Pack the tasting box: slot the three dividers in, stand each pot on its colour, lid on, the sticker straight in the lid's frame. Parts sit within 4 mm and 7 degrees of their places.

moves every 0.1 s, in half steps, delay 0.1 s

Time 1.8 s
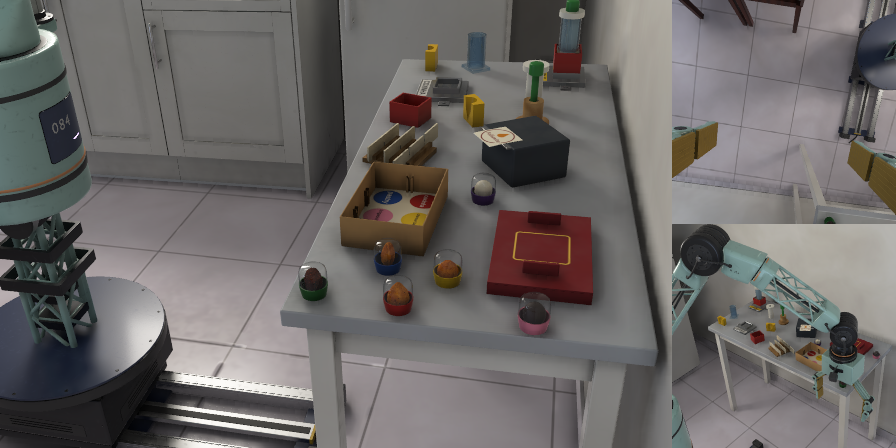C531 R380594443500600500523500597176e352446538

hold
B504500500
B515500500
B530500500
B544500500
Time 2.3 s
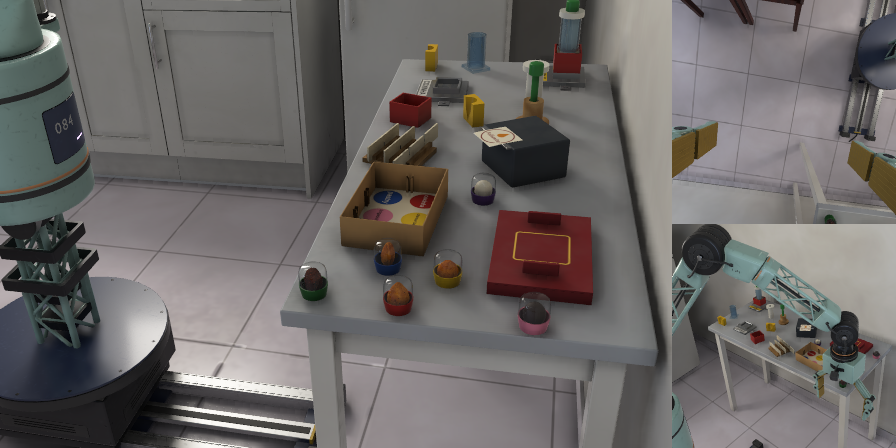C531 R383594442501600500524500597176e354446538

B554500500
B558500500
B556500500
B549500500
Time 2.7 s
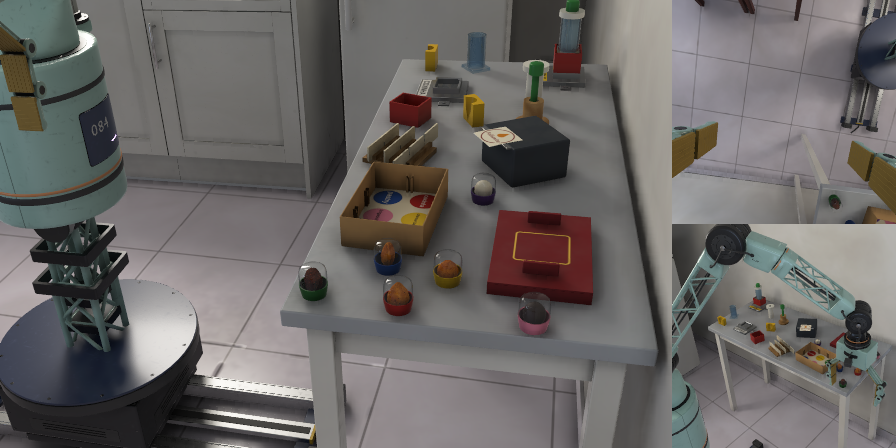C531 R402594437500600500524500597176e374446533

B538500499
B524500499
hold
hold
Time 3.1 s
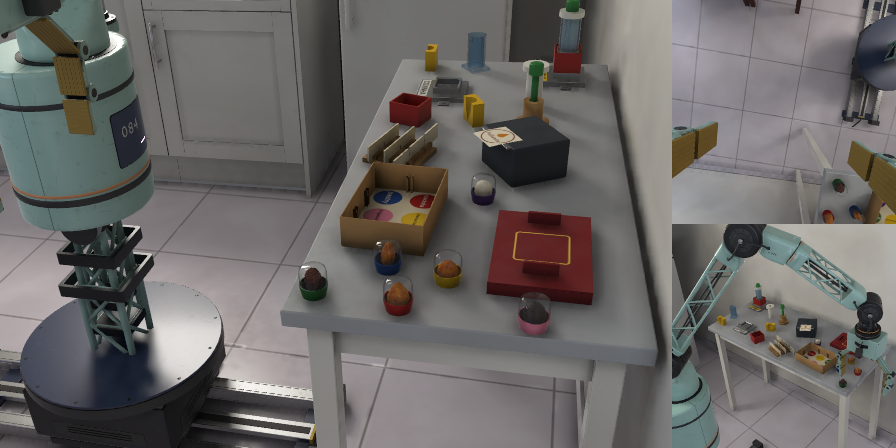C531 R419594433499600500524500597176e390446529

hold
hold
hold
hold
R525500510500498500460
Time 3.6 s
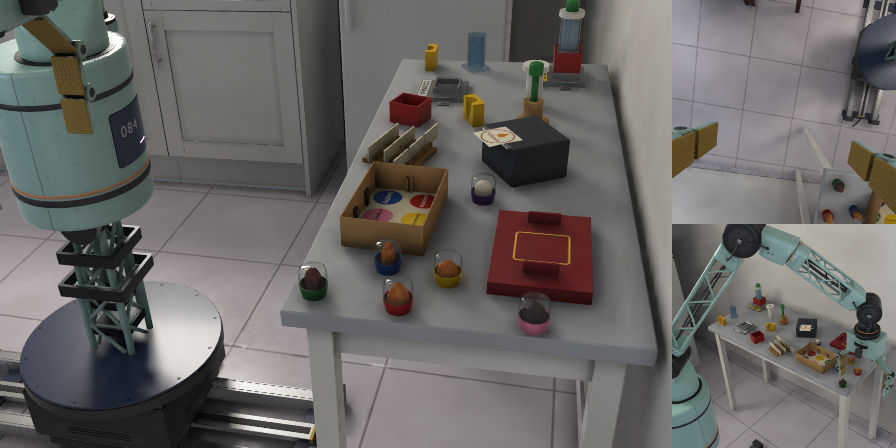C531 R418594433500600500524500597176e390446529

R552500523500494500460
R577500536500492500460
R588500542500490500500
R602502551500486500460
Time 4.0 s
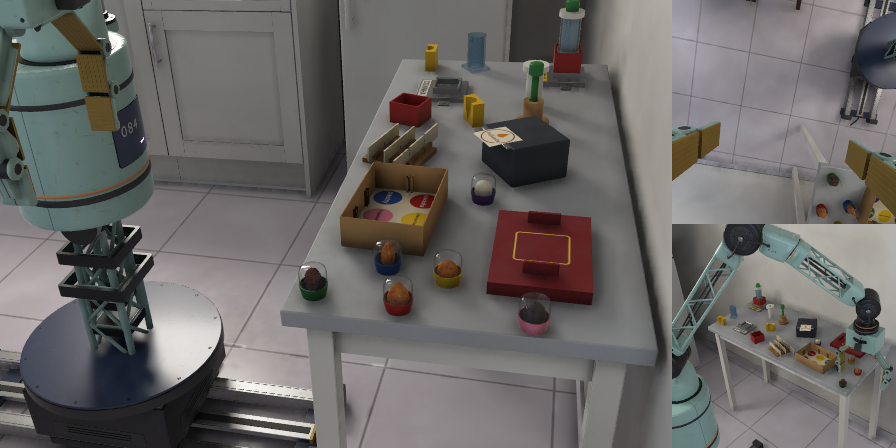C531 R427594437500600500521500598165e395445531

R611502562501482499460
R615502569501480499460
R613502571500478497460
R613504576500478497460
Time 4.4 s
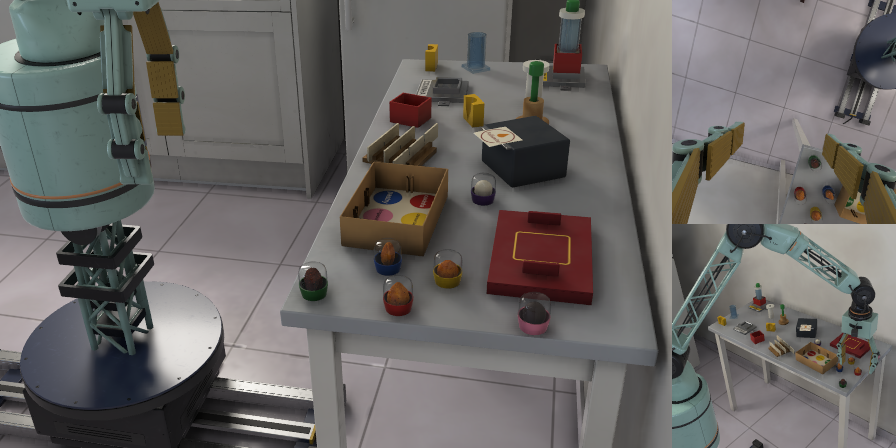C531 R449595449499600500509501600109e406444537

R608506583503476497460
R605506586503476497460
R602506588503474497460
R598508592503474497500
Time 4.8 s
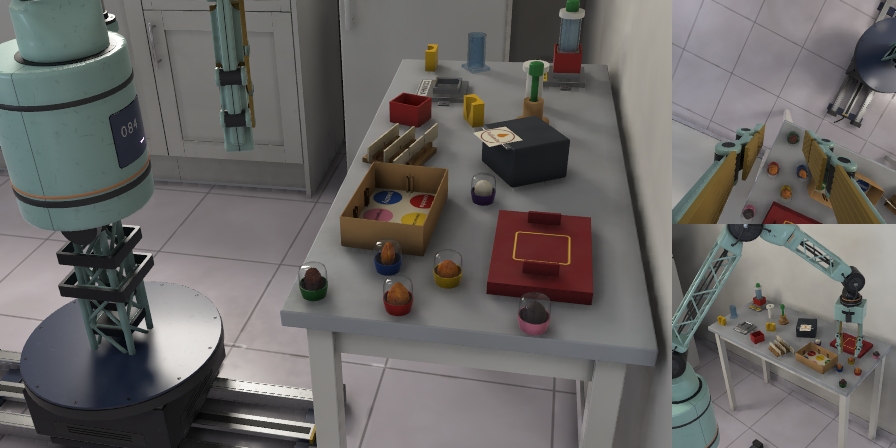C531 R472596466498600499492501600052e417443546

R595510595503472497500
R592512600503472497500
R589512603504472496500
R583516606504472496500
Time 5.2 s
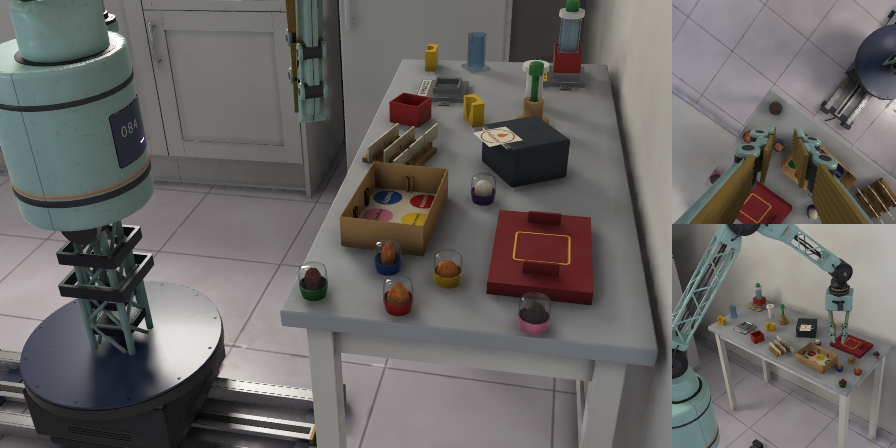C531 R491598485498600499473501596026e428442555

R579516607503472497500
R575518612503470497500
R572520615503472497500
R565524616503472497500
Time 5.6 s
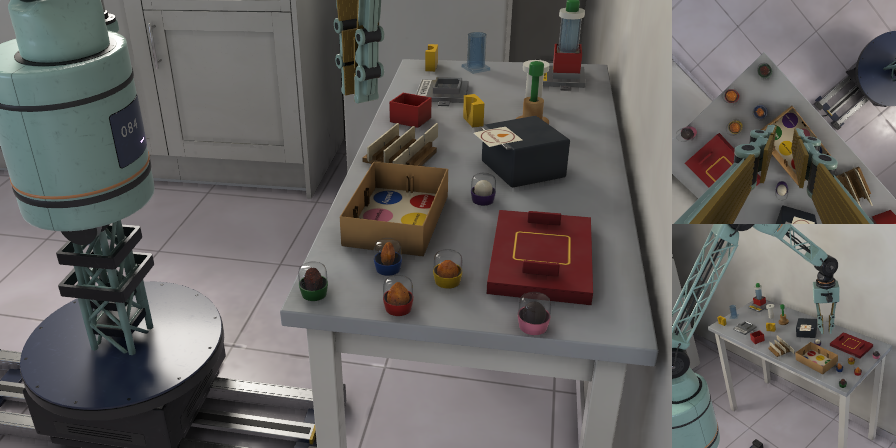C531 R508601508498600499454500589026e437442566

R562526618503472497500
R555530619504474496500
R551536621504474496500
R547540622504474499500
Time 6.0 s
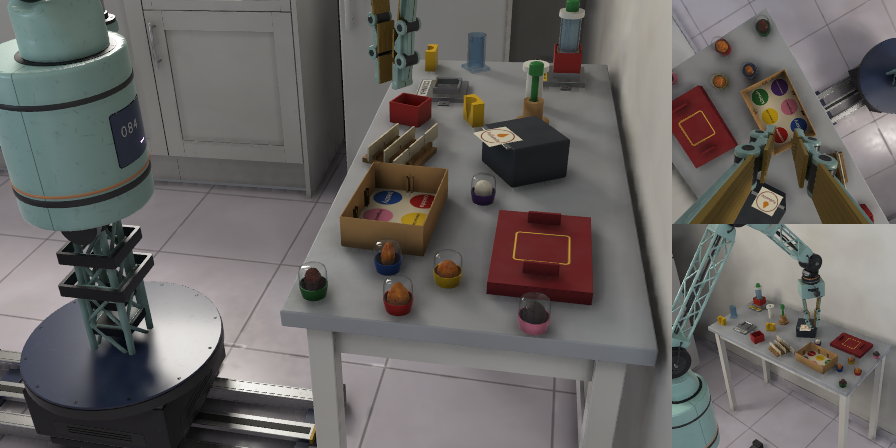C531 R521606532499600498437501578026e445443577

R542546620504476499500
R537554617504478499500
R531562614503478497500
R525578609503480497500
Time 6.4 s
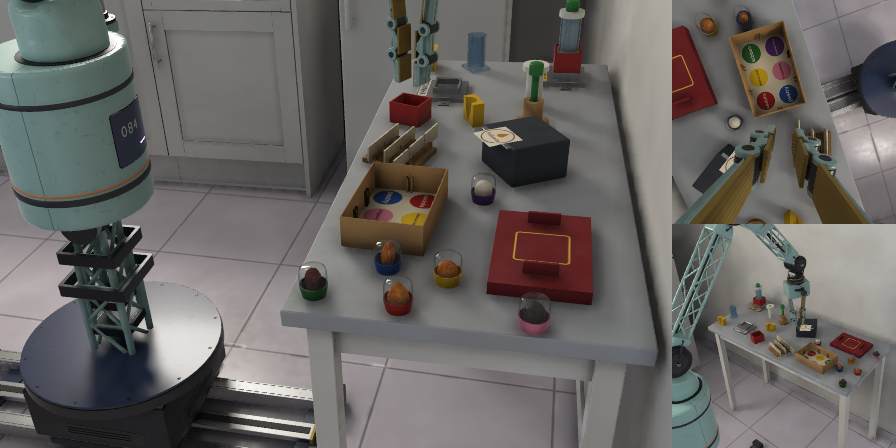C531 R530615556499600498425500566026e454446588

R518590596504482499500
R513596572504486499500
R508596549504488499500
R501576526503492497500
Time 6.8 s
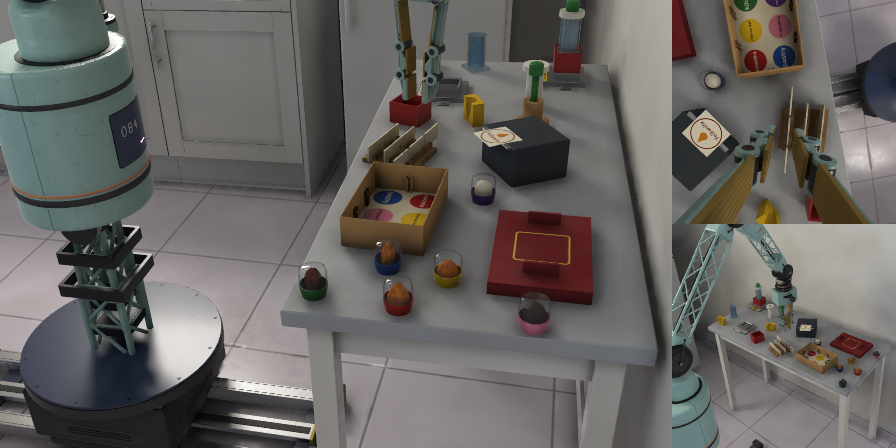C531 R534633576499600498417500556026e467453596

R499552508503494497500
R499526501
R500510500503500497500
hold
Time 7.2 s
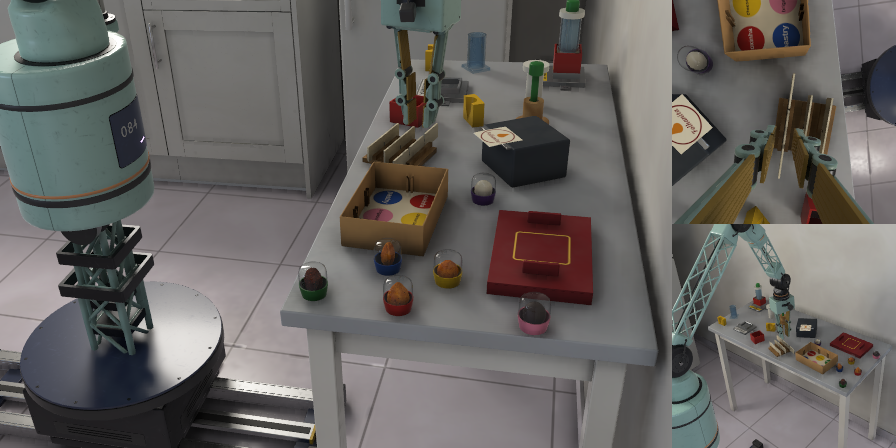C531 R535645580499600499414500552026e474460596

hold
R496514496
R492530494
R492548494
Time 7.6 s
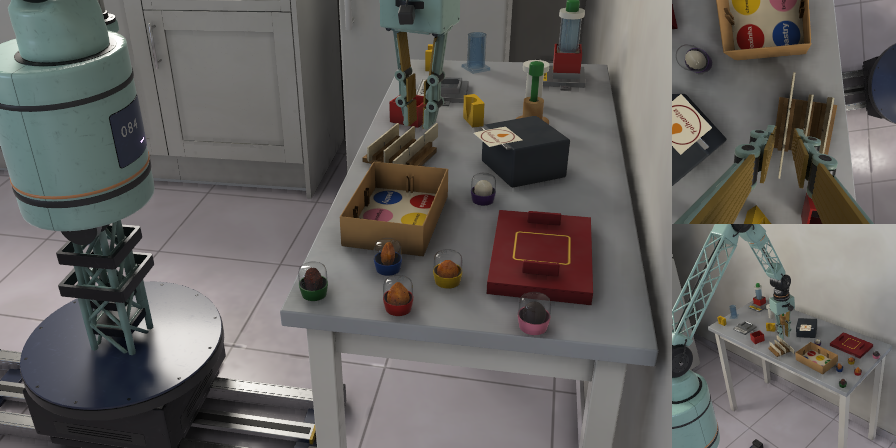C531 R534645580500600500414500552026e474460595

R495552497
R496546498
R500532500
R500516500
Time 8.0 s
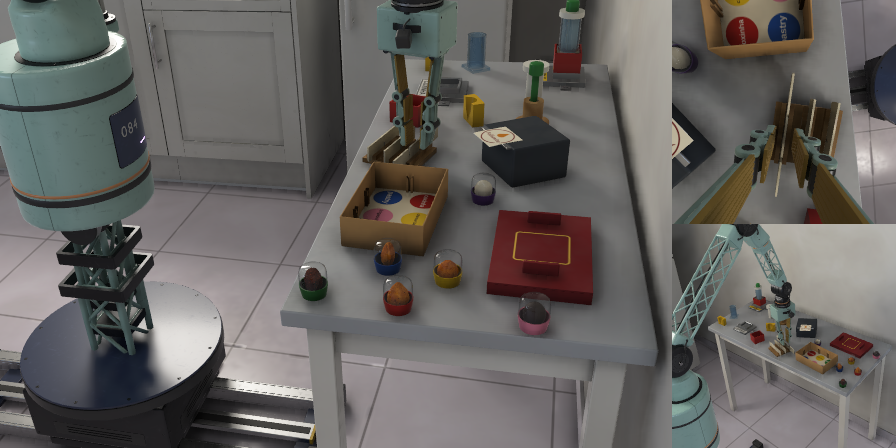C531 R533655579500600500414500552026e480466593

hold
hold
R500498500500500500474
hold
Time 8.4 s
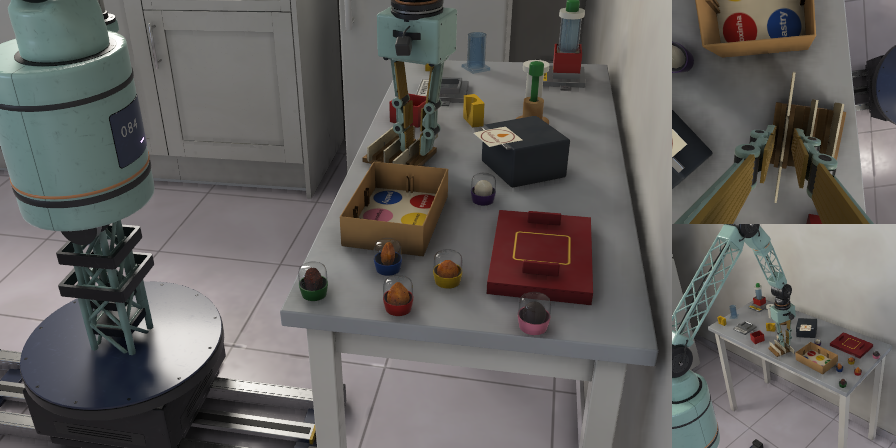C531 R533657579500600500414500552026e481468592

hold
hold
hold
hold
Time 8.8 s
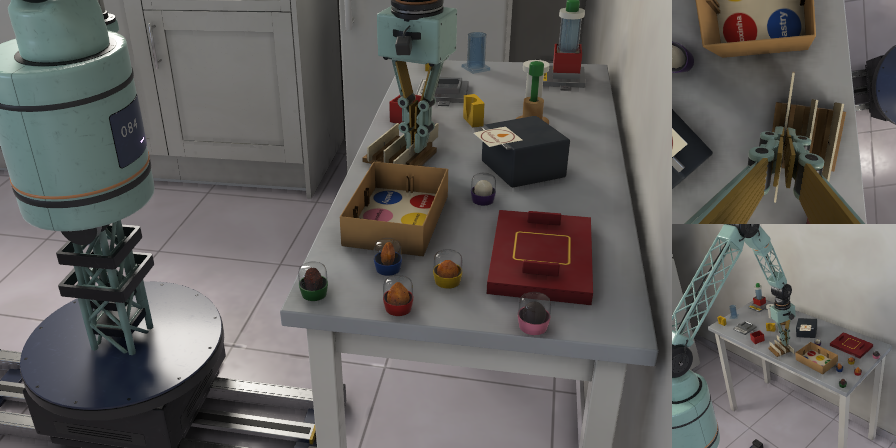C531 R533657579500600500414500552002e481468592

hold
hold
R500480500
R497458497
R494434481500498500500
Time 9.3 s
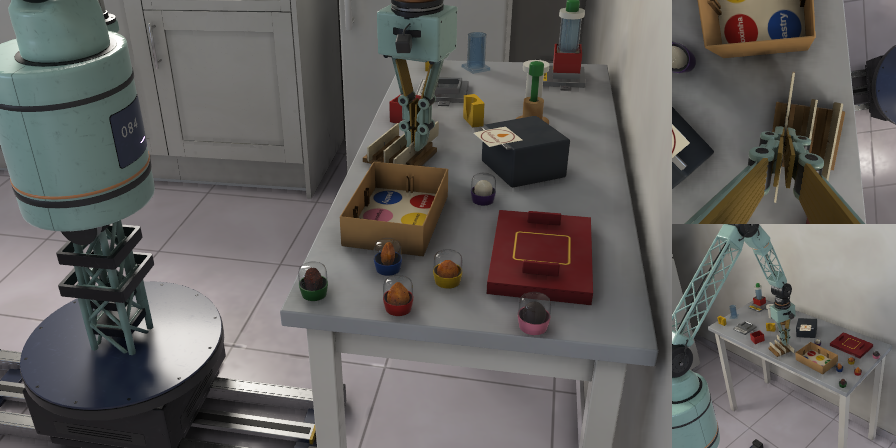C531 R533655579500600500414500552002e480467593

R490426458500494500500
R482434425501490501500
R474454398501488501500
R470480379500486503500
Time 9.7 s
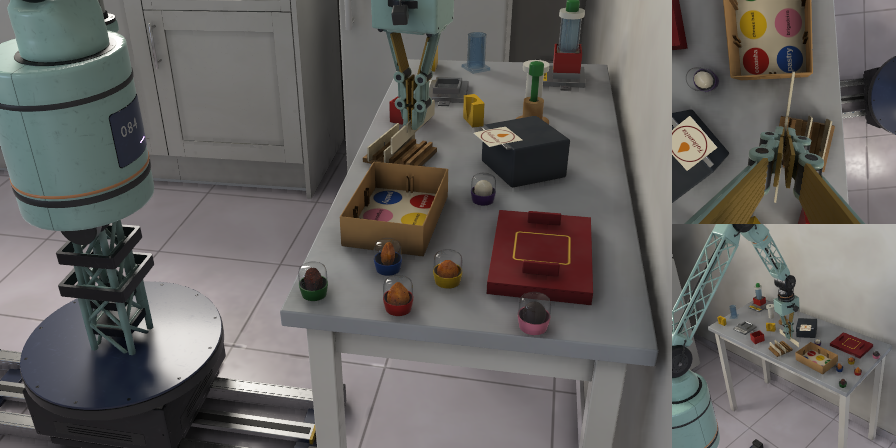C531 R530641568501600500412500547002e470458590

R469492375499484501500
R469500375497486500500
R469504378496486501500
R471508386496488501500
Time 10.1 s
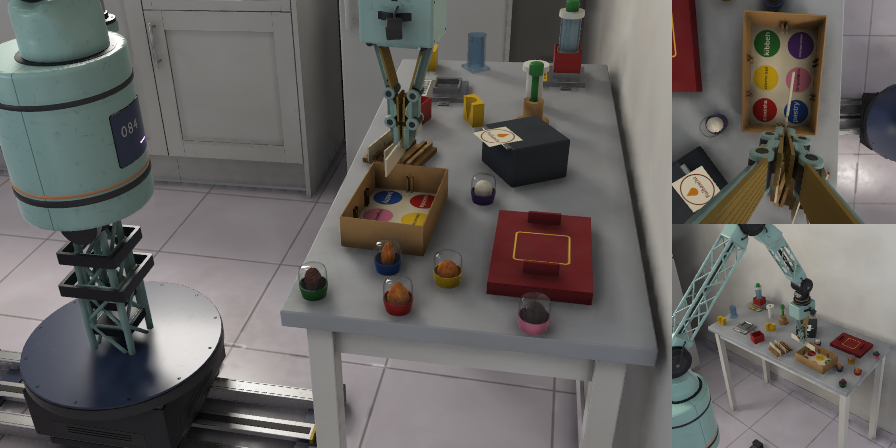C531 R524639543500600502407500538002e464458574

R476514404496490501500
R484520431
R490520458
R495514483
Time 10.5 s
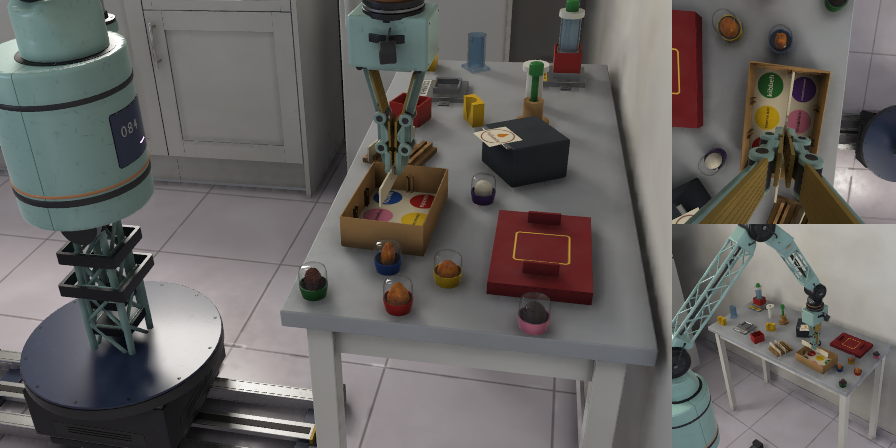C531 R520642525500600502405499532002e461461561

hold
R500502500497498500500
hold
hold
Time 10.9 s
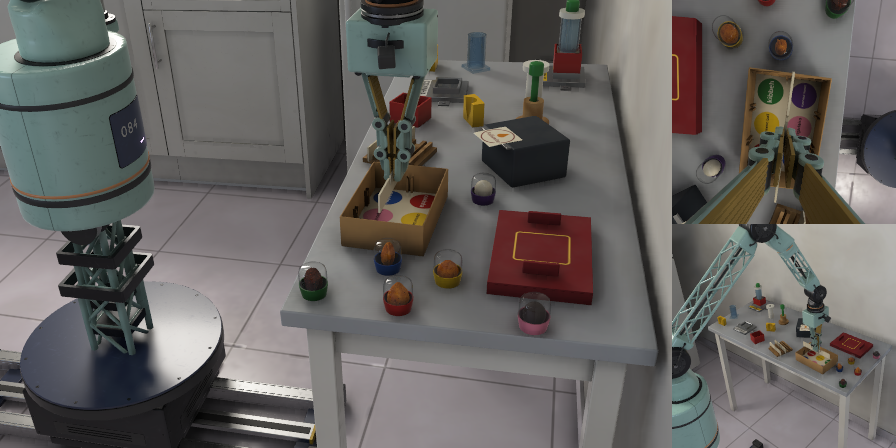C531 R519643524500600500405500532002e461462560

R501518501
R503538500
R504554499500498500500
R501552499
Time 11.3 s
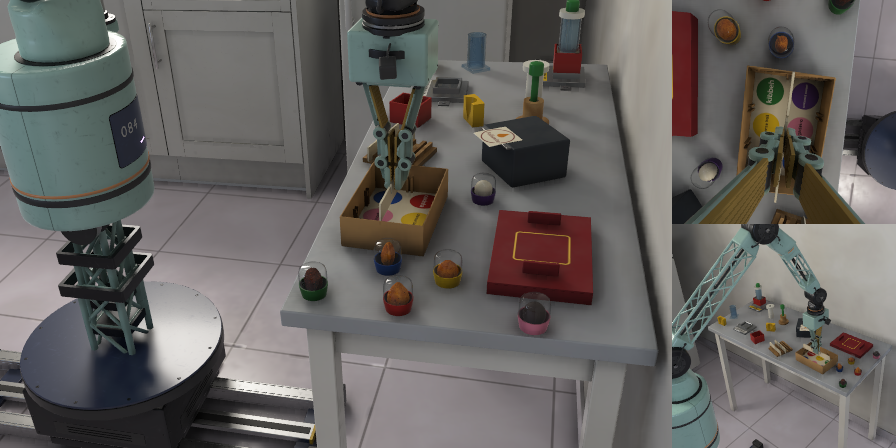C531 R520648524500600500405500532002e463465559

R500546500
R500540500
R499526501
R500516500
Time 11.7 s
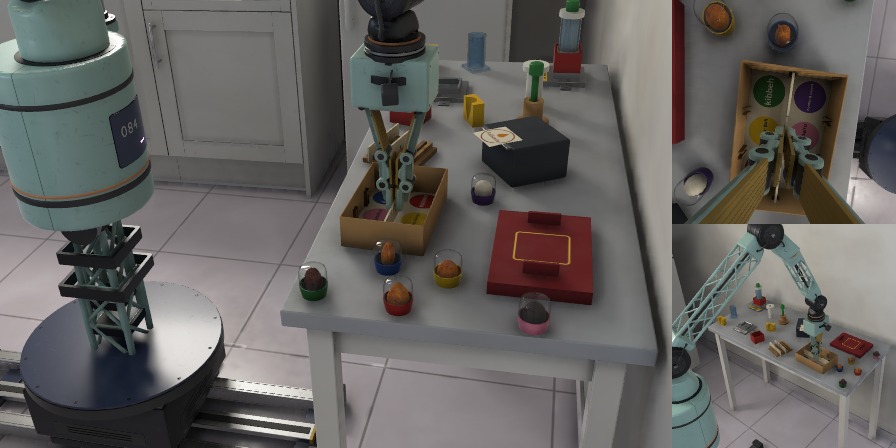C531 R520657524500600500405500531002e468471556

R500504500
hold
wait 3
R500500500500500500520
hold
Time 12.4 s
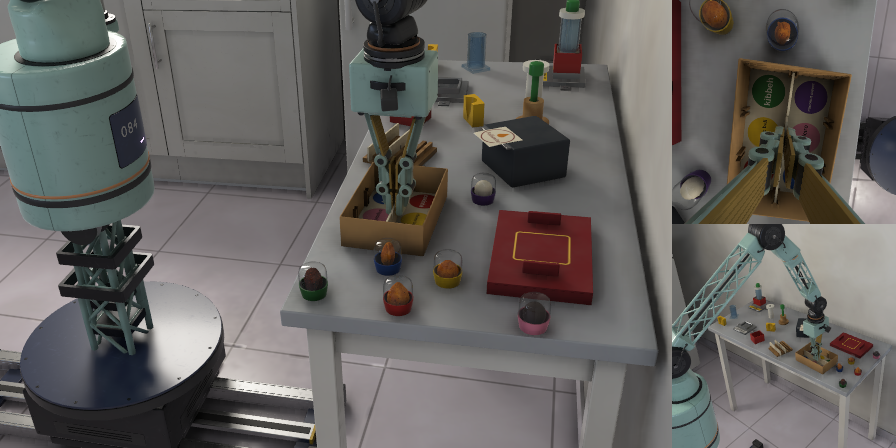C531 R520659524500600500405500531002e469472556

hold
hold
hold
hold
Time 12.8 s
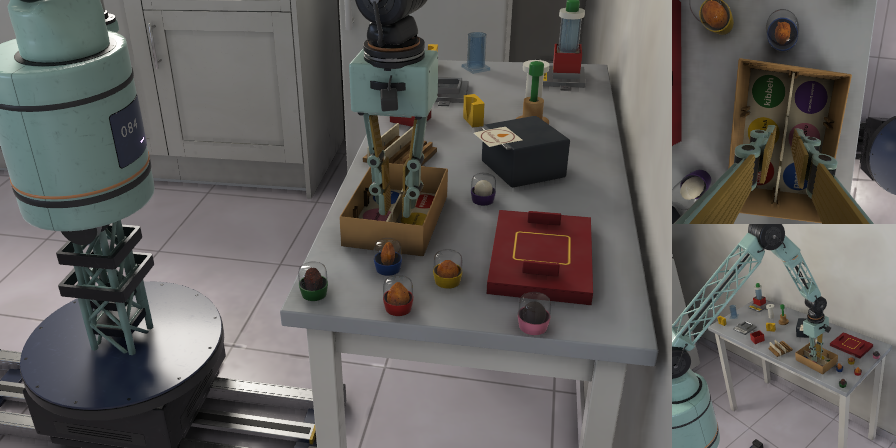C531 R520659524500600500405500531026e469472556

R500490500
R500470500
R500448503
R501432507500502500500
R505434530501504501500
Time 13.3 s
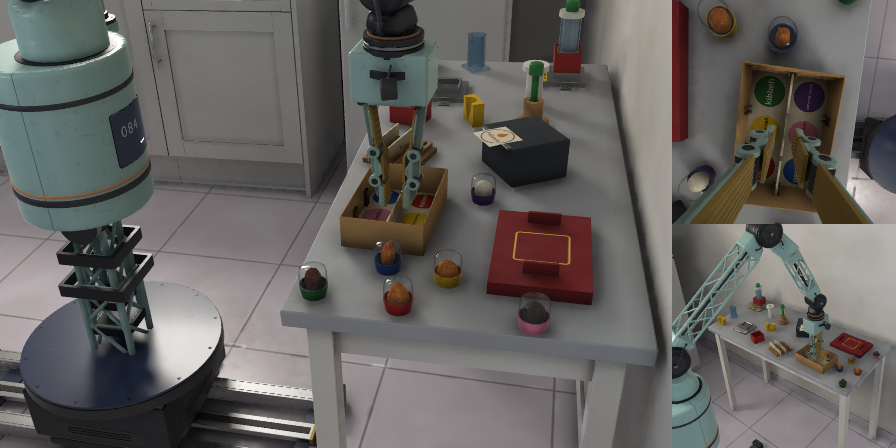C531 R520653524500600500405500531026e466468558

R509448567501506501500
R514468600501508501500
R517484619500512503500
R518492626501514501500
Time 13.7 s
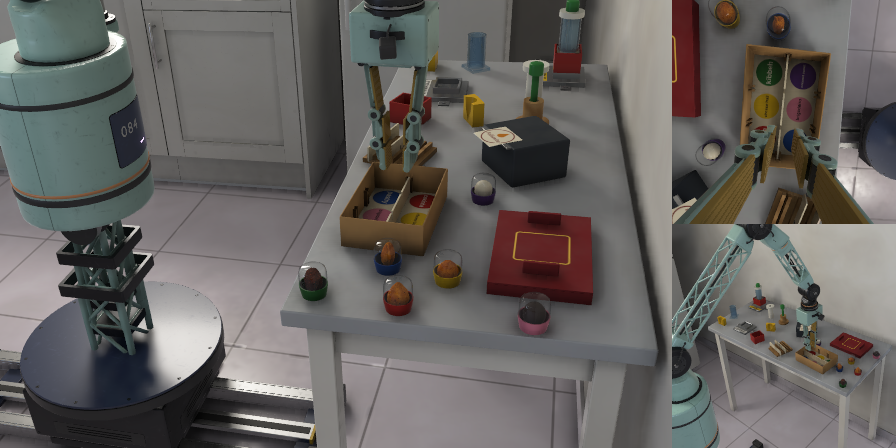C531 R521642536501600500406501535026e463460568

R519500630501514501500
R518500629503514500500
R519502630503514500500
R517506621504514499500
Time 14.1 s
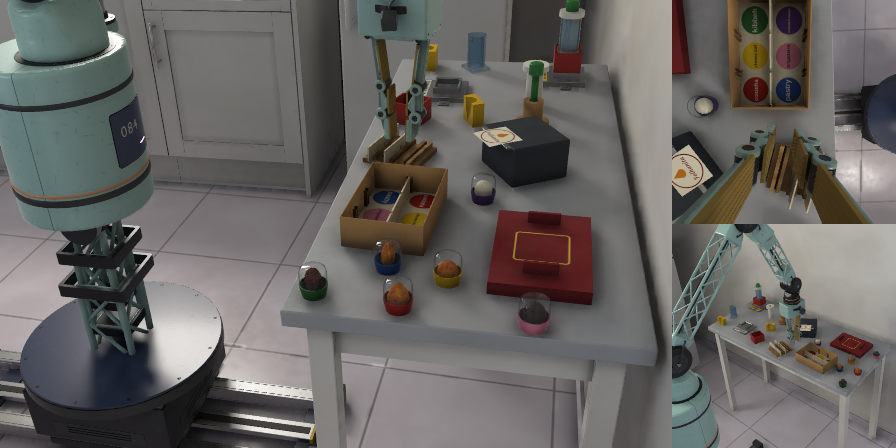C531 R525641562500600498410500544026e467456585

R516510611504510499500
R512516586506506500500
R508518557504504502500
R504518529
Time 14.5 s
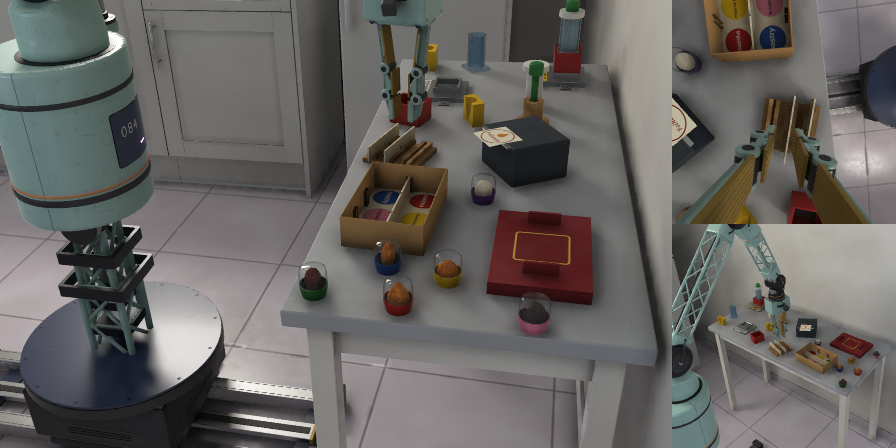C531 R528643585500600498414501551026e470456599

hold
R501502501
hold
R500500500501500499500
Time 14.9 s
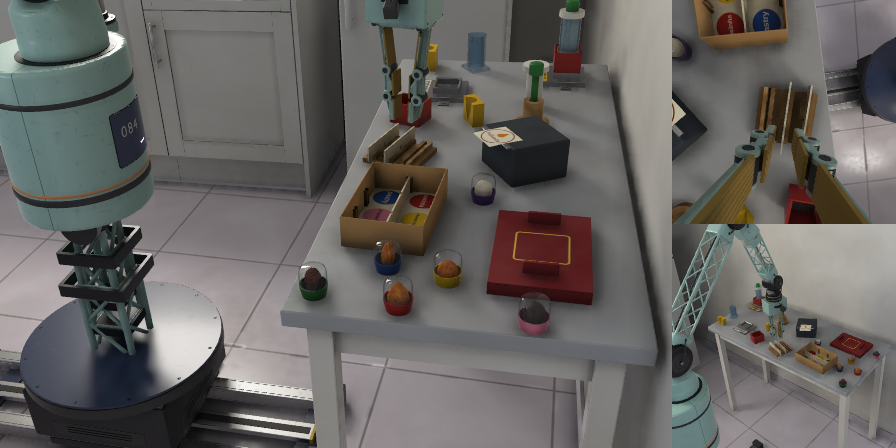C531 R528645588499600499415500552026e472457600

hold
hold
R500514500
R500530500
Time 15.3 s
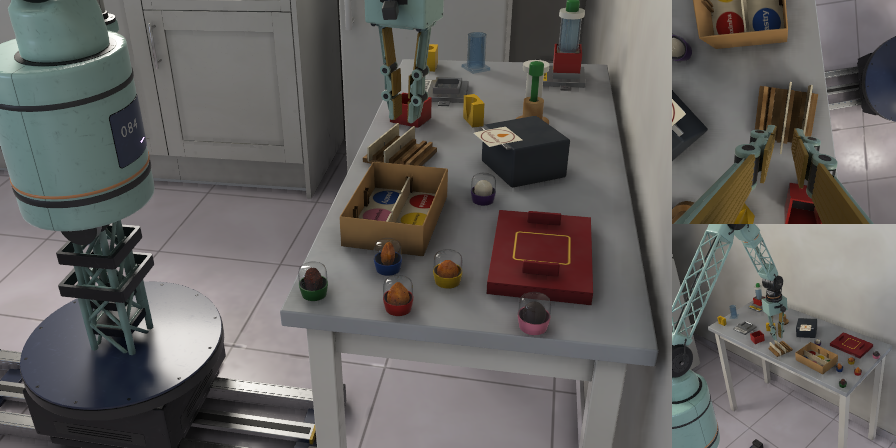C531 R528645588500600500414500552026e472457600

R500548500
R500552500
R500546500
R500532500
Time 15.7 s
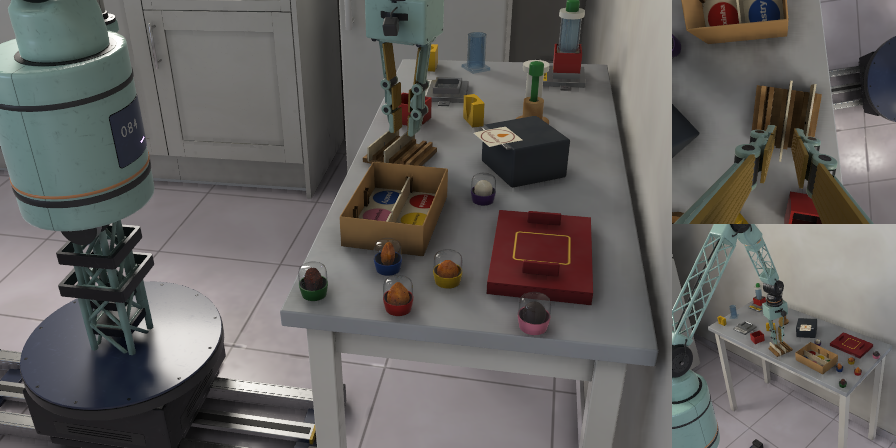C531 R528653588500600500414500552026e477463599

R500514500
R500504500
hold
R499500501500500500474
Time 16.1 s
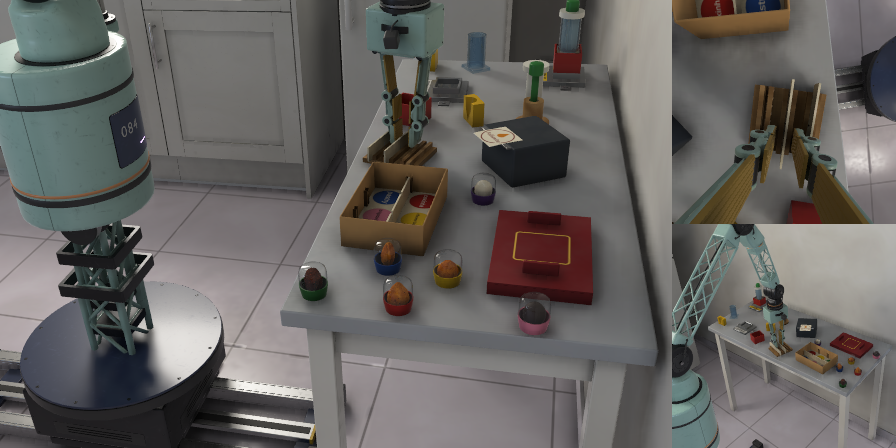C531 R529657588500600500414500552026e480465598

hold
hold
hold
hold
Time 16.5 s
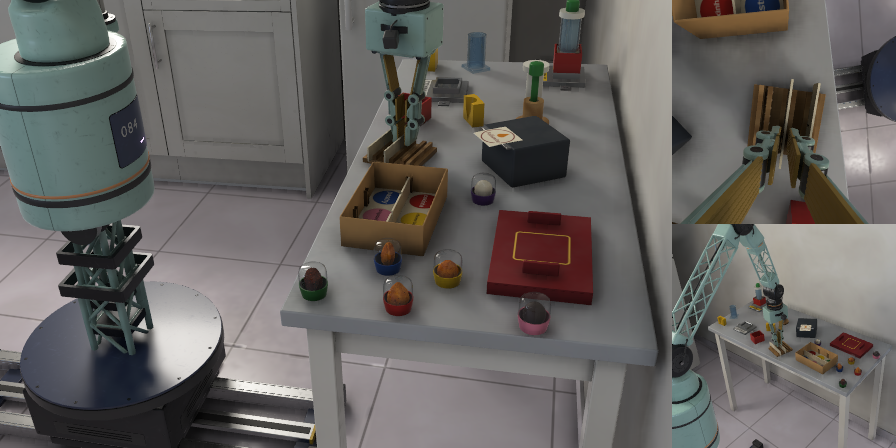C531 R528657588500600500414500552005e480465598

hold
hold
hold
hold
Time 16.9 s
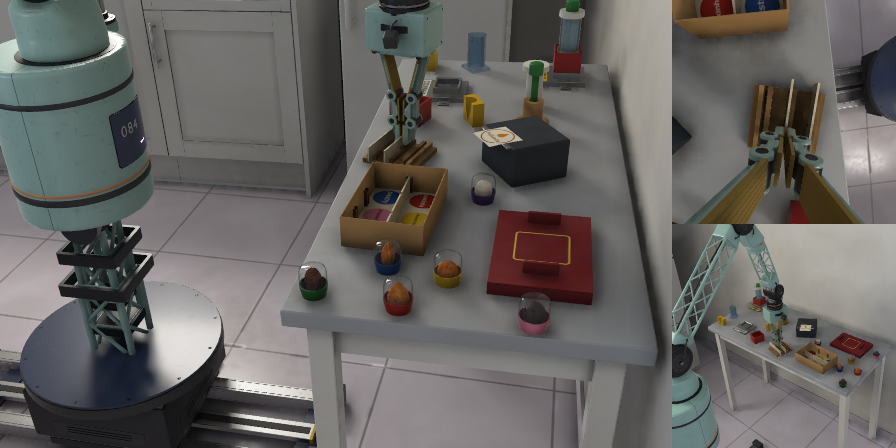C531 R528657588500600500414500552002e480465598

R500480500
R500456494500504500500
R497430476500516500500
R496424450500530500500
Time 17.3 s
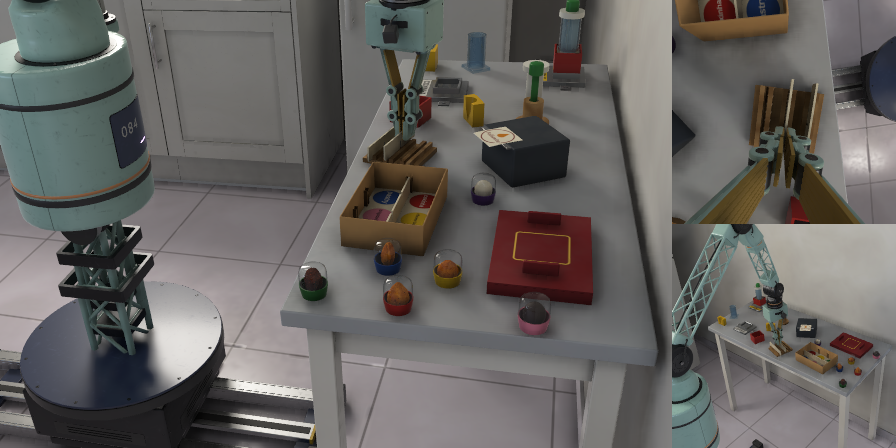C531 R528653588500600500415500553002e477462599

R494436415501546501500
R493458386501558501500
R491482369501568501500
R488494366499574501500
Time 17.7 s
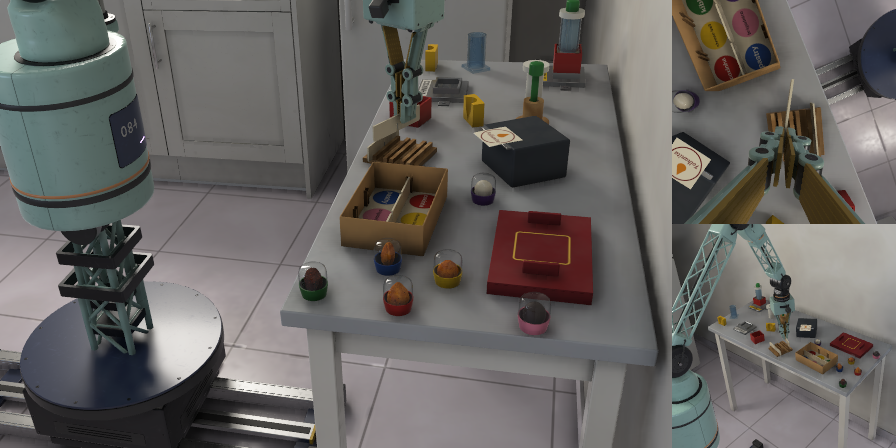C531 R527640573500600501434499575002e467455590

R490500365496578501500
R490502365496576501500
R490502365496574501500
R490504368496568501500
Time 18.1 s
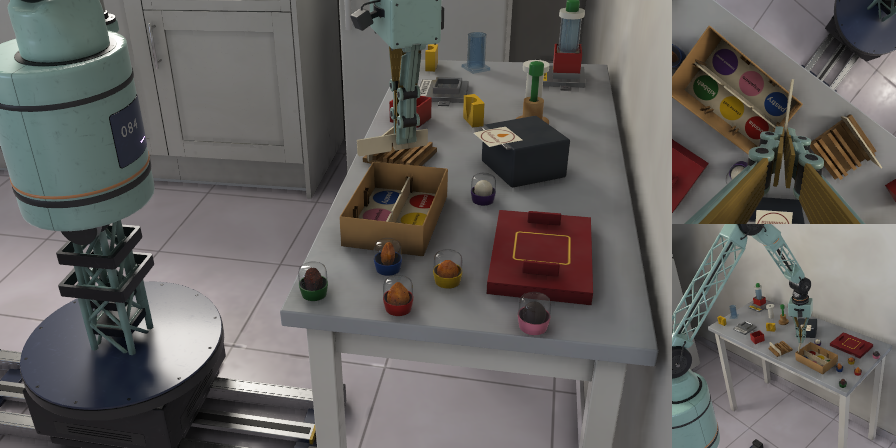C531 R525639545500600502482498598002e464458573

R492510376494556500500
R491514390494544500500
R493518423494530500500
R496520453496518501500
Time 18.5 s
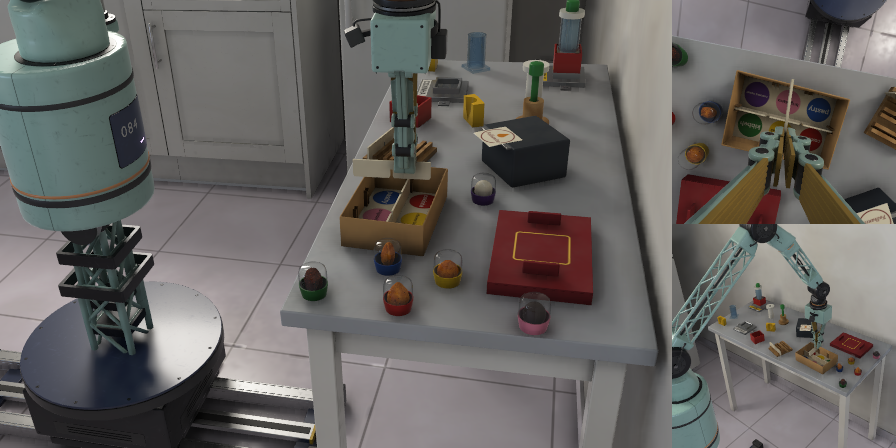C531 R523640520500600502523498597002e461463559

R500516479
hold
hold
hold
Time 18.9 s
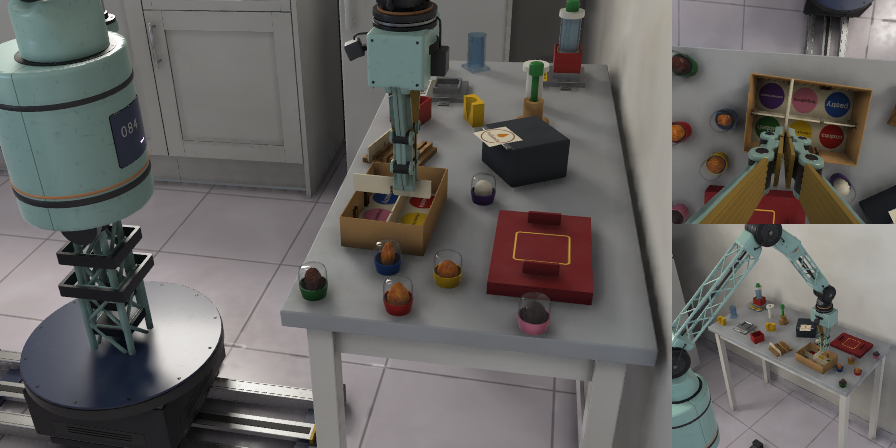C531 R523643514500600501531499595002e462466555

R499518501
R500538503
R500554503
R499552501
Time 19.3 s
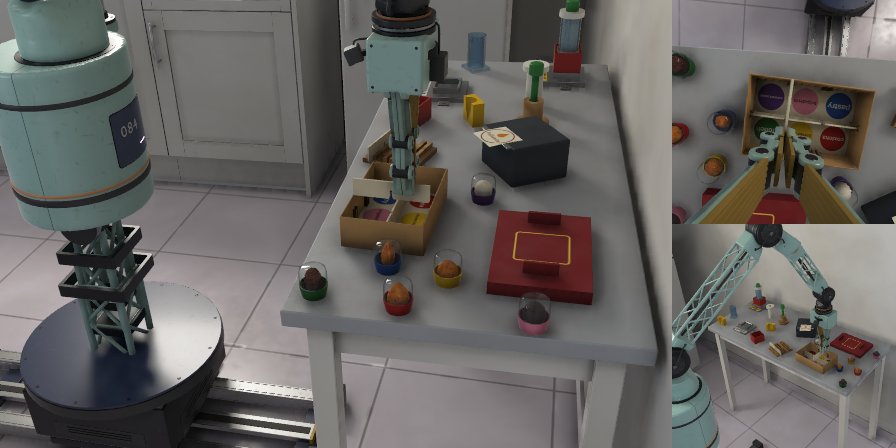C531 R522647514500600500531500595002e464468554

R500546500
R500540500
R500528500
R500516500
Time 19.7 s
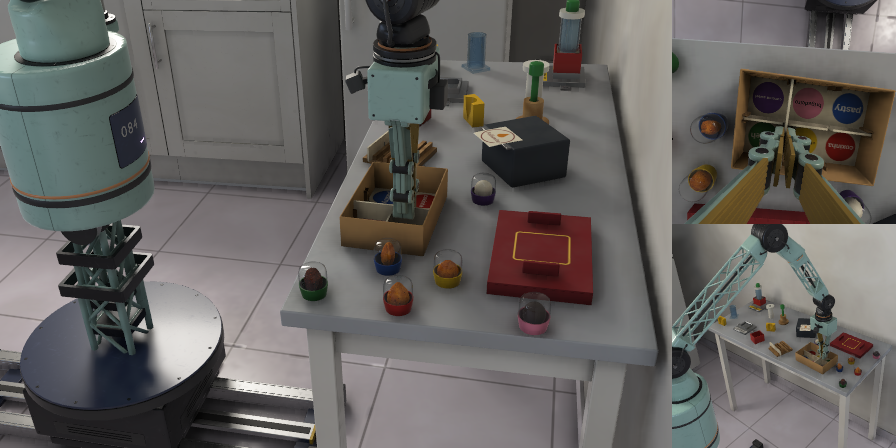C531 R522656515499600501531500595002e468474552

hold
hold
hold
hold
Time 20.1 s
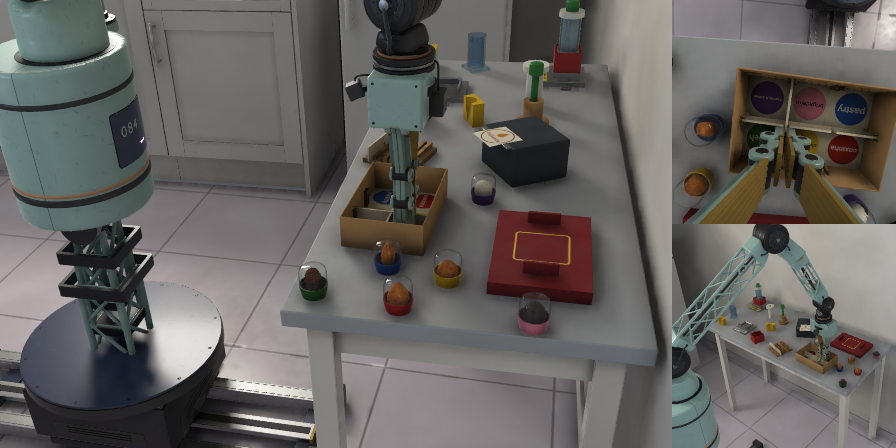C531 R522659515500600500531500595002e469475551

hold
hold
hold
R500500500500500500520
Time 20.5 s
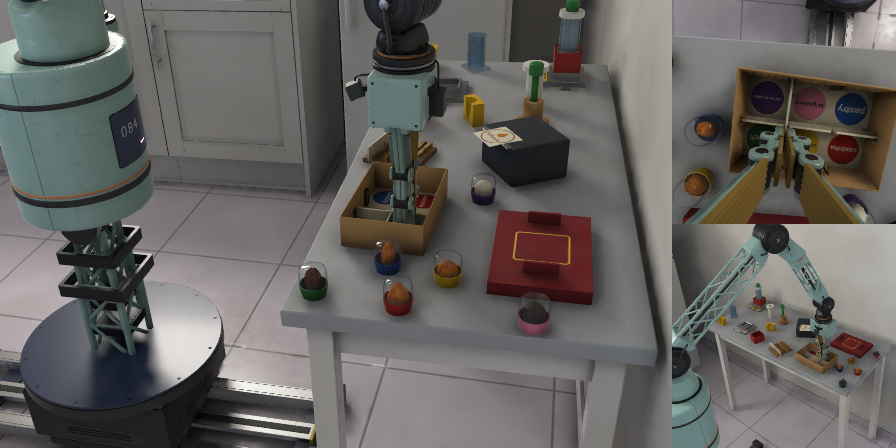C531 R522659515500600500531500595002e469475551

hold
hold
hold
hold
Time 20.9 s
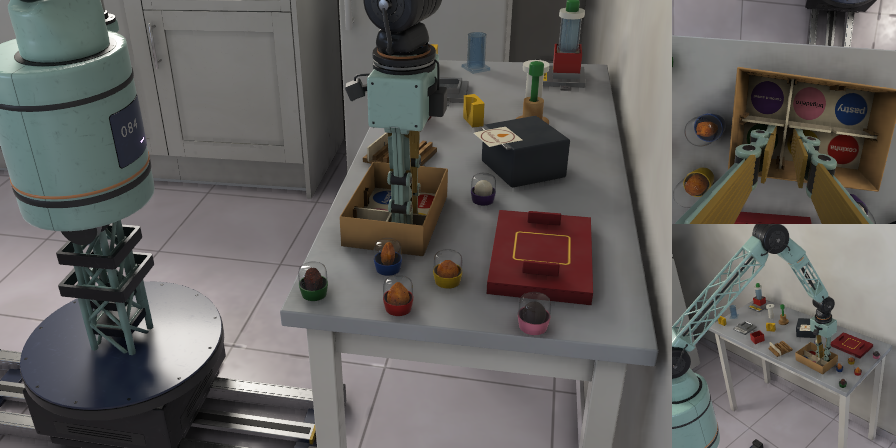C531 R522659515500600500531500595026e469475551

R500486500
R500466500
R500444503500498500500
R499432508500494500500
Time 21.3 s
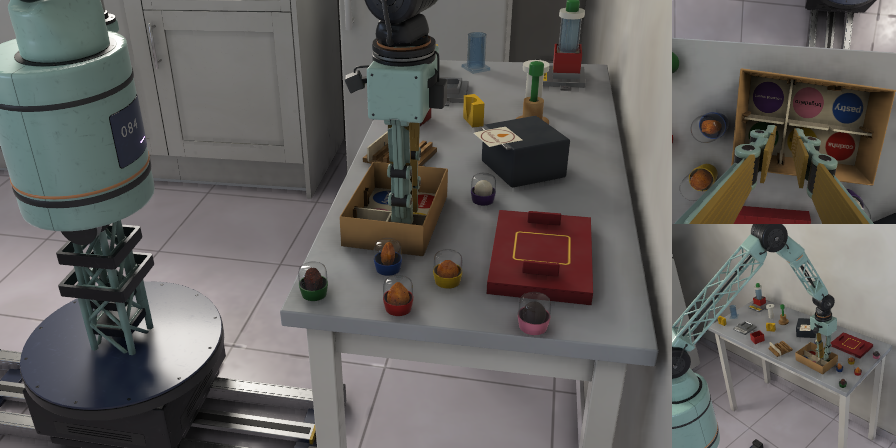C531 R522654515500600500531500595026e467473552

R501436537500482500500
R498450574500470500500
R498472606500456503500
R498484622500444503500
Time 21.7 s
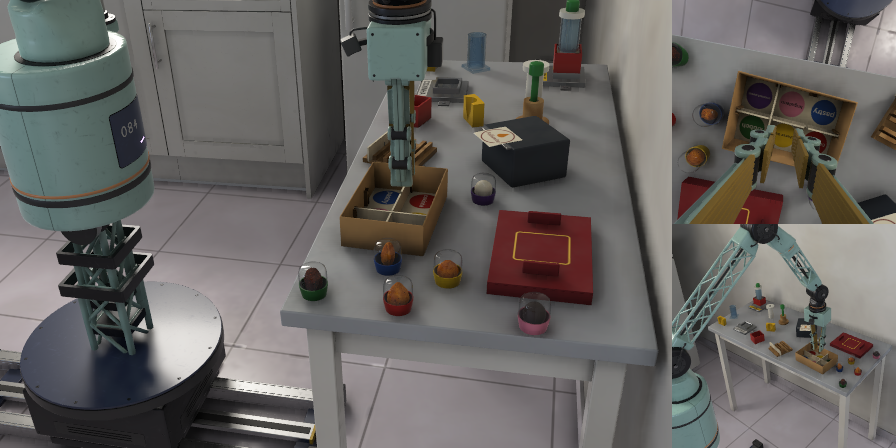C531 R522642525501600499516500599026e462463560

R499494629501434501500
R498498630503428500500
R496500629504426502500
R498502630504426502500
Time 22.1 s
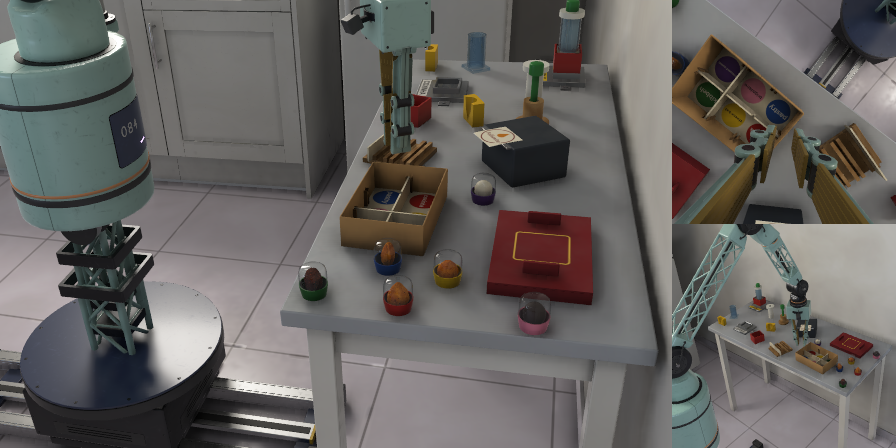C531 R522641551501600498469502595026e464457576

R499502629504428502500
R497504629504432502500
R498506622504442502500
R499510610504454502500
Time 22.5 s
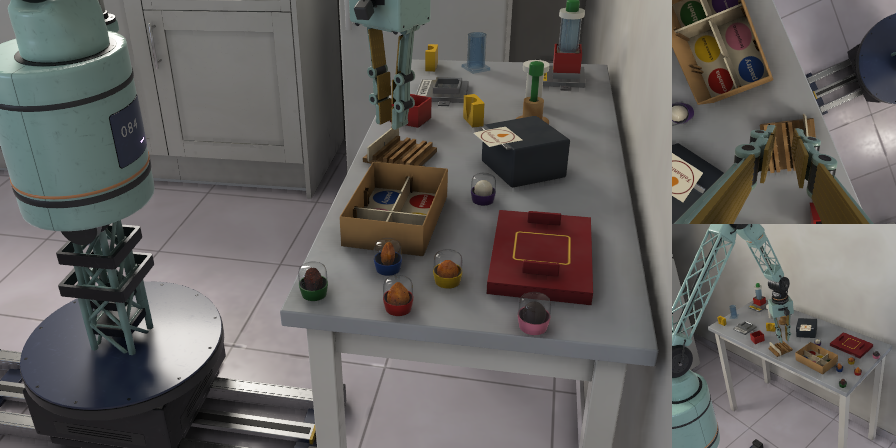C531 R521641577500600499427501568026e466453592

R499516581504470502500
R500520551503482500500
R500516524
R499508508506498500500
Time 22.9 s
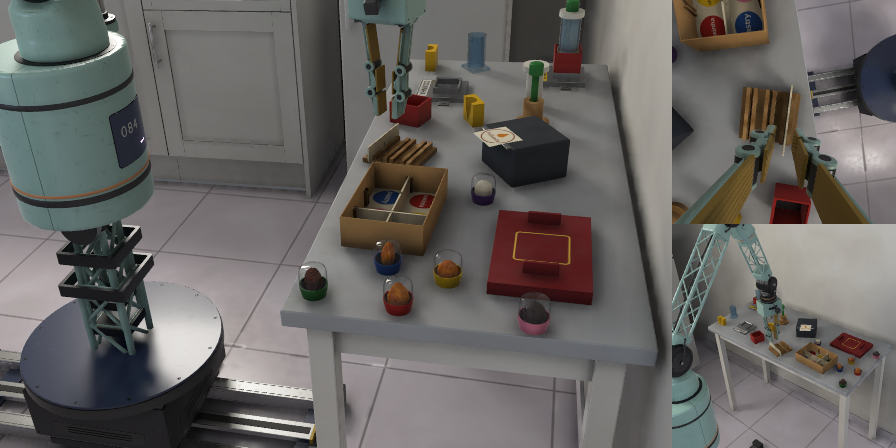C531 R521644592500600498415501552026e469454603

R500500500
R499500499503500500500
R500500500
hold
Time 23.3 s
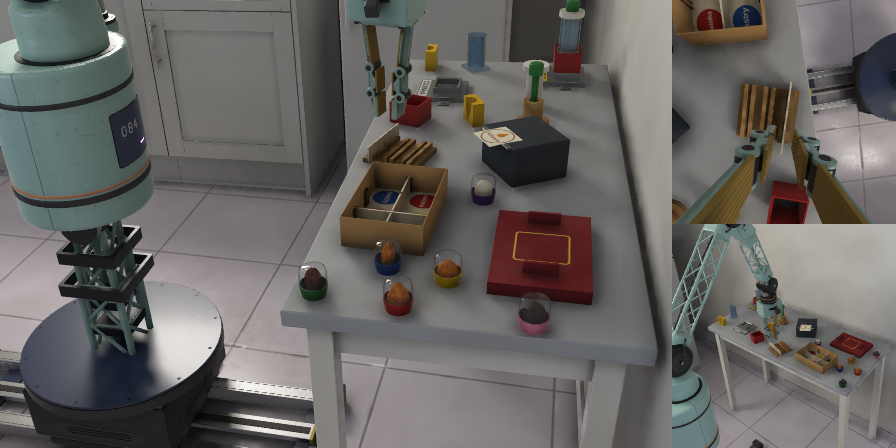C531 R521645593500600500415500552026e470454603

hold
R500510500
R499524501
R499542501
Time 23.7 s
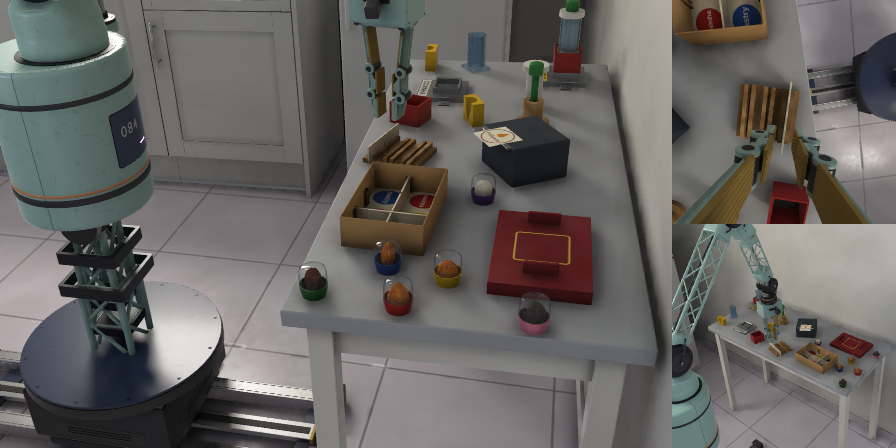C531 R521646593500600500415500552026e470455602

R500552500
R500548500
R500536500
R500518500
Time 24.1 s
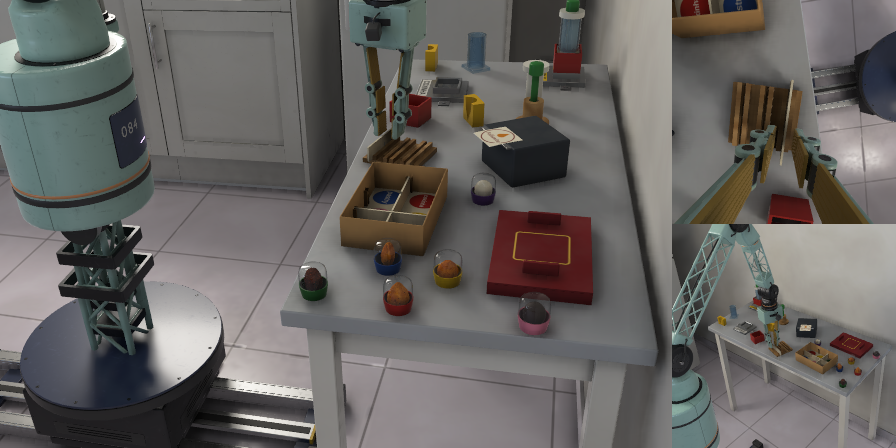C531 R521656593499600500415499552026e477461601

R500508500
hold
R500500500500500500474
hold
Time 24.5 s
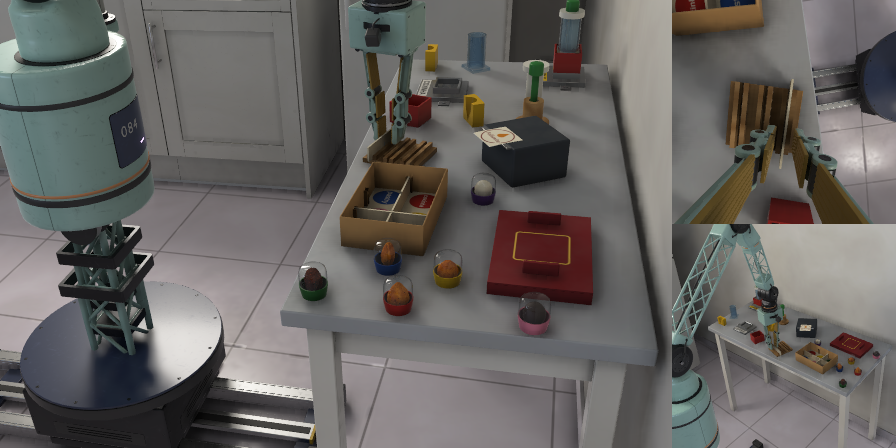C531 R521657593500600500415500552026e478463601

hold
hold
hold
hold
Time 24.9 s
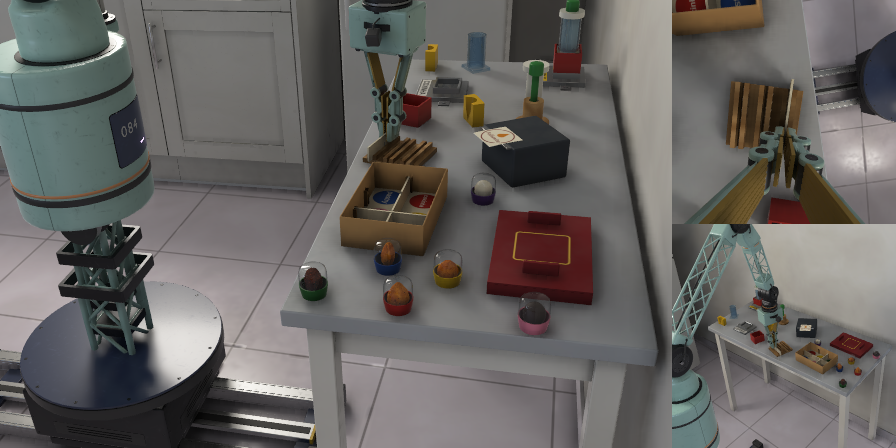C531 R521657593500600500415499552002e478463601

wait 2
R500478500
R500454494500504500500
R502428475500520500500
R506422447500538500500
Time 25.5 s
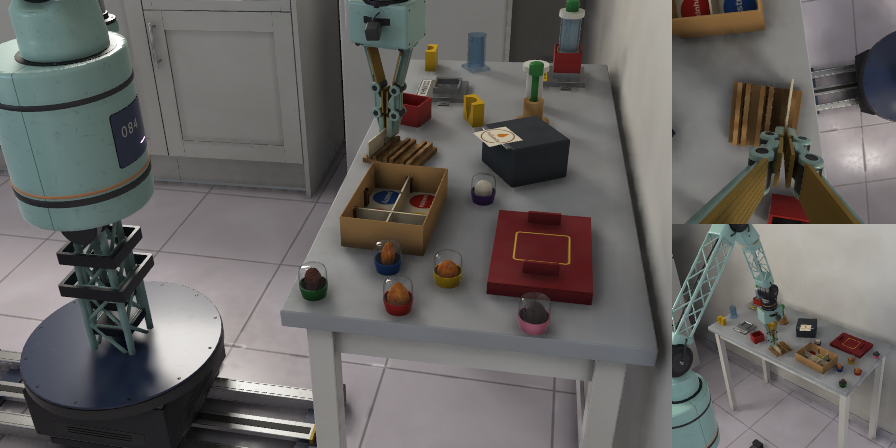C531 R521653592500600500415500553002e475460601

R508436410501560501500
R513460382501574501500
R517484365499584501500
R515496363497590500500
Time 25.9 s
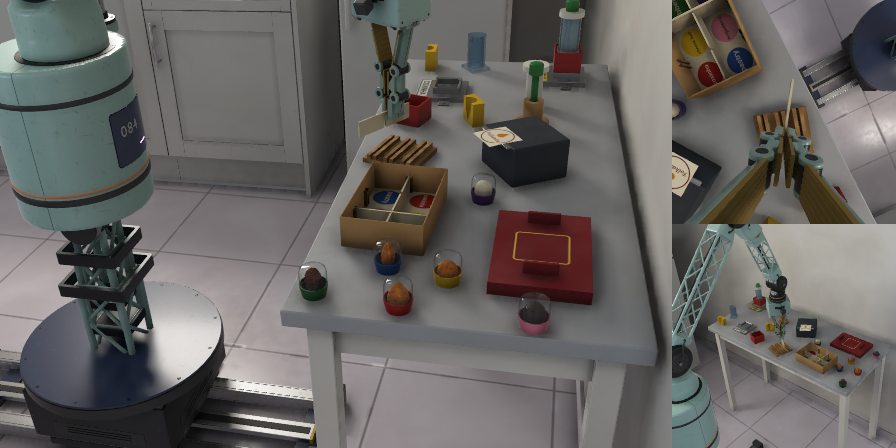C531 R523640576500600501441499581002e466453592

R514502362496590501500
R514504362496584501500
R513510373496572501500
R512514387494558500500
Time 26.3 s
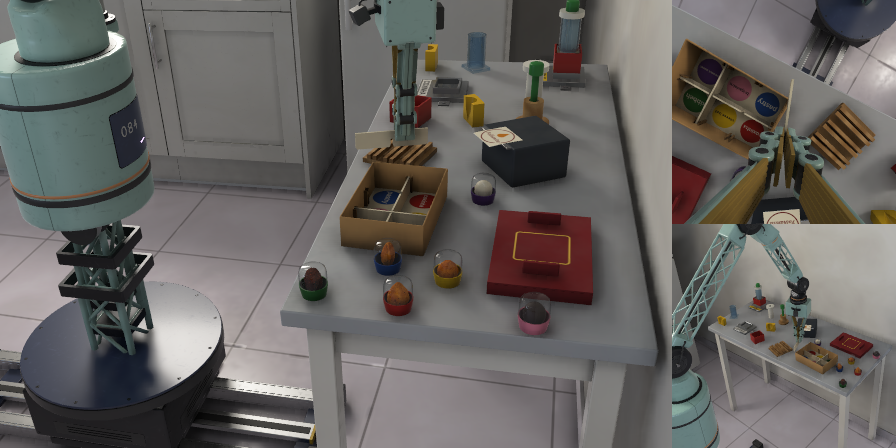C531 R526639548499600502500498600002e465458575

R509520420493538498500
R504520451493522498500
R501514477
R501506492497502500500
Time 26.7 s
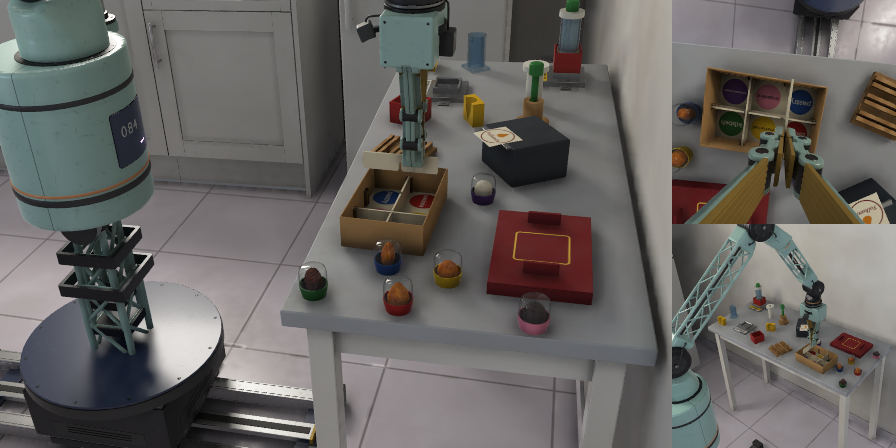C531 R527642531500600501530499595002e466464565

hold
hold
R500520503
R499538501
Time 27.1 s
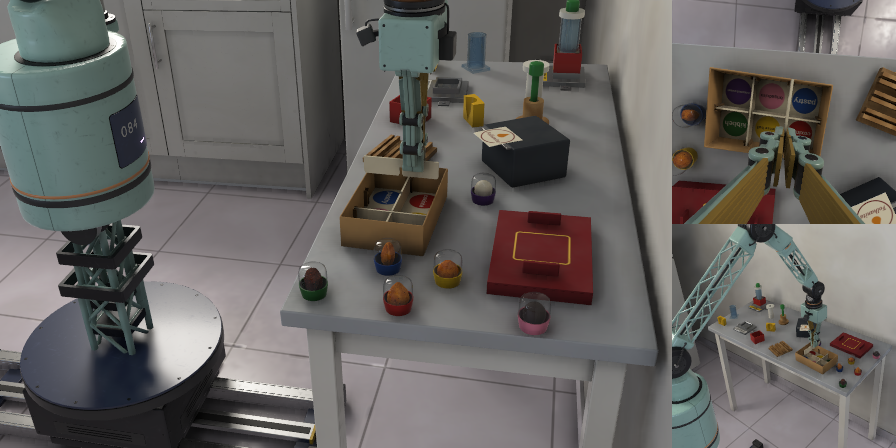C531 R527643530500600500531500595002e466464565

R500554500
R500552500
R500548500
R500540500
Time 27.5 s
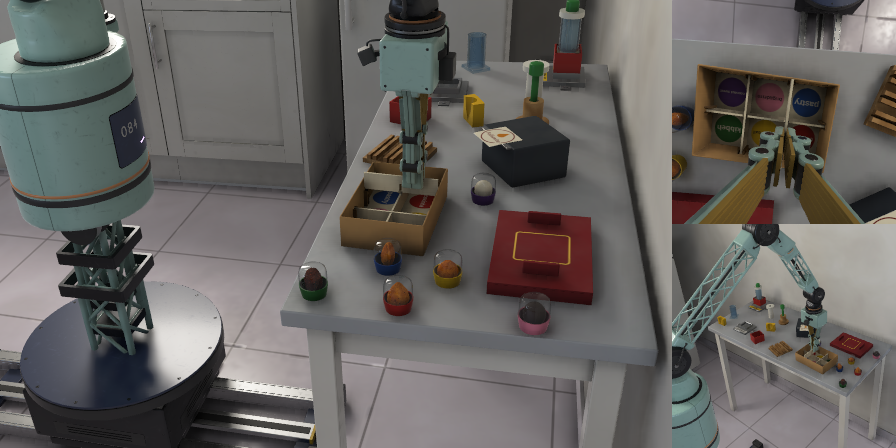C531 R527652530499600500531500595002e470470562

R499528501
R500516500
hold
hold
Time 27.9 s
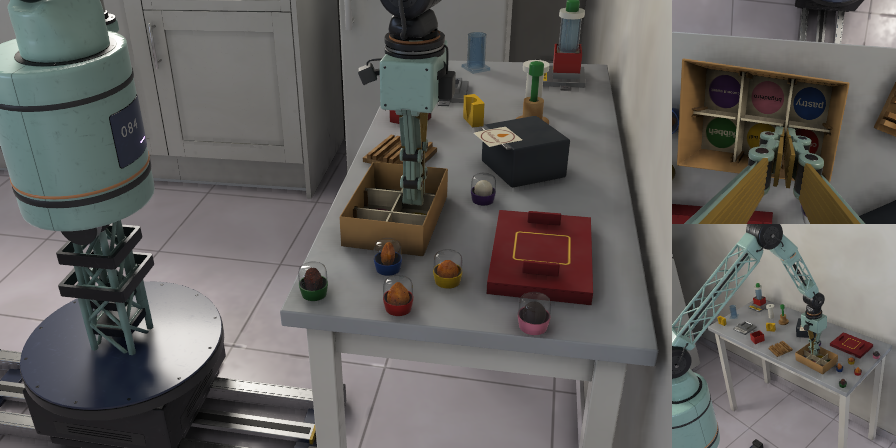C531 R527659530500600500531500595002e473474561

hold
hold
hold
R500500500500500500520
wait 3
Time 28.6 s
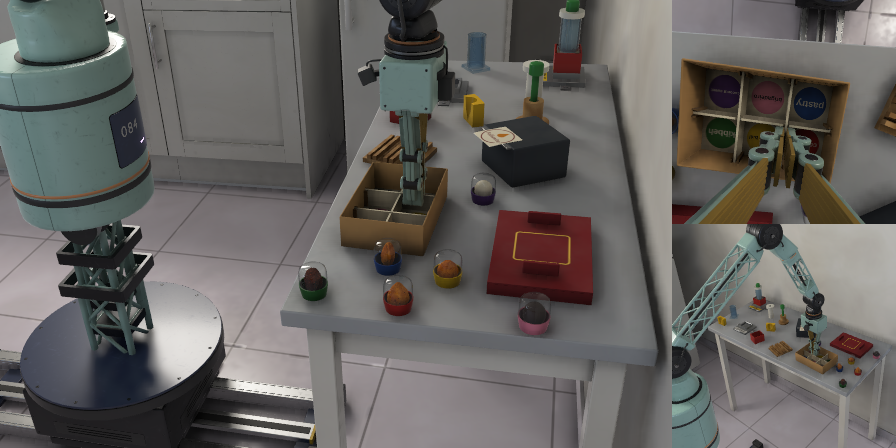C531 R527659530500600500531500595003e473474561

hold
hold
R500490500
R500470500
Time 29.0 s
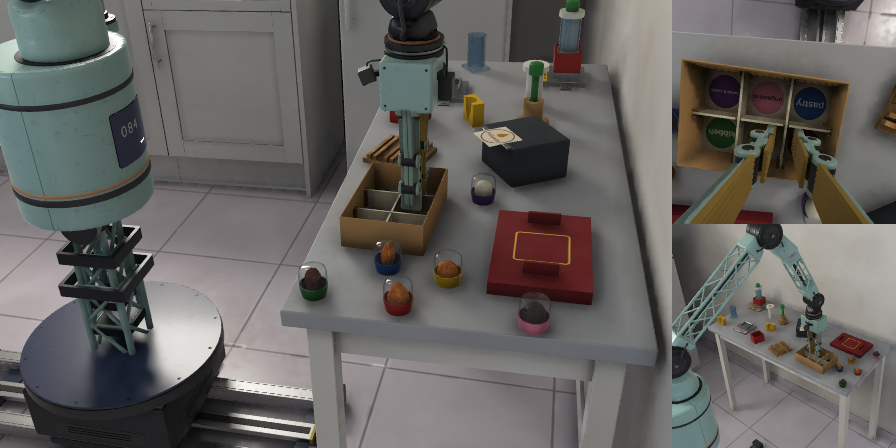C531 R527659530500600500531500595026e473474561

R497446497500502500500
R495428494500504500500
R479432473500512500500
R455448443500522500500
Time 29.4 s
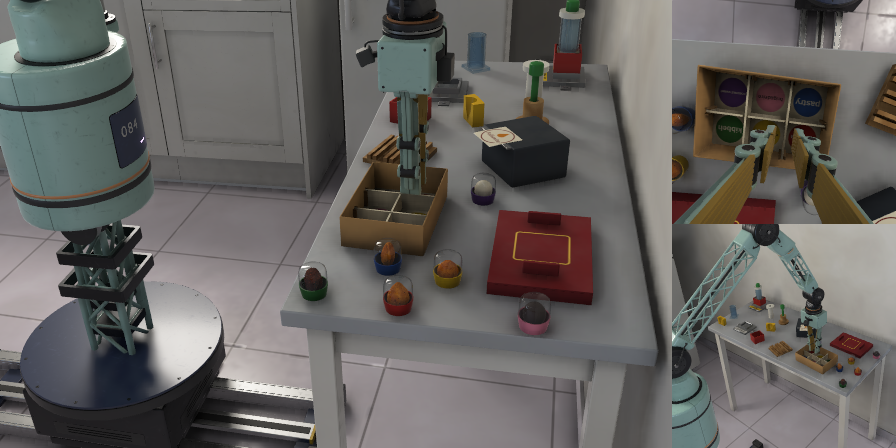C531 R527649529500600500532500595026e468467563

R433470415501532501500
R421484402501540501500
R418494396501546501526
R417498394499550501500
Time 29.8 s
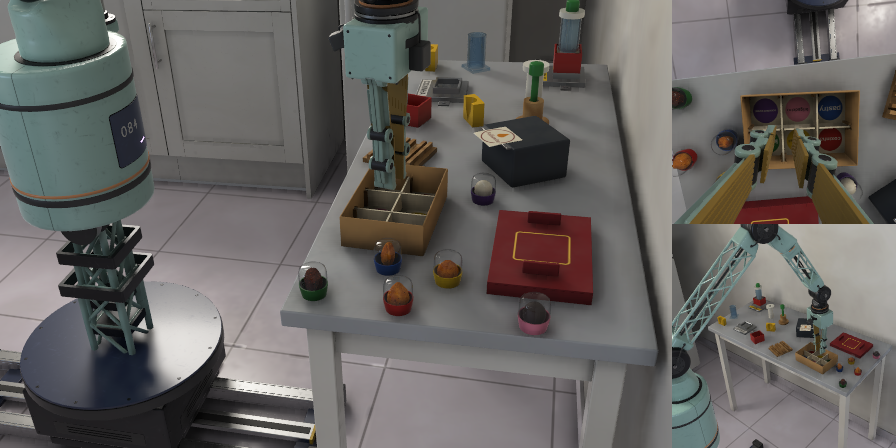C531 R515641515500600500551499586026e457462555

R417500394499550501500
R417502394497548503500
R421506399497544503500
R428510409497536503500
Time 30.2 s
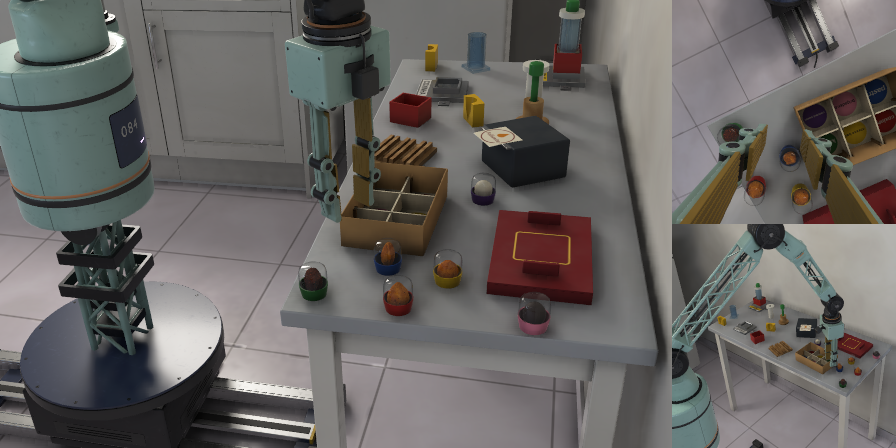C531 R498641493501600501578499563052e446462542

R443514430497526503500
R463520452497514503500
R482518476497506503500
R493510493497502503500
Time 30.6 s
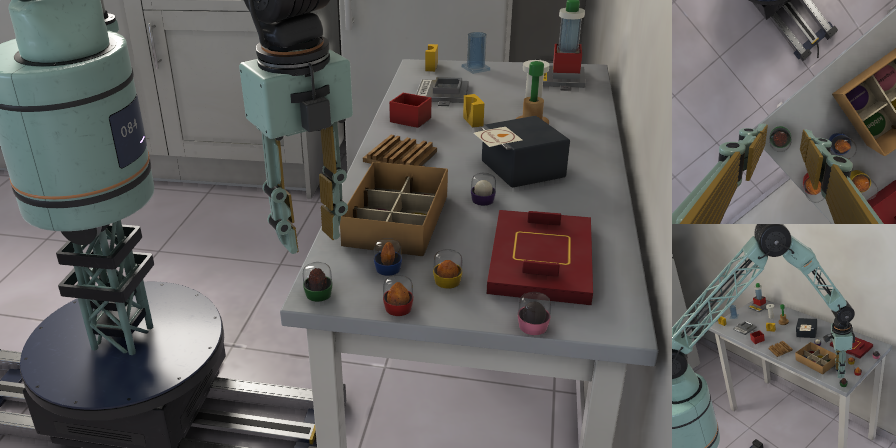C531 R486644478501600501589499546052e439465532

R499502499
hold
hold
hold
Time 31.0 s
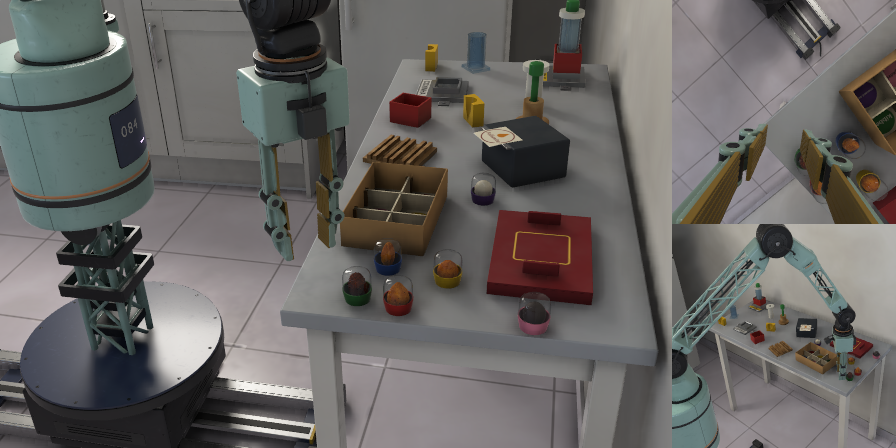C531 R485645477500600500589500545052e439466531

R516486497
R536476492
R566480484
R584498477
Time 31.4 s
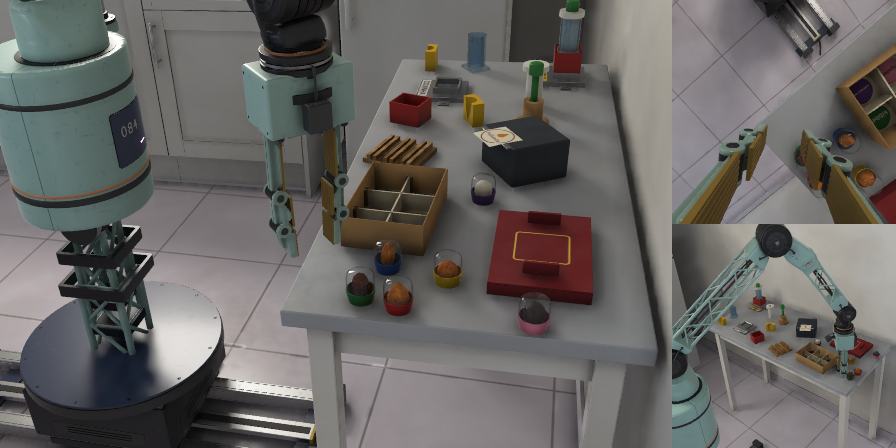C531 R488642476500600500589500545052e440465532

R572516479
R543524488
R517518495
hold
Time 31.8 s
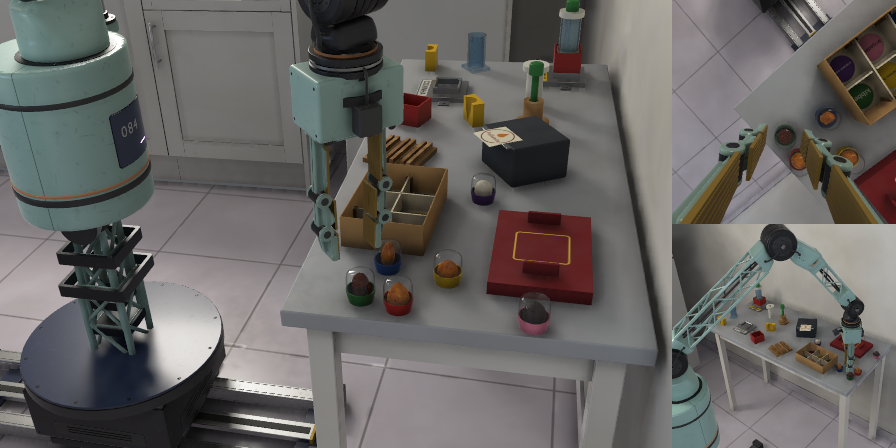C531 R501644472498600501589501546052e448472531

hold
hold
hold
hold
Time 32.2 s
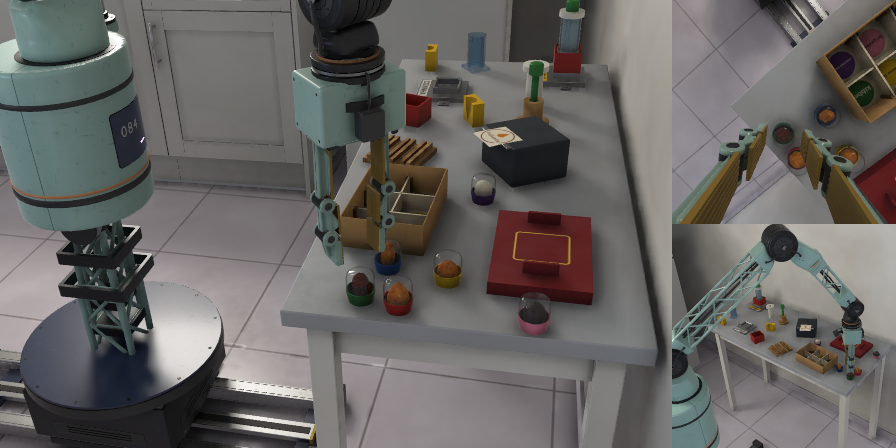C531 R502645472499600500589500546052e448473530

R500522500
R500544500
R500554500
R500542500
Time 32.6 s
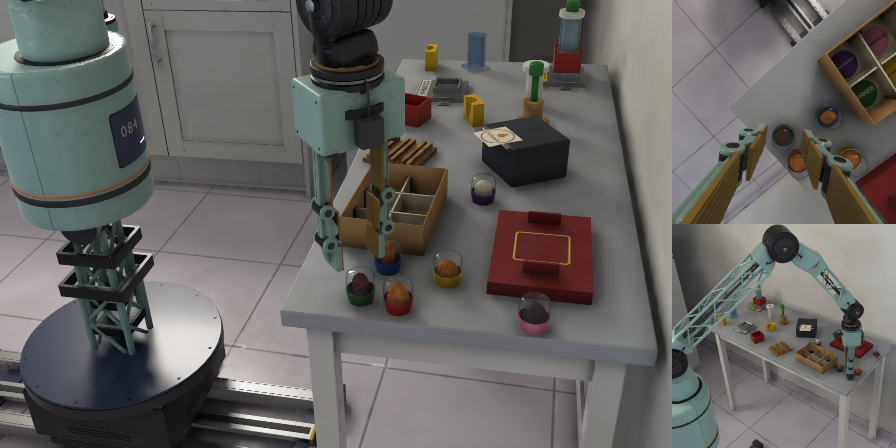C531 R502649472500600500589500546052e450475529

R500522500
R500510500
hold
R500498500499500499486
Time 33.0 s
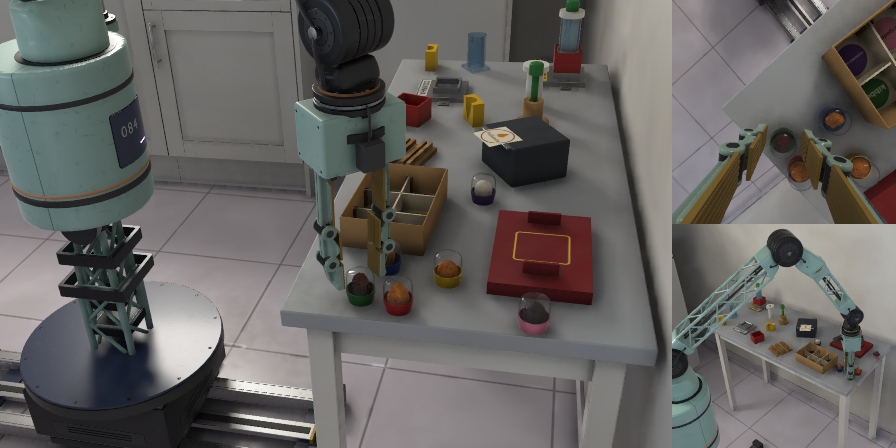C531 R502655472500600500589500546052e451479527

R500500500
hold
hold
hold
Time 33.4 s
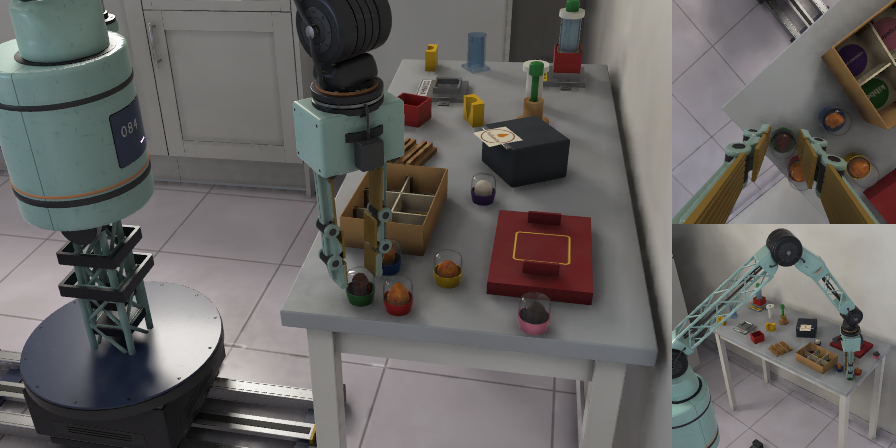C531 R502655472500600500589500546040e451478527

hold
R500482500501500501497
R503460503
R508432515
R517418531
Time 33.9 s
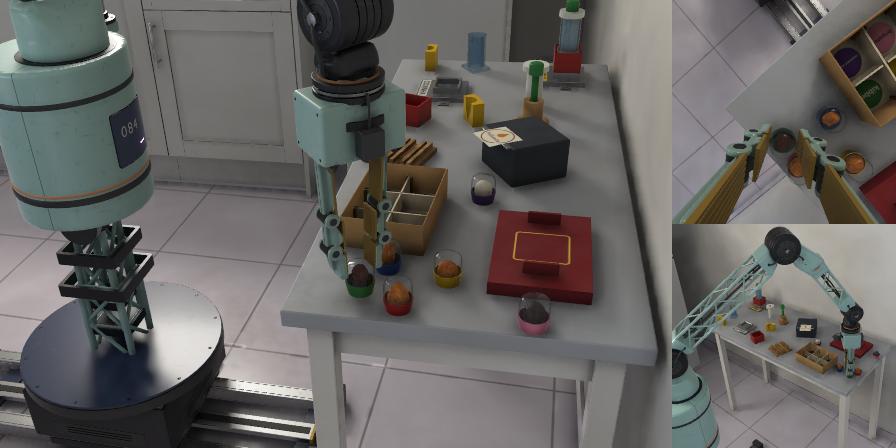C531 R502651472500600500589500546040e450476528

R532424560500500500500
R547444586
R558472604
R559490608
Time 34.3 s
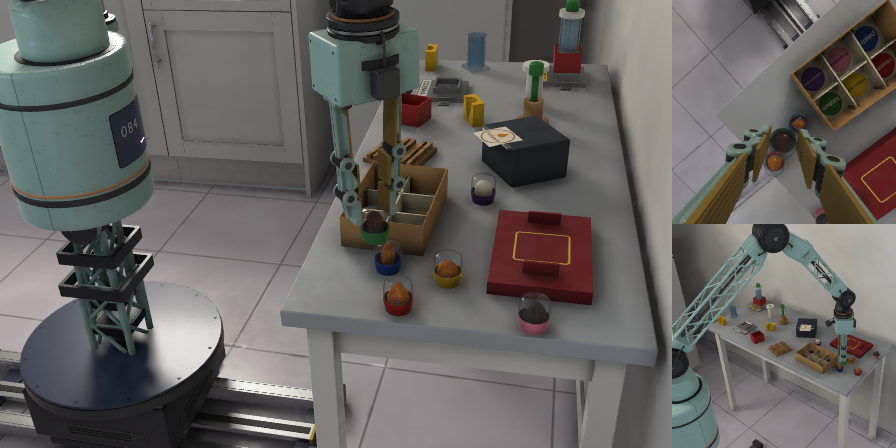C531 R509636486500600499589500545040e449466540

R553506600
R546512585
R532518557
R518520535
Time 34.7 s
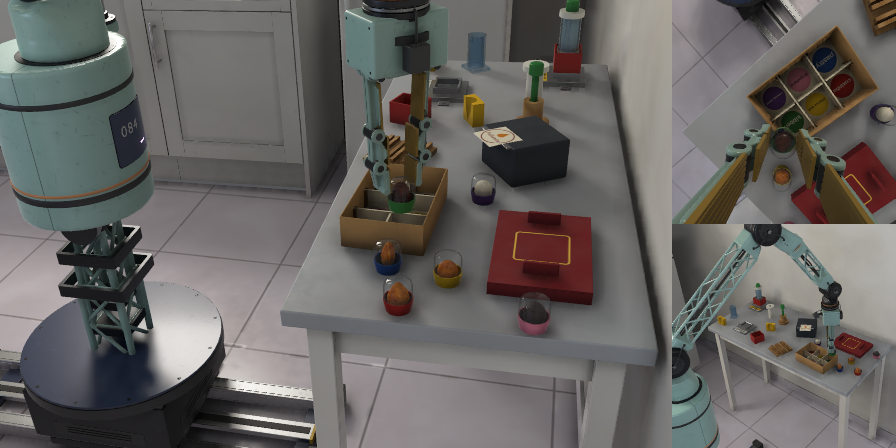C531 R520636505499600499589501545040e457463552

R508514515
hold
R500500500
hold
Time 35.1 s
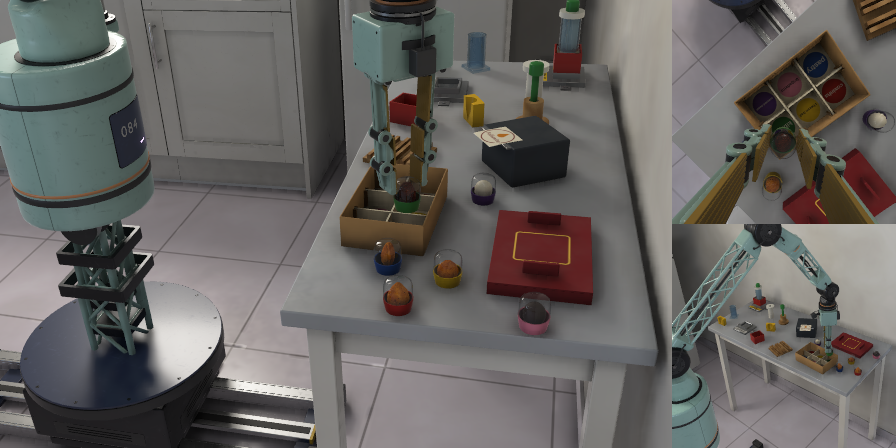C531 R521639508500600500589501545040e459464554

hold
hold
R500516500
R500536500
R500554500
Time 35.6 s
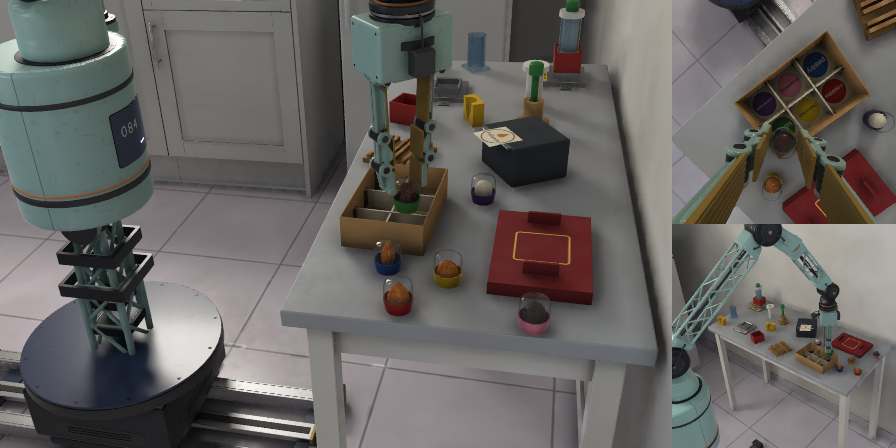C531 R521639508500600500589500546040e459465553

R500556500
R500548500
R500536500
R499520501
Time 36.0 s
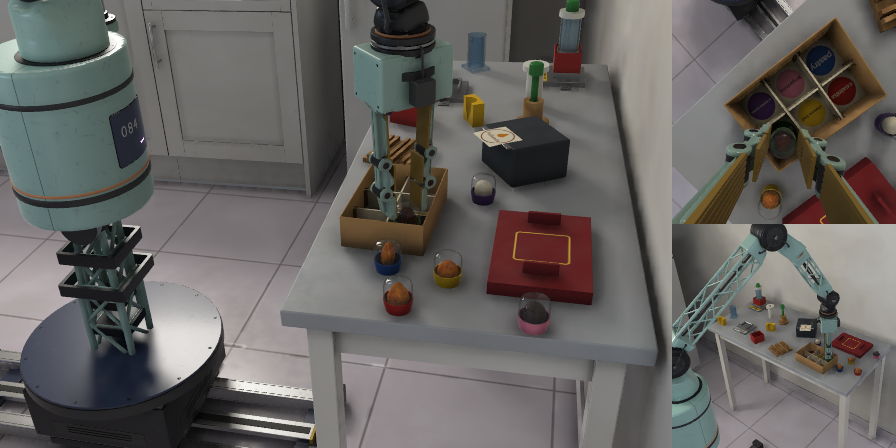C531 R521650508500600500589500546040e464471550

R500510500
R500504500
hold
hold
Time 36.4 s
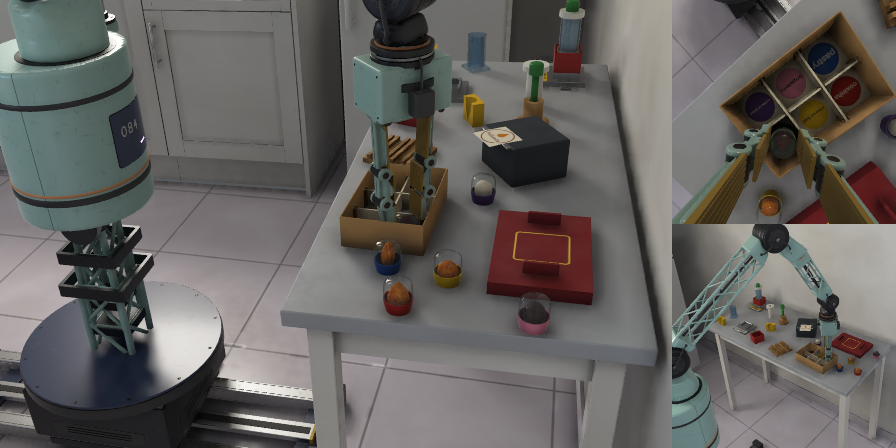C531 R521654508500600500589500546040e465473549

hold
R500500500500500500504
hold
hold
hold
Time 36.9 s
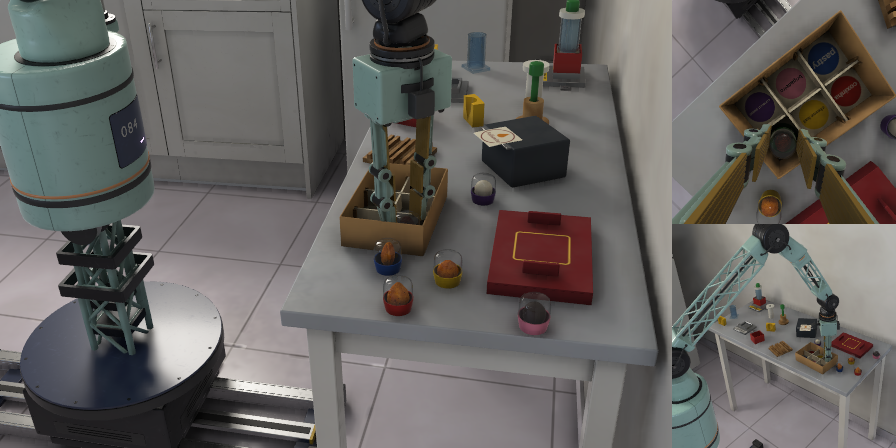C531 R521654508500600500589500546044e465473549

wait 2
R500484500
R499466499
R496448490
R493444474
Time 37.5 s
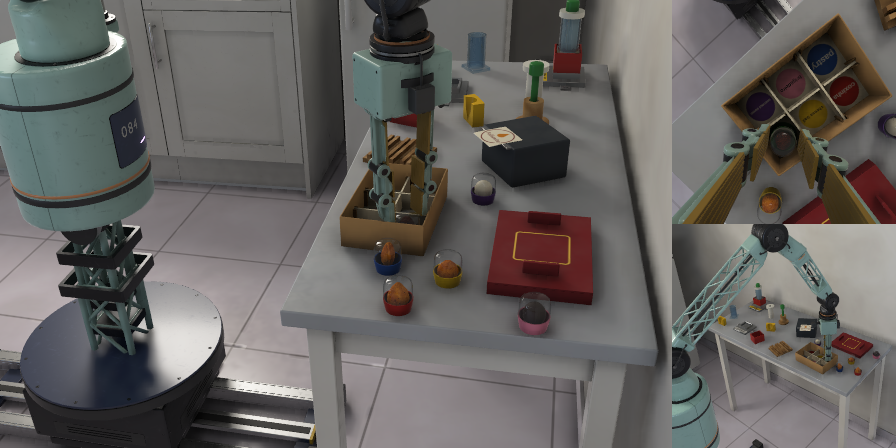C531 R521650508500600500589500546044e464471550

R484456442
R478474418501500501507
R474498413
R478510424500500500500
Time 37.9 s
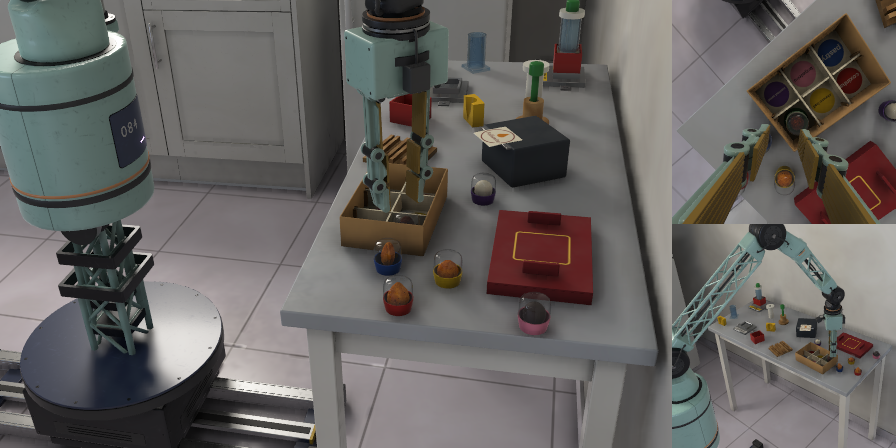C531 R518641498500600500589500546044e458468547

R483518448
R490522471
hold
R500504497
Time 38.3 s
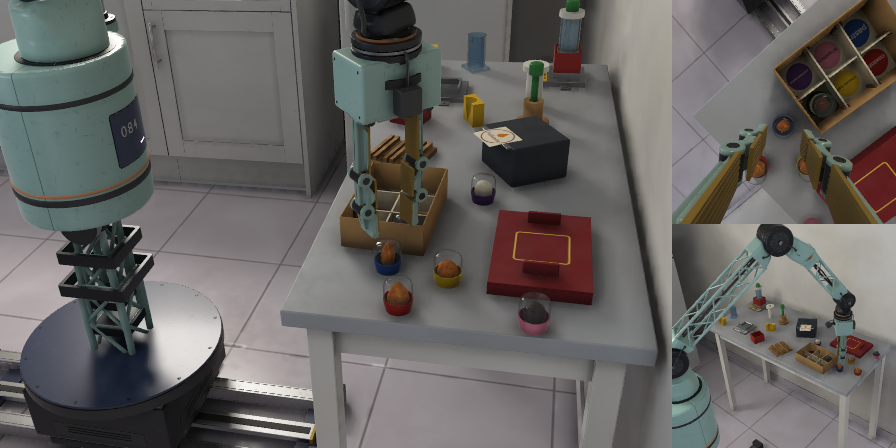C531 R515644487500600501589499546051e456472539

hold
hold
R501522499
R501542499
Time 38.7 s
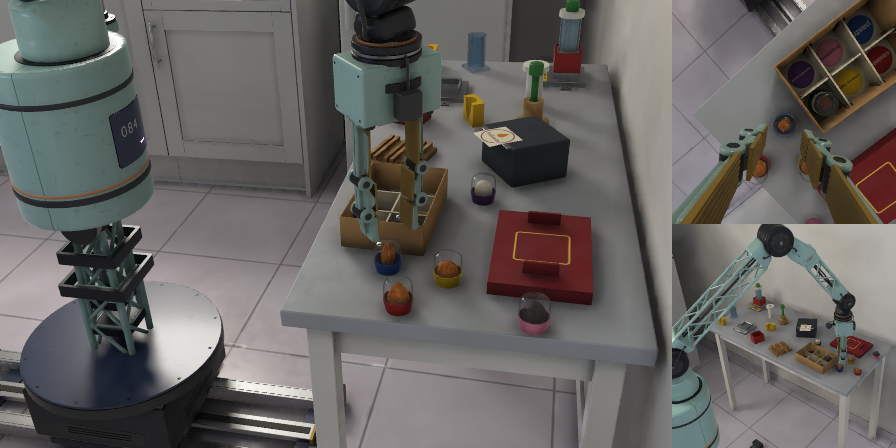C531 R515645486500600500589500546051e456472539

R501554499
R500544500
R500524500
hold
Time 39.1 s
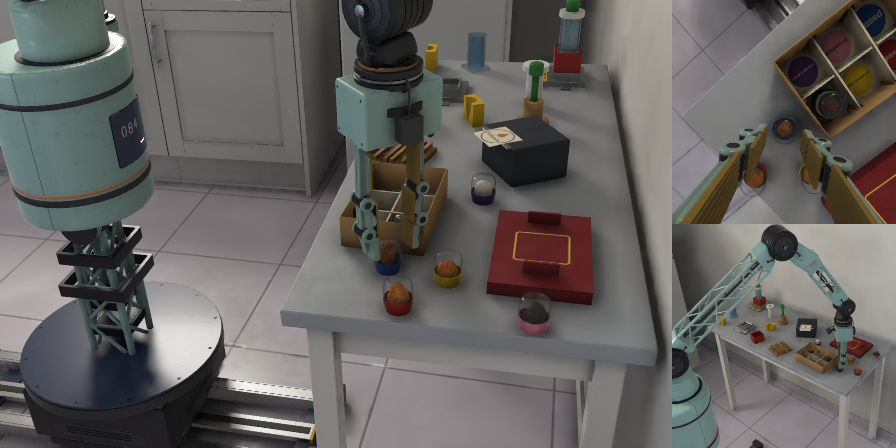C531 R515654486500600500589500546051e459478536

hold
R500500500500500500486
hold
R500500500
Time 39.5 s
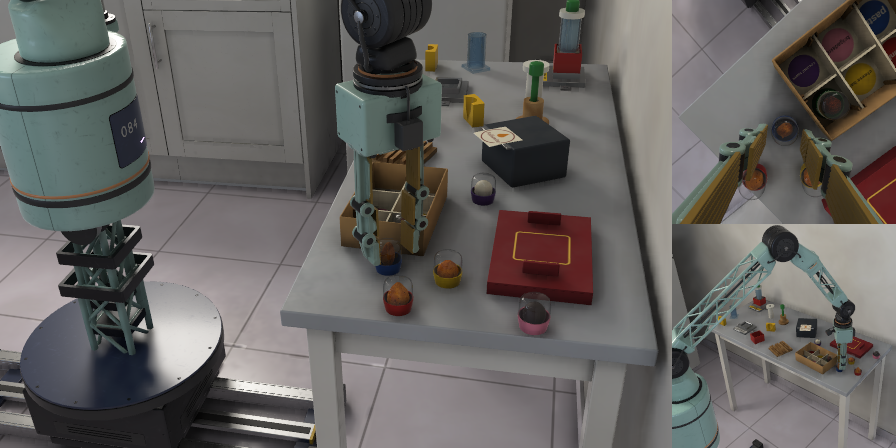C531 R515655486500600500589500546051e460478536

hold
hold
hold
hold
hold
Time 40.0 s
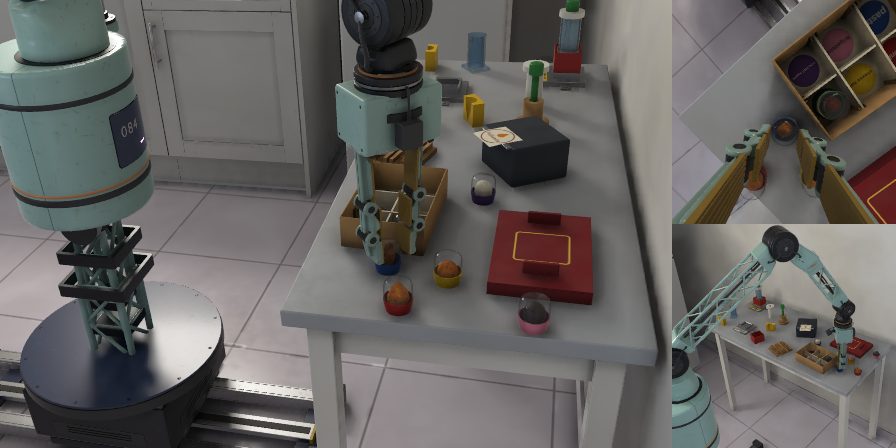C531 R515655486500600500589500546040e460478536

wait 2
R500480500
R500458503
R502430517
R503418537
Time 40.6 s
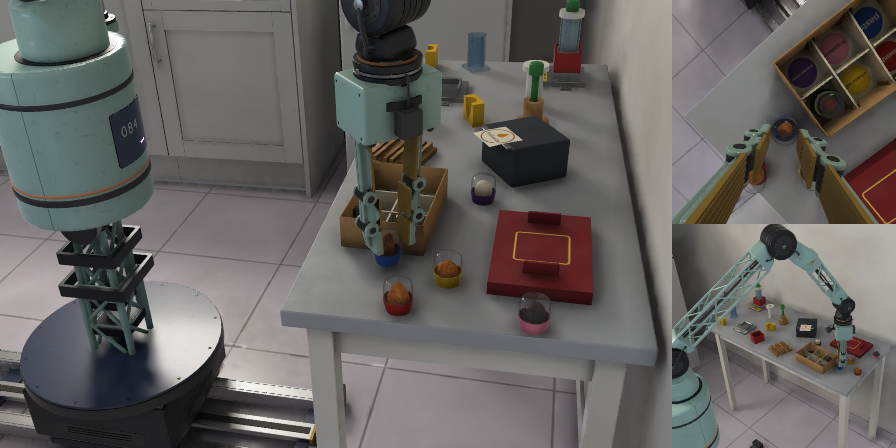C531 R515649486500600500589500546040e458476537

R503424570
R506440597
R508466618
R509482625
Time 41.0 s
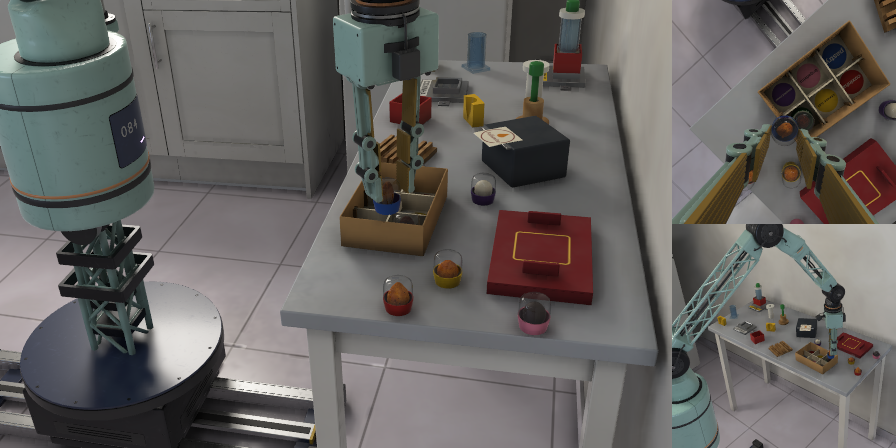C531 R516635502501600499589500546040e454463549

R508498627
R507504625
R506512612
R506518597
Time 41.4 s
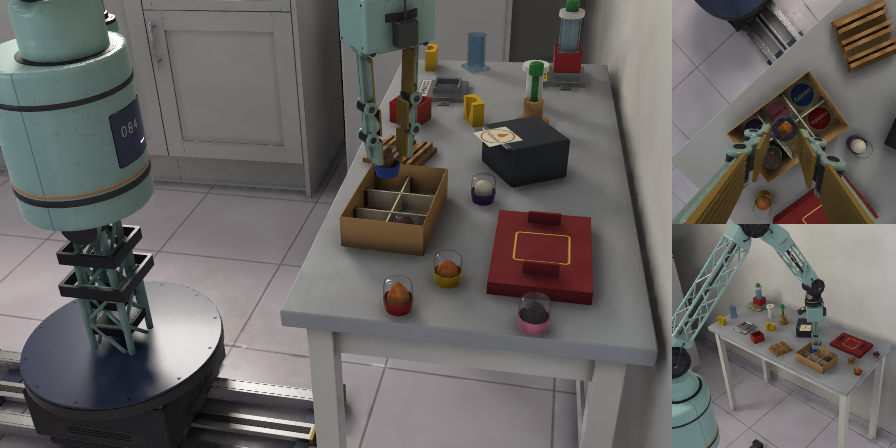C531 R517634527500600498589501546040e456456564

R503524567
R502522538
R500516516
hold
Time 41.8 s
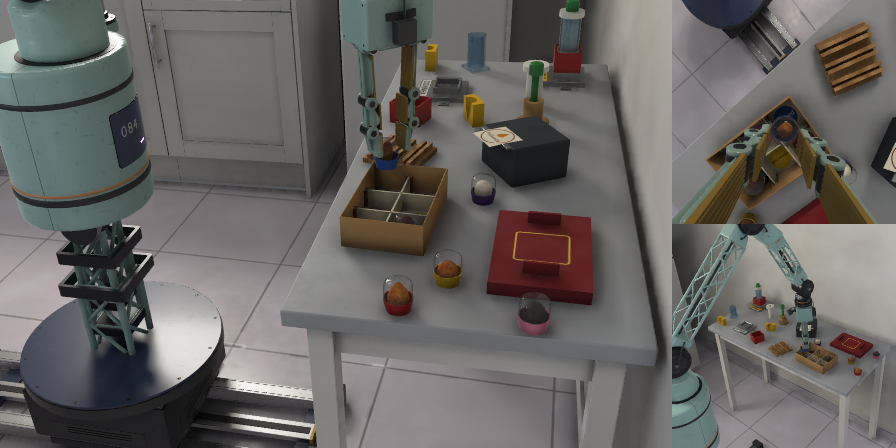C531 R518638539500600499589501546040e460455571

hold
hold
hold
R500518500
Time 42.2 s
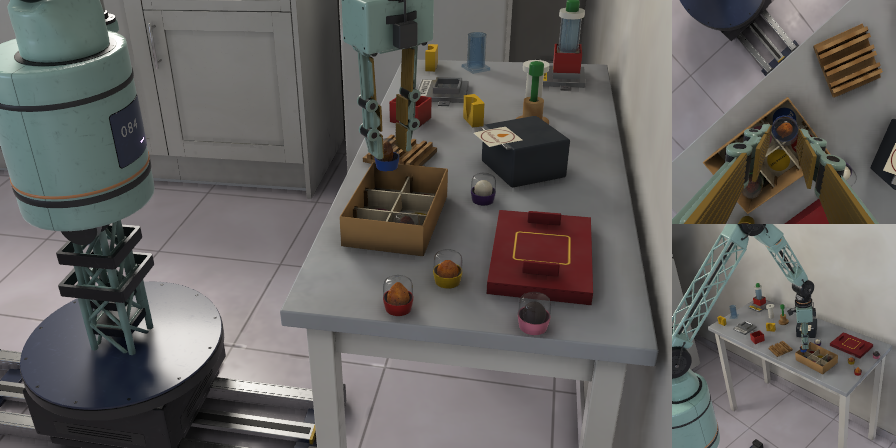C531 R518639540500600500589500546040e460456571

R497536500
R499554501
R500556500
R500548500
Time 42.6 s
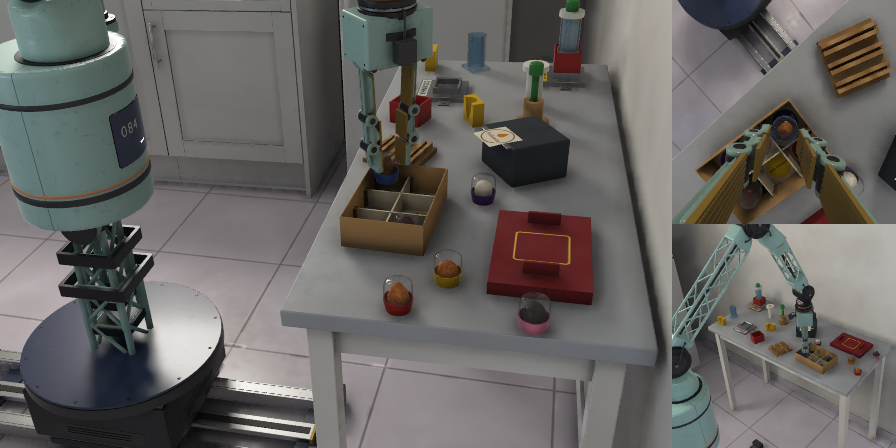C531 R518647540499600500589500546040e464460569

R500534500
R499520501
R500512500
hold
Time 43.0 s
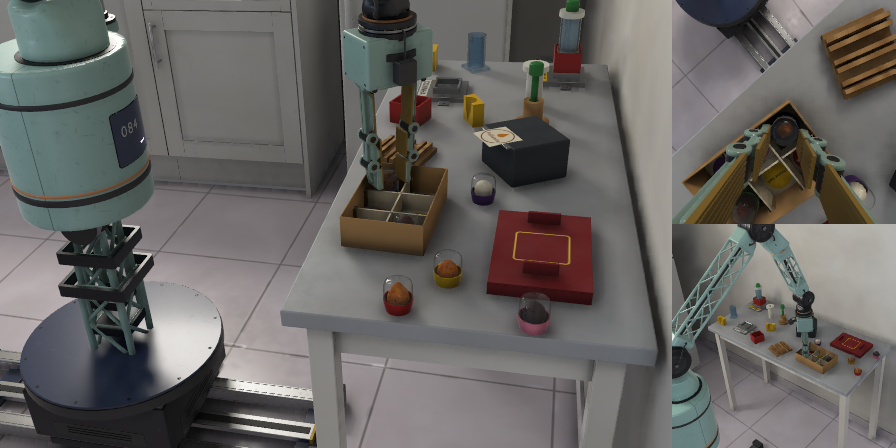C531 R518653540500600500589500546040e468465567

R500500500
hold
hold
R500500500500500500504
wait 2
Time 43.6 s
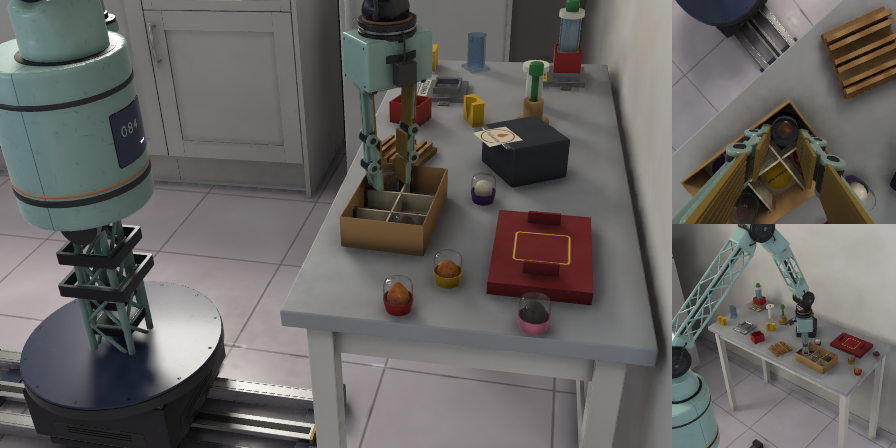C531 R518654540500600500589500546040e468465566

hold
hold
hold
R500478500
R499458496
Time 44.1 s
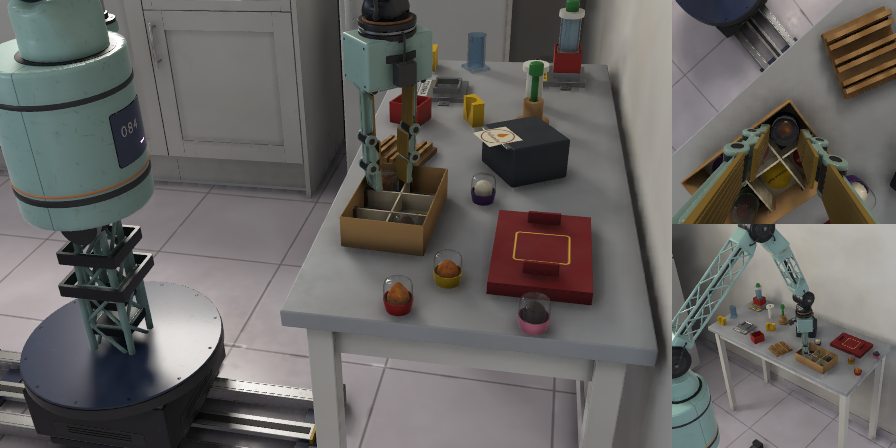C531 R518654540500600500589500546044e468465566

R499444474500494500500
R498450446500486500500
R496464408500476500500
R492476382501468501500
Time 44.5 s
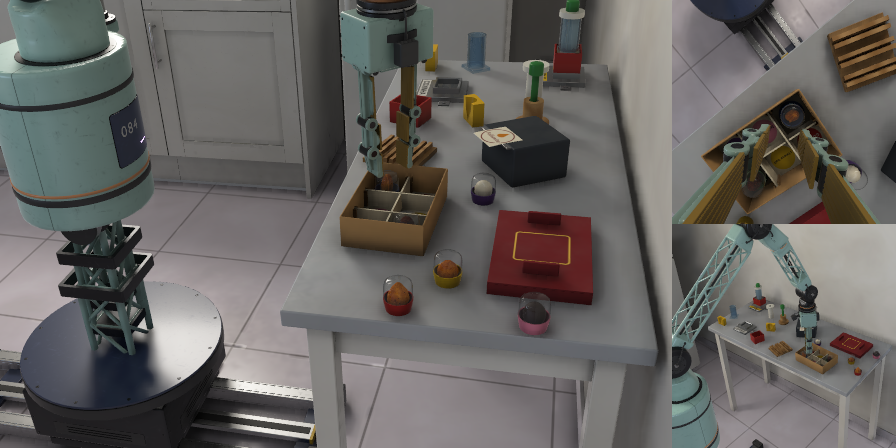C531 R518643532500600500586500552044e462460566

R491492366501460501500
R491498363500456500507
R490500365497454500500
R490504365496454498500
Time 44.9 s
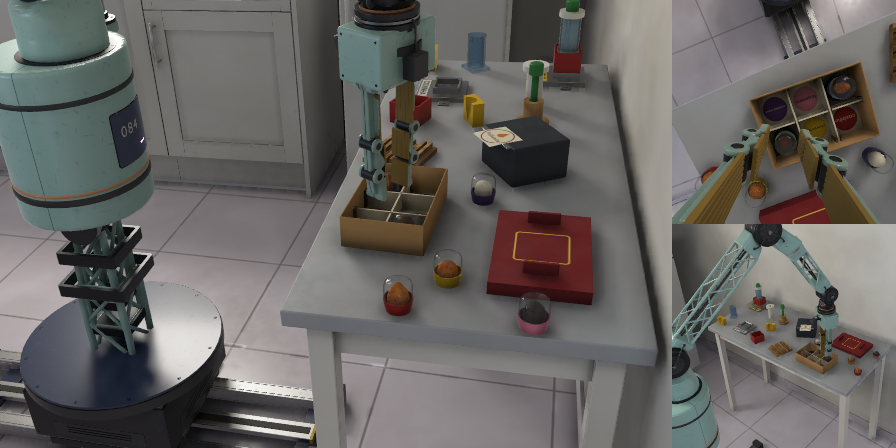C531 R516641506500600502567499574045e457464552

R490504365496456498500
R490504365496460498500
R493508375494466500500
R492514392494474500500
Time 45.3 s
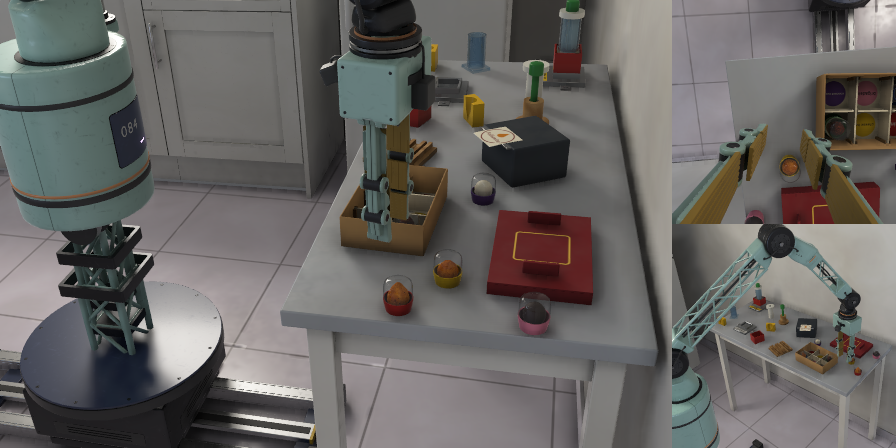C531 R514641478500600502542498591051e454472537

R495520425494482500500
R496520450496490498500
R500514479
hold
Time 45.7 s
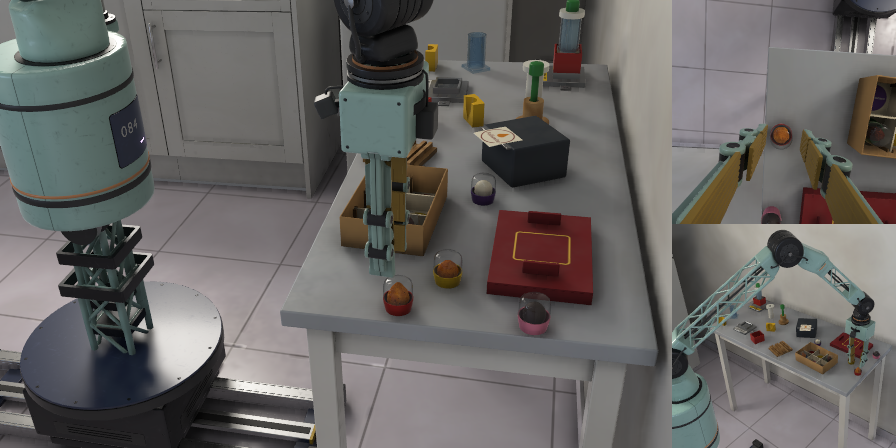C531 R513644464500600502531498595051e453480527

R499502501496500501500
hold
hold
R504520502
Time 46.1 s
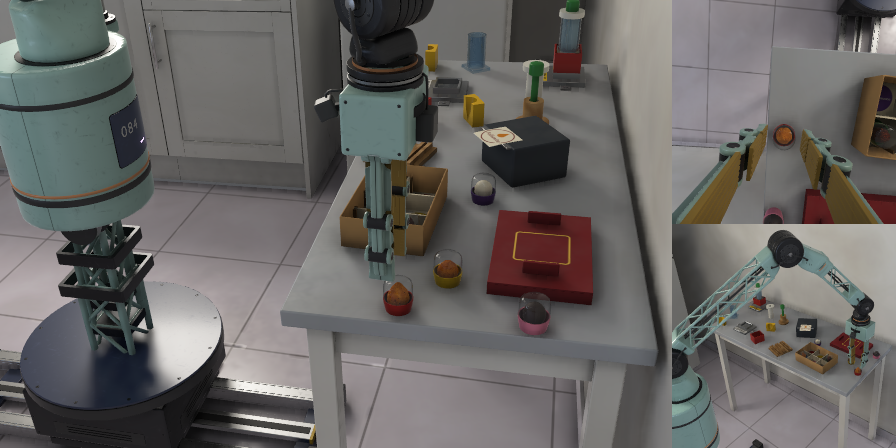C531 R513645464500600500531500595051e453480527

R504540502
R504552502
R500544500
R500524500
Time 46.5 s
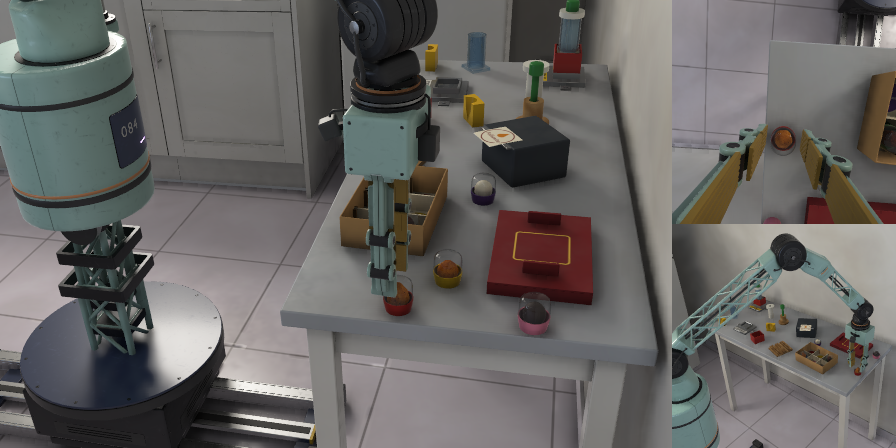C531 R513653464499600500531500595051e456484525

R500510500
hold
R500500500499500499486
hold
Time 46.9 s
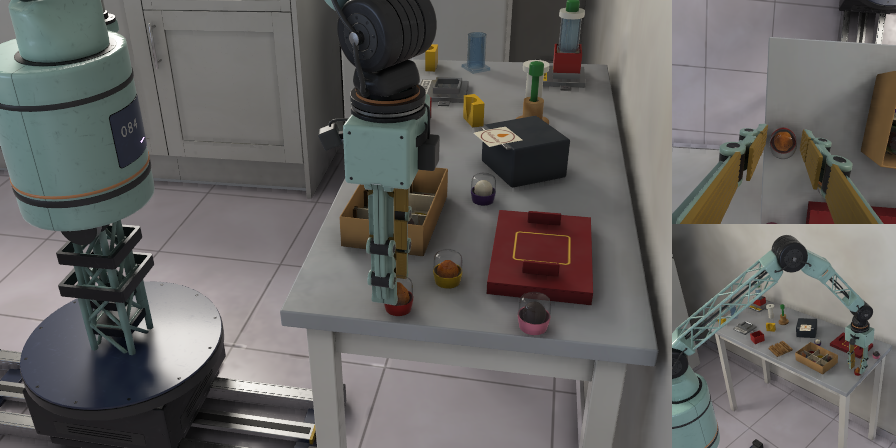C531 R513655464500600500531500595051e456486525

hold
hold
hold
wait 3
R501480501500498500500
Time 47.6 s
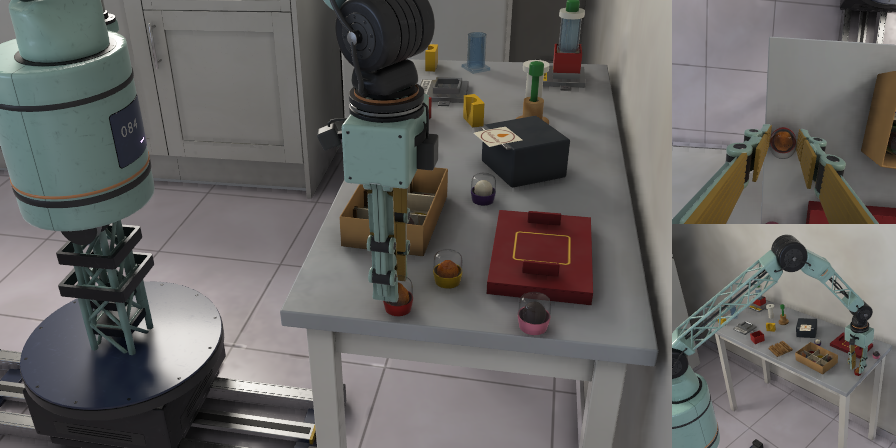C531 R513655464500600499531500595040e456486525

R501456504500494500500
R504426523500488500500
R510416547501480501500
R521428581501472501500
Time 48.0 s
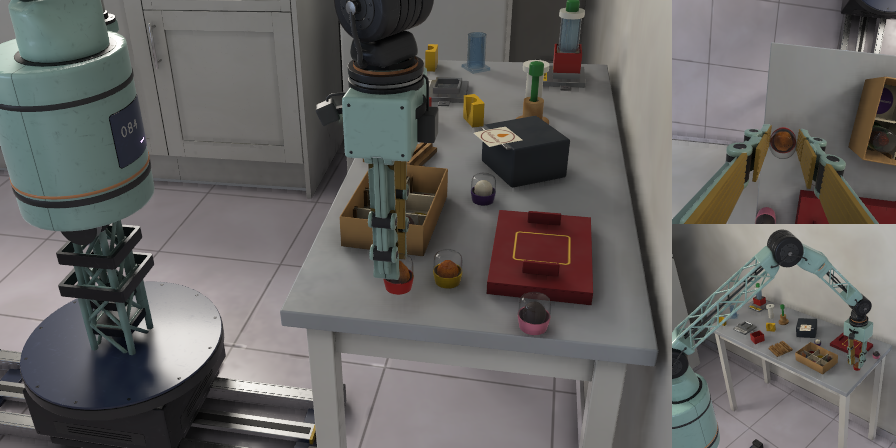C531 R514645467500600499525501597040e454480528

R528450606501466501500
R529476624501460501500
R530488631501458501500
R530498631503456503500
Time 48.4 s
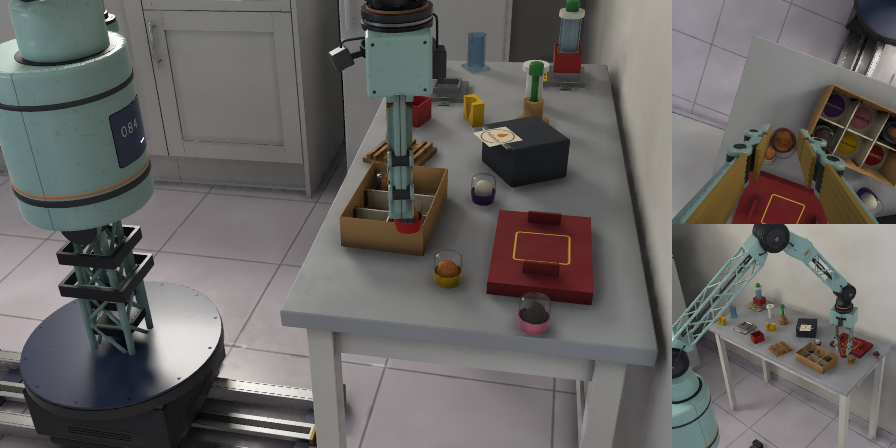C531 R519635489501600498500502600040e455468542

R532500629504456502500
R531502628504458502500
R529502626504462502500
R528508619504468502500
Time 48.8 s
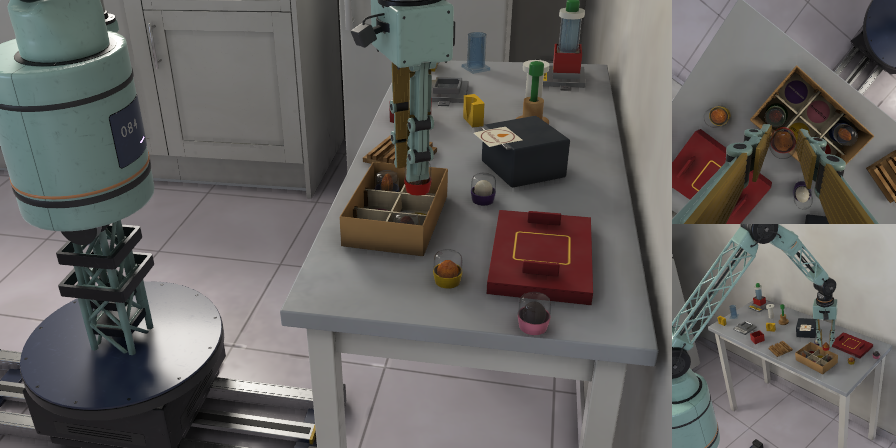C531 R525635515500600498470502595040e460462558

R525512604504476499500
R517516573504484499500
R510518545
R506514519504496499500
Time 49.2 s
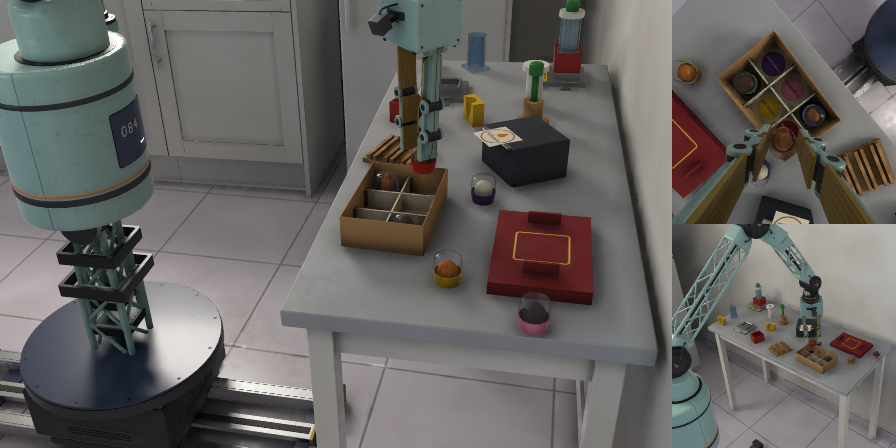C531 R530637534500600498455501589040e464460569

hold
R499500499503500500500
hold
hold
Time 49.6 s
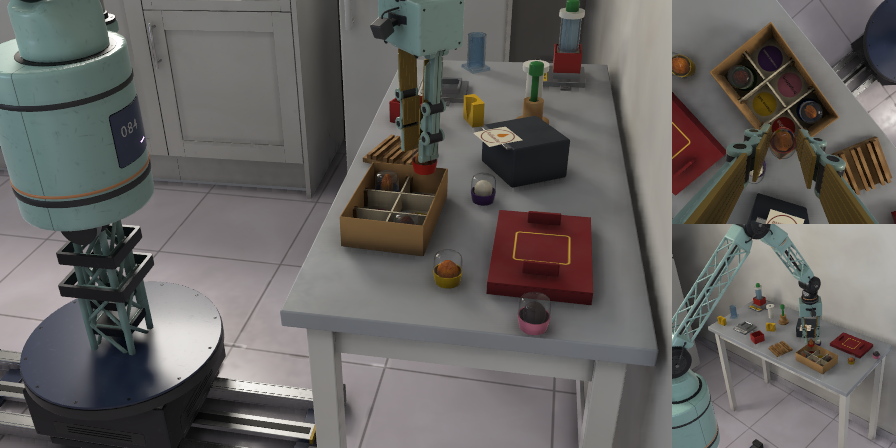C531 R530639536500600500455500589040e466461570

R500516500
R500536500
R500554500
R499556501
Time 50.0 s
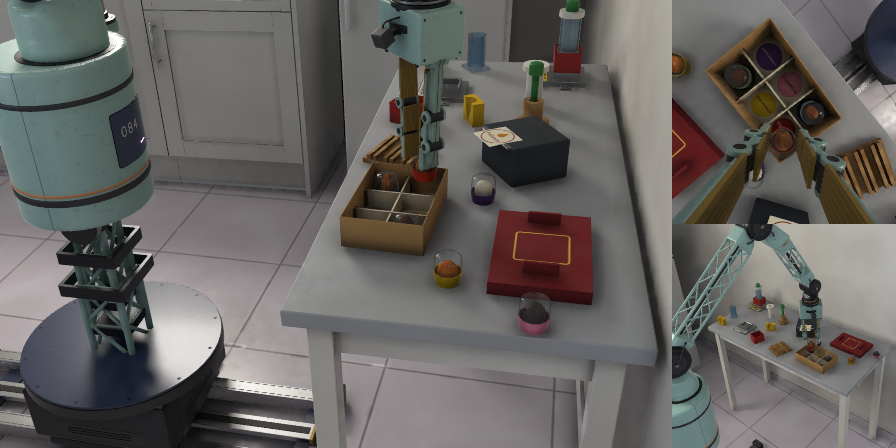C531 R530644536499600500455499589040e467463569

R500546500
R499536501
R500520500
R500512500
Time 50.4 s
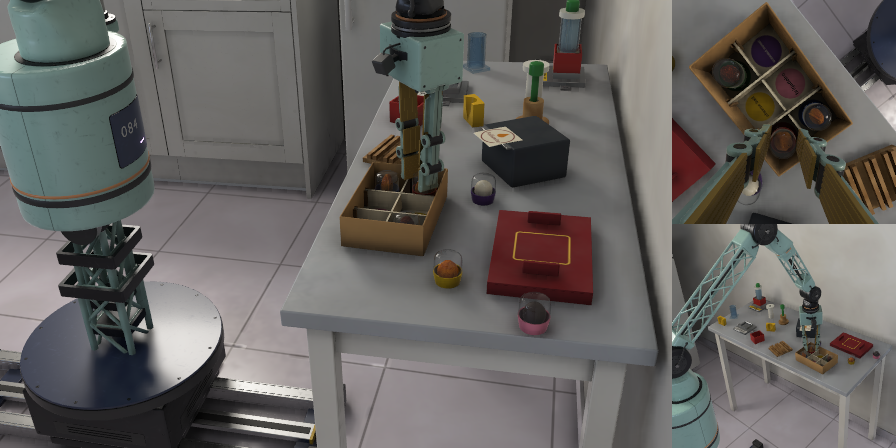C531 R530652536499600500455499589040e472469566

hold
hold
hold
hold
R500500500500500500504
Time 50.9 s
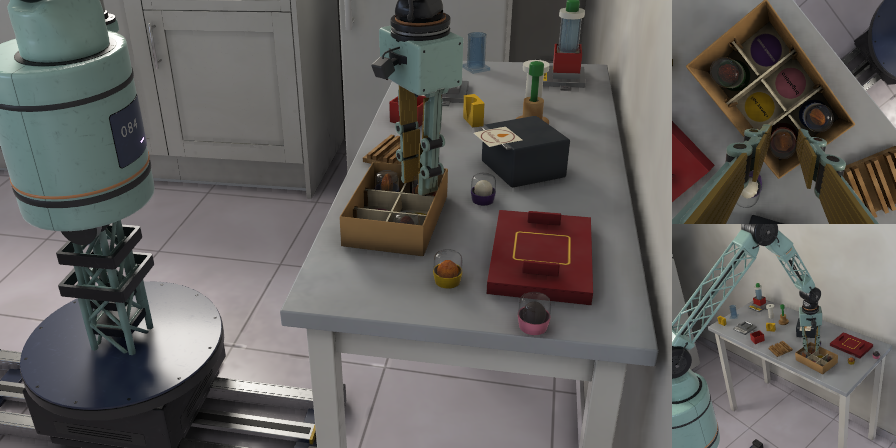C531 R530654536500600500455500589040e473470566

hold
hold
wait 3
R500482500
R503462500
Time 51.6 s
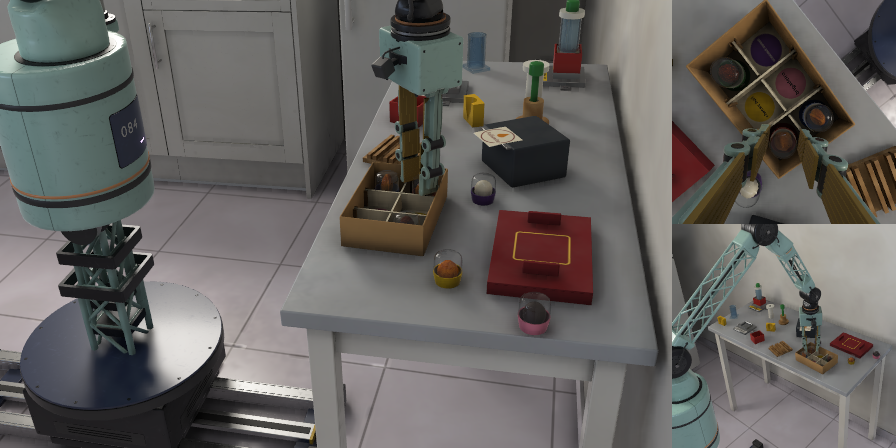C531 R530654536500600500455500589044e473470566

R520444501
R545444503
R581460503
R606480505500500500508
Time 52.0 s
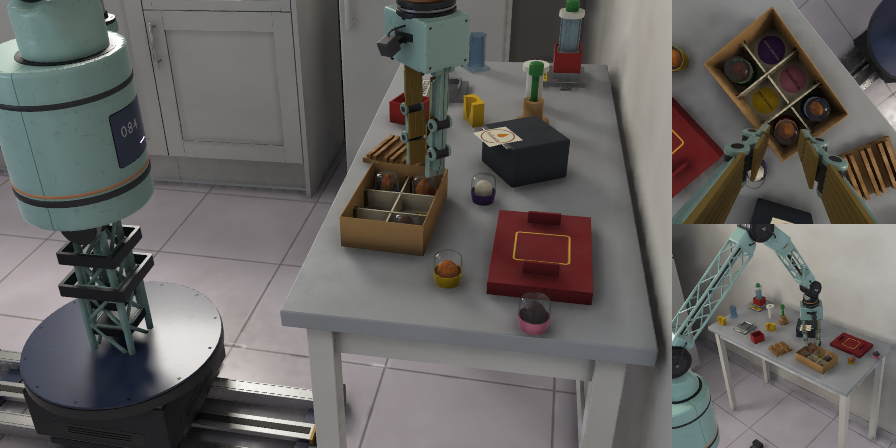C531 R534644536500600500455500589044e470466569

R613500507
R597510507
R568518504
R541522501
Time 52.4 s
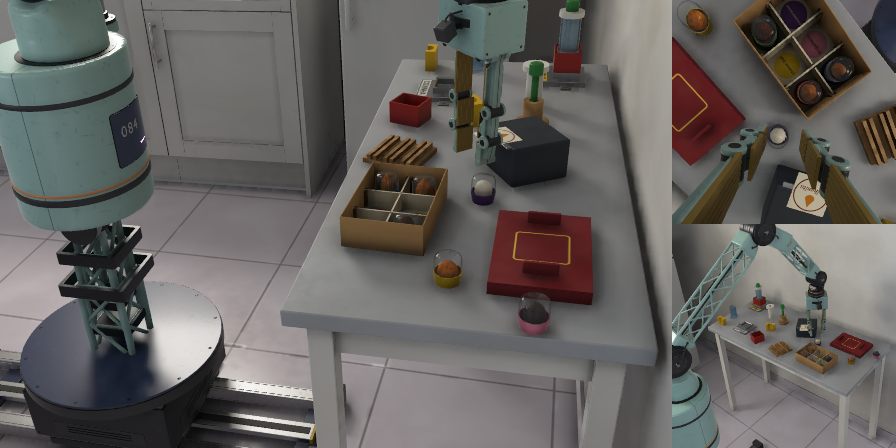C531 R555642537499600500455499589052e479474571

R518516500
hold
hold
hold
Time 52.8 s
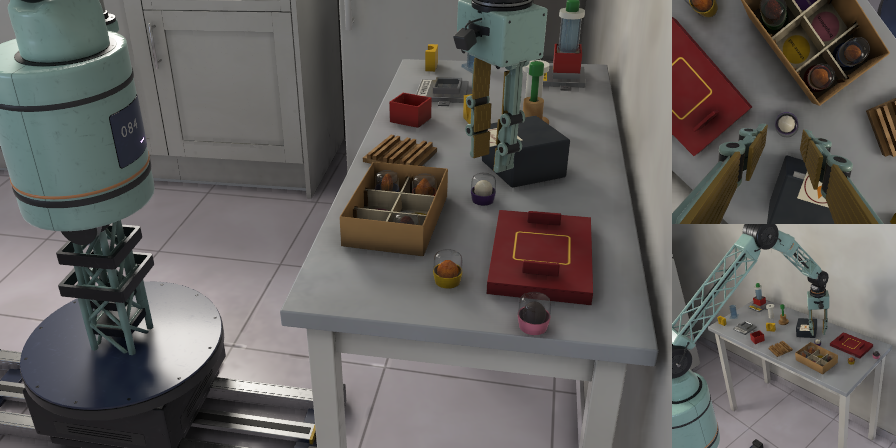C531 R560645537499600500455500589052e483478571

hold
hold
R497522503
R497542505
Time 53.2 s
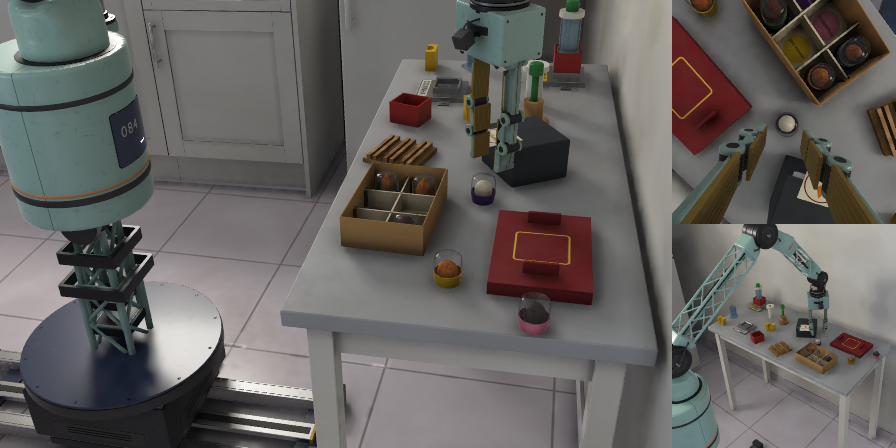C531 R560645537500600500455500589052e482478571

R497552505
R499542501
R500524500
hold
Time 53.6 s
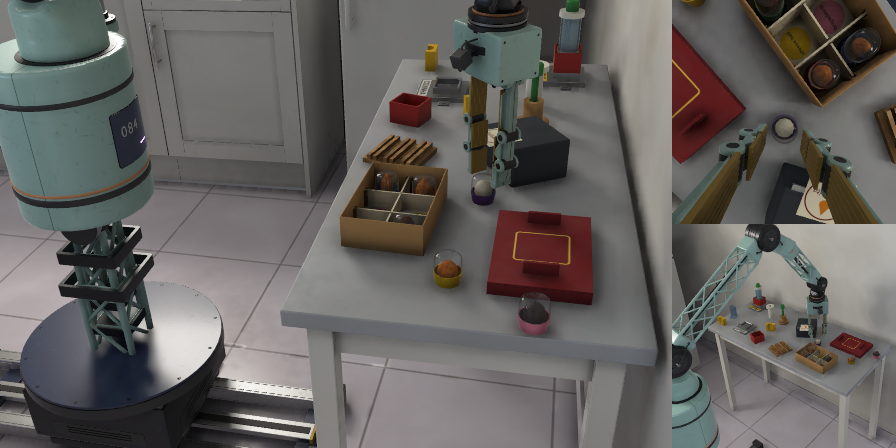C531 R560653538500600500455500589052e485483570

hold
R500498500500500500486
hold
hold
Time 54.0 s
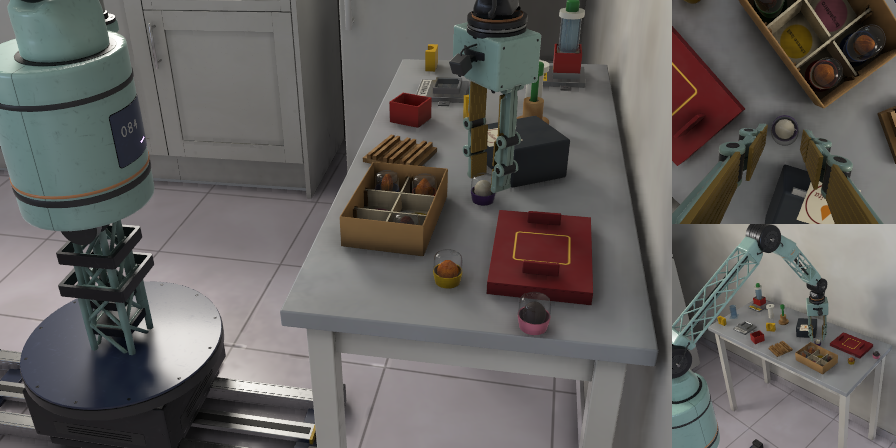C531 R560655538500600500455500589052e486483570

hold
hold
hold
R499480499500500500497
R496458498
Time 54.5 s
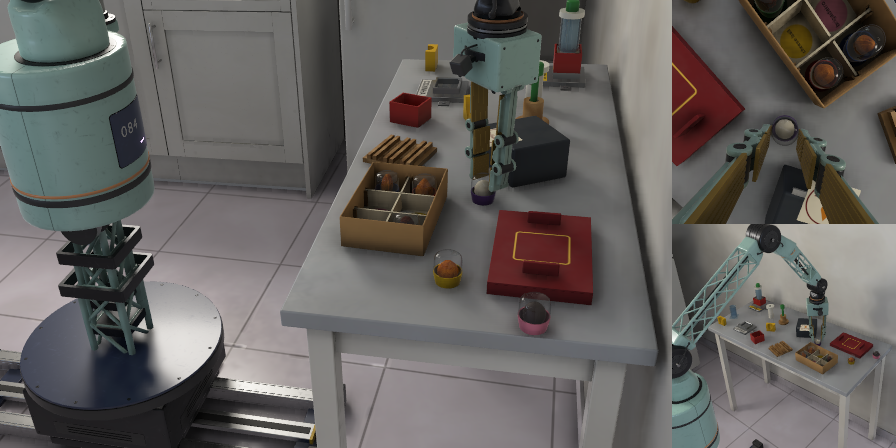C531 R560655538500600500455500589040e486483570

R481430490
R461420481
R433426463
R408446453
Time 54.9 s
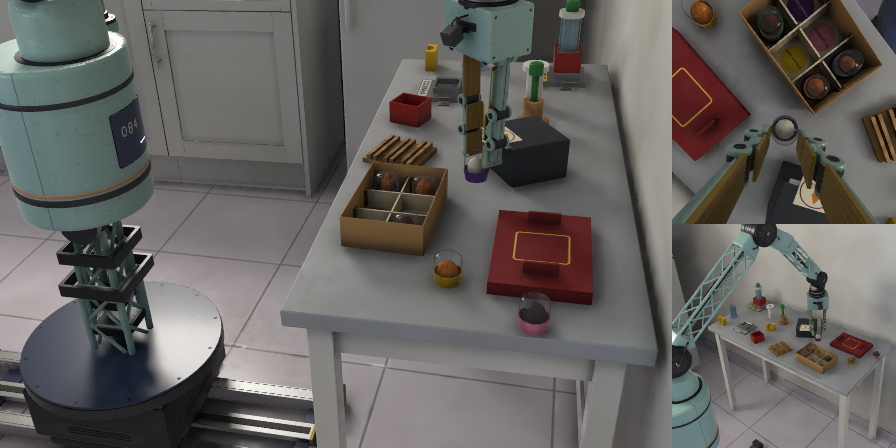C531 R554641535501600500455501589040e479475571

R391472444
R386488441
R383500441
R387504442
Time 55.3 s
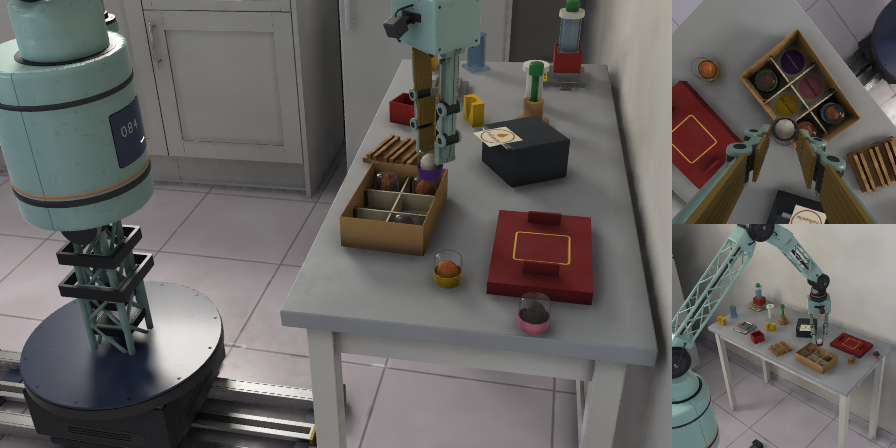C531 R533635524502600500455501589040e465463565

R397506447
R411510454
R438518467
R461520481
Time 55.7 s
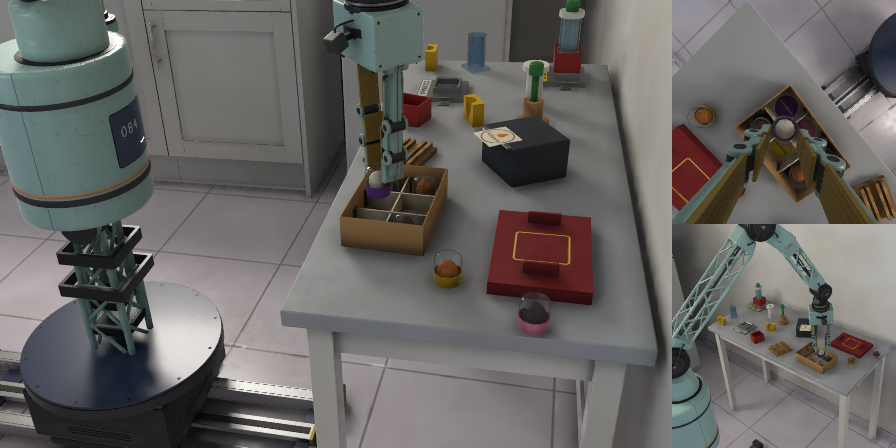C531 R512637514502600501455500589040e454458557

R485514492
R496506498
hold
hold
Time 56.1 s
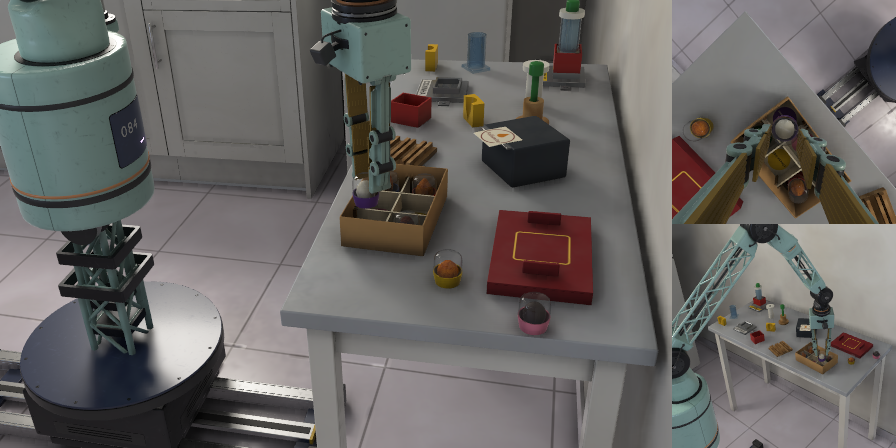C531 R509639512501600500455500589040e453459554

R499518501
R499536501499500501500
R499554501
R500554500
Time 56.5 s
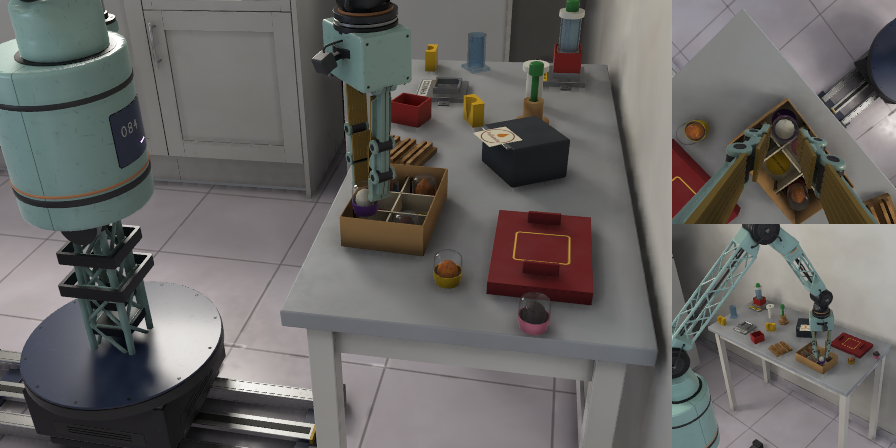C531 R509644512499600500455500589040e455461553

R500548500
R500536500
R500520500
R500512500
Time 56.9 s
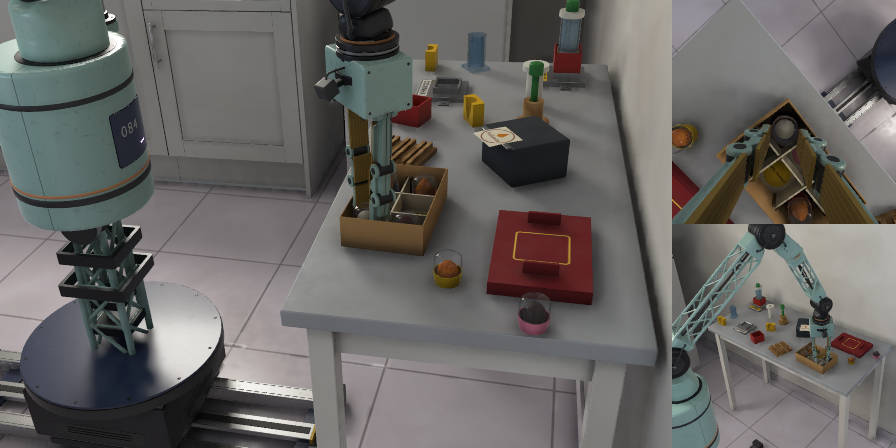C531 R509653512499600500455500589040e460467550

hold
hold
hold
R500500500500500500504
hold
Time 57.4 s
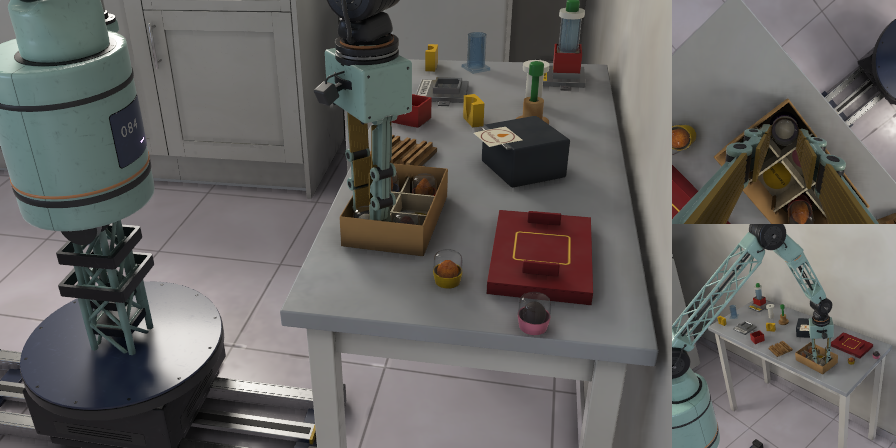C531 R509654512500600500455500589040e460468550

hold
hold
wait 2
R500480500
R502460496
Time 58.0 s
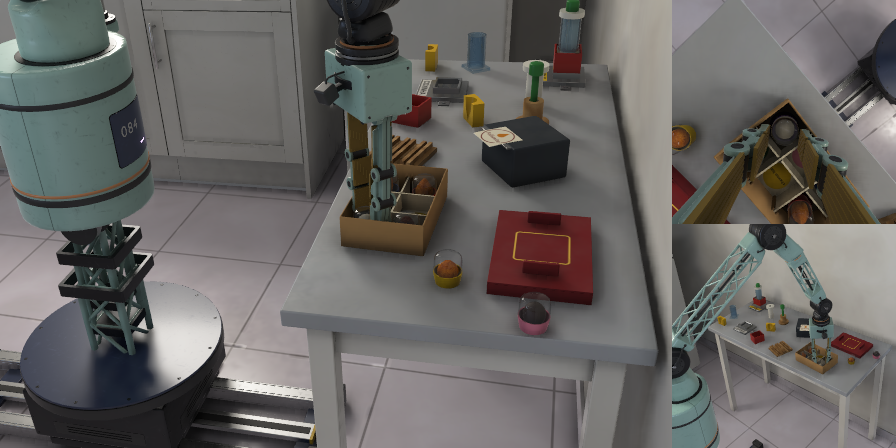C531 R509654512499600500455500589044e460468550

R512446484500510500500
R526450466500524500500
R546462438501542501500
R563474415500556500500
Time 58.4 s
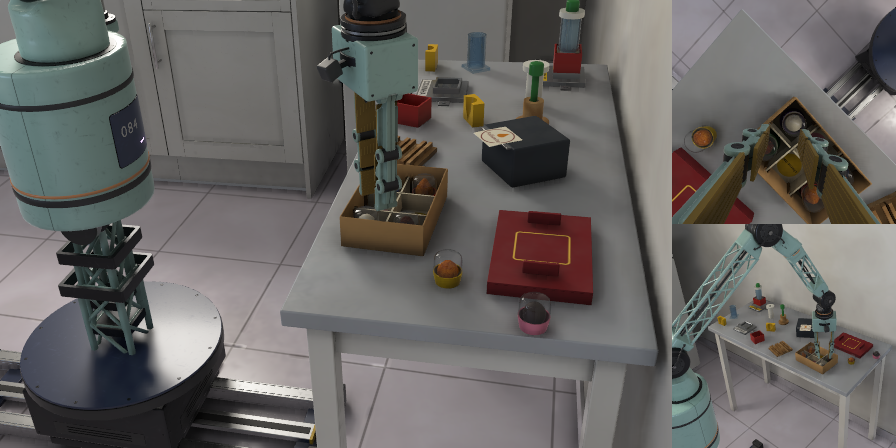C531 R513643508500600499465500594044e457464551

R574494400500568500500
R574502400499570499508
R568508408499562499500
R559514421497548497500
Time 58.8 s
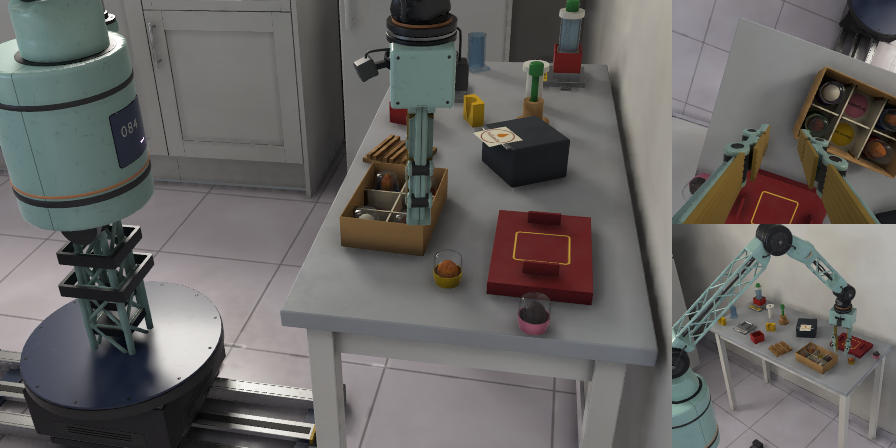C531 R527641488498600501511499599047e461474543

R540520446497530497500
R523522466496516496500
R511516485496508496500
hold
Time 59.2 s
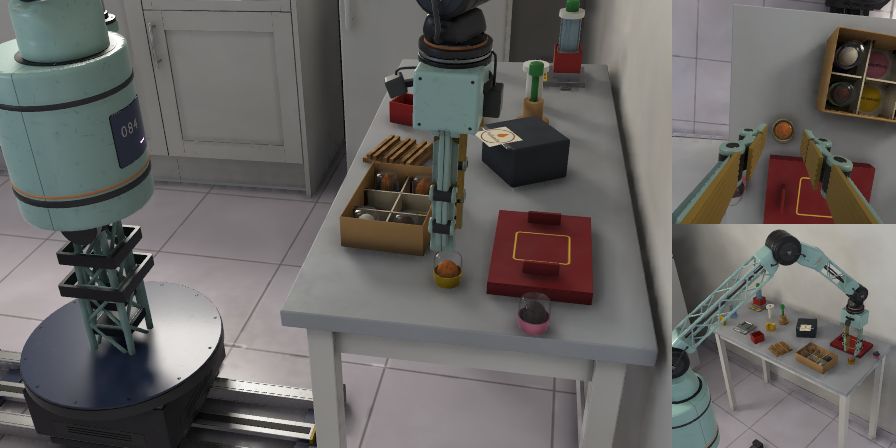C531 R535645478499600501530499595052e466484536

hold
hold
hold
hold
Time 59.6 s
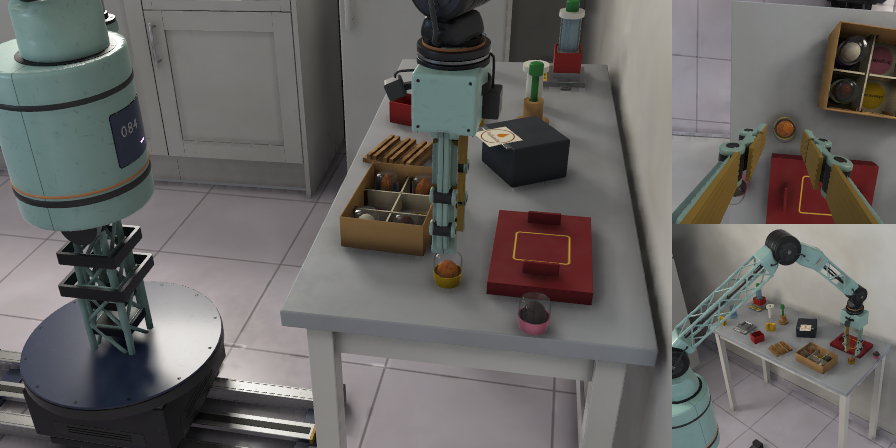C531 R535645478500600500531500595052e466484536

R499522501
R500542503
R500552503
R501542501
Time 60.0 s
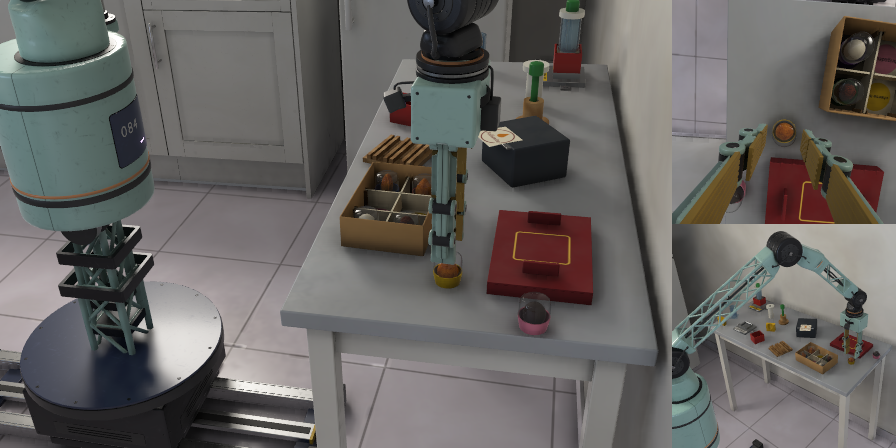C531 R535650478500600500531500595052e467486535

R500524500
hold
hold
R500500500500500500485
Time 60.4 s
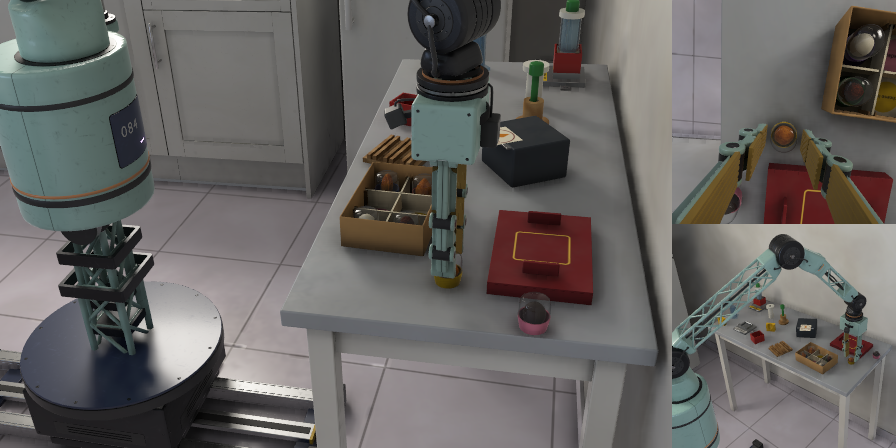C531 R535655478500600500531500595052e468490534

hold
hold
hold
hold
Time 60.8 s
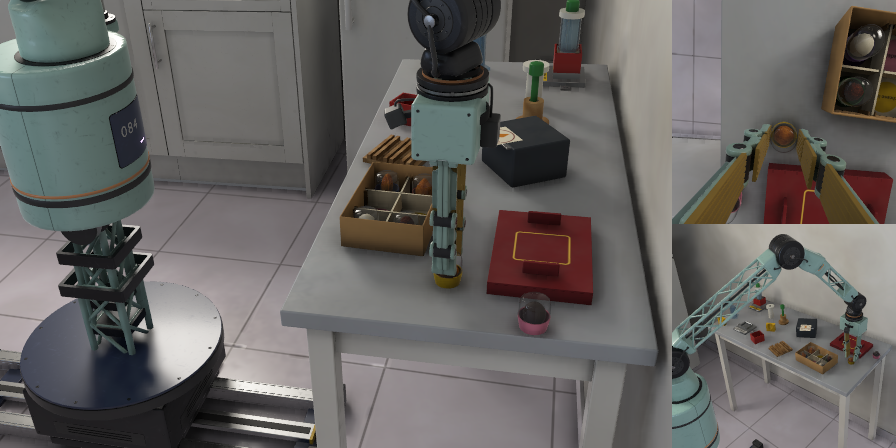C531 R535655478500600500531500595040e468490534

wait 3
R500480500
R500458503
R496428520
R492416542
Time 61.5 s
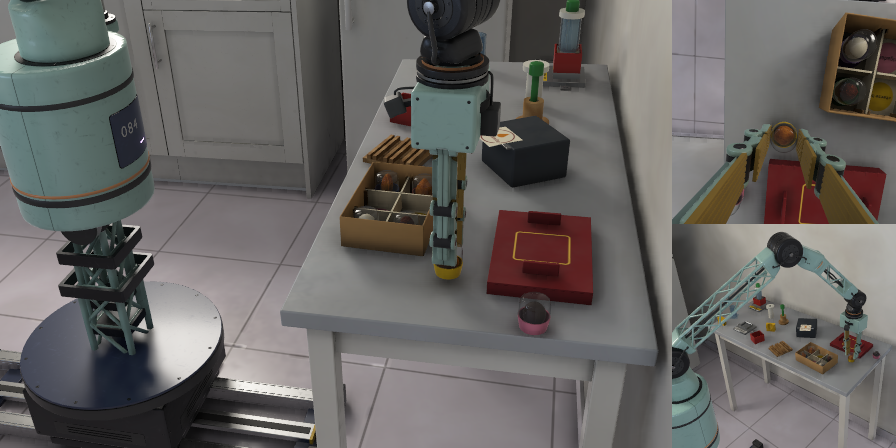C531 R535649479500600500531500595040e467487535

R487424576
R484448602
R480476622
R478492626
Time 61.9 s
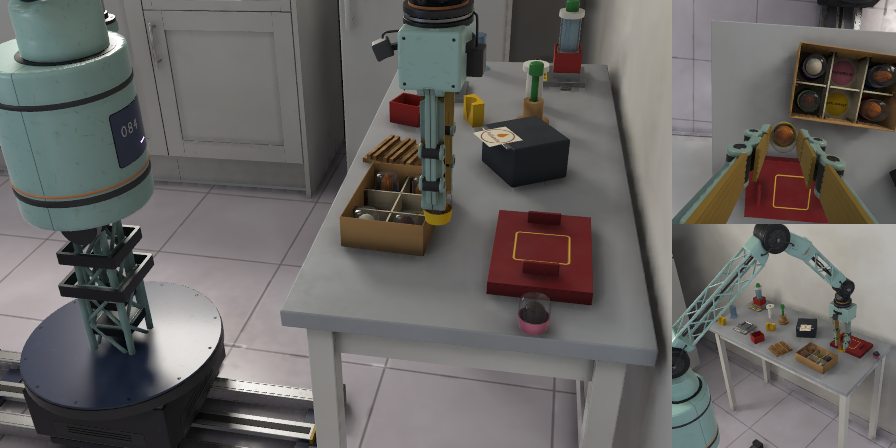C531 R532636495501600499531500595040e462472546

R480504616
R484512600
R487518570
R492520542
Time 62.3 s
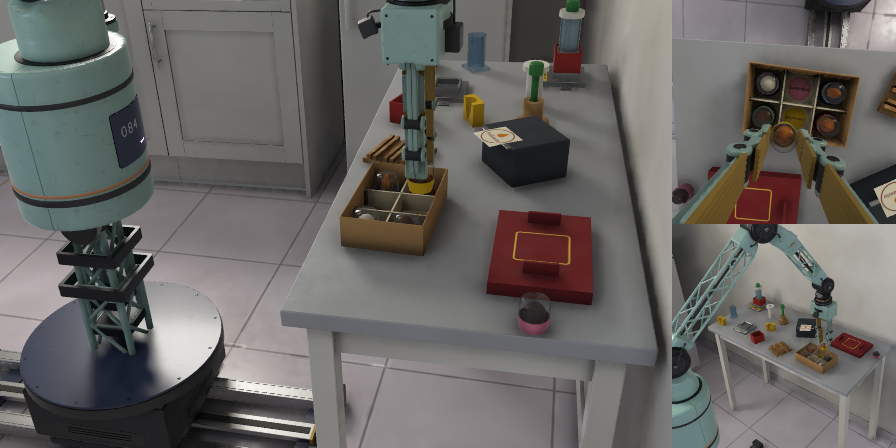C531 R528636518501600499531501595040e462463559

R497516518
hold
hold
hold
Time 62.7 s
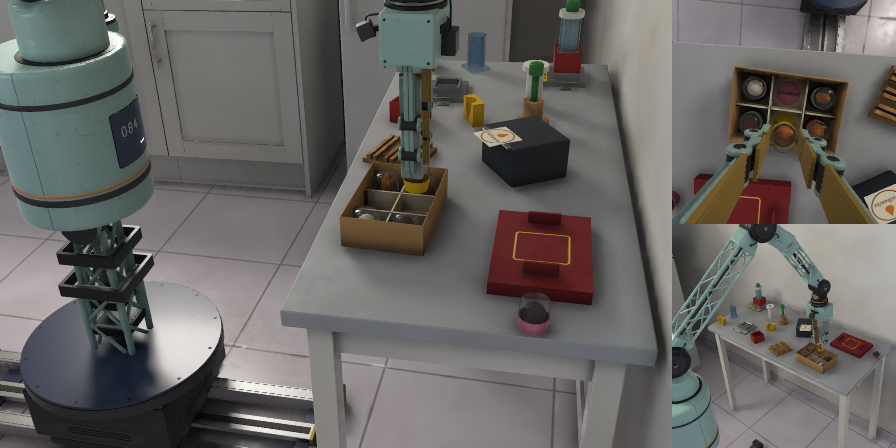C531 R527639521500600500531500595040e463463561

R499518501
R499536501
R500554500
R500554500
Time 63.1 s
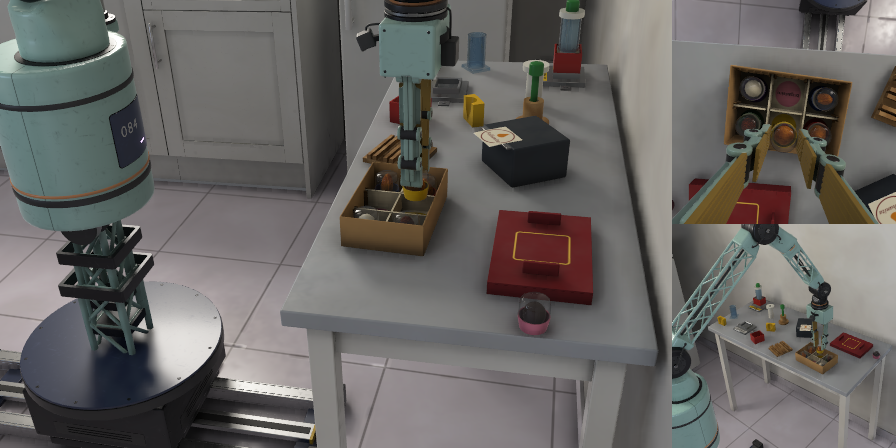C531 R527644522500600500531500595040e465465560

R500548500
R500534500
R500520500
R500512500
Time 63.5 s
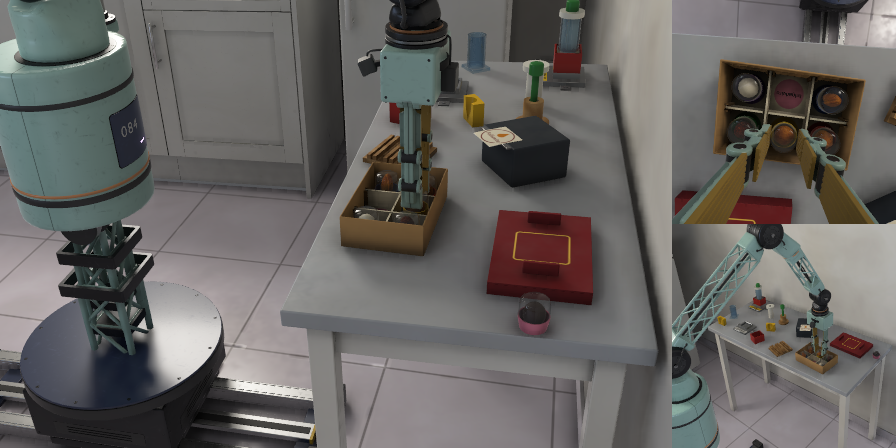C531 R527653522500600501531500595040e469471557

hold
R500500500
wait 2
R500500500500500500504
hold
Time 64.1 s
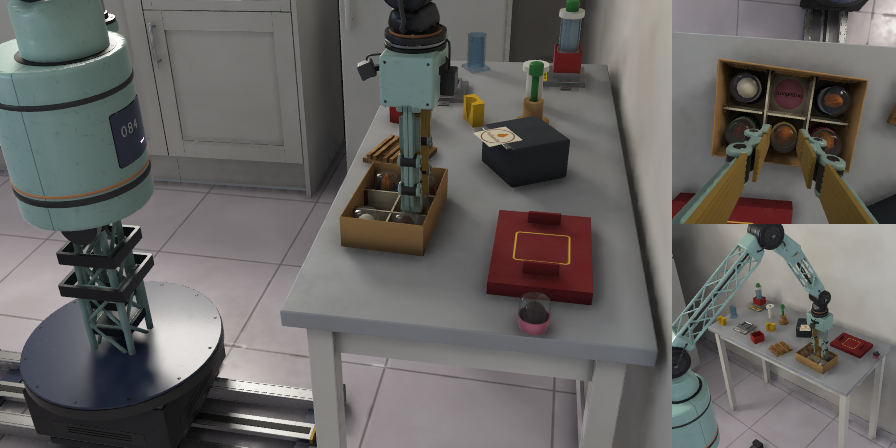C531 R527654522500600500531500595040e470472557

hold
hold
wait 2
R500478500
R502456496
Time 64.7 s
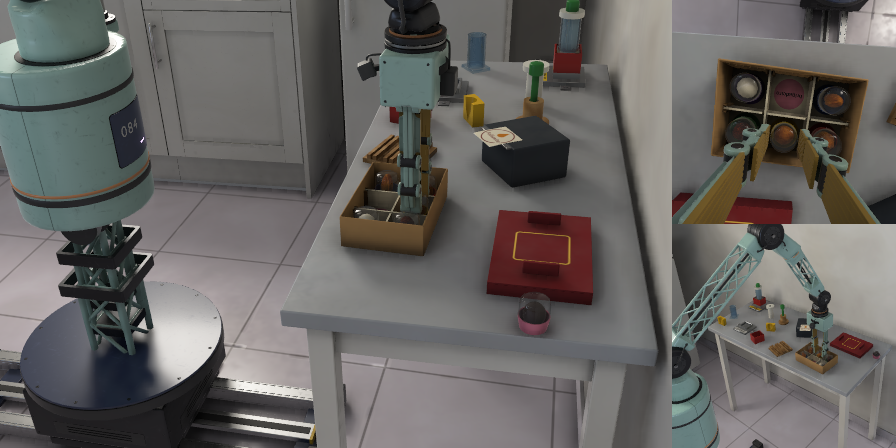C531 R527654522500600500531500595044e470472557

R511442474
R525450443
R541466410
R549480387500500500508
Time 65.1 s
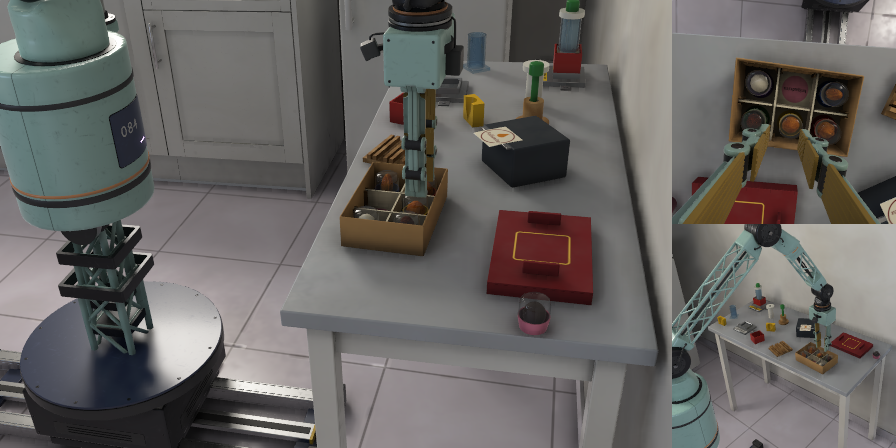C531 R530644516500600500531500595044e466468557

R554496374
R554502372
R557502372
R557504372
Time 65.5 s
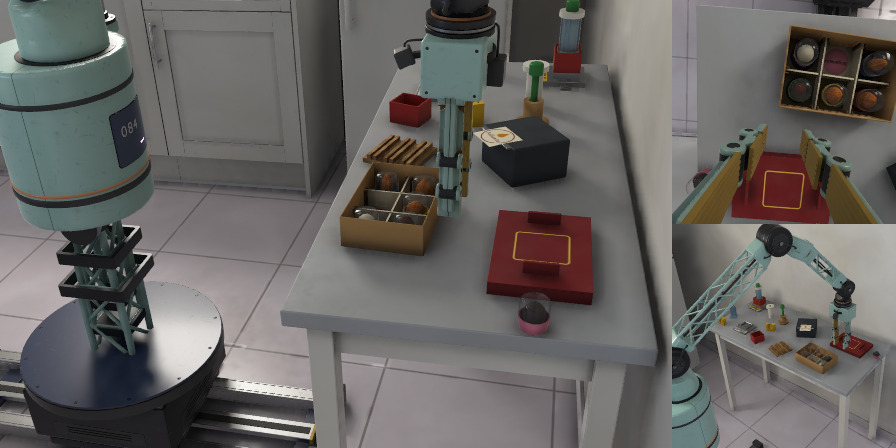C531 R540641492499600502531499595052e468480545

R556506373
R556508373
R552512381
R546516395
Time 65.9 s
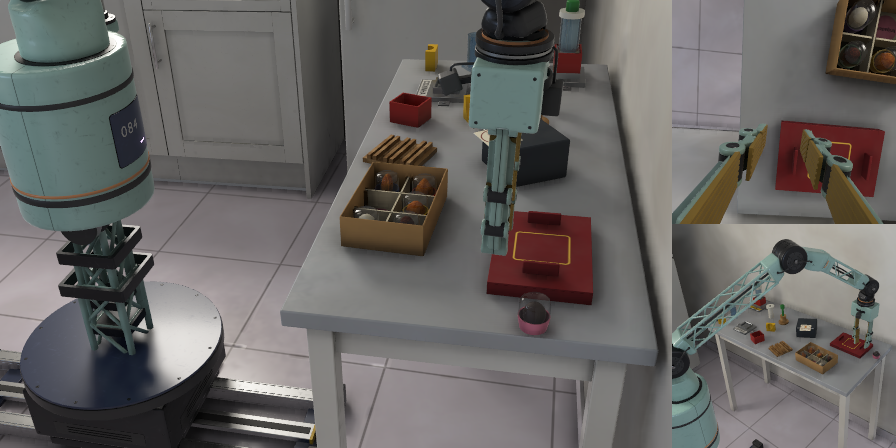C531 R552641467499600502531498595052e473499531

R531522424
R520522453
R510516478
hold
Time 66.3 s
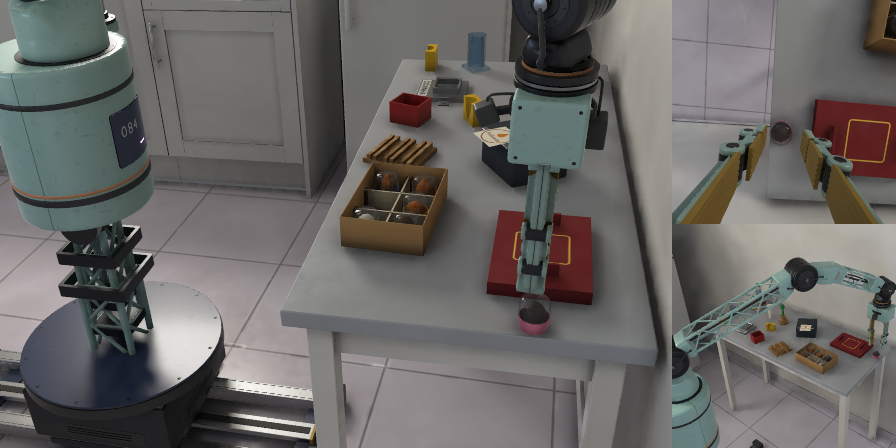C531 R559644451499600502531498595052e477518522

hold
hold
hold
hold
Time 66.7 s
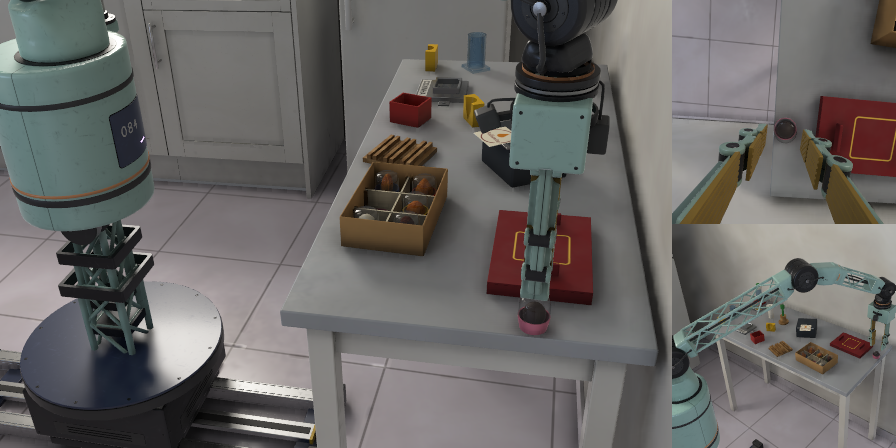C531 R559645450500600500531500595052e477518522

R501522501
R503542503
R503554503
R500542503
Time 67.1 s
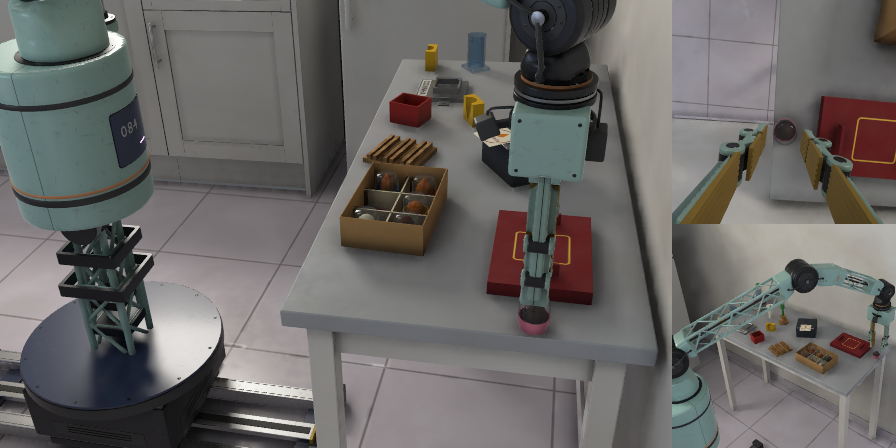C531 R559649450500600500531500595052e477520522

R500522500
hold
hold
R500500500500500500485
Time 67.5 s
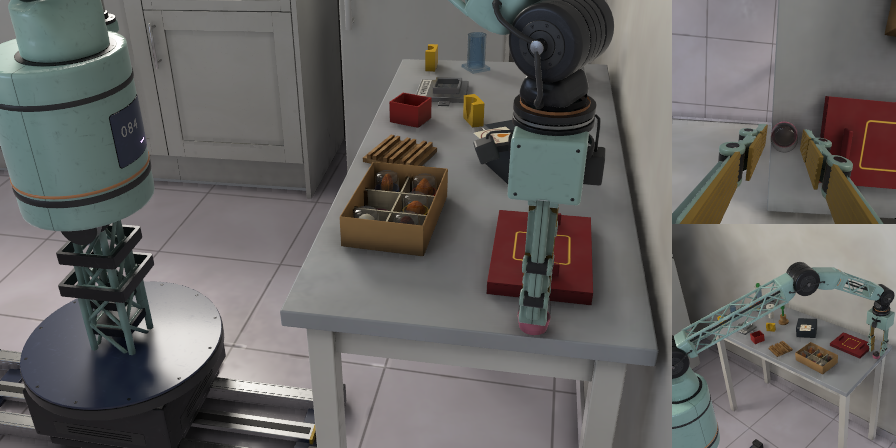C531 R559655450500600500531500595052e478523521

hold
hold
hold
hold
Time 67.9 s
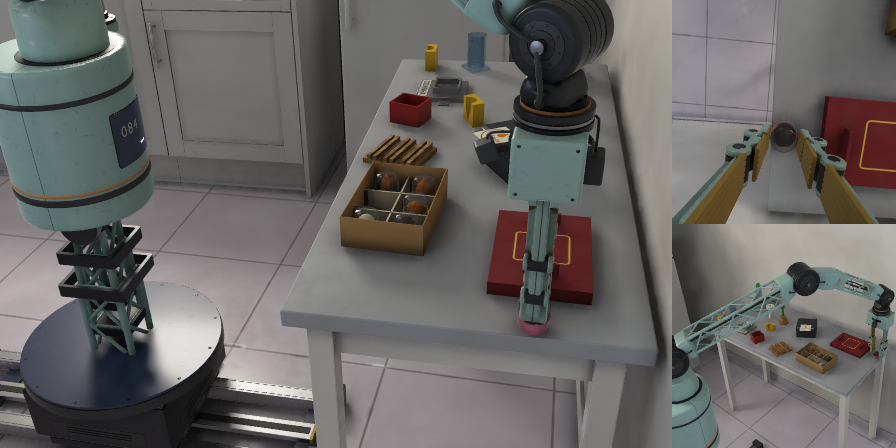C531 R559655450500600500531500595040e478523521

hold
R500478503
R497454505
R486424523
R473416542
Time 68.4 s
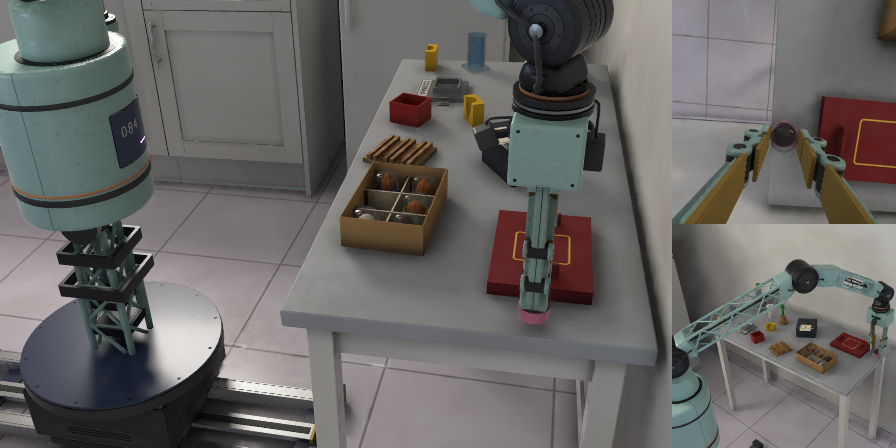C531 R559649451500600500531500595040e477520522

R456428571
R445448589
R436476605
R431488612
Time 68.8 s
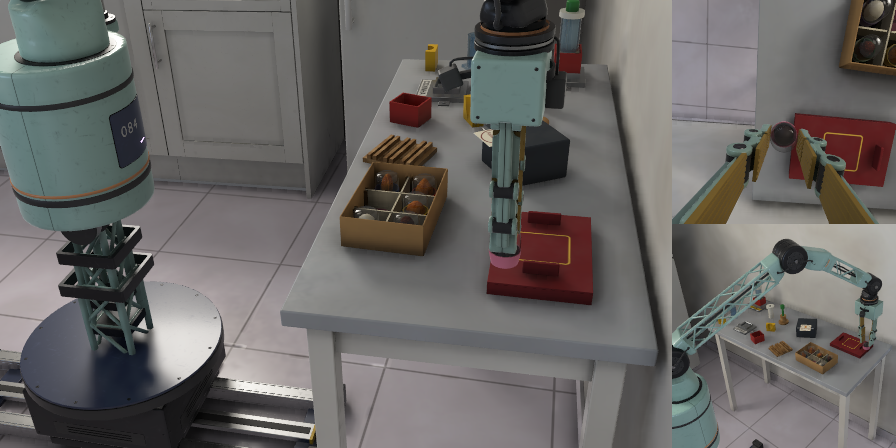C531 R550636466502600498531501595040e471495532

R428498615
R428498615
R429500616
R429500616
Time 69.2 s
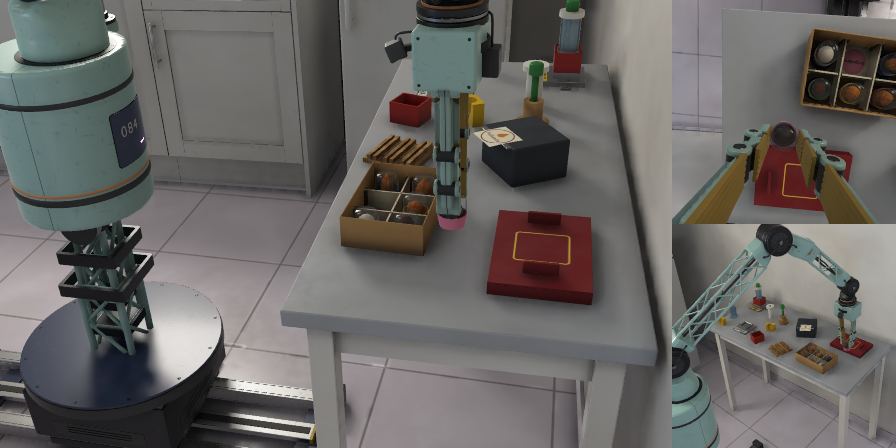C531 R535635489502600498531501595040e464475544

R429502616
R428502615
R434506607
R440510596
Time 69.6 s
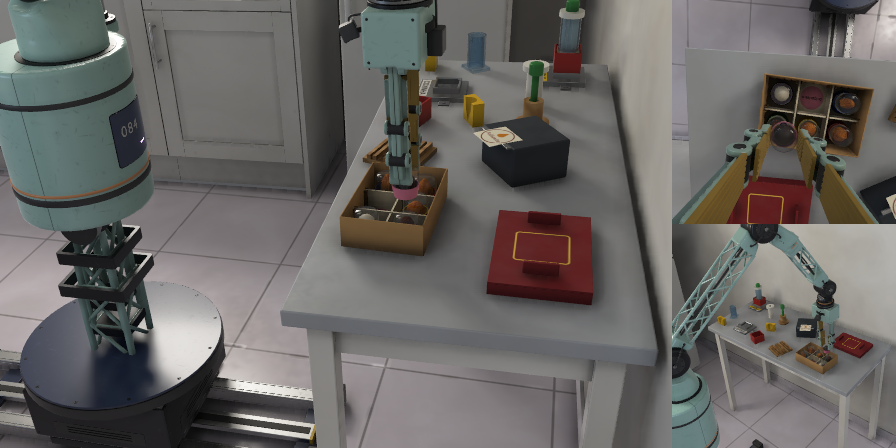C531 R520635513502600498531501595040e457461556

R456516571
R472520544
R489516521
hold
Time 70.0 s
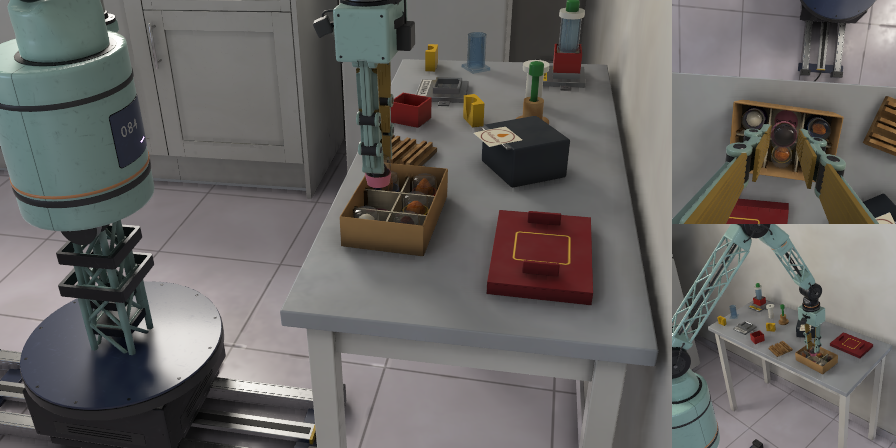C531 R512638526501600499531501595040e455456563

R500502500
hold
hold
hold
R500518500
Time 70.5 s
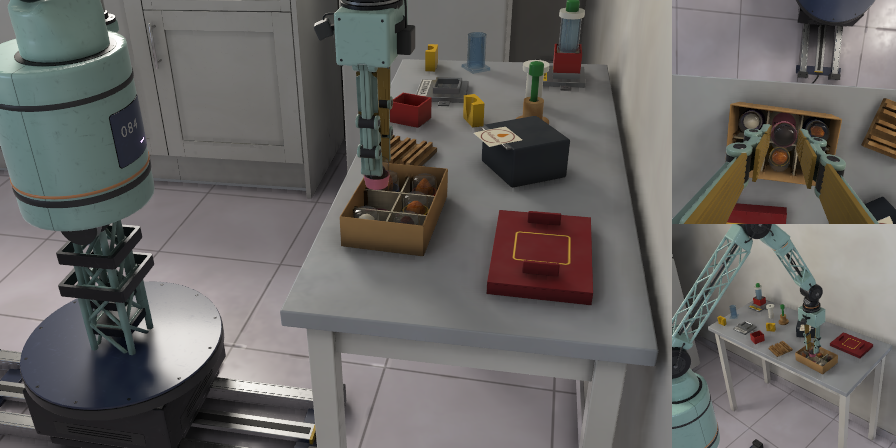C531 R512639526500600500531500595040e456457563

R500536503
R501552501
R500554500
R500548500
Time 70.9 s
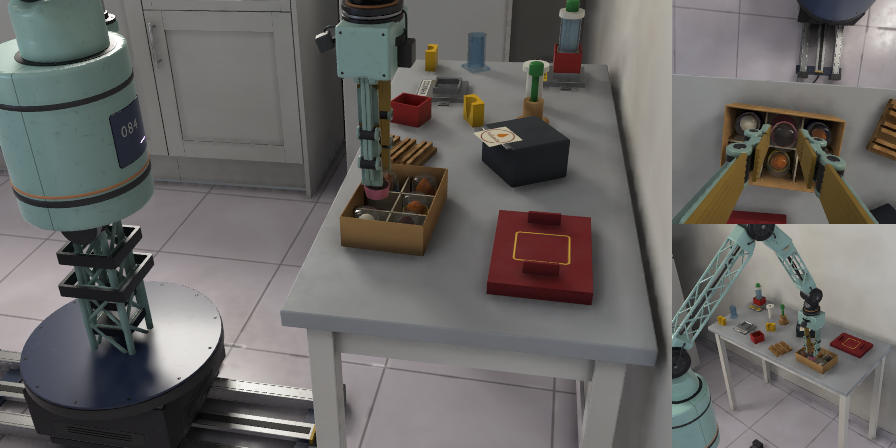C531 R512645527500600500531500595040e459460561

R500536500
R500520500
R500510500
R500504500
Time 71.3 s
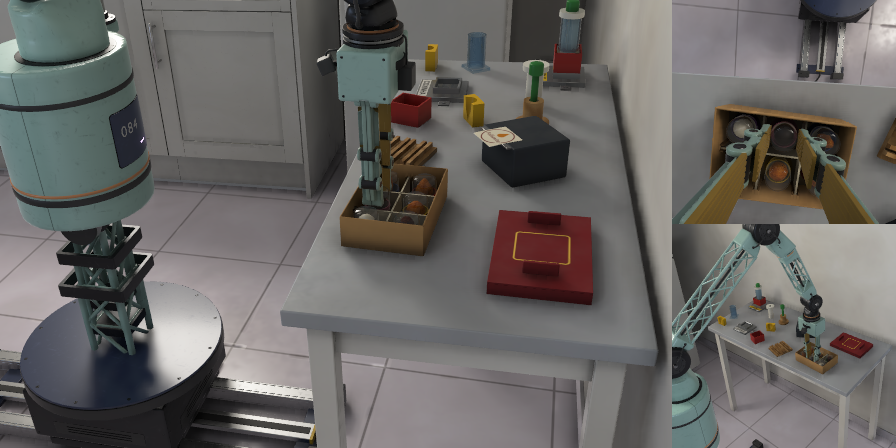C531 R512653527500600500531500595040e463465558

hold
hold
hold
R500500500500500500510
R500500500500500500504
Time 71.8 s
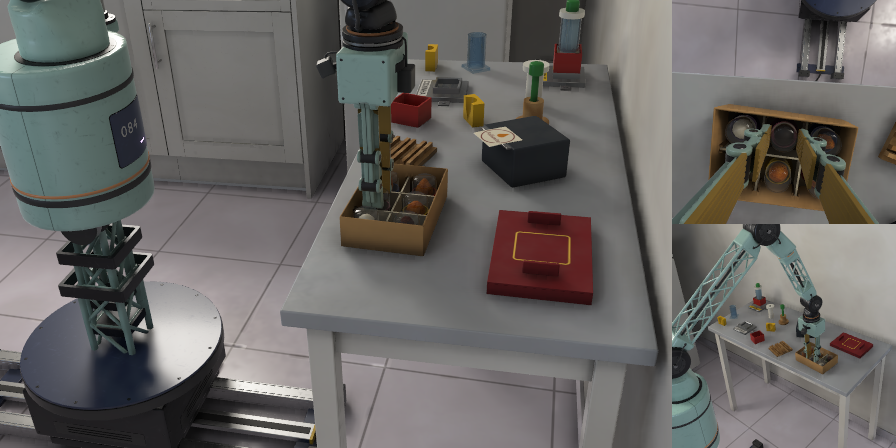C531 R512654527500600500531500595040e464466558

hold
hold
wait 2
R500480500
R501464499
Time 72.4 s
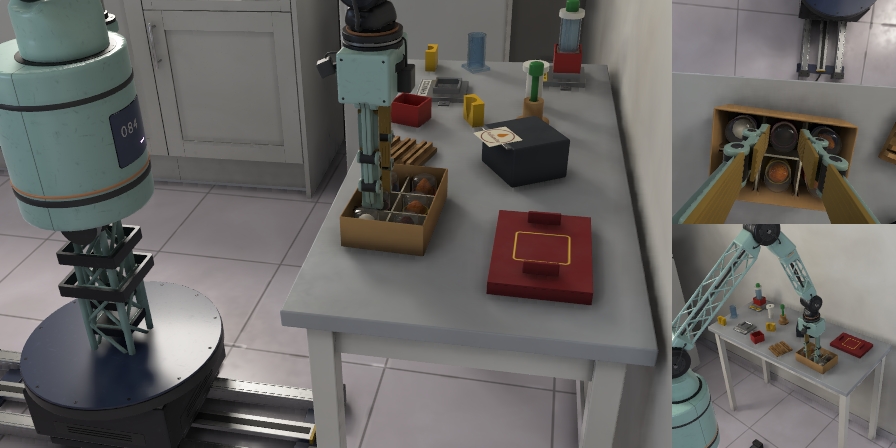C531 R512654527500600500531500595044e464466558

R515456490
R534468478
R562480461
R587488447
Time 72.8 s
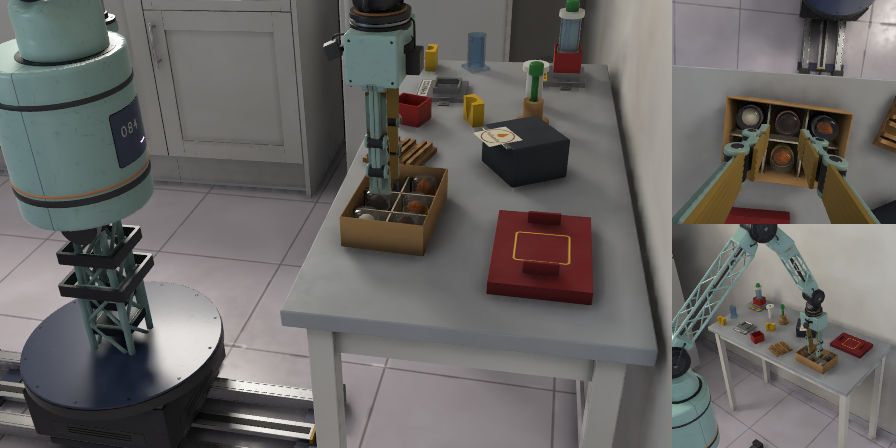C531 R516646524500600500531500595044e461462559

R603494435500498500500
R608498431499496499540
R610500432499496499540
R612504430497498497540
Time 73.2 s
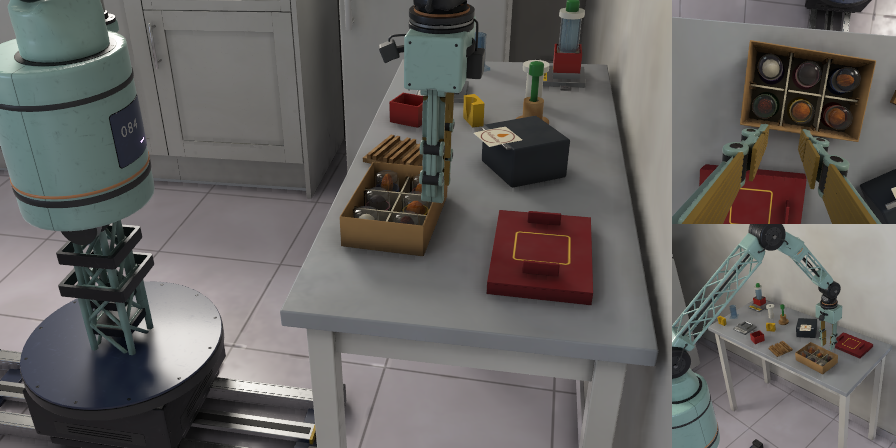C531 R534644512499600501530499596046e468472555

R613504429497498497540
R609506430496498496540
R602510437498498494540
R588516446498498494540
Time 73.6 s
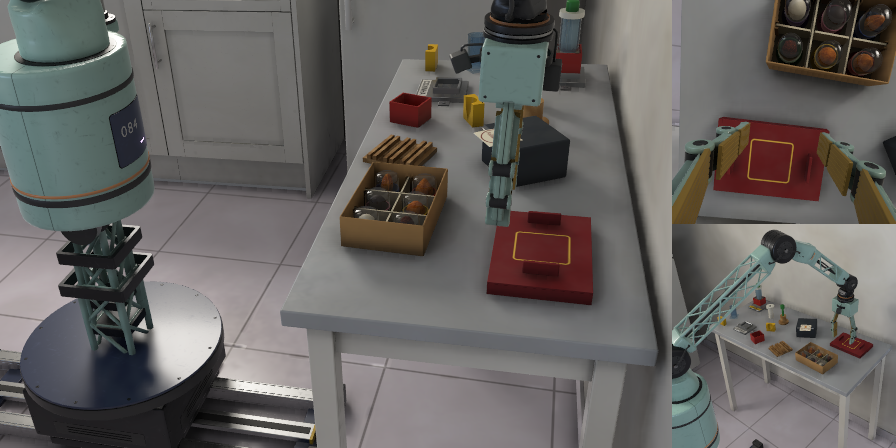C531 R560644497497600501528499596109e479490549

R562518461496500496540
R538520477
R516514488
hold
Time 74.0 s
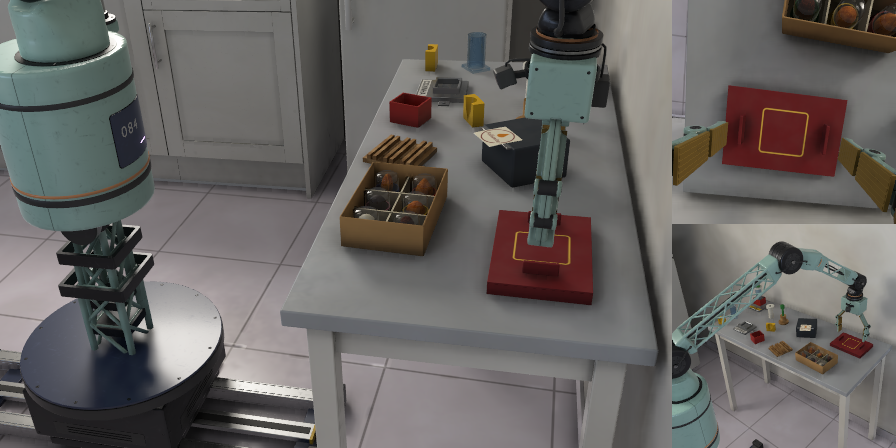C531 R571648490498600501528500596156e486505544

hold
hold
hold
hold
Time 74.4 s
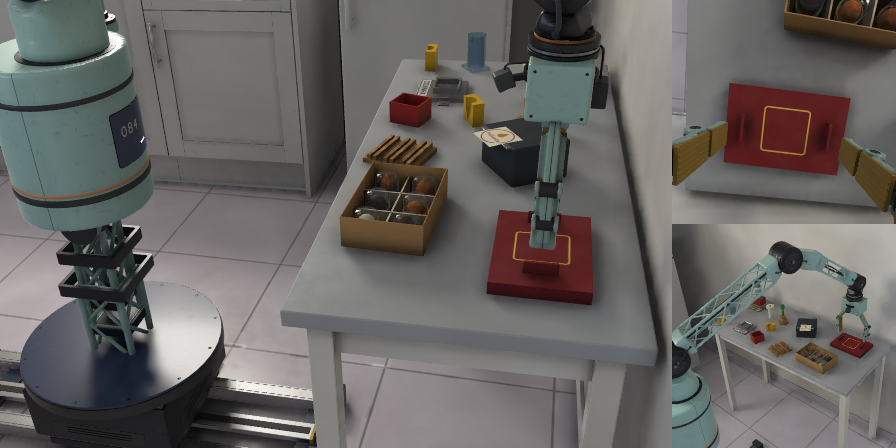C531 R571648489499600500528500596156e486504544

R501512501501498499500
R500526503
R500542503500498500500
R500546503499498499500
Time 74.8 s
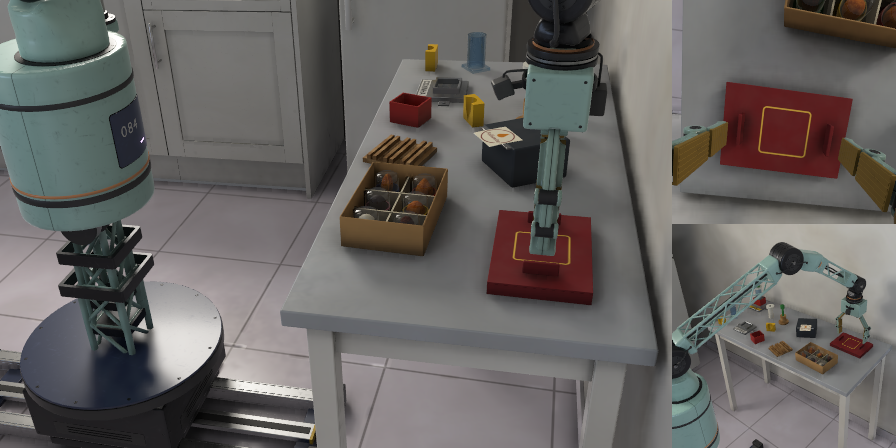C531 R571652490500600501527499596156e486505544

R501540501
R500528500
R500514500
hold
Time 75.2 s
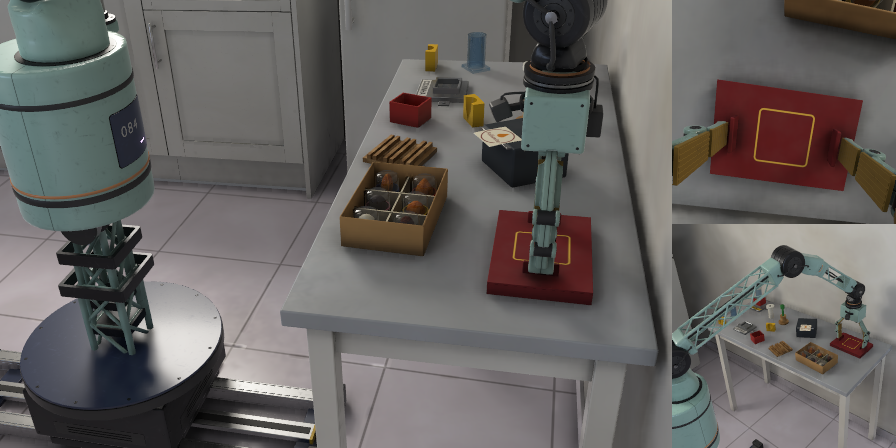C531 R571659490500600500526500597156e488509543

hold
R500500500500500500486
R500500500
hold
hold
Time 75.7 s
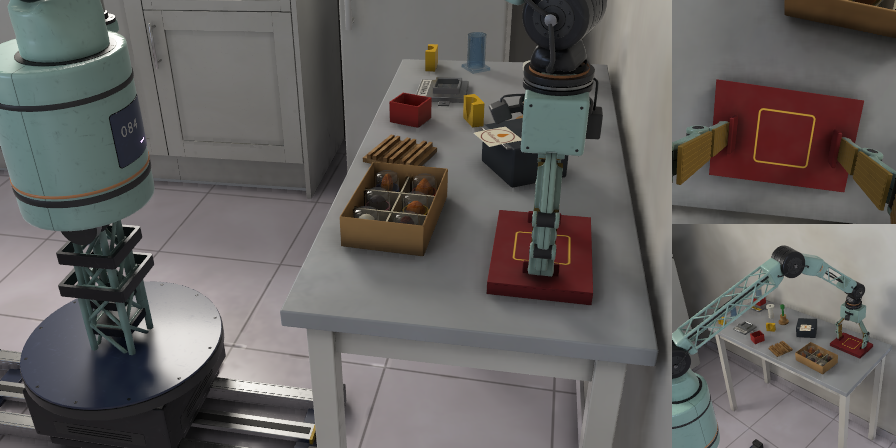C531 R571659490500600500526500597147e488510543

hold
R500500500500500500495
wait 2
R500480500
R496456501
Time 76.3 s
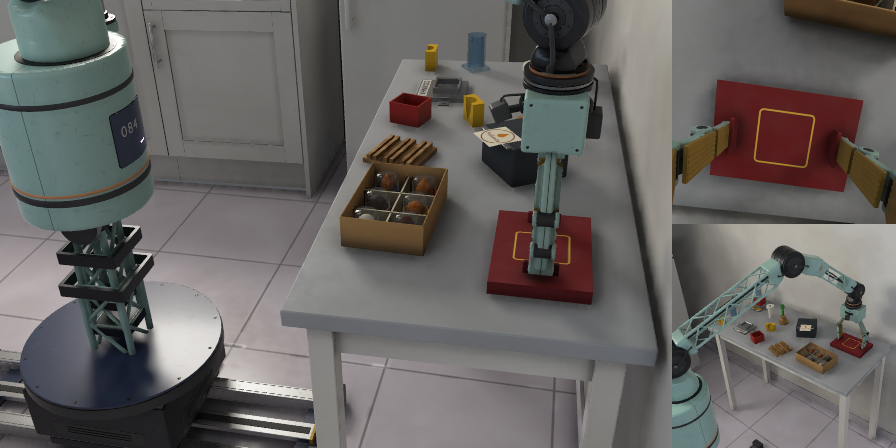C531 R571659490500600500526500597146e488510543

R487424509
R472408520501502501500
R444410539
R420428555501504501500
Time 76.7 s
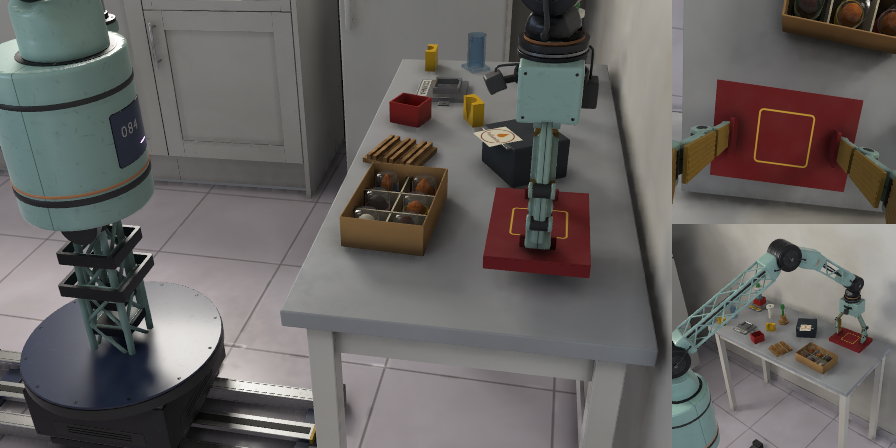C531 R569646492501600500526500596146e483498546

R402458568
R395478574502504506500
R392496577
R393500576504502507500
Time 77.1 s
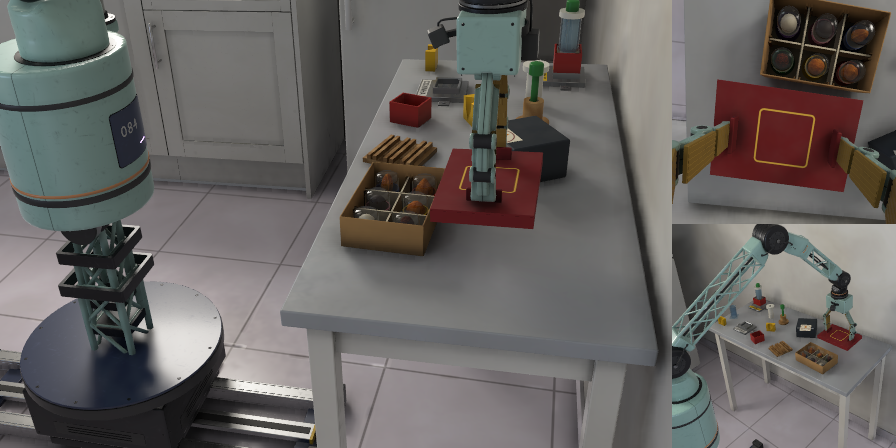C531 R550636505503600498529501596146e471476554

R401506569504502504500
R413512561504502504500
R439518543
R464518526
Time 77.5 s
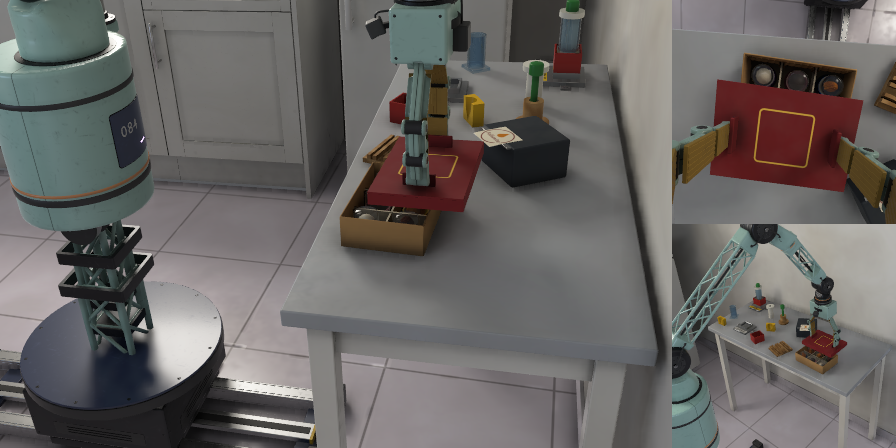C531 R530637519502600499530501595146e462463561

R487514512
R496508504
hold
R500502500
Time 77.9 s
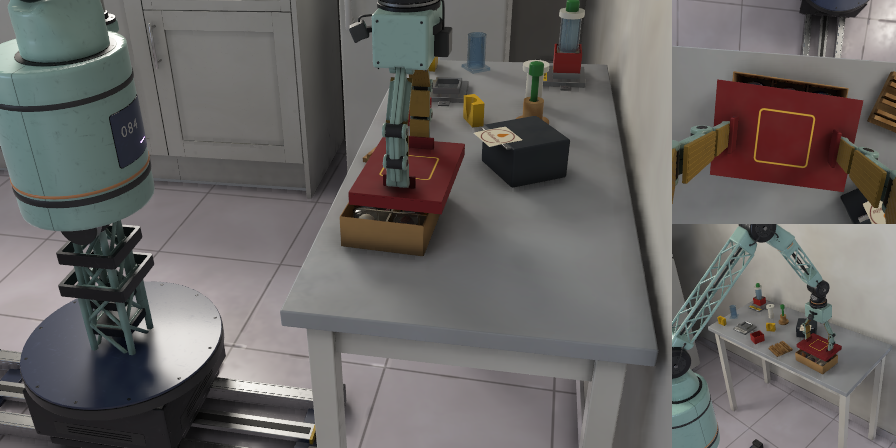C531 R525639522500600500530500595146e462462561

R499500501500502500500
hold
R493504504
R478512509
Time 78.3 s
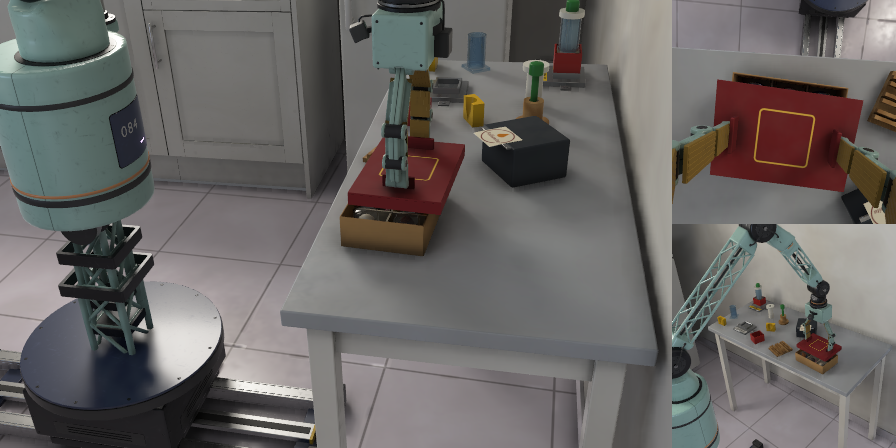C531 R525639522500600500531500595146e462462561

R471520510
R477524507
R486528505
R494528502
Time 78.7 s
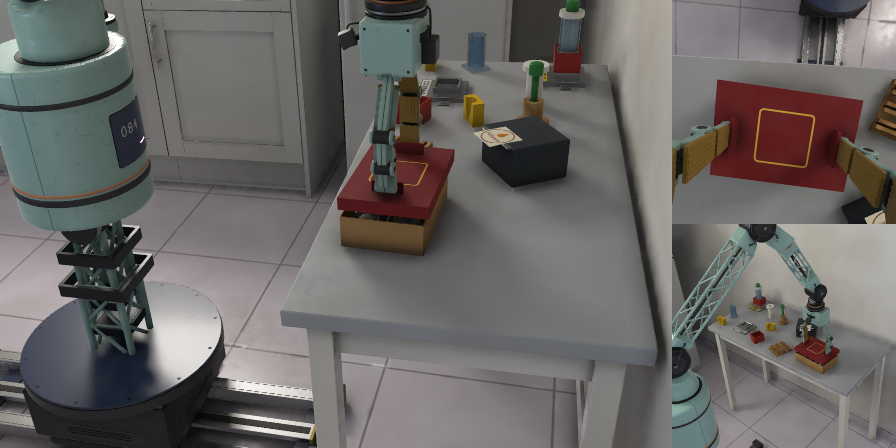C531 R520643524500600500531500595146e462462561

R500526500
R501524499
R500520500
R500514500
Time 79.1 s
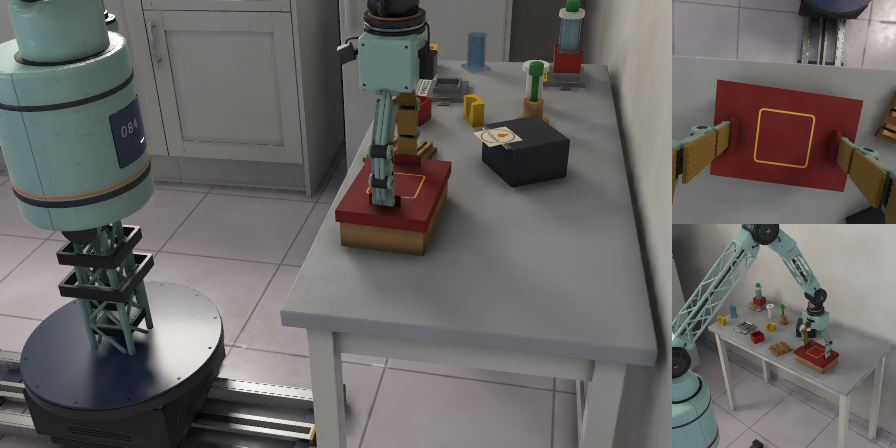C531 R520648524499600500531500595146e464466559

R500508500
hold
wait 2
R500502500500500500514
hold
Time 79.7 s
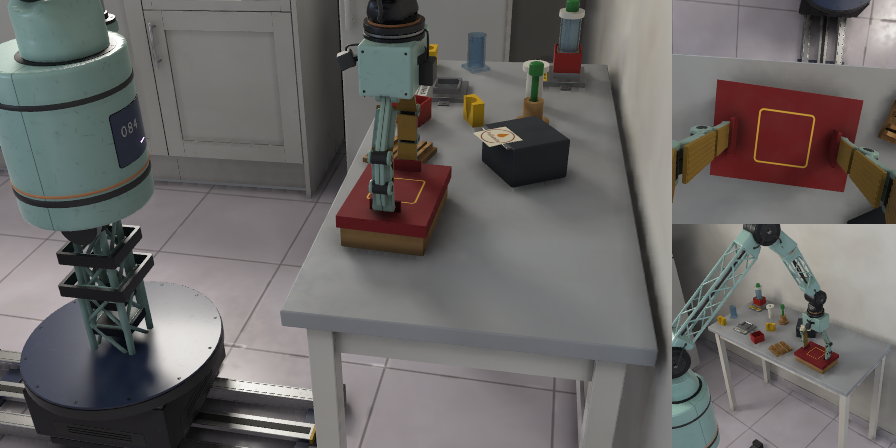C531 R520650524500600500531500595146e465467558

hold
hold
R500496500
R500484500499498499500
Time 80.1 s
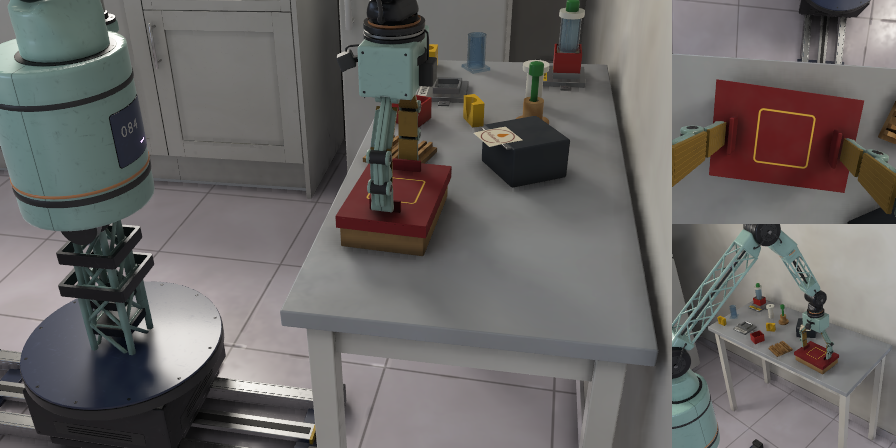C531 R520651524500600500531500595160e465467558

R501468501497492497500
R505458509489472491500
R513458518481452488500
R517466525478444487500
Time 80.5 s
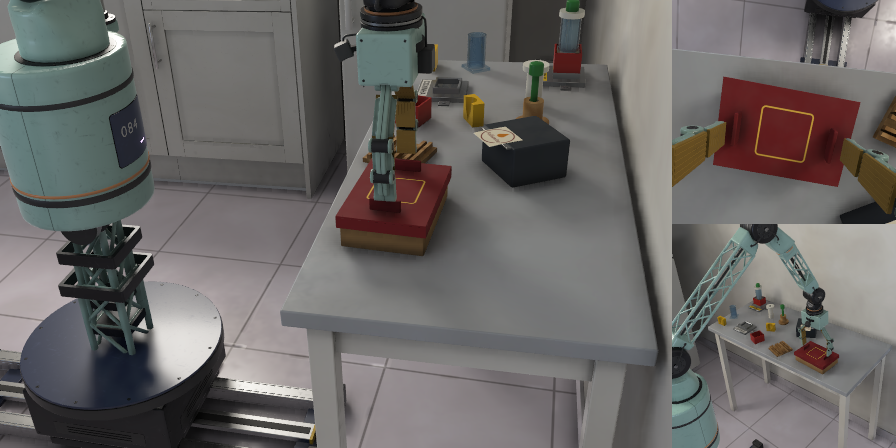C531 R520645524503600497523502597160e462462561

R520476525481444488460
R520486522484452488460
R518490524487462488460
R521494527490476482460
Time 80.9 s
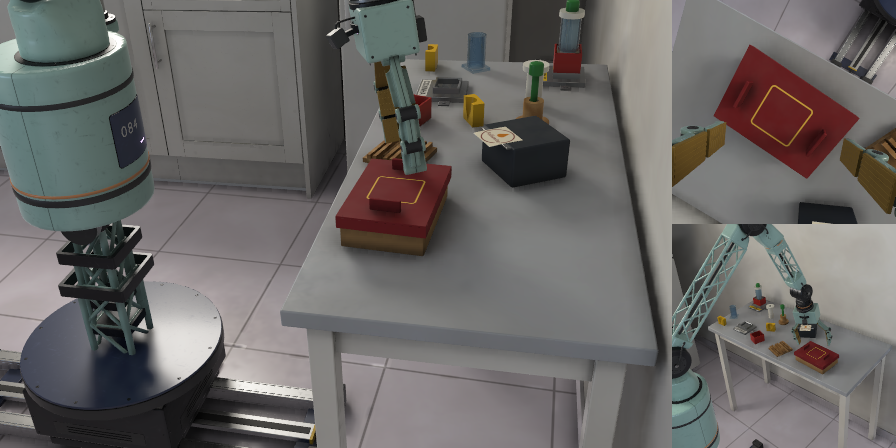C531 R524640529516598487485516598156e458455570

R522494528492484475460
R524492533493486474460
R525496537492480475460
R523502538488468481460
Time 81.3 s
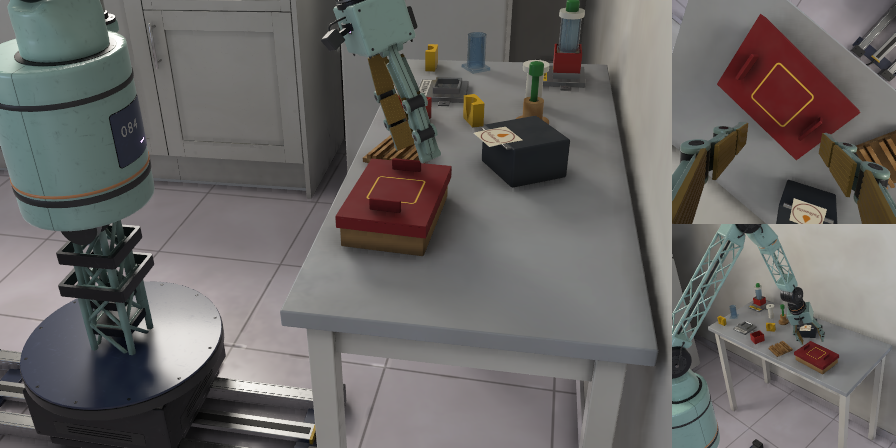C531 R528638535532593483473526593100e457452573

R522502534483452483500
R522500528477440483500
R525500534474432480500
R527500540473426476500
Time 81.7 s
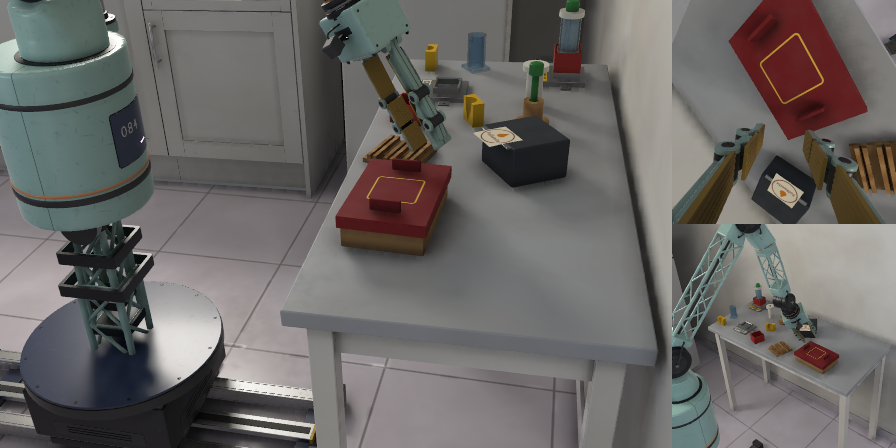C531 R533638542548586484451541577060e458453573

R530500543472422471500
R534504547471420464500
R537506550471422459500
R538508552474428456500
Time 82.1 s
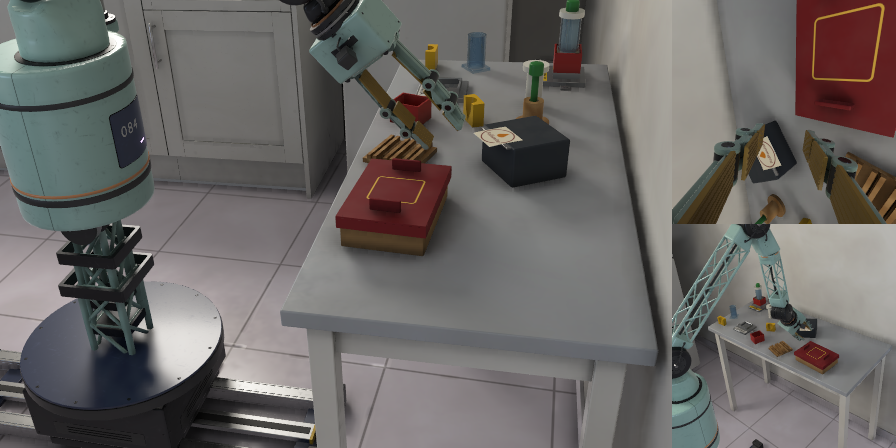C531 R540638550568574497431565532060e461460565

R538510552478436458500
R529514541487452464500
R520518528493468474500
R509514513500484484500
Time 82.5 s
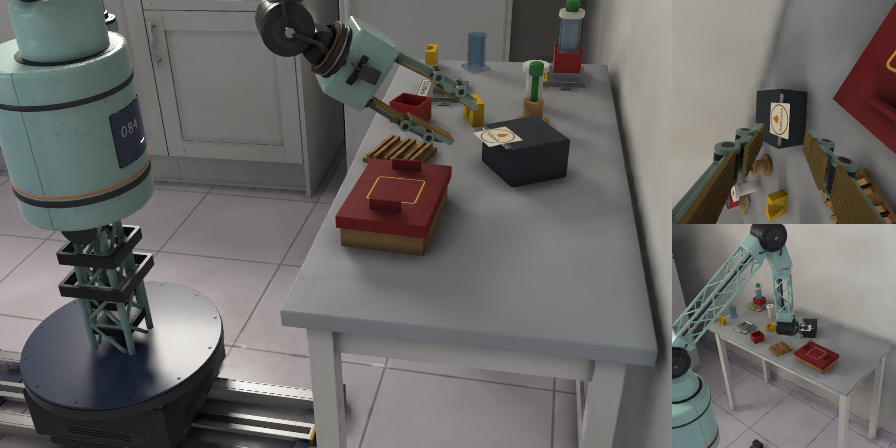C531 R547639561581555518445583490060e469475552

R503506503502494493500
hold
R500500500
hold
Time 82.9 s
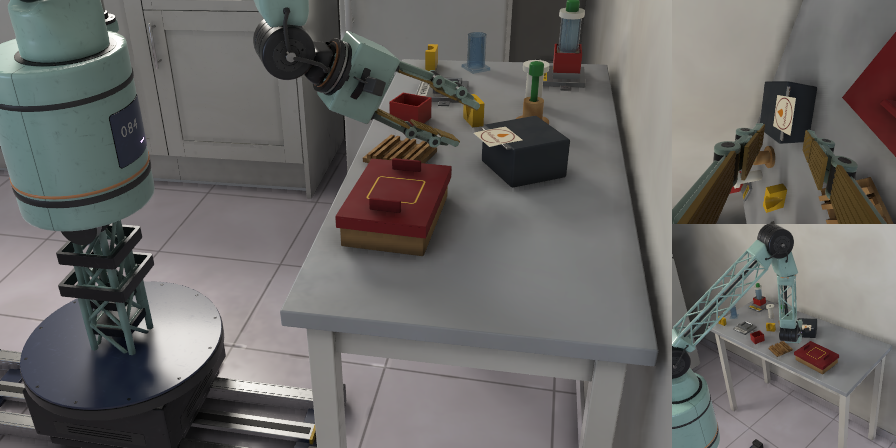C531 R548641562583550524452587486060e471481547

hold
R517510507500498500476
R532522512
R539528514
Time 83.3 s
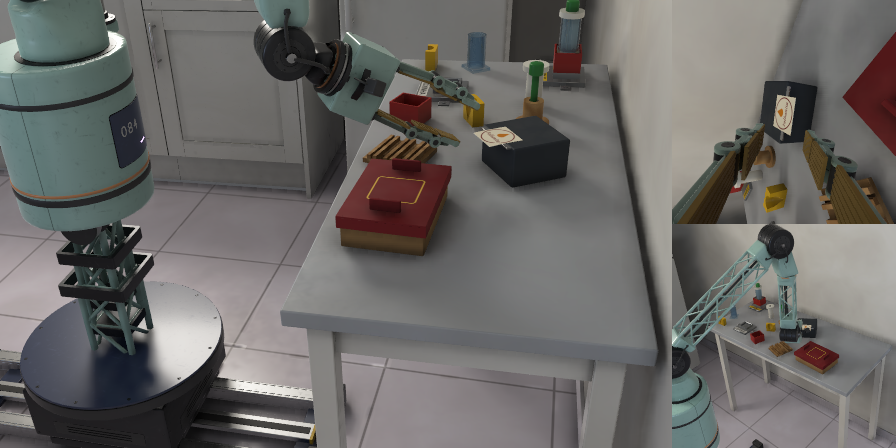C531 R549641563583550524452587486058e472481547

R532522512
R519512507
hold
R499500499
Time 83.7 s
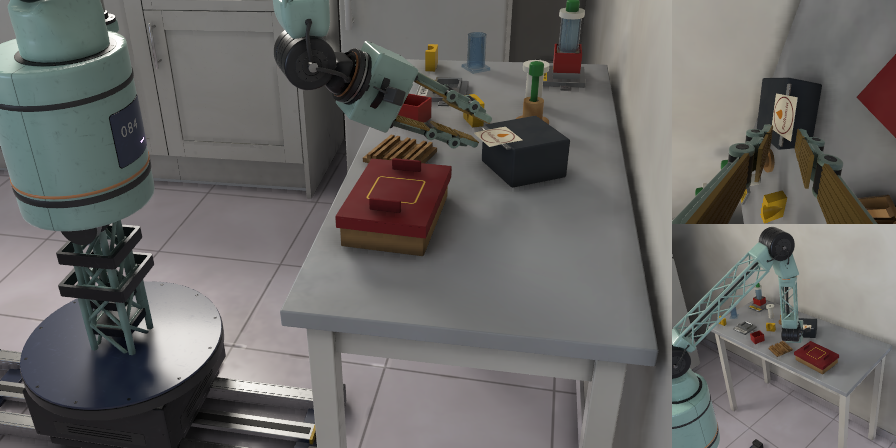C531 R556646565583550525452587486036e477486549

R500500500500500500464
R500500500
hold
hold
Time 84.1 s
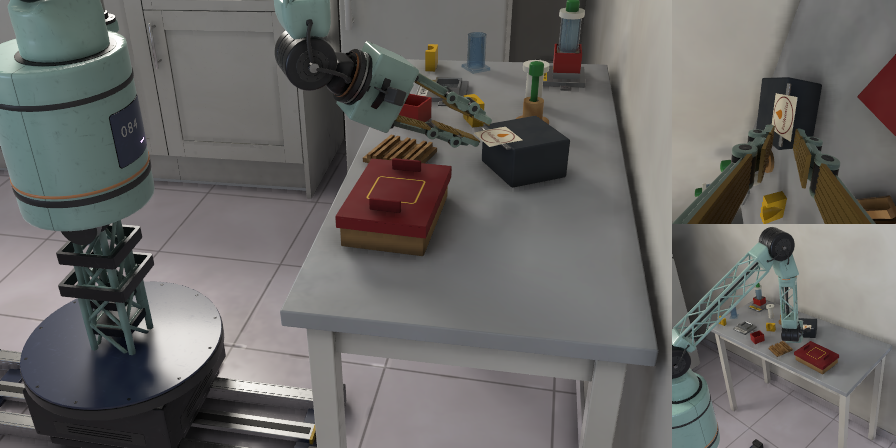C531 R556646565583550525452587486024e477486550

hold
hold
hold
hold
R499502499505500503500
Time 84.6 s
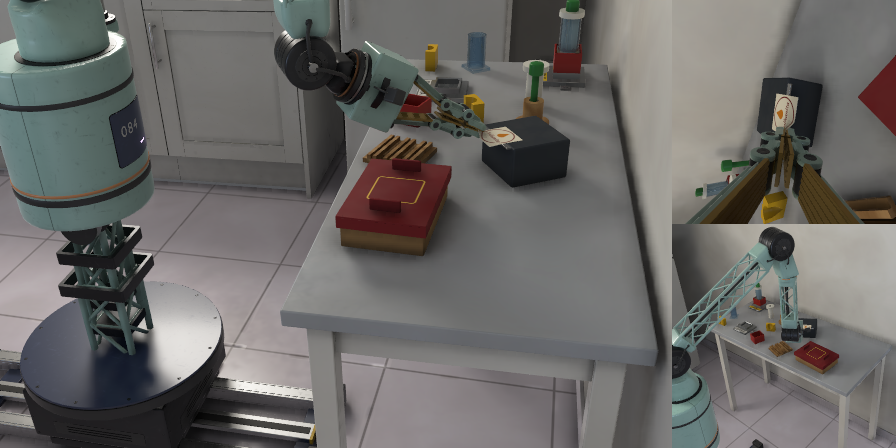C531 R556646565583550525452587486000e477486549

R500500497511500504500
R500500497514500506500
R500500497512502505500
R500500497510502505500
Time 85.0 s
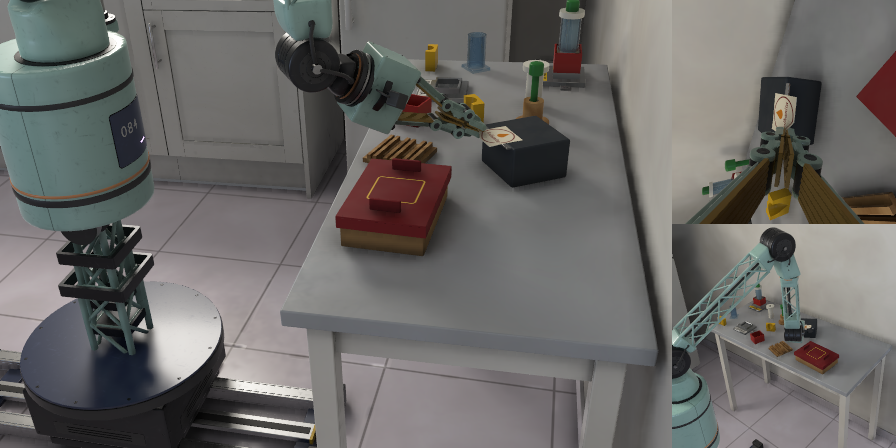C531 R556646565582550529451586491000e476486548

R500498497510502502500
R499494499
R500492500
R500492500
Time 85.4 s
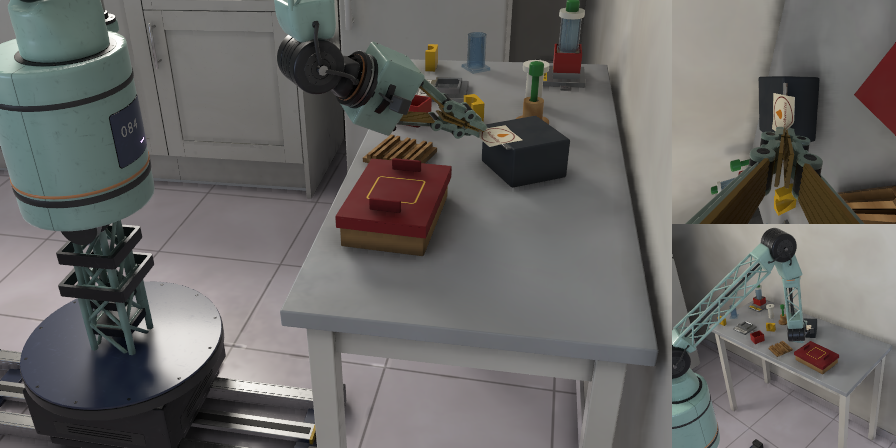C531 R556645565581549533448586498000e475486546

hold
hold
R500478500500500500500
R496458496499502501500
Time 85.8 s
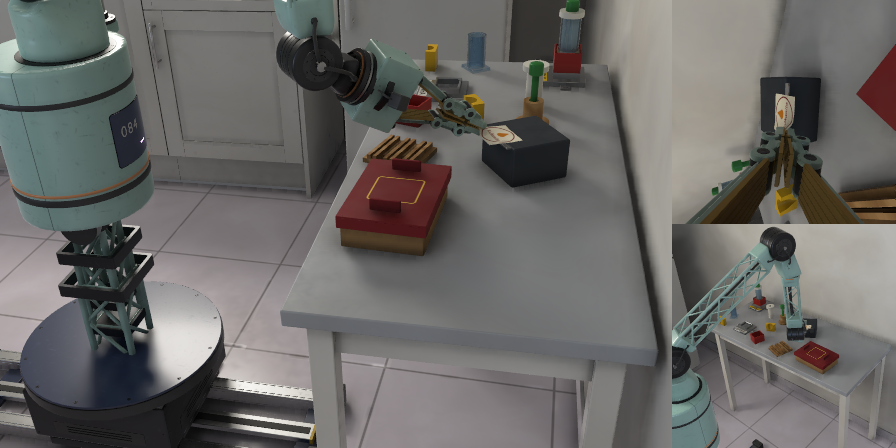C531 R556644565581549532449586498000e474485547

R480442480493510507500
R461444462488518513500
R436456437483530526500
R419476417482542537500
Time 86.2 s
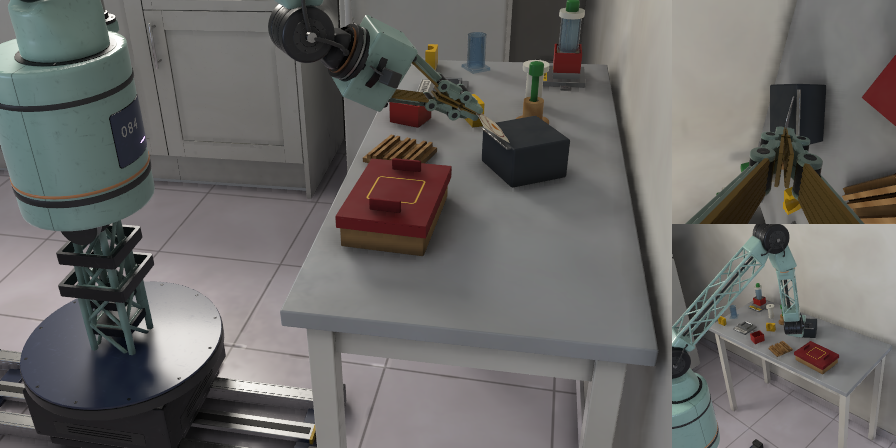C531 R552634561581553524446584497000e467473552

R408492408484548546500
R405502408489550547500
R412508415493546544500
R424512426496540535500
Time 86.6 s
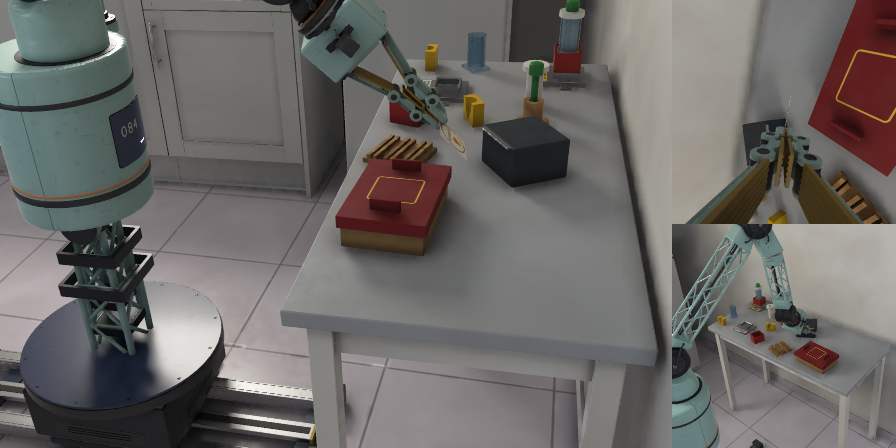C531 R535631543568574498427568510000e453455562

R446516449498528525500
R468518467499518517500
R487514485
hold
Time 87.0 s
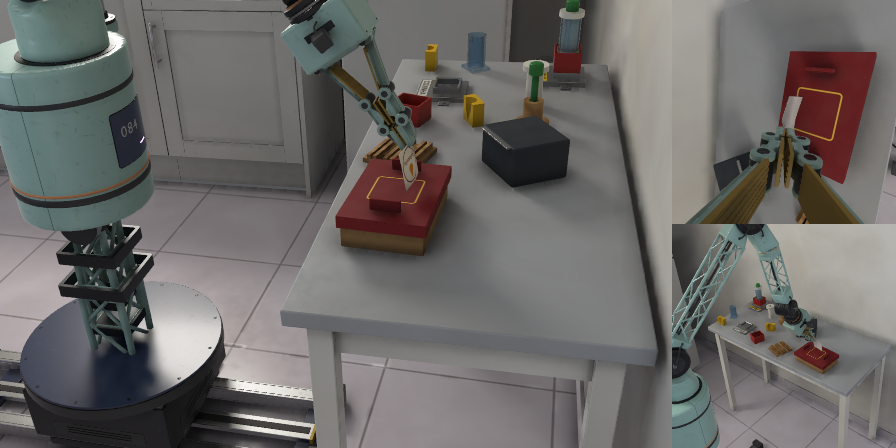C531 R523634532552584486420554525000e449450564

hold
R500500500
hold
hold
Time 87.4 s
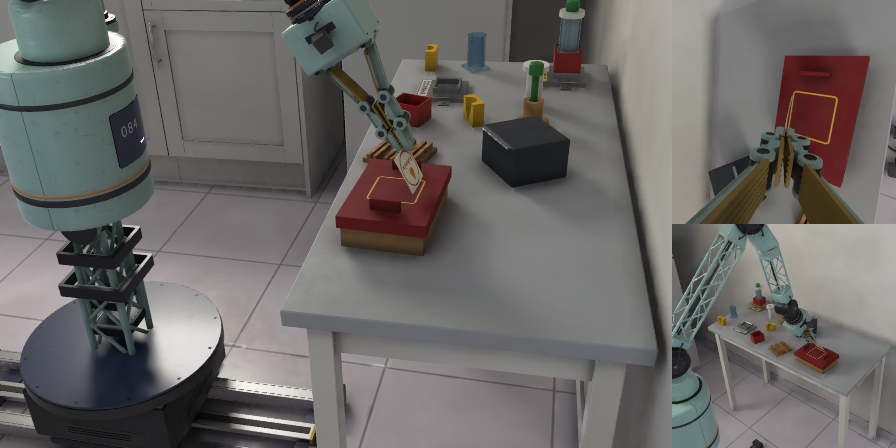C531 R522635531551585484419553526000e449451565

R494514500500502500500
R489526502
R486528505
R483520507
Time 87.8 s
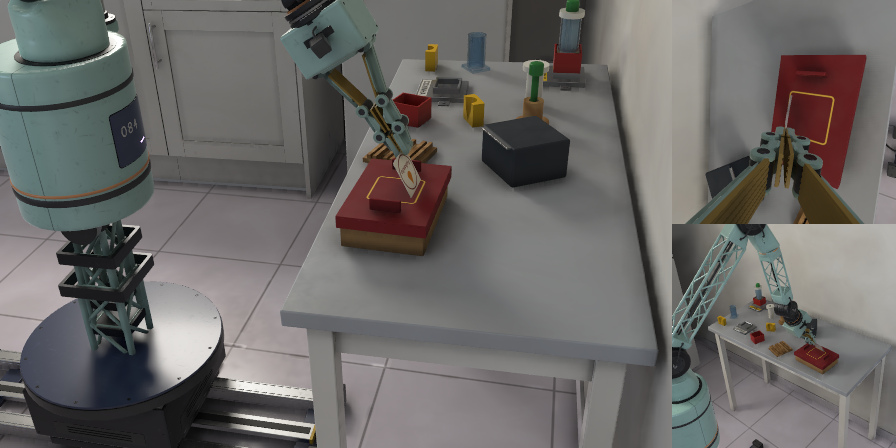C531 R521637531550585484419553527000e451452564

R483518505
R484518503
R487520503
R490520504
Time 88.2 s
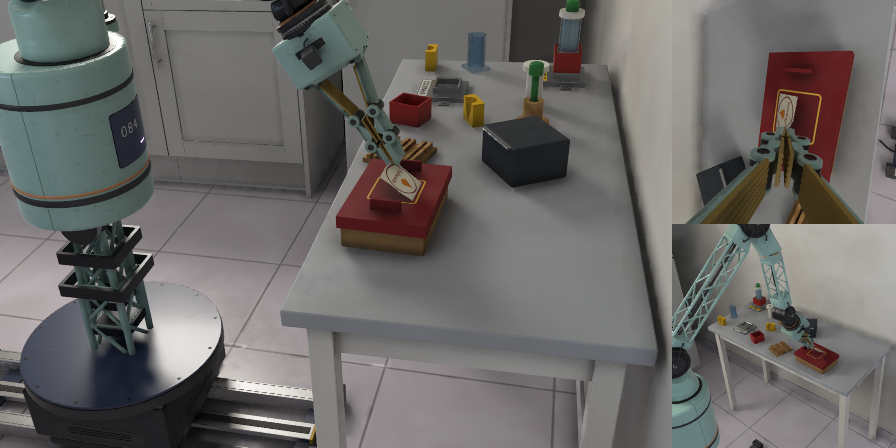C531 R518641532551585484420553527000e453455561

R491522502
R494524502
R496522501
R499520501
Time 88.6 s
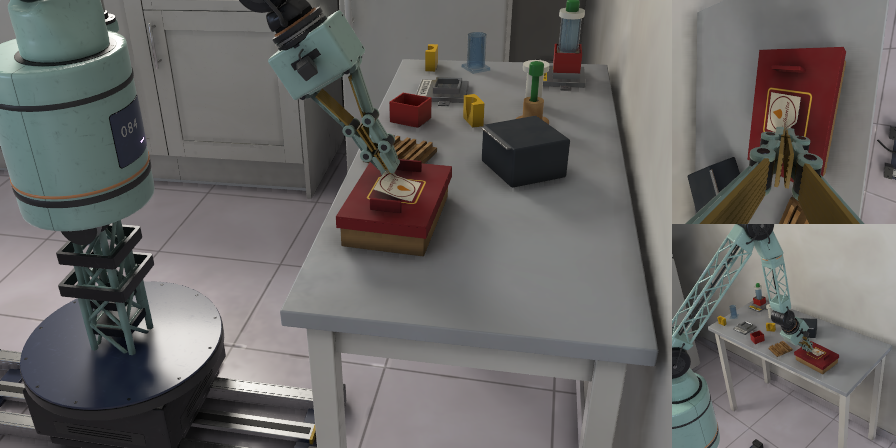C531 R516646533551585484420553527000e455458559

R499512501
hold
hold
R500504500
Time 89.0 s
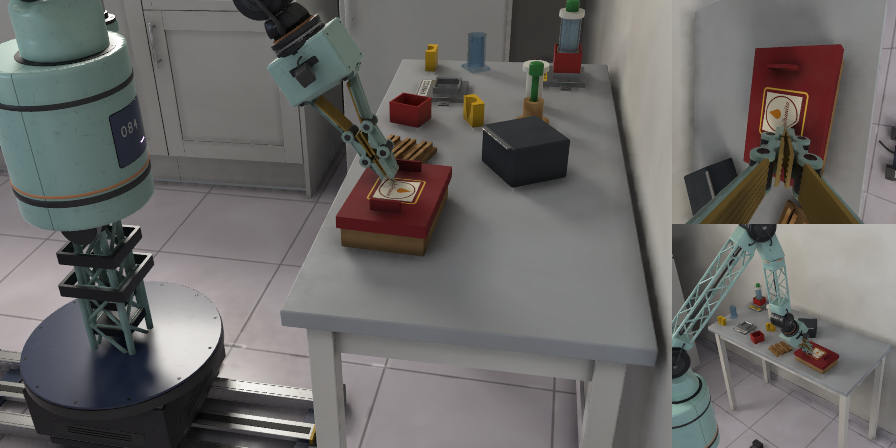C531 R516648533551584483420554527000e457460558

hold
hold
R500500500500500500500
hold
hold
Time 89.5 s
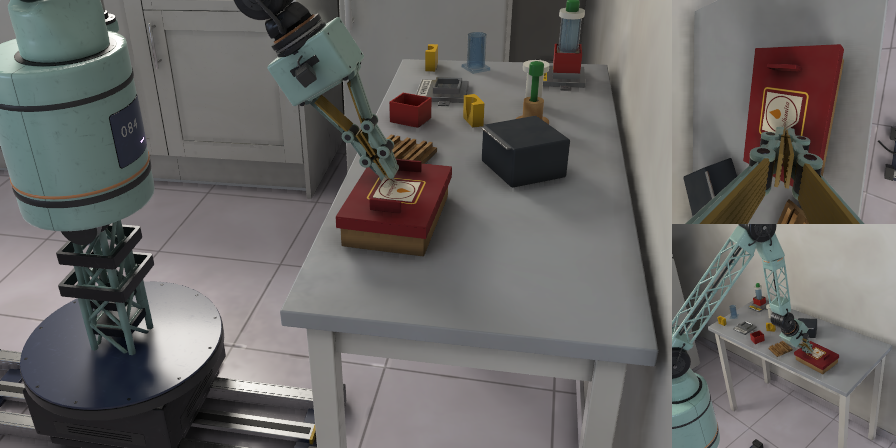C531 R516648533551584483420554527000e457460558

hold
R500502500500500500510
R500502500500500500504
hold
hold
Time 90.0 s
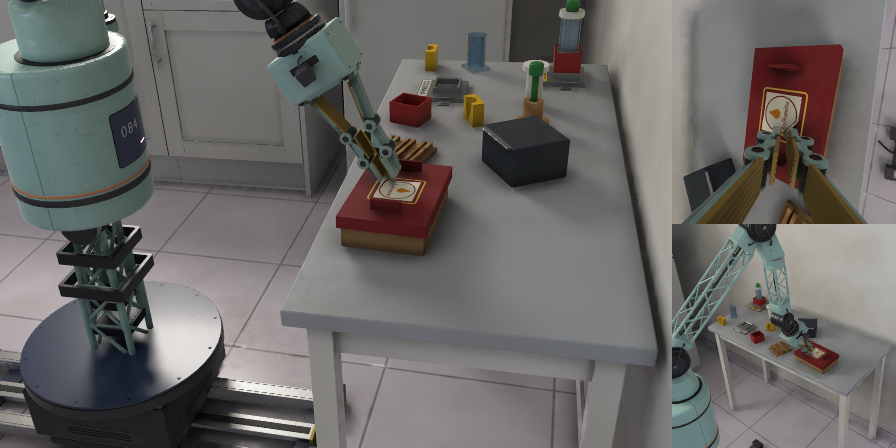C531 R516648533551584483420554527012e457460558

hold
hold
R497502503
R493506504501500501500
R486506505
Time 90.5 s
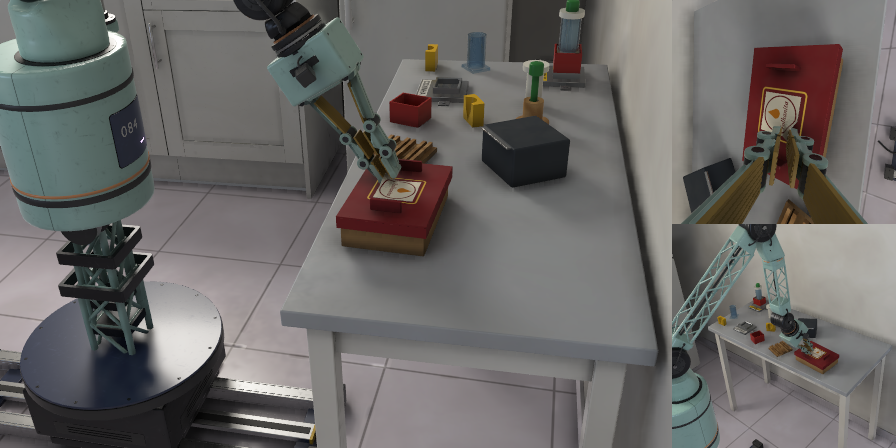C531 R515648533551585483420553527009e457460558

R483504505
R481502506
R481498506
R486494505
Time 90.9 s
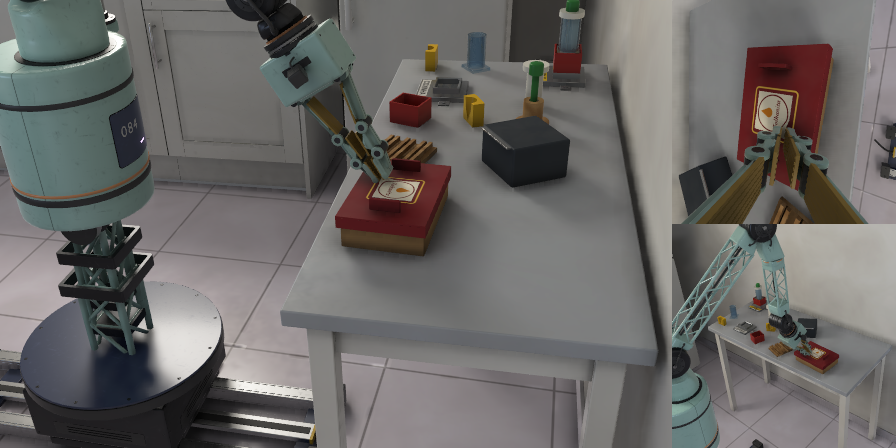C531 R512649534550585484420553527009e456460557

R490488504
hold
R500496500
hold
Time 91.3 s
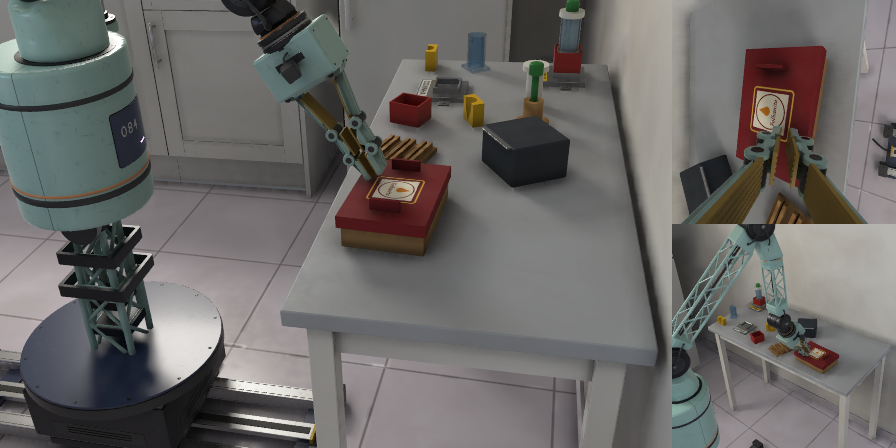C531 R510647535550585484420553527010e454458558

hold
R507494493
R516490485
R527490476
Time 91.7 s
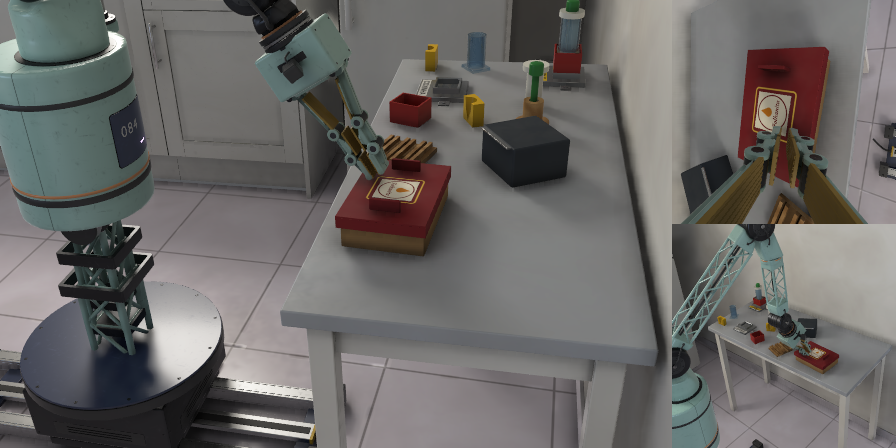C531 R511646534550585484420553527010e454458558

R531496472
R525506477
R515512487
R505514493
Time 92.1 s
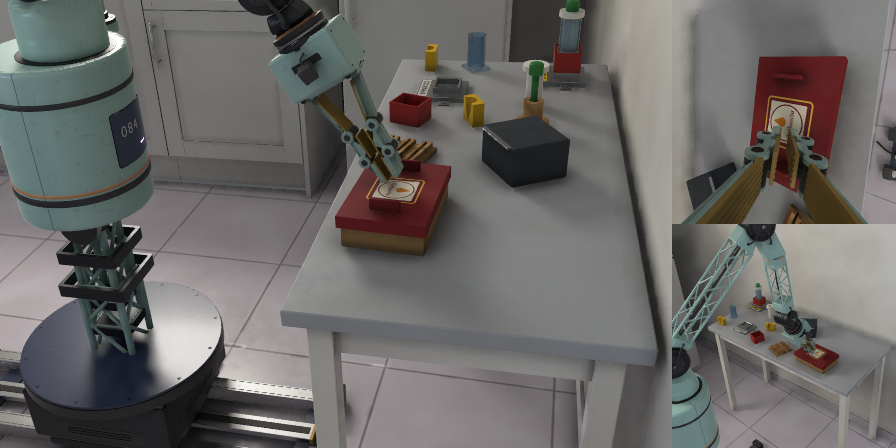C531 R516646529550585484419552527010e454458557

R500514497
hold
hold
hold
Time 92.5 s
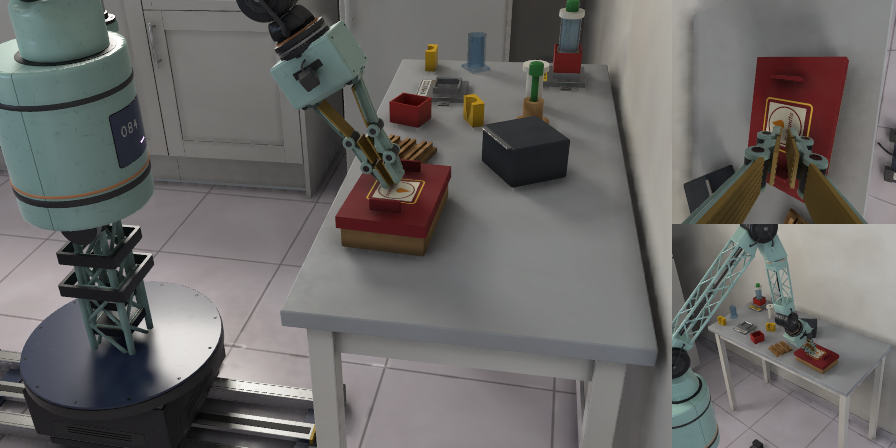C531 R517648529550585484419553527009e456460556

R499486501
R499466501
R490440504
R481424506500500500540
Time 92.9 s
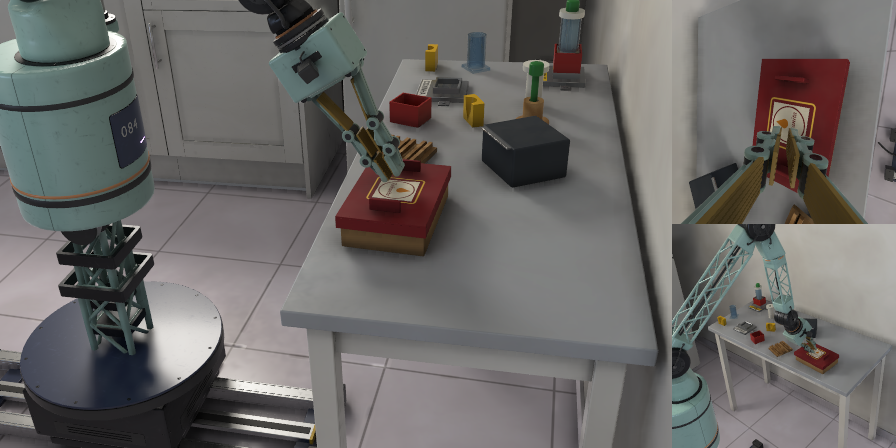C531 R516643529550585484420553527010e454458557

R465410512500500500540
R452408516500500500540
R444424518500500500540
R445444517500500500540
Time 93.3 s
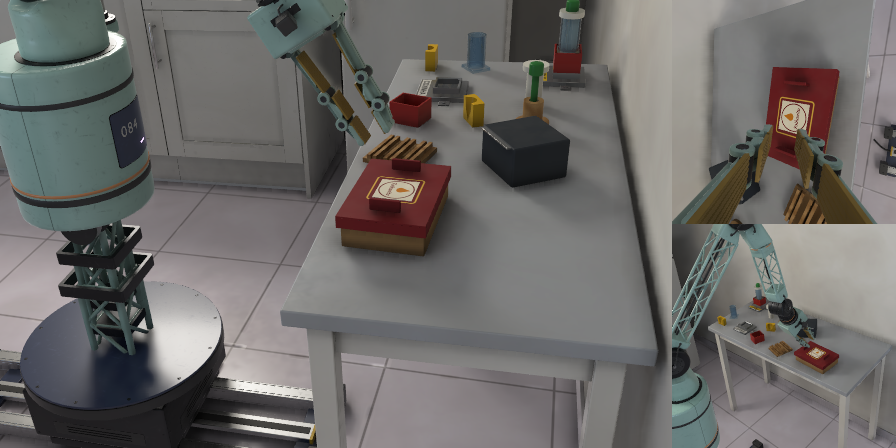C531 R508625532551585483420553527043e439443566

R457464514501500501530
R470478511
R486492505
hold
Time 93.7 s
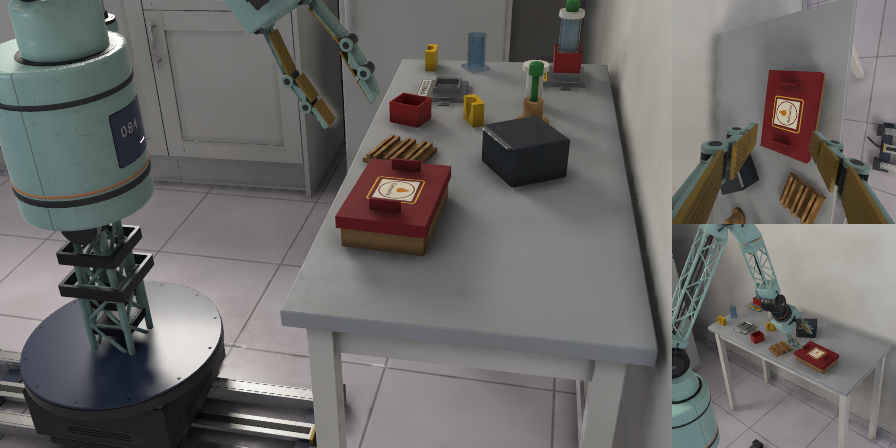C531 R500618534551585483420553527080e428435572

hold
R500502500
hold
hold
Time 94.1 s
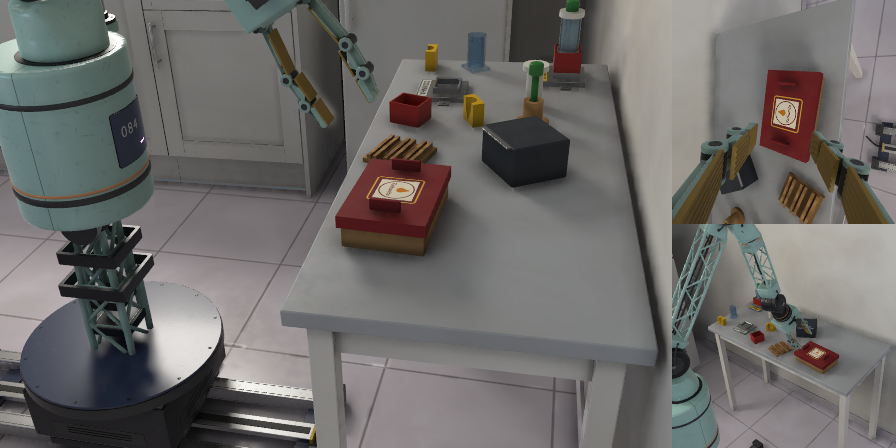C531 R500618534550585484420553527080e427435572

hold
hold
hold
hold
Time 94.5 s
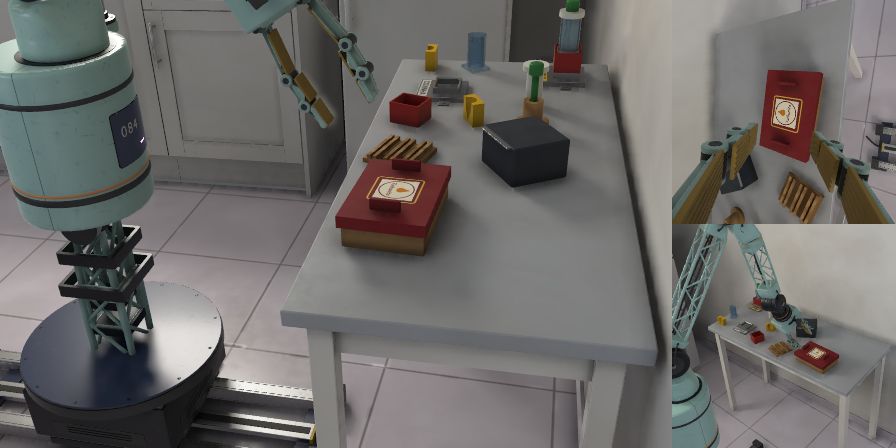C531 R500618534550585484420553527080e427435572

hold
hold
hold
hold
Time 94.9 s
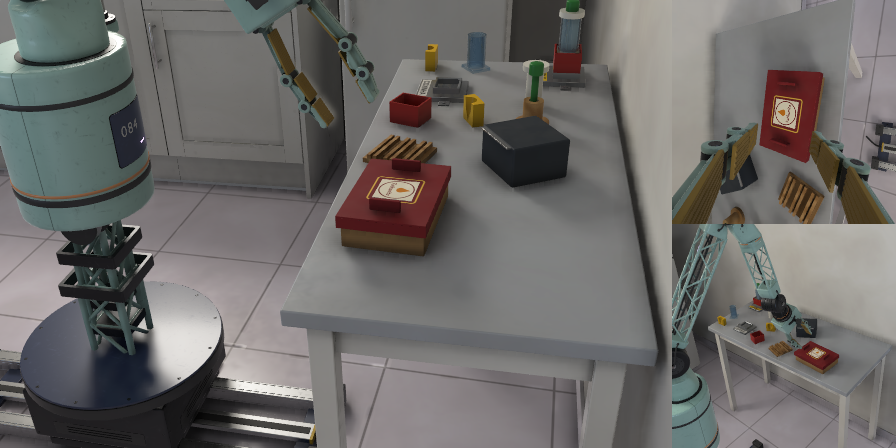C531 R500618534550585484420553527080e427435572

done
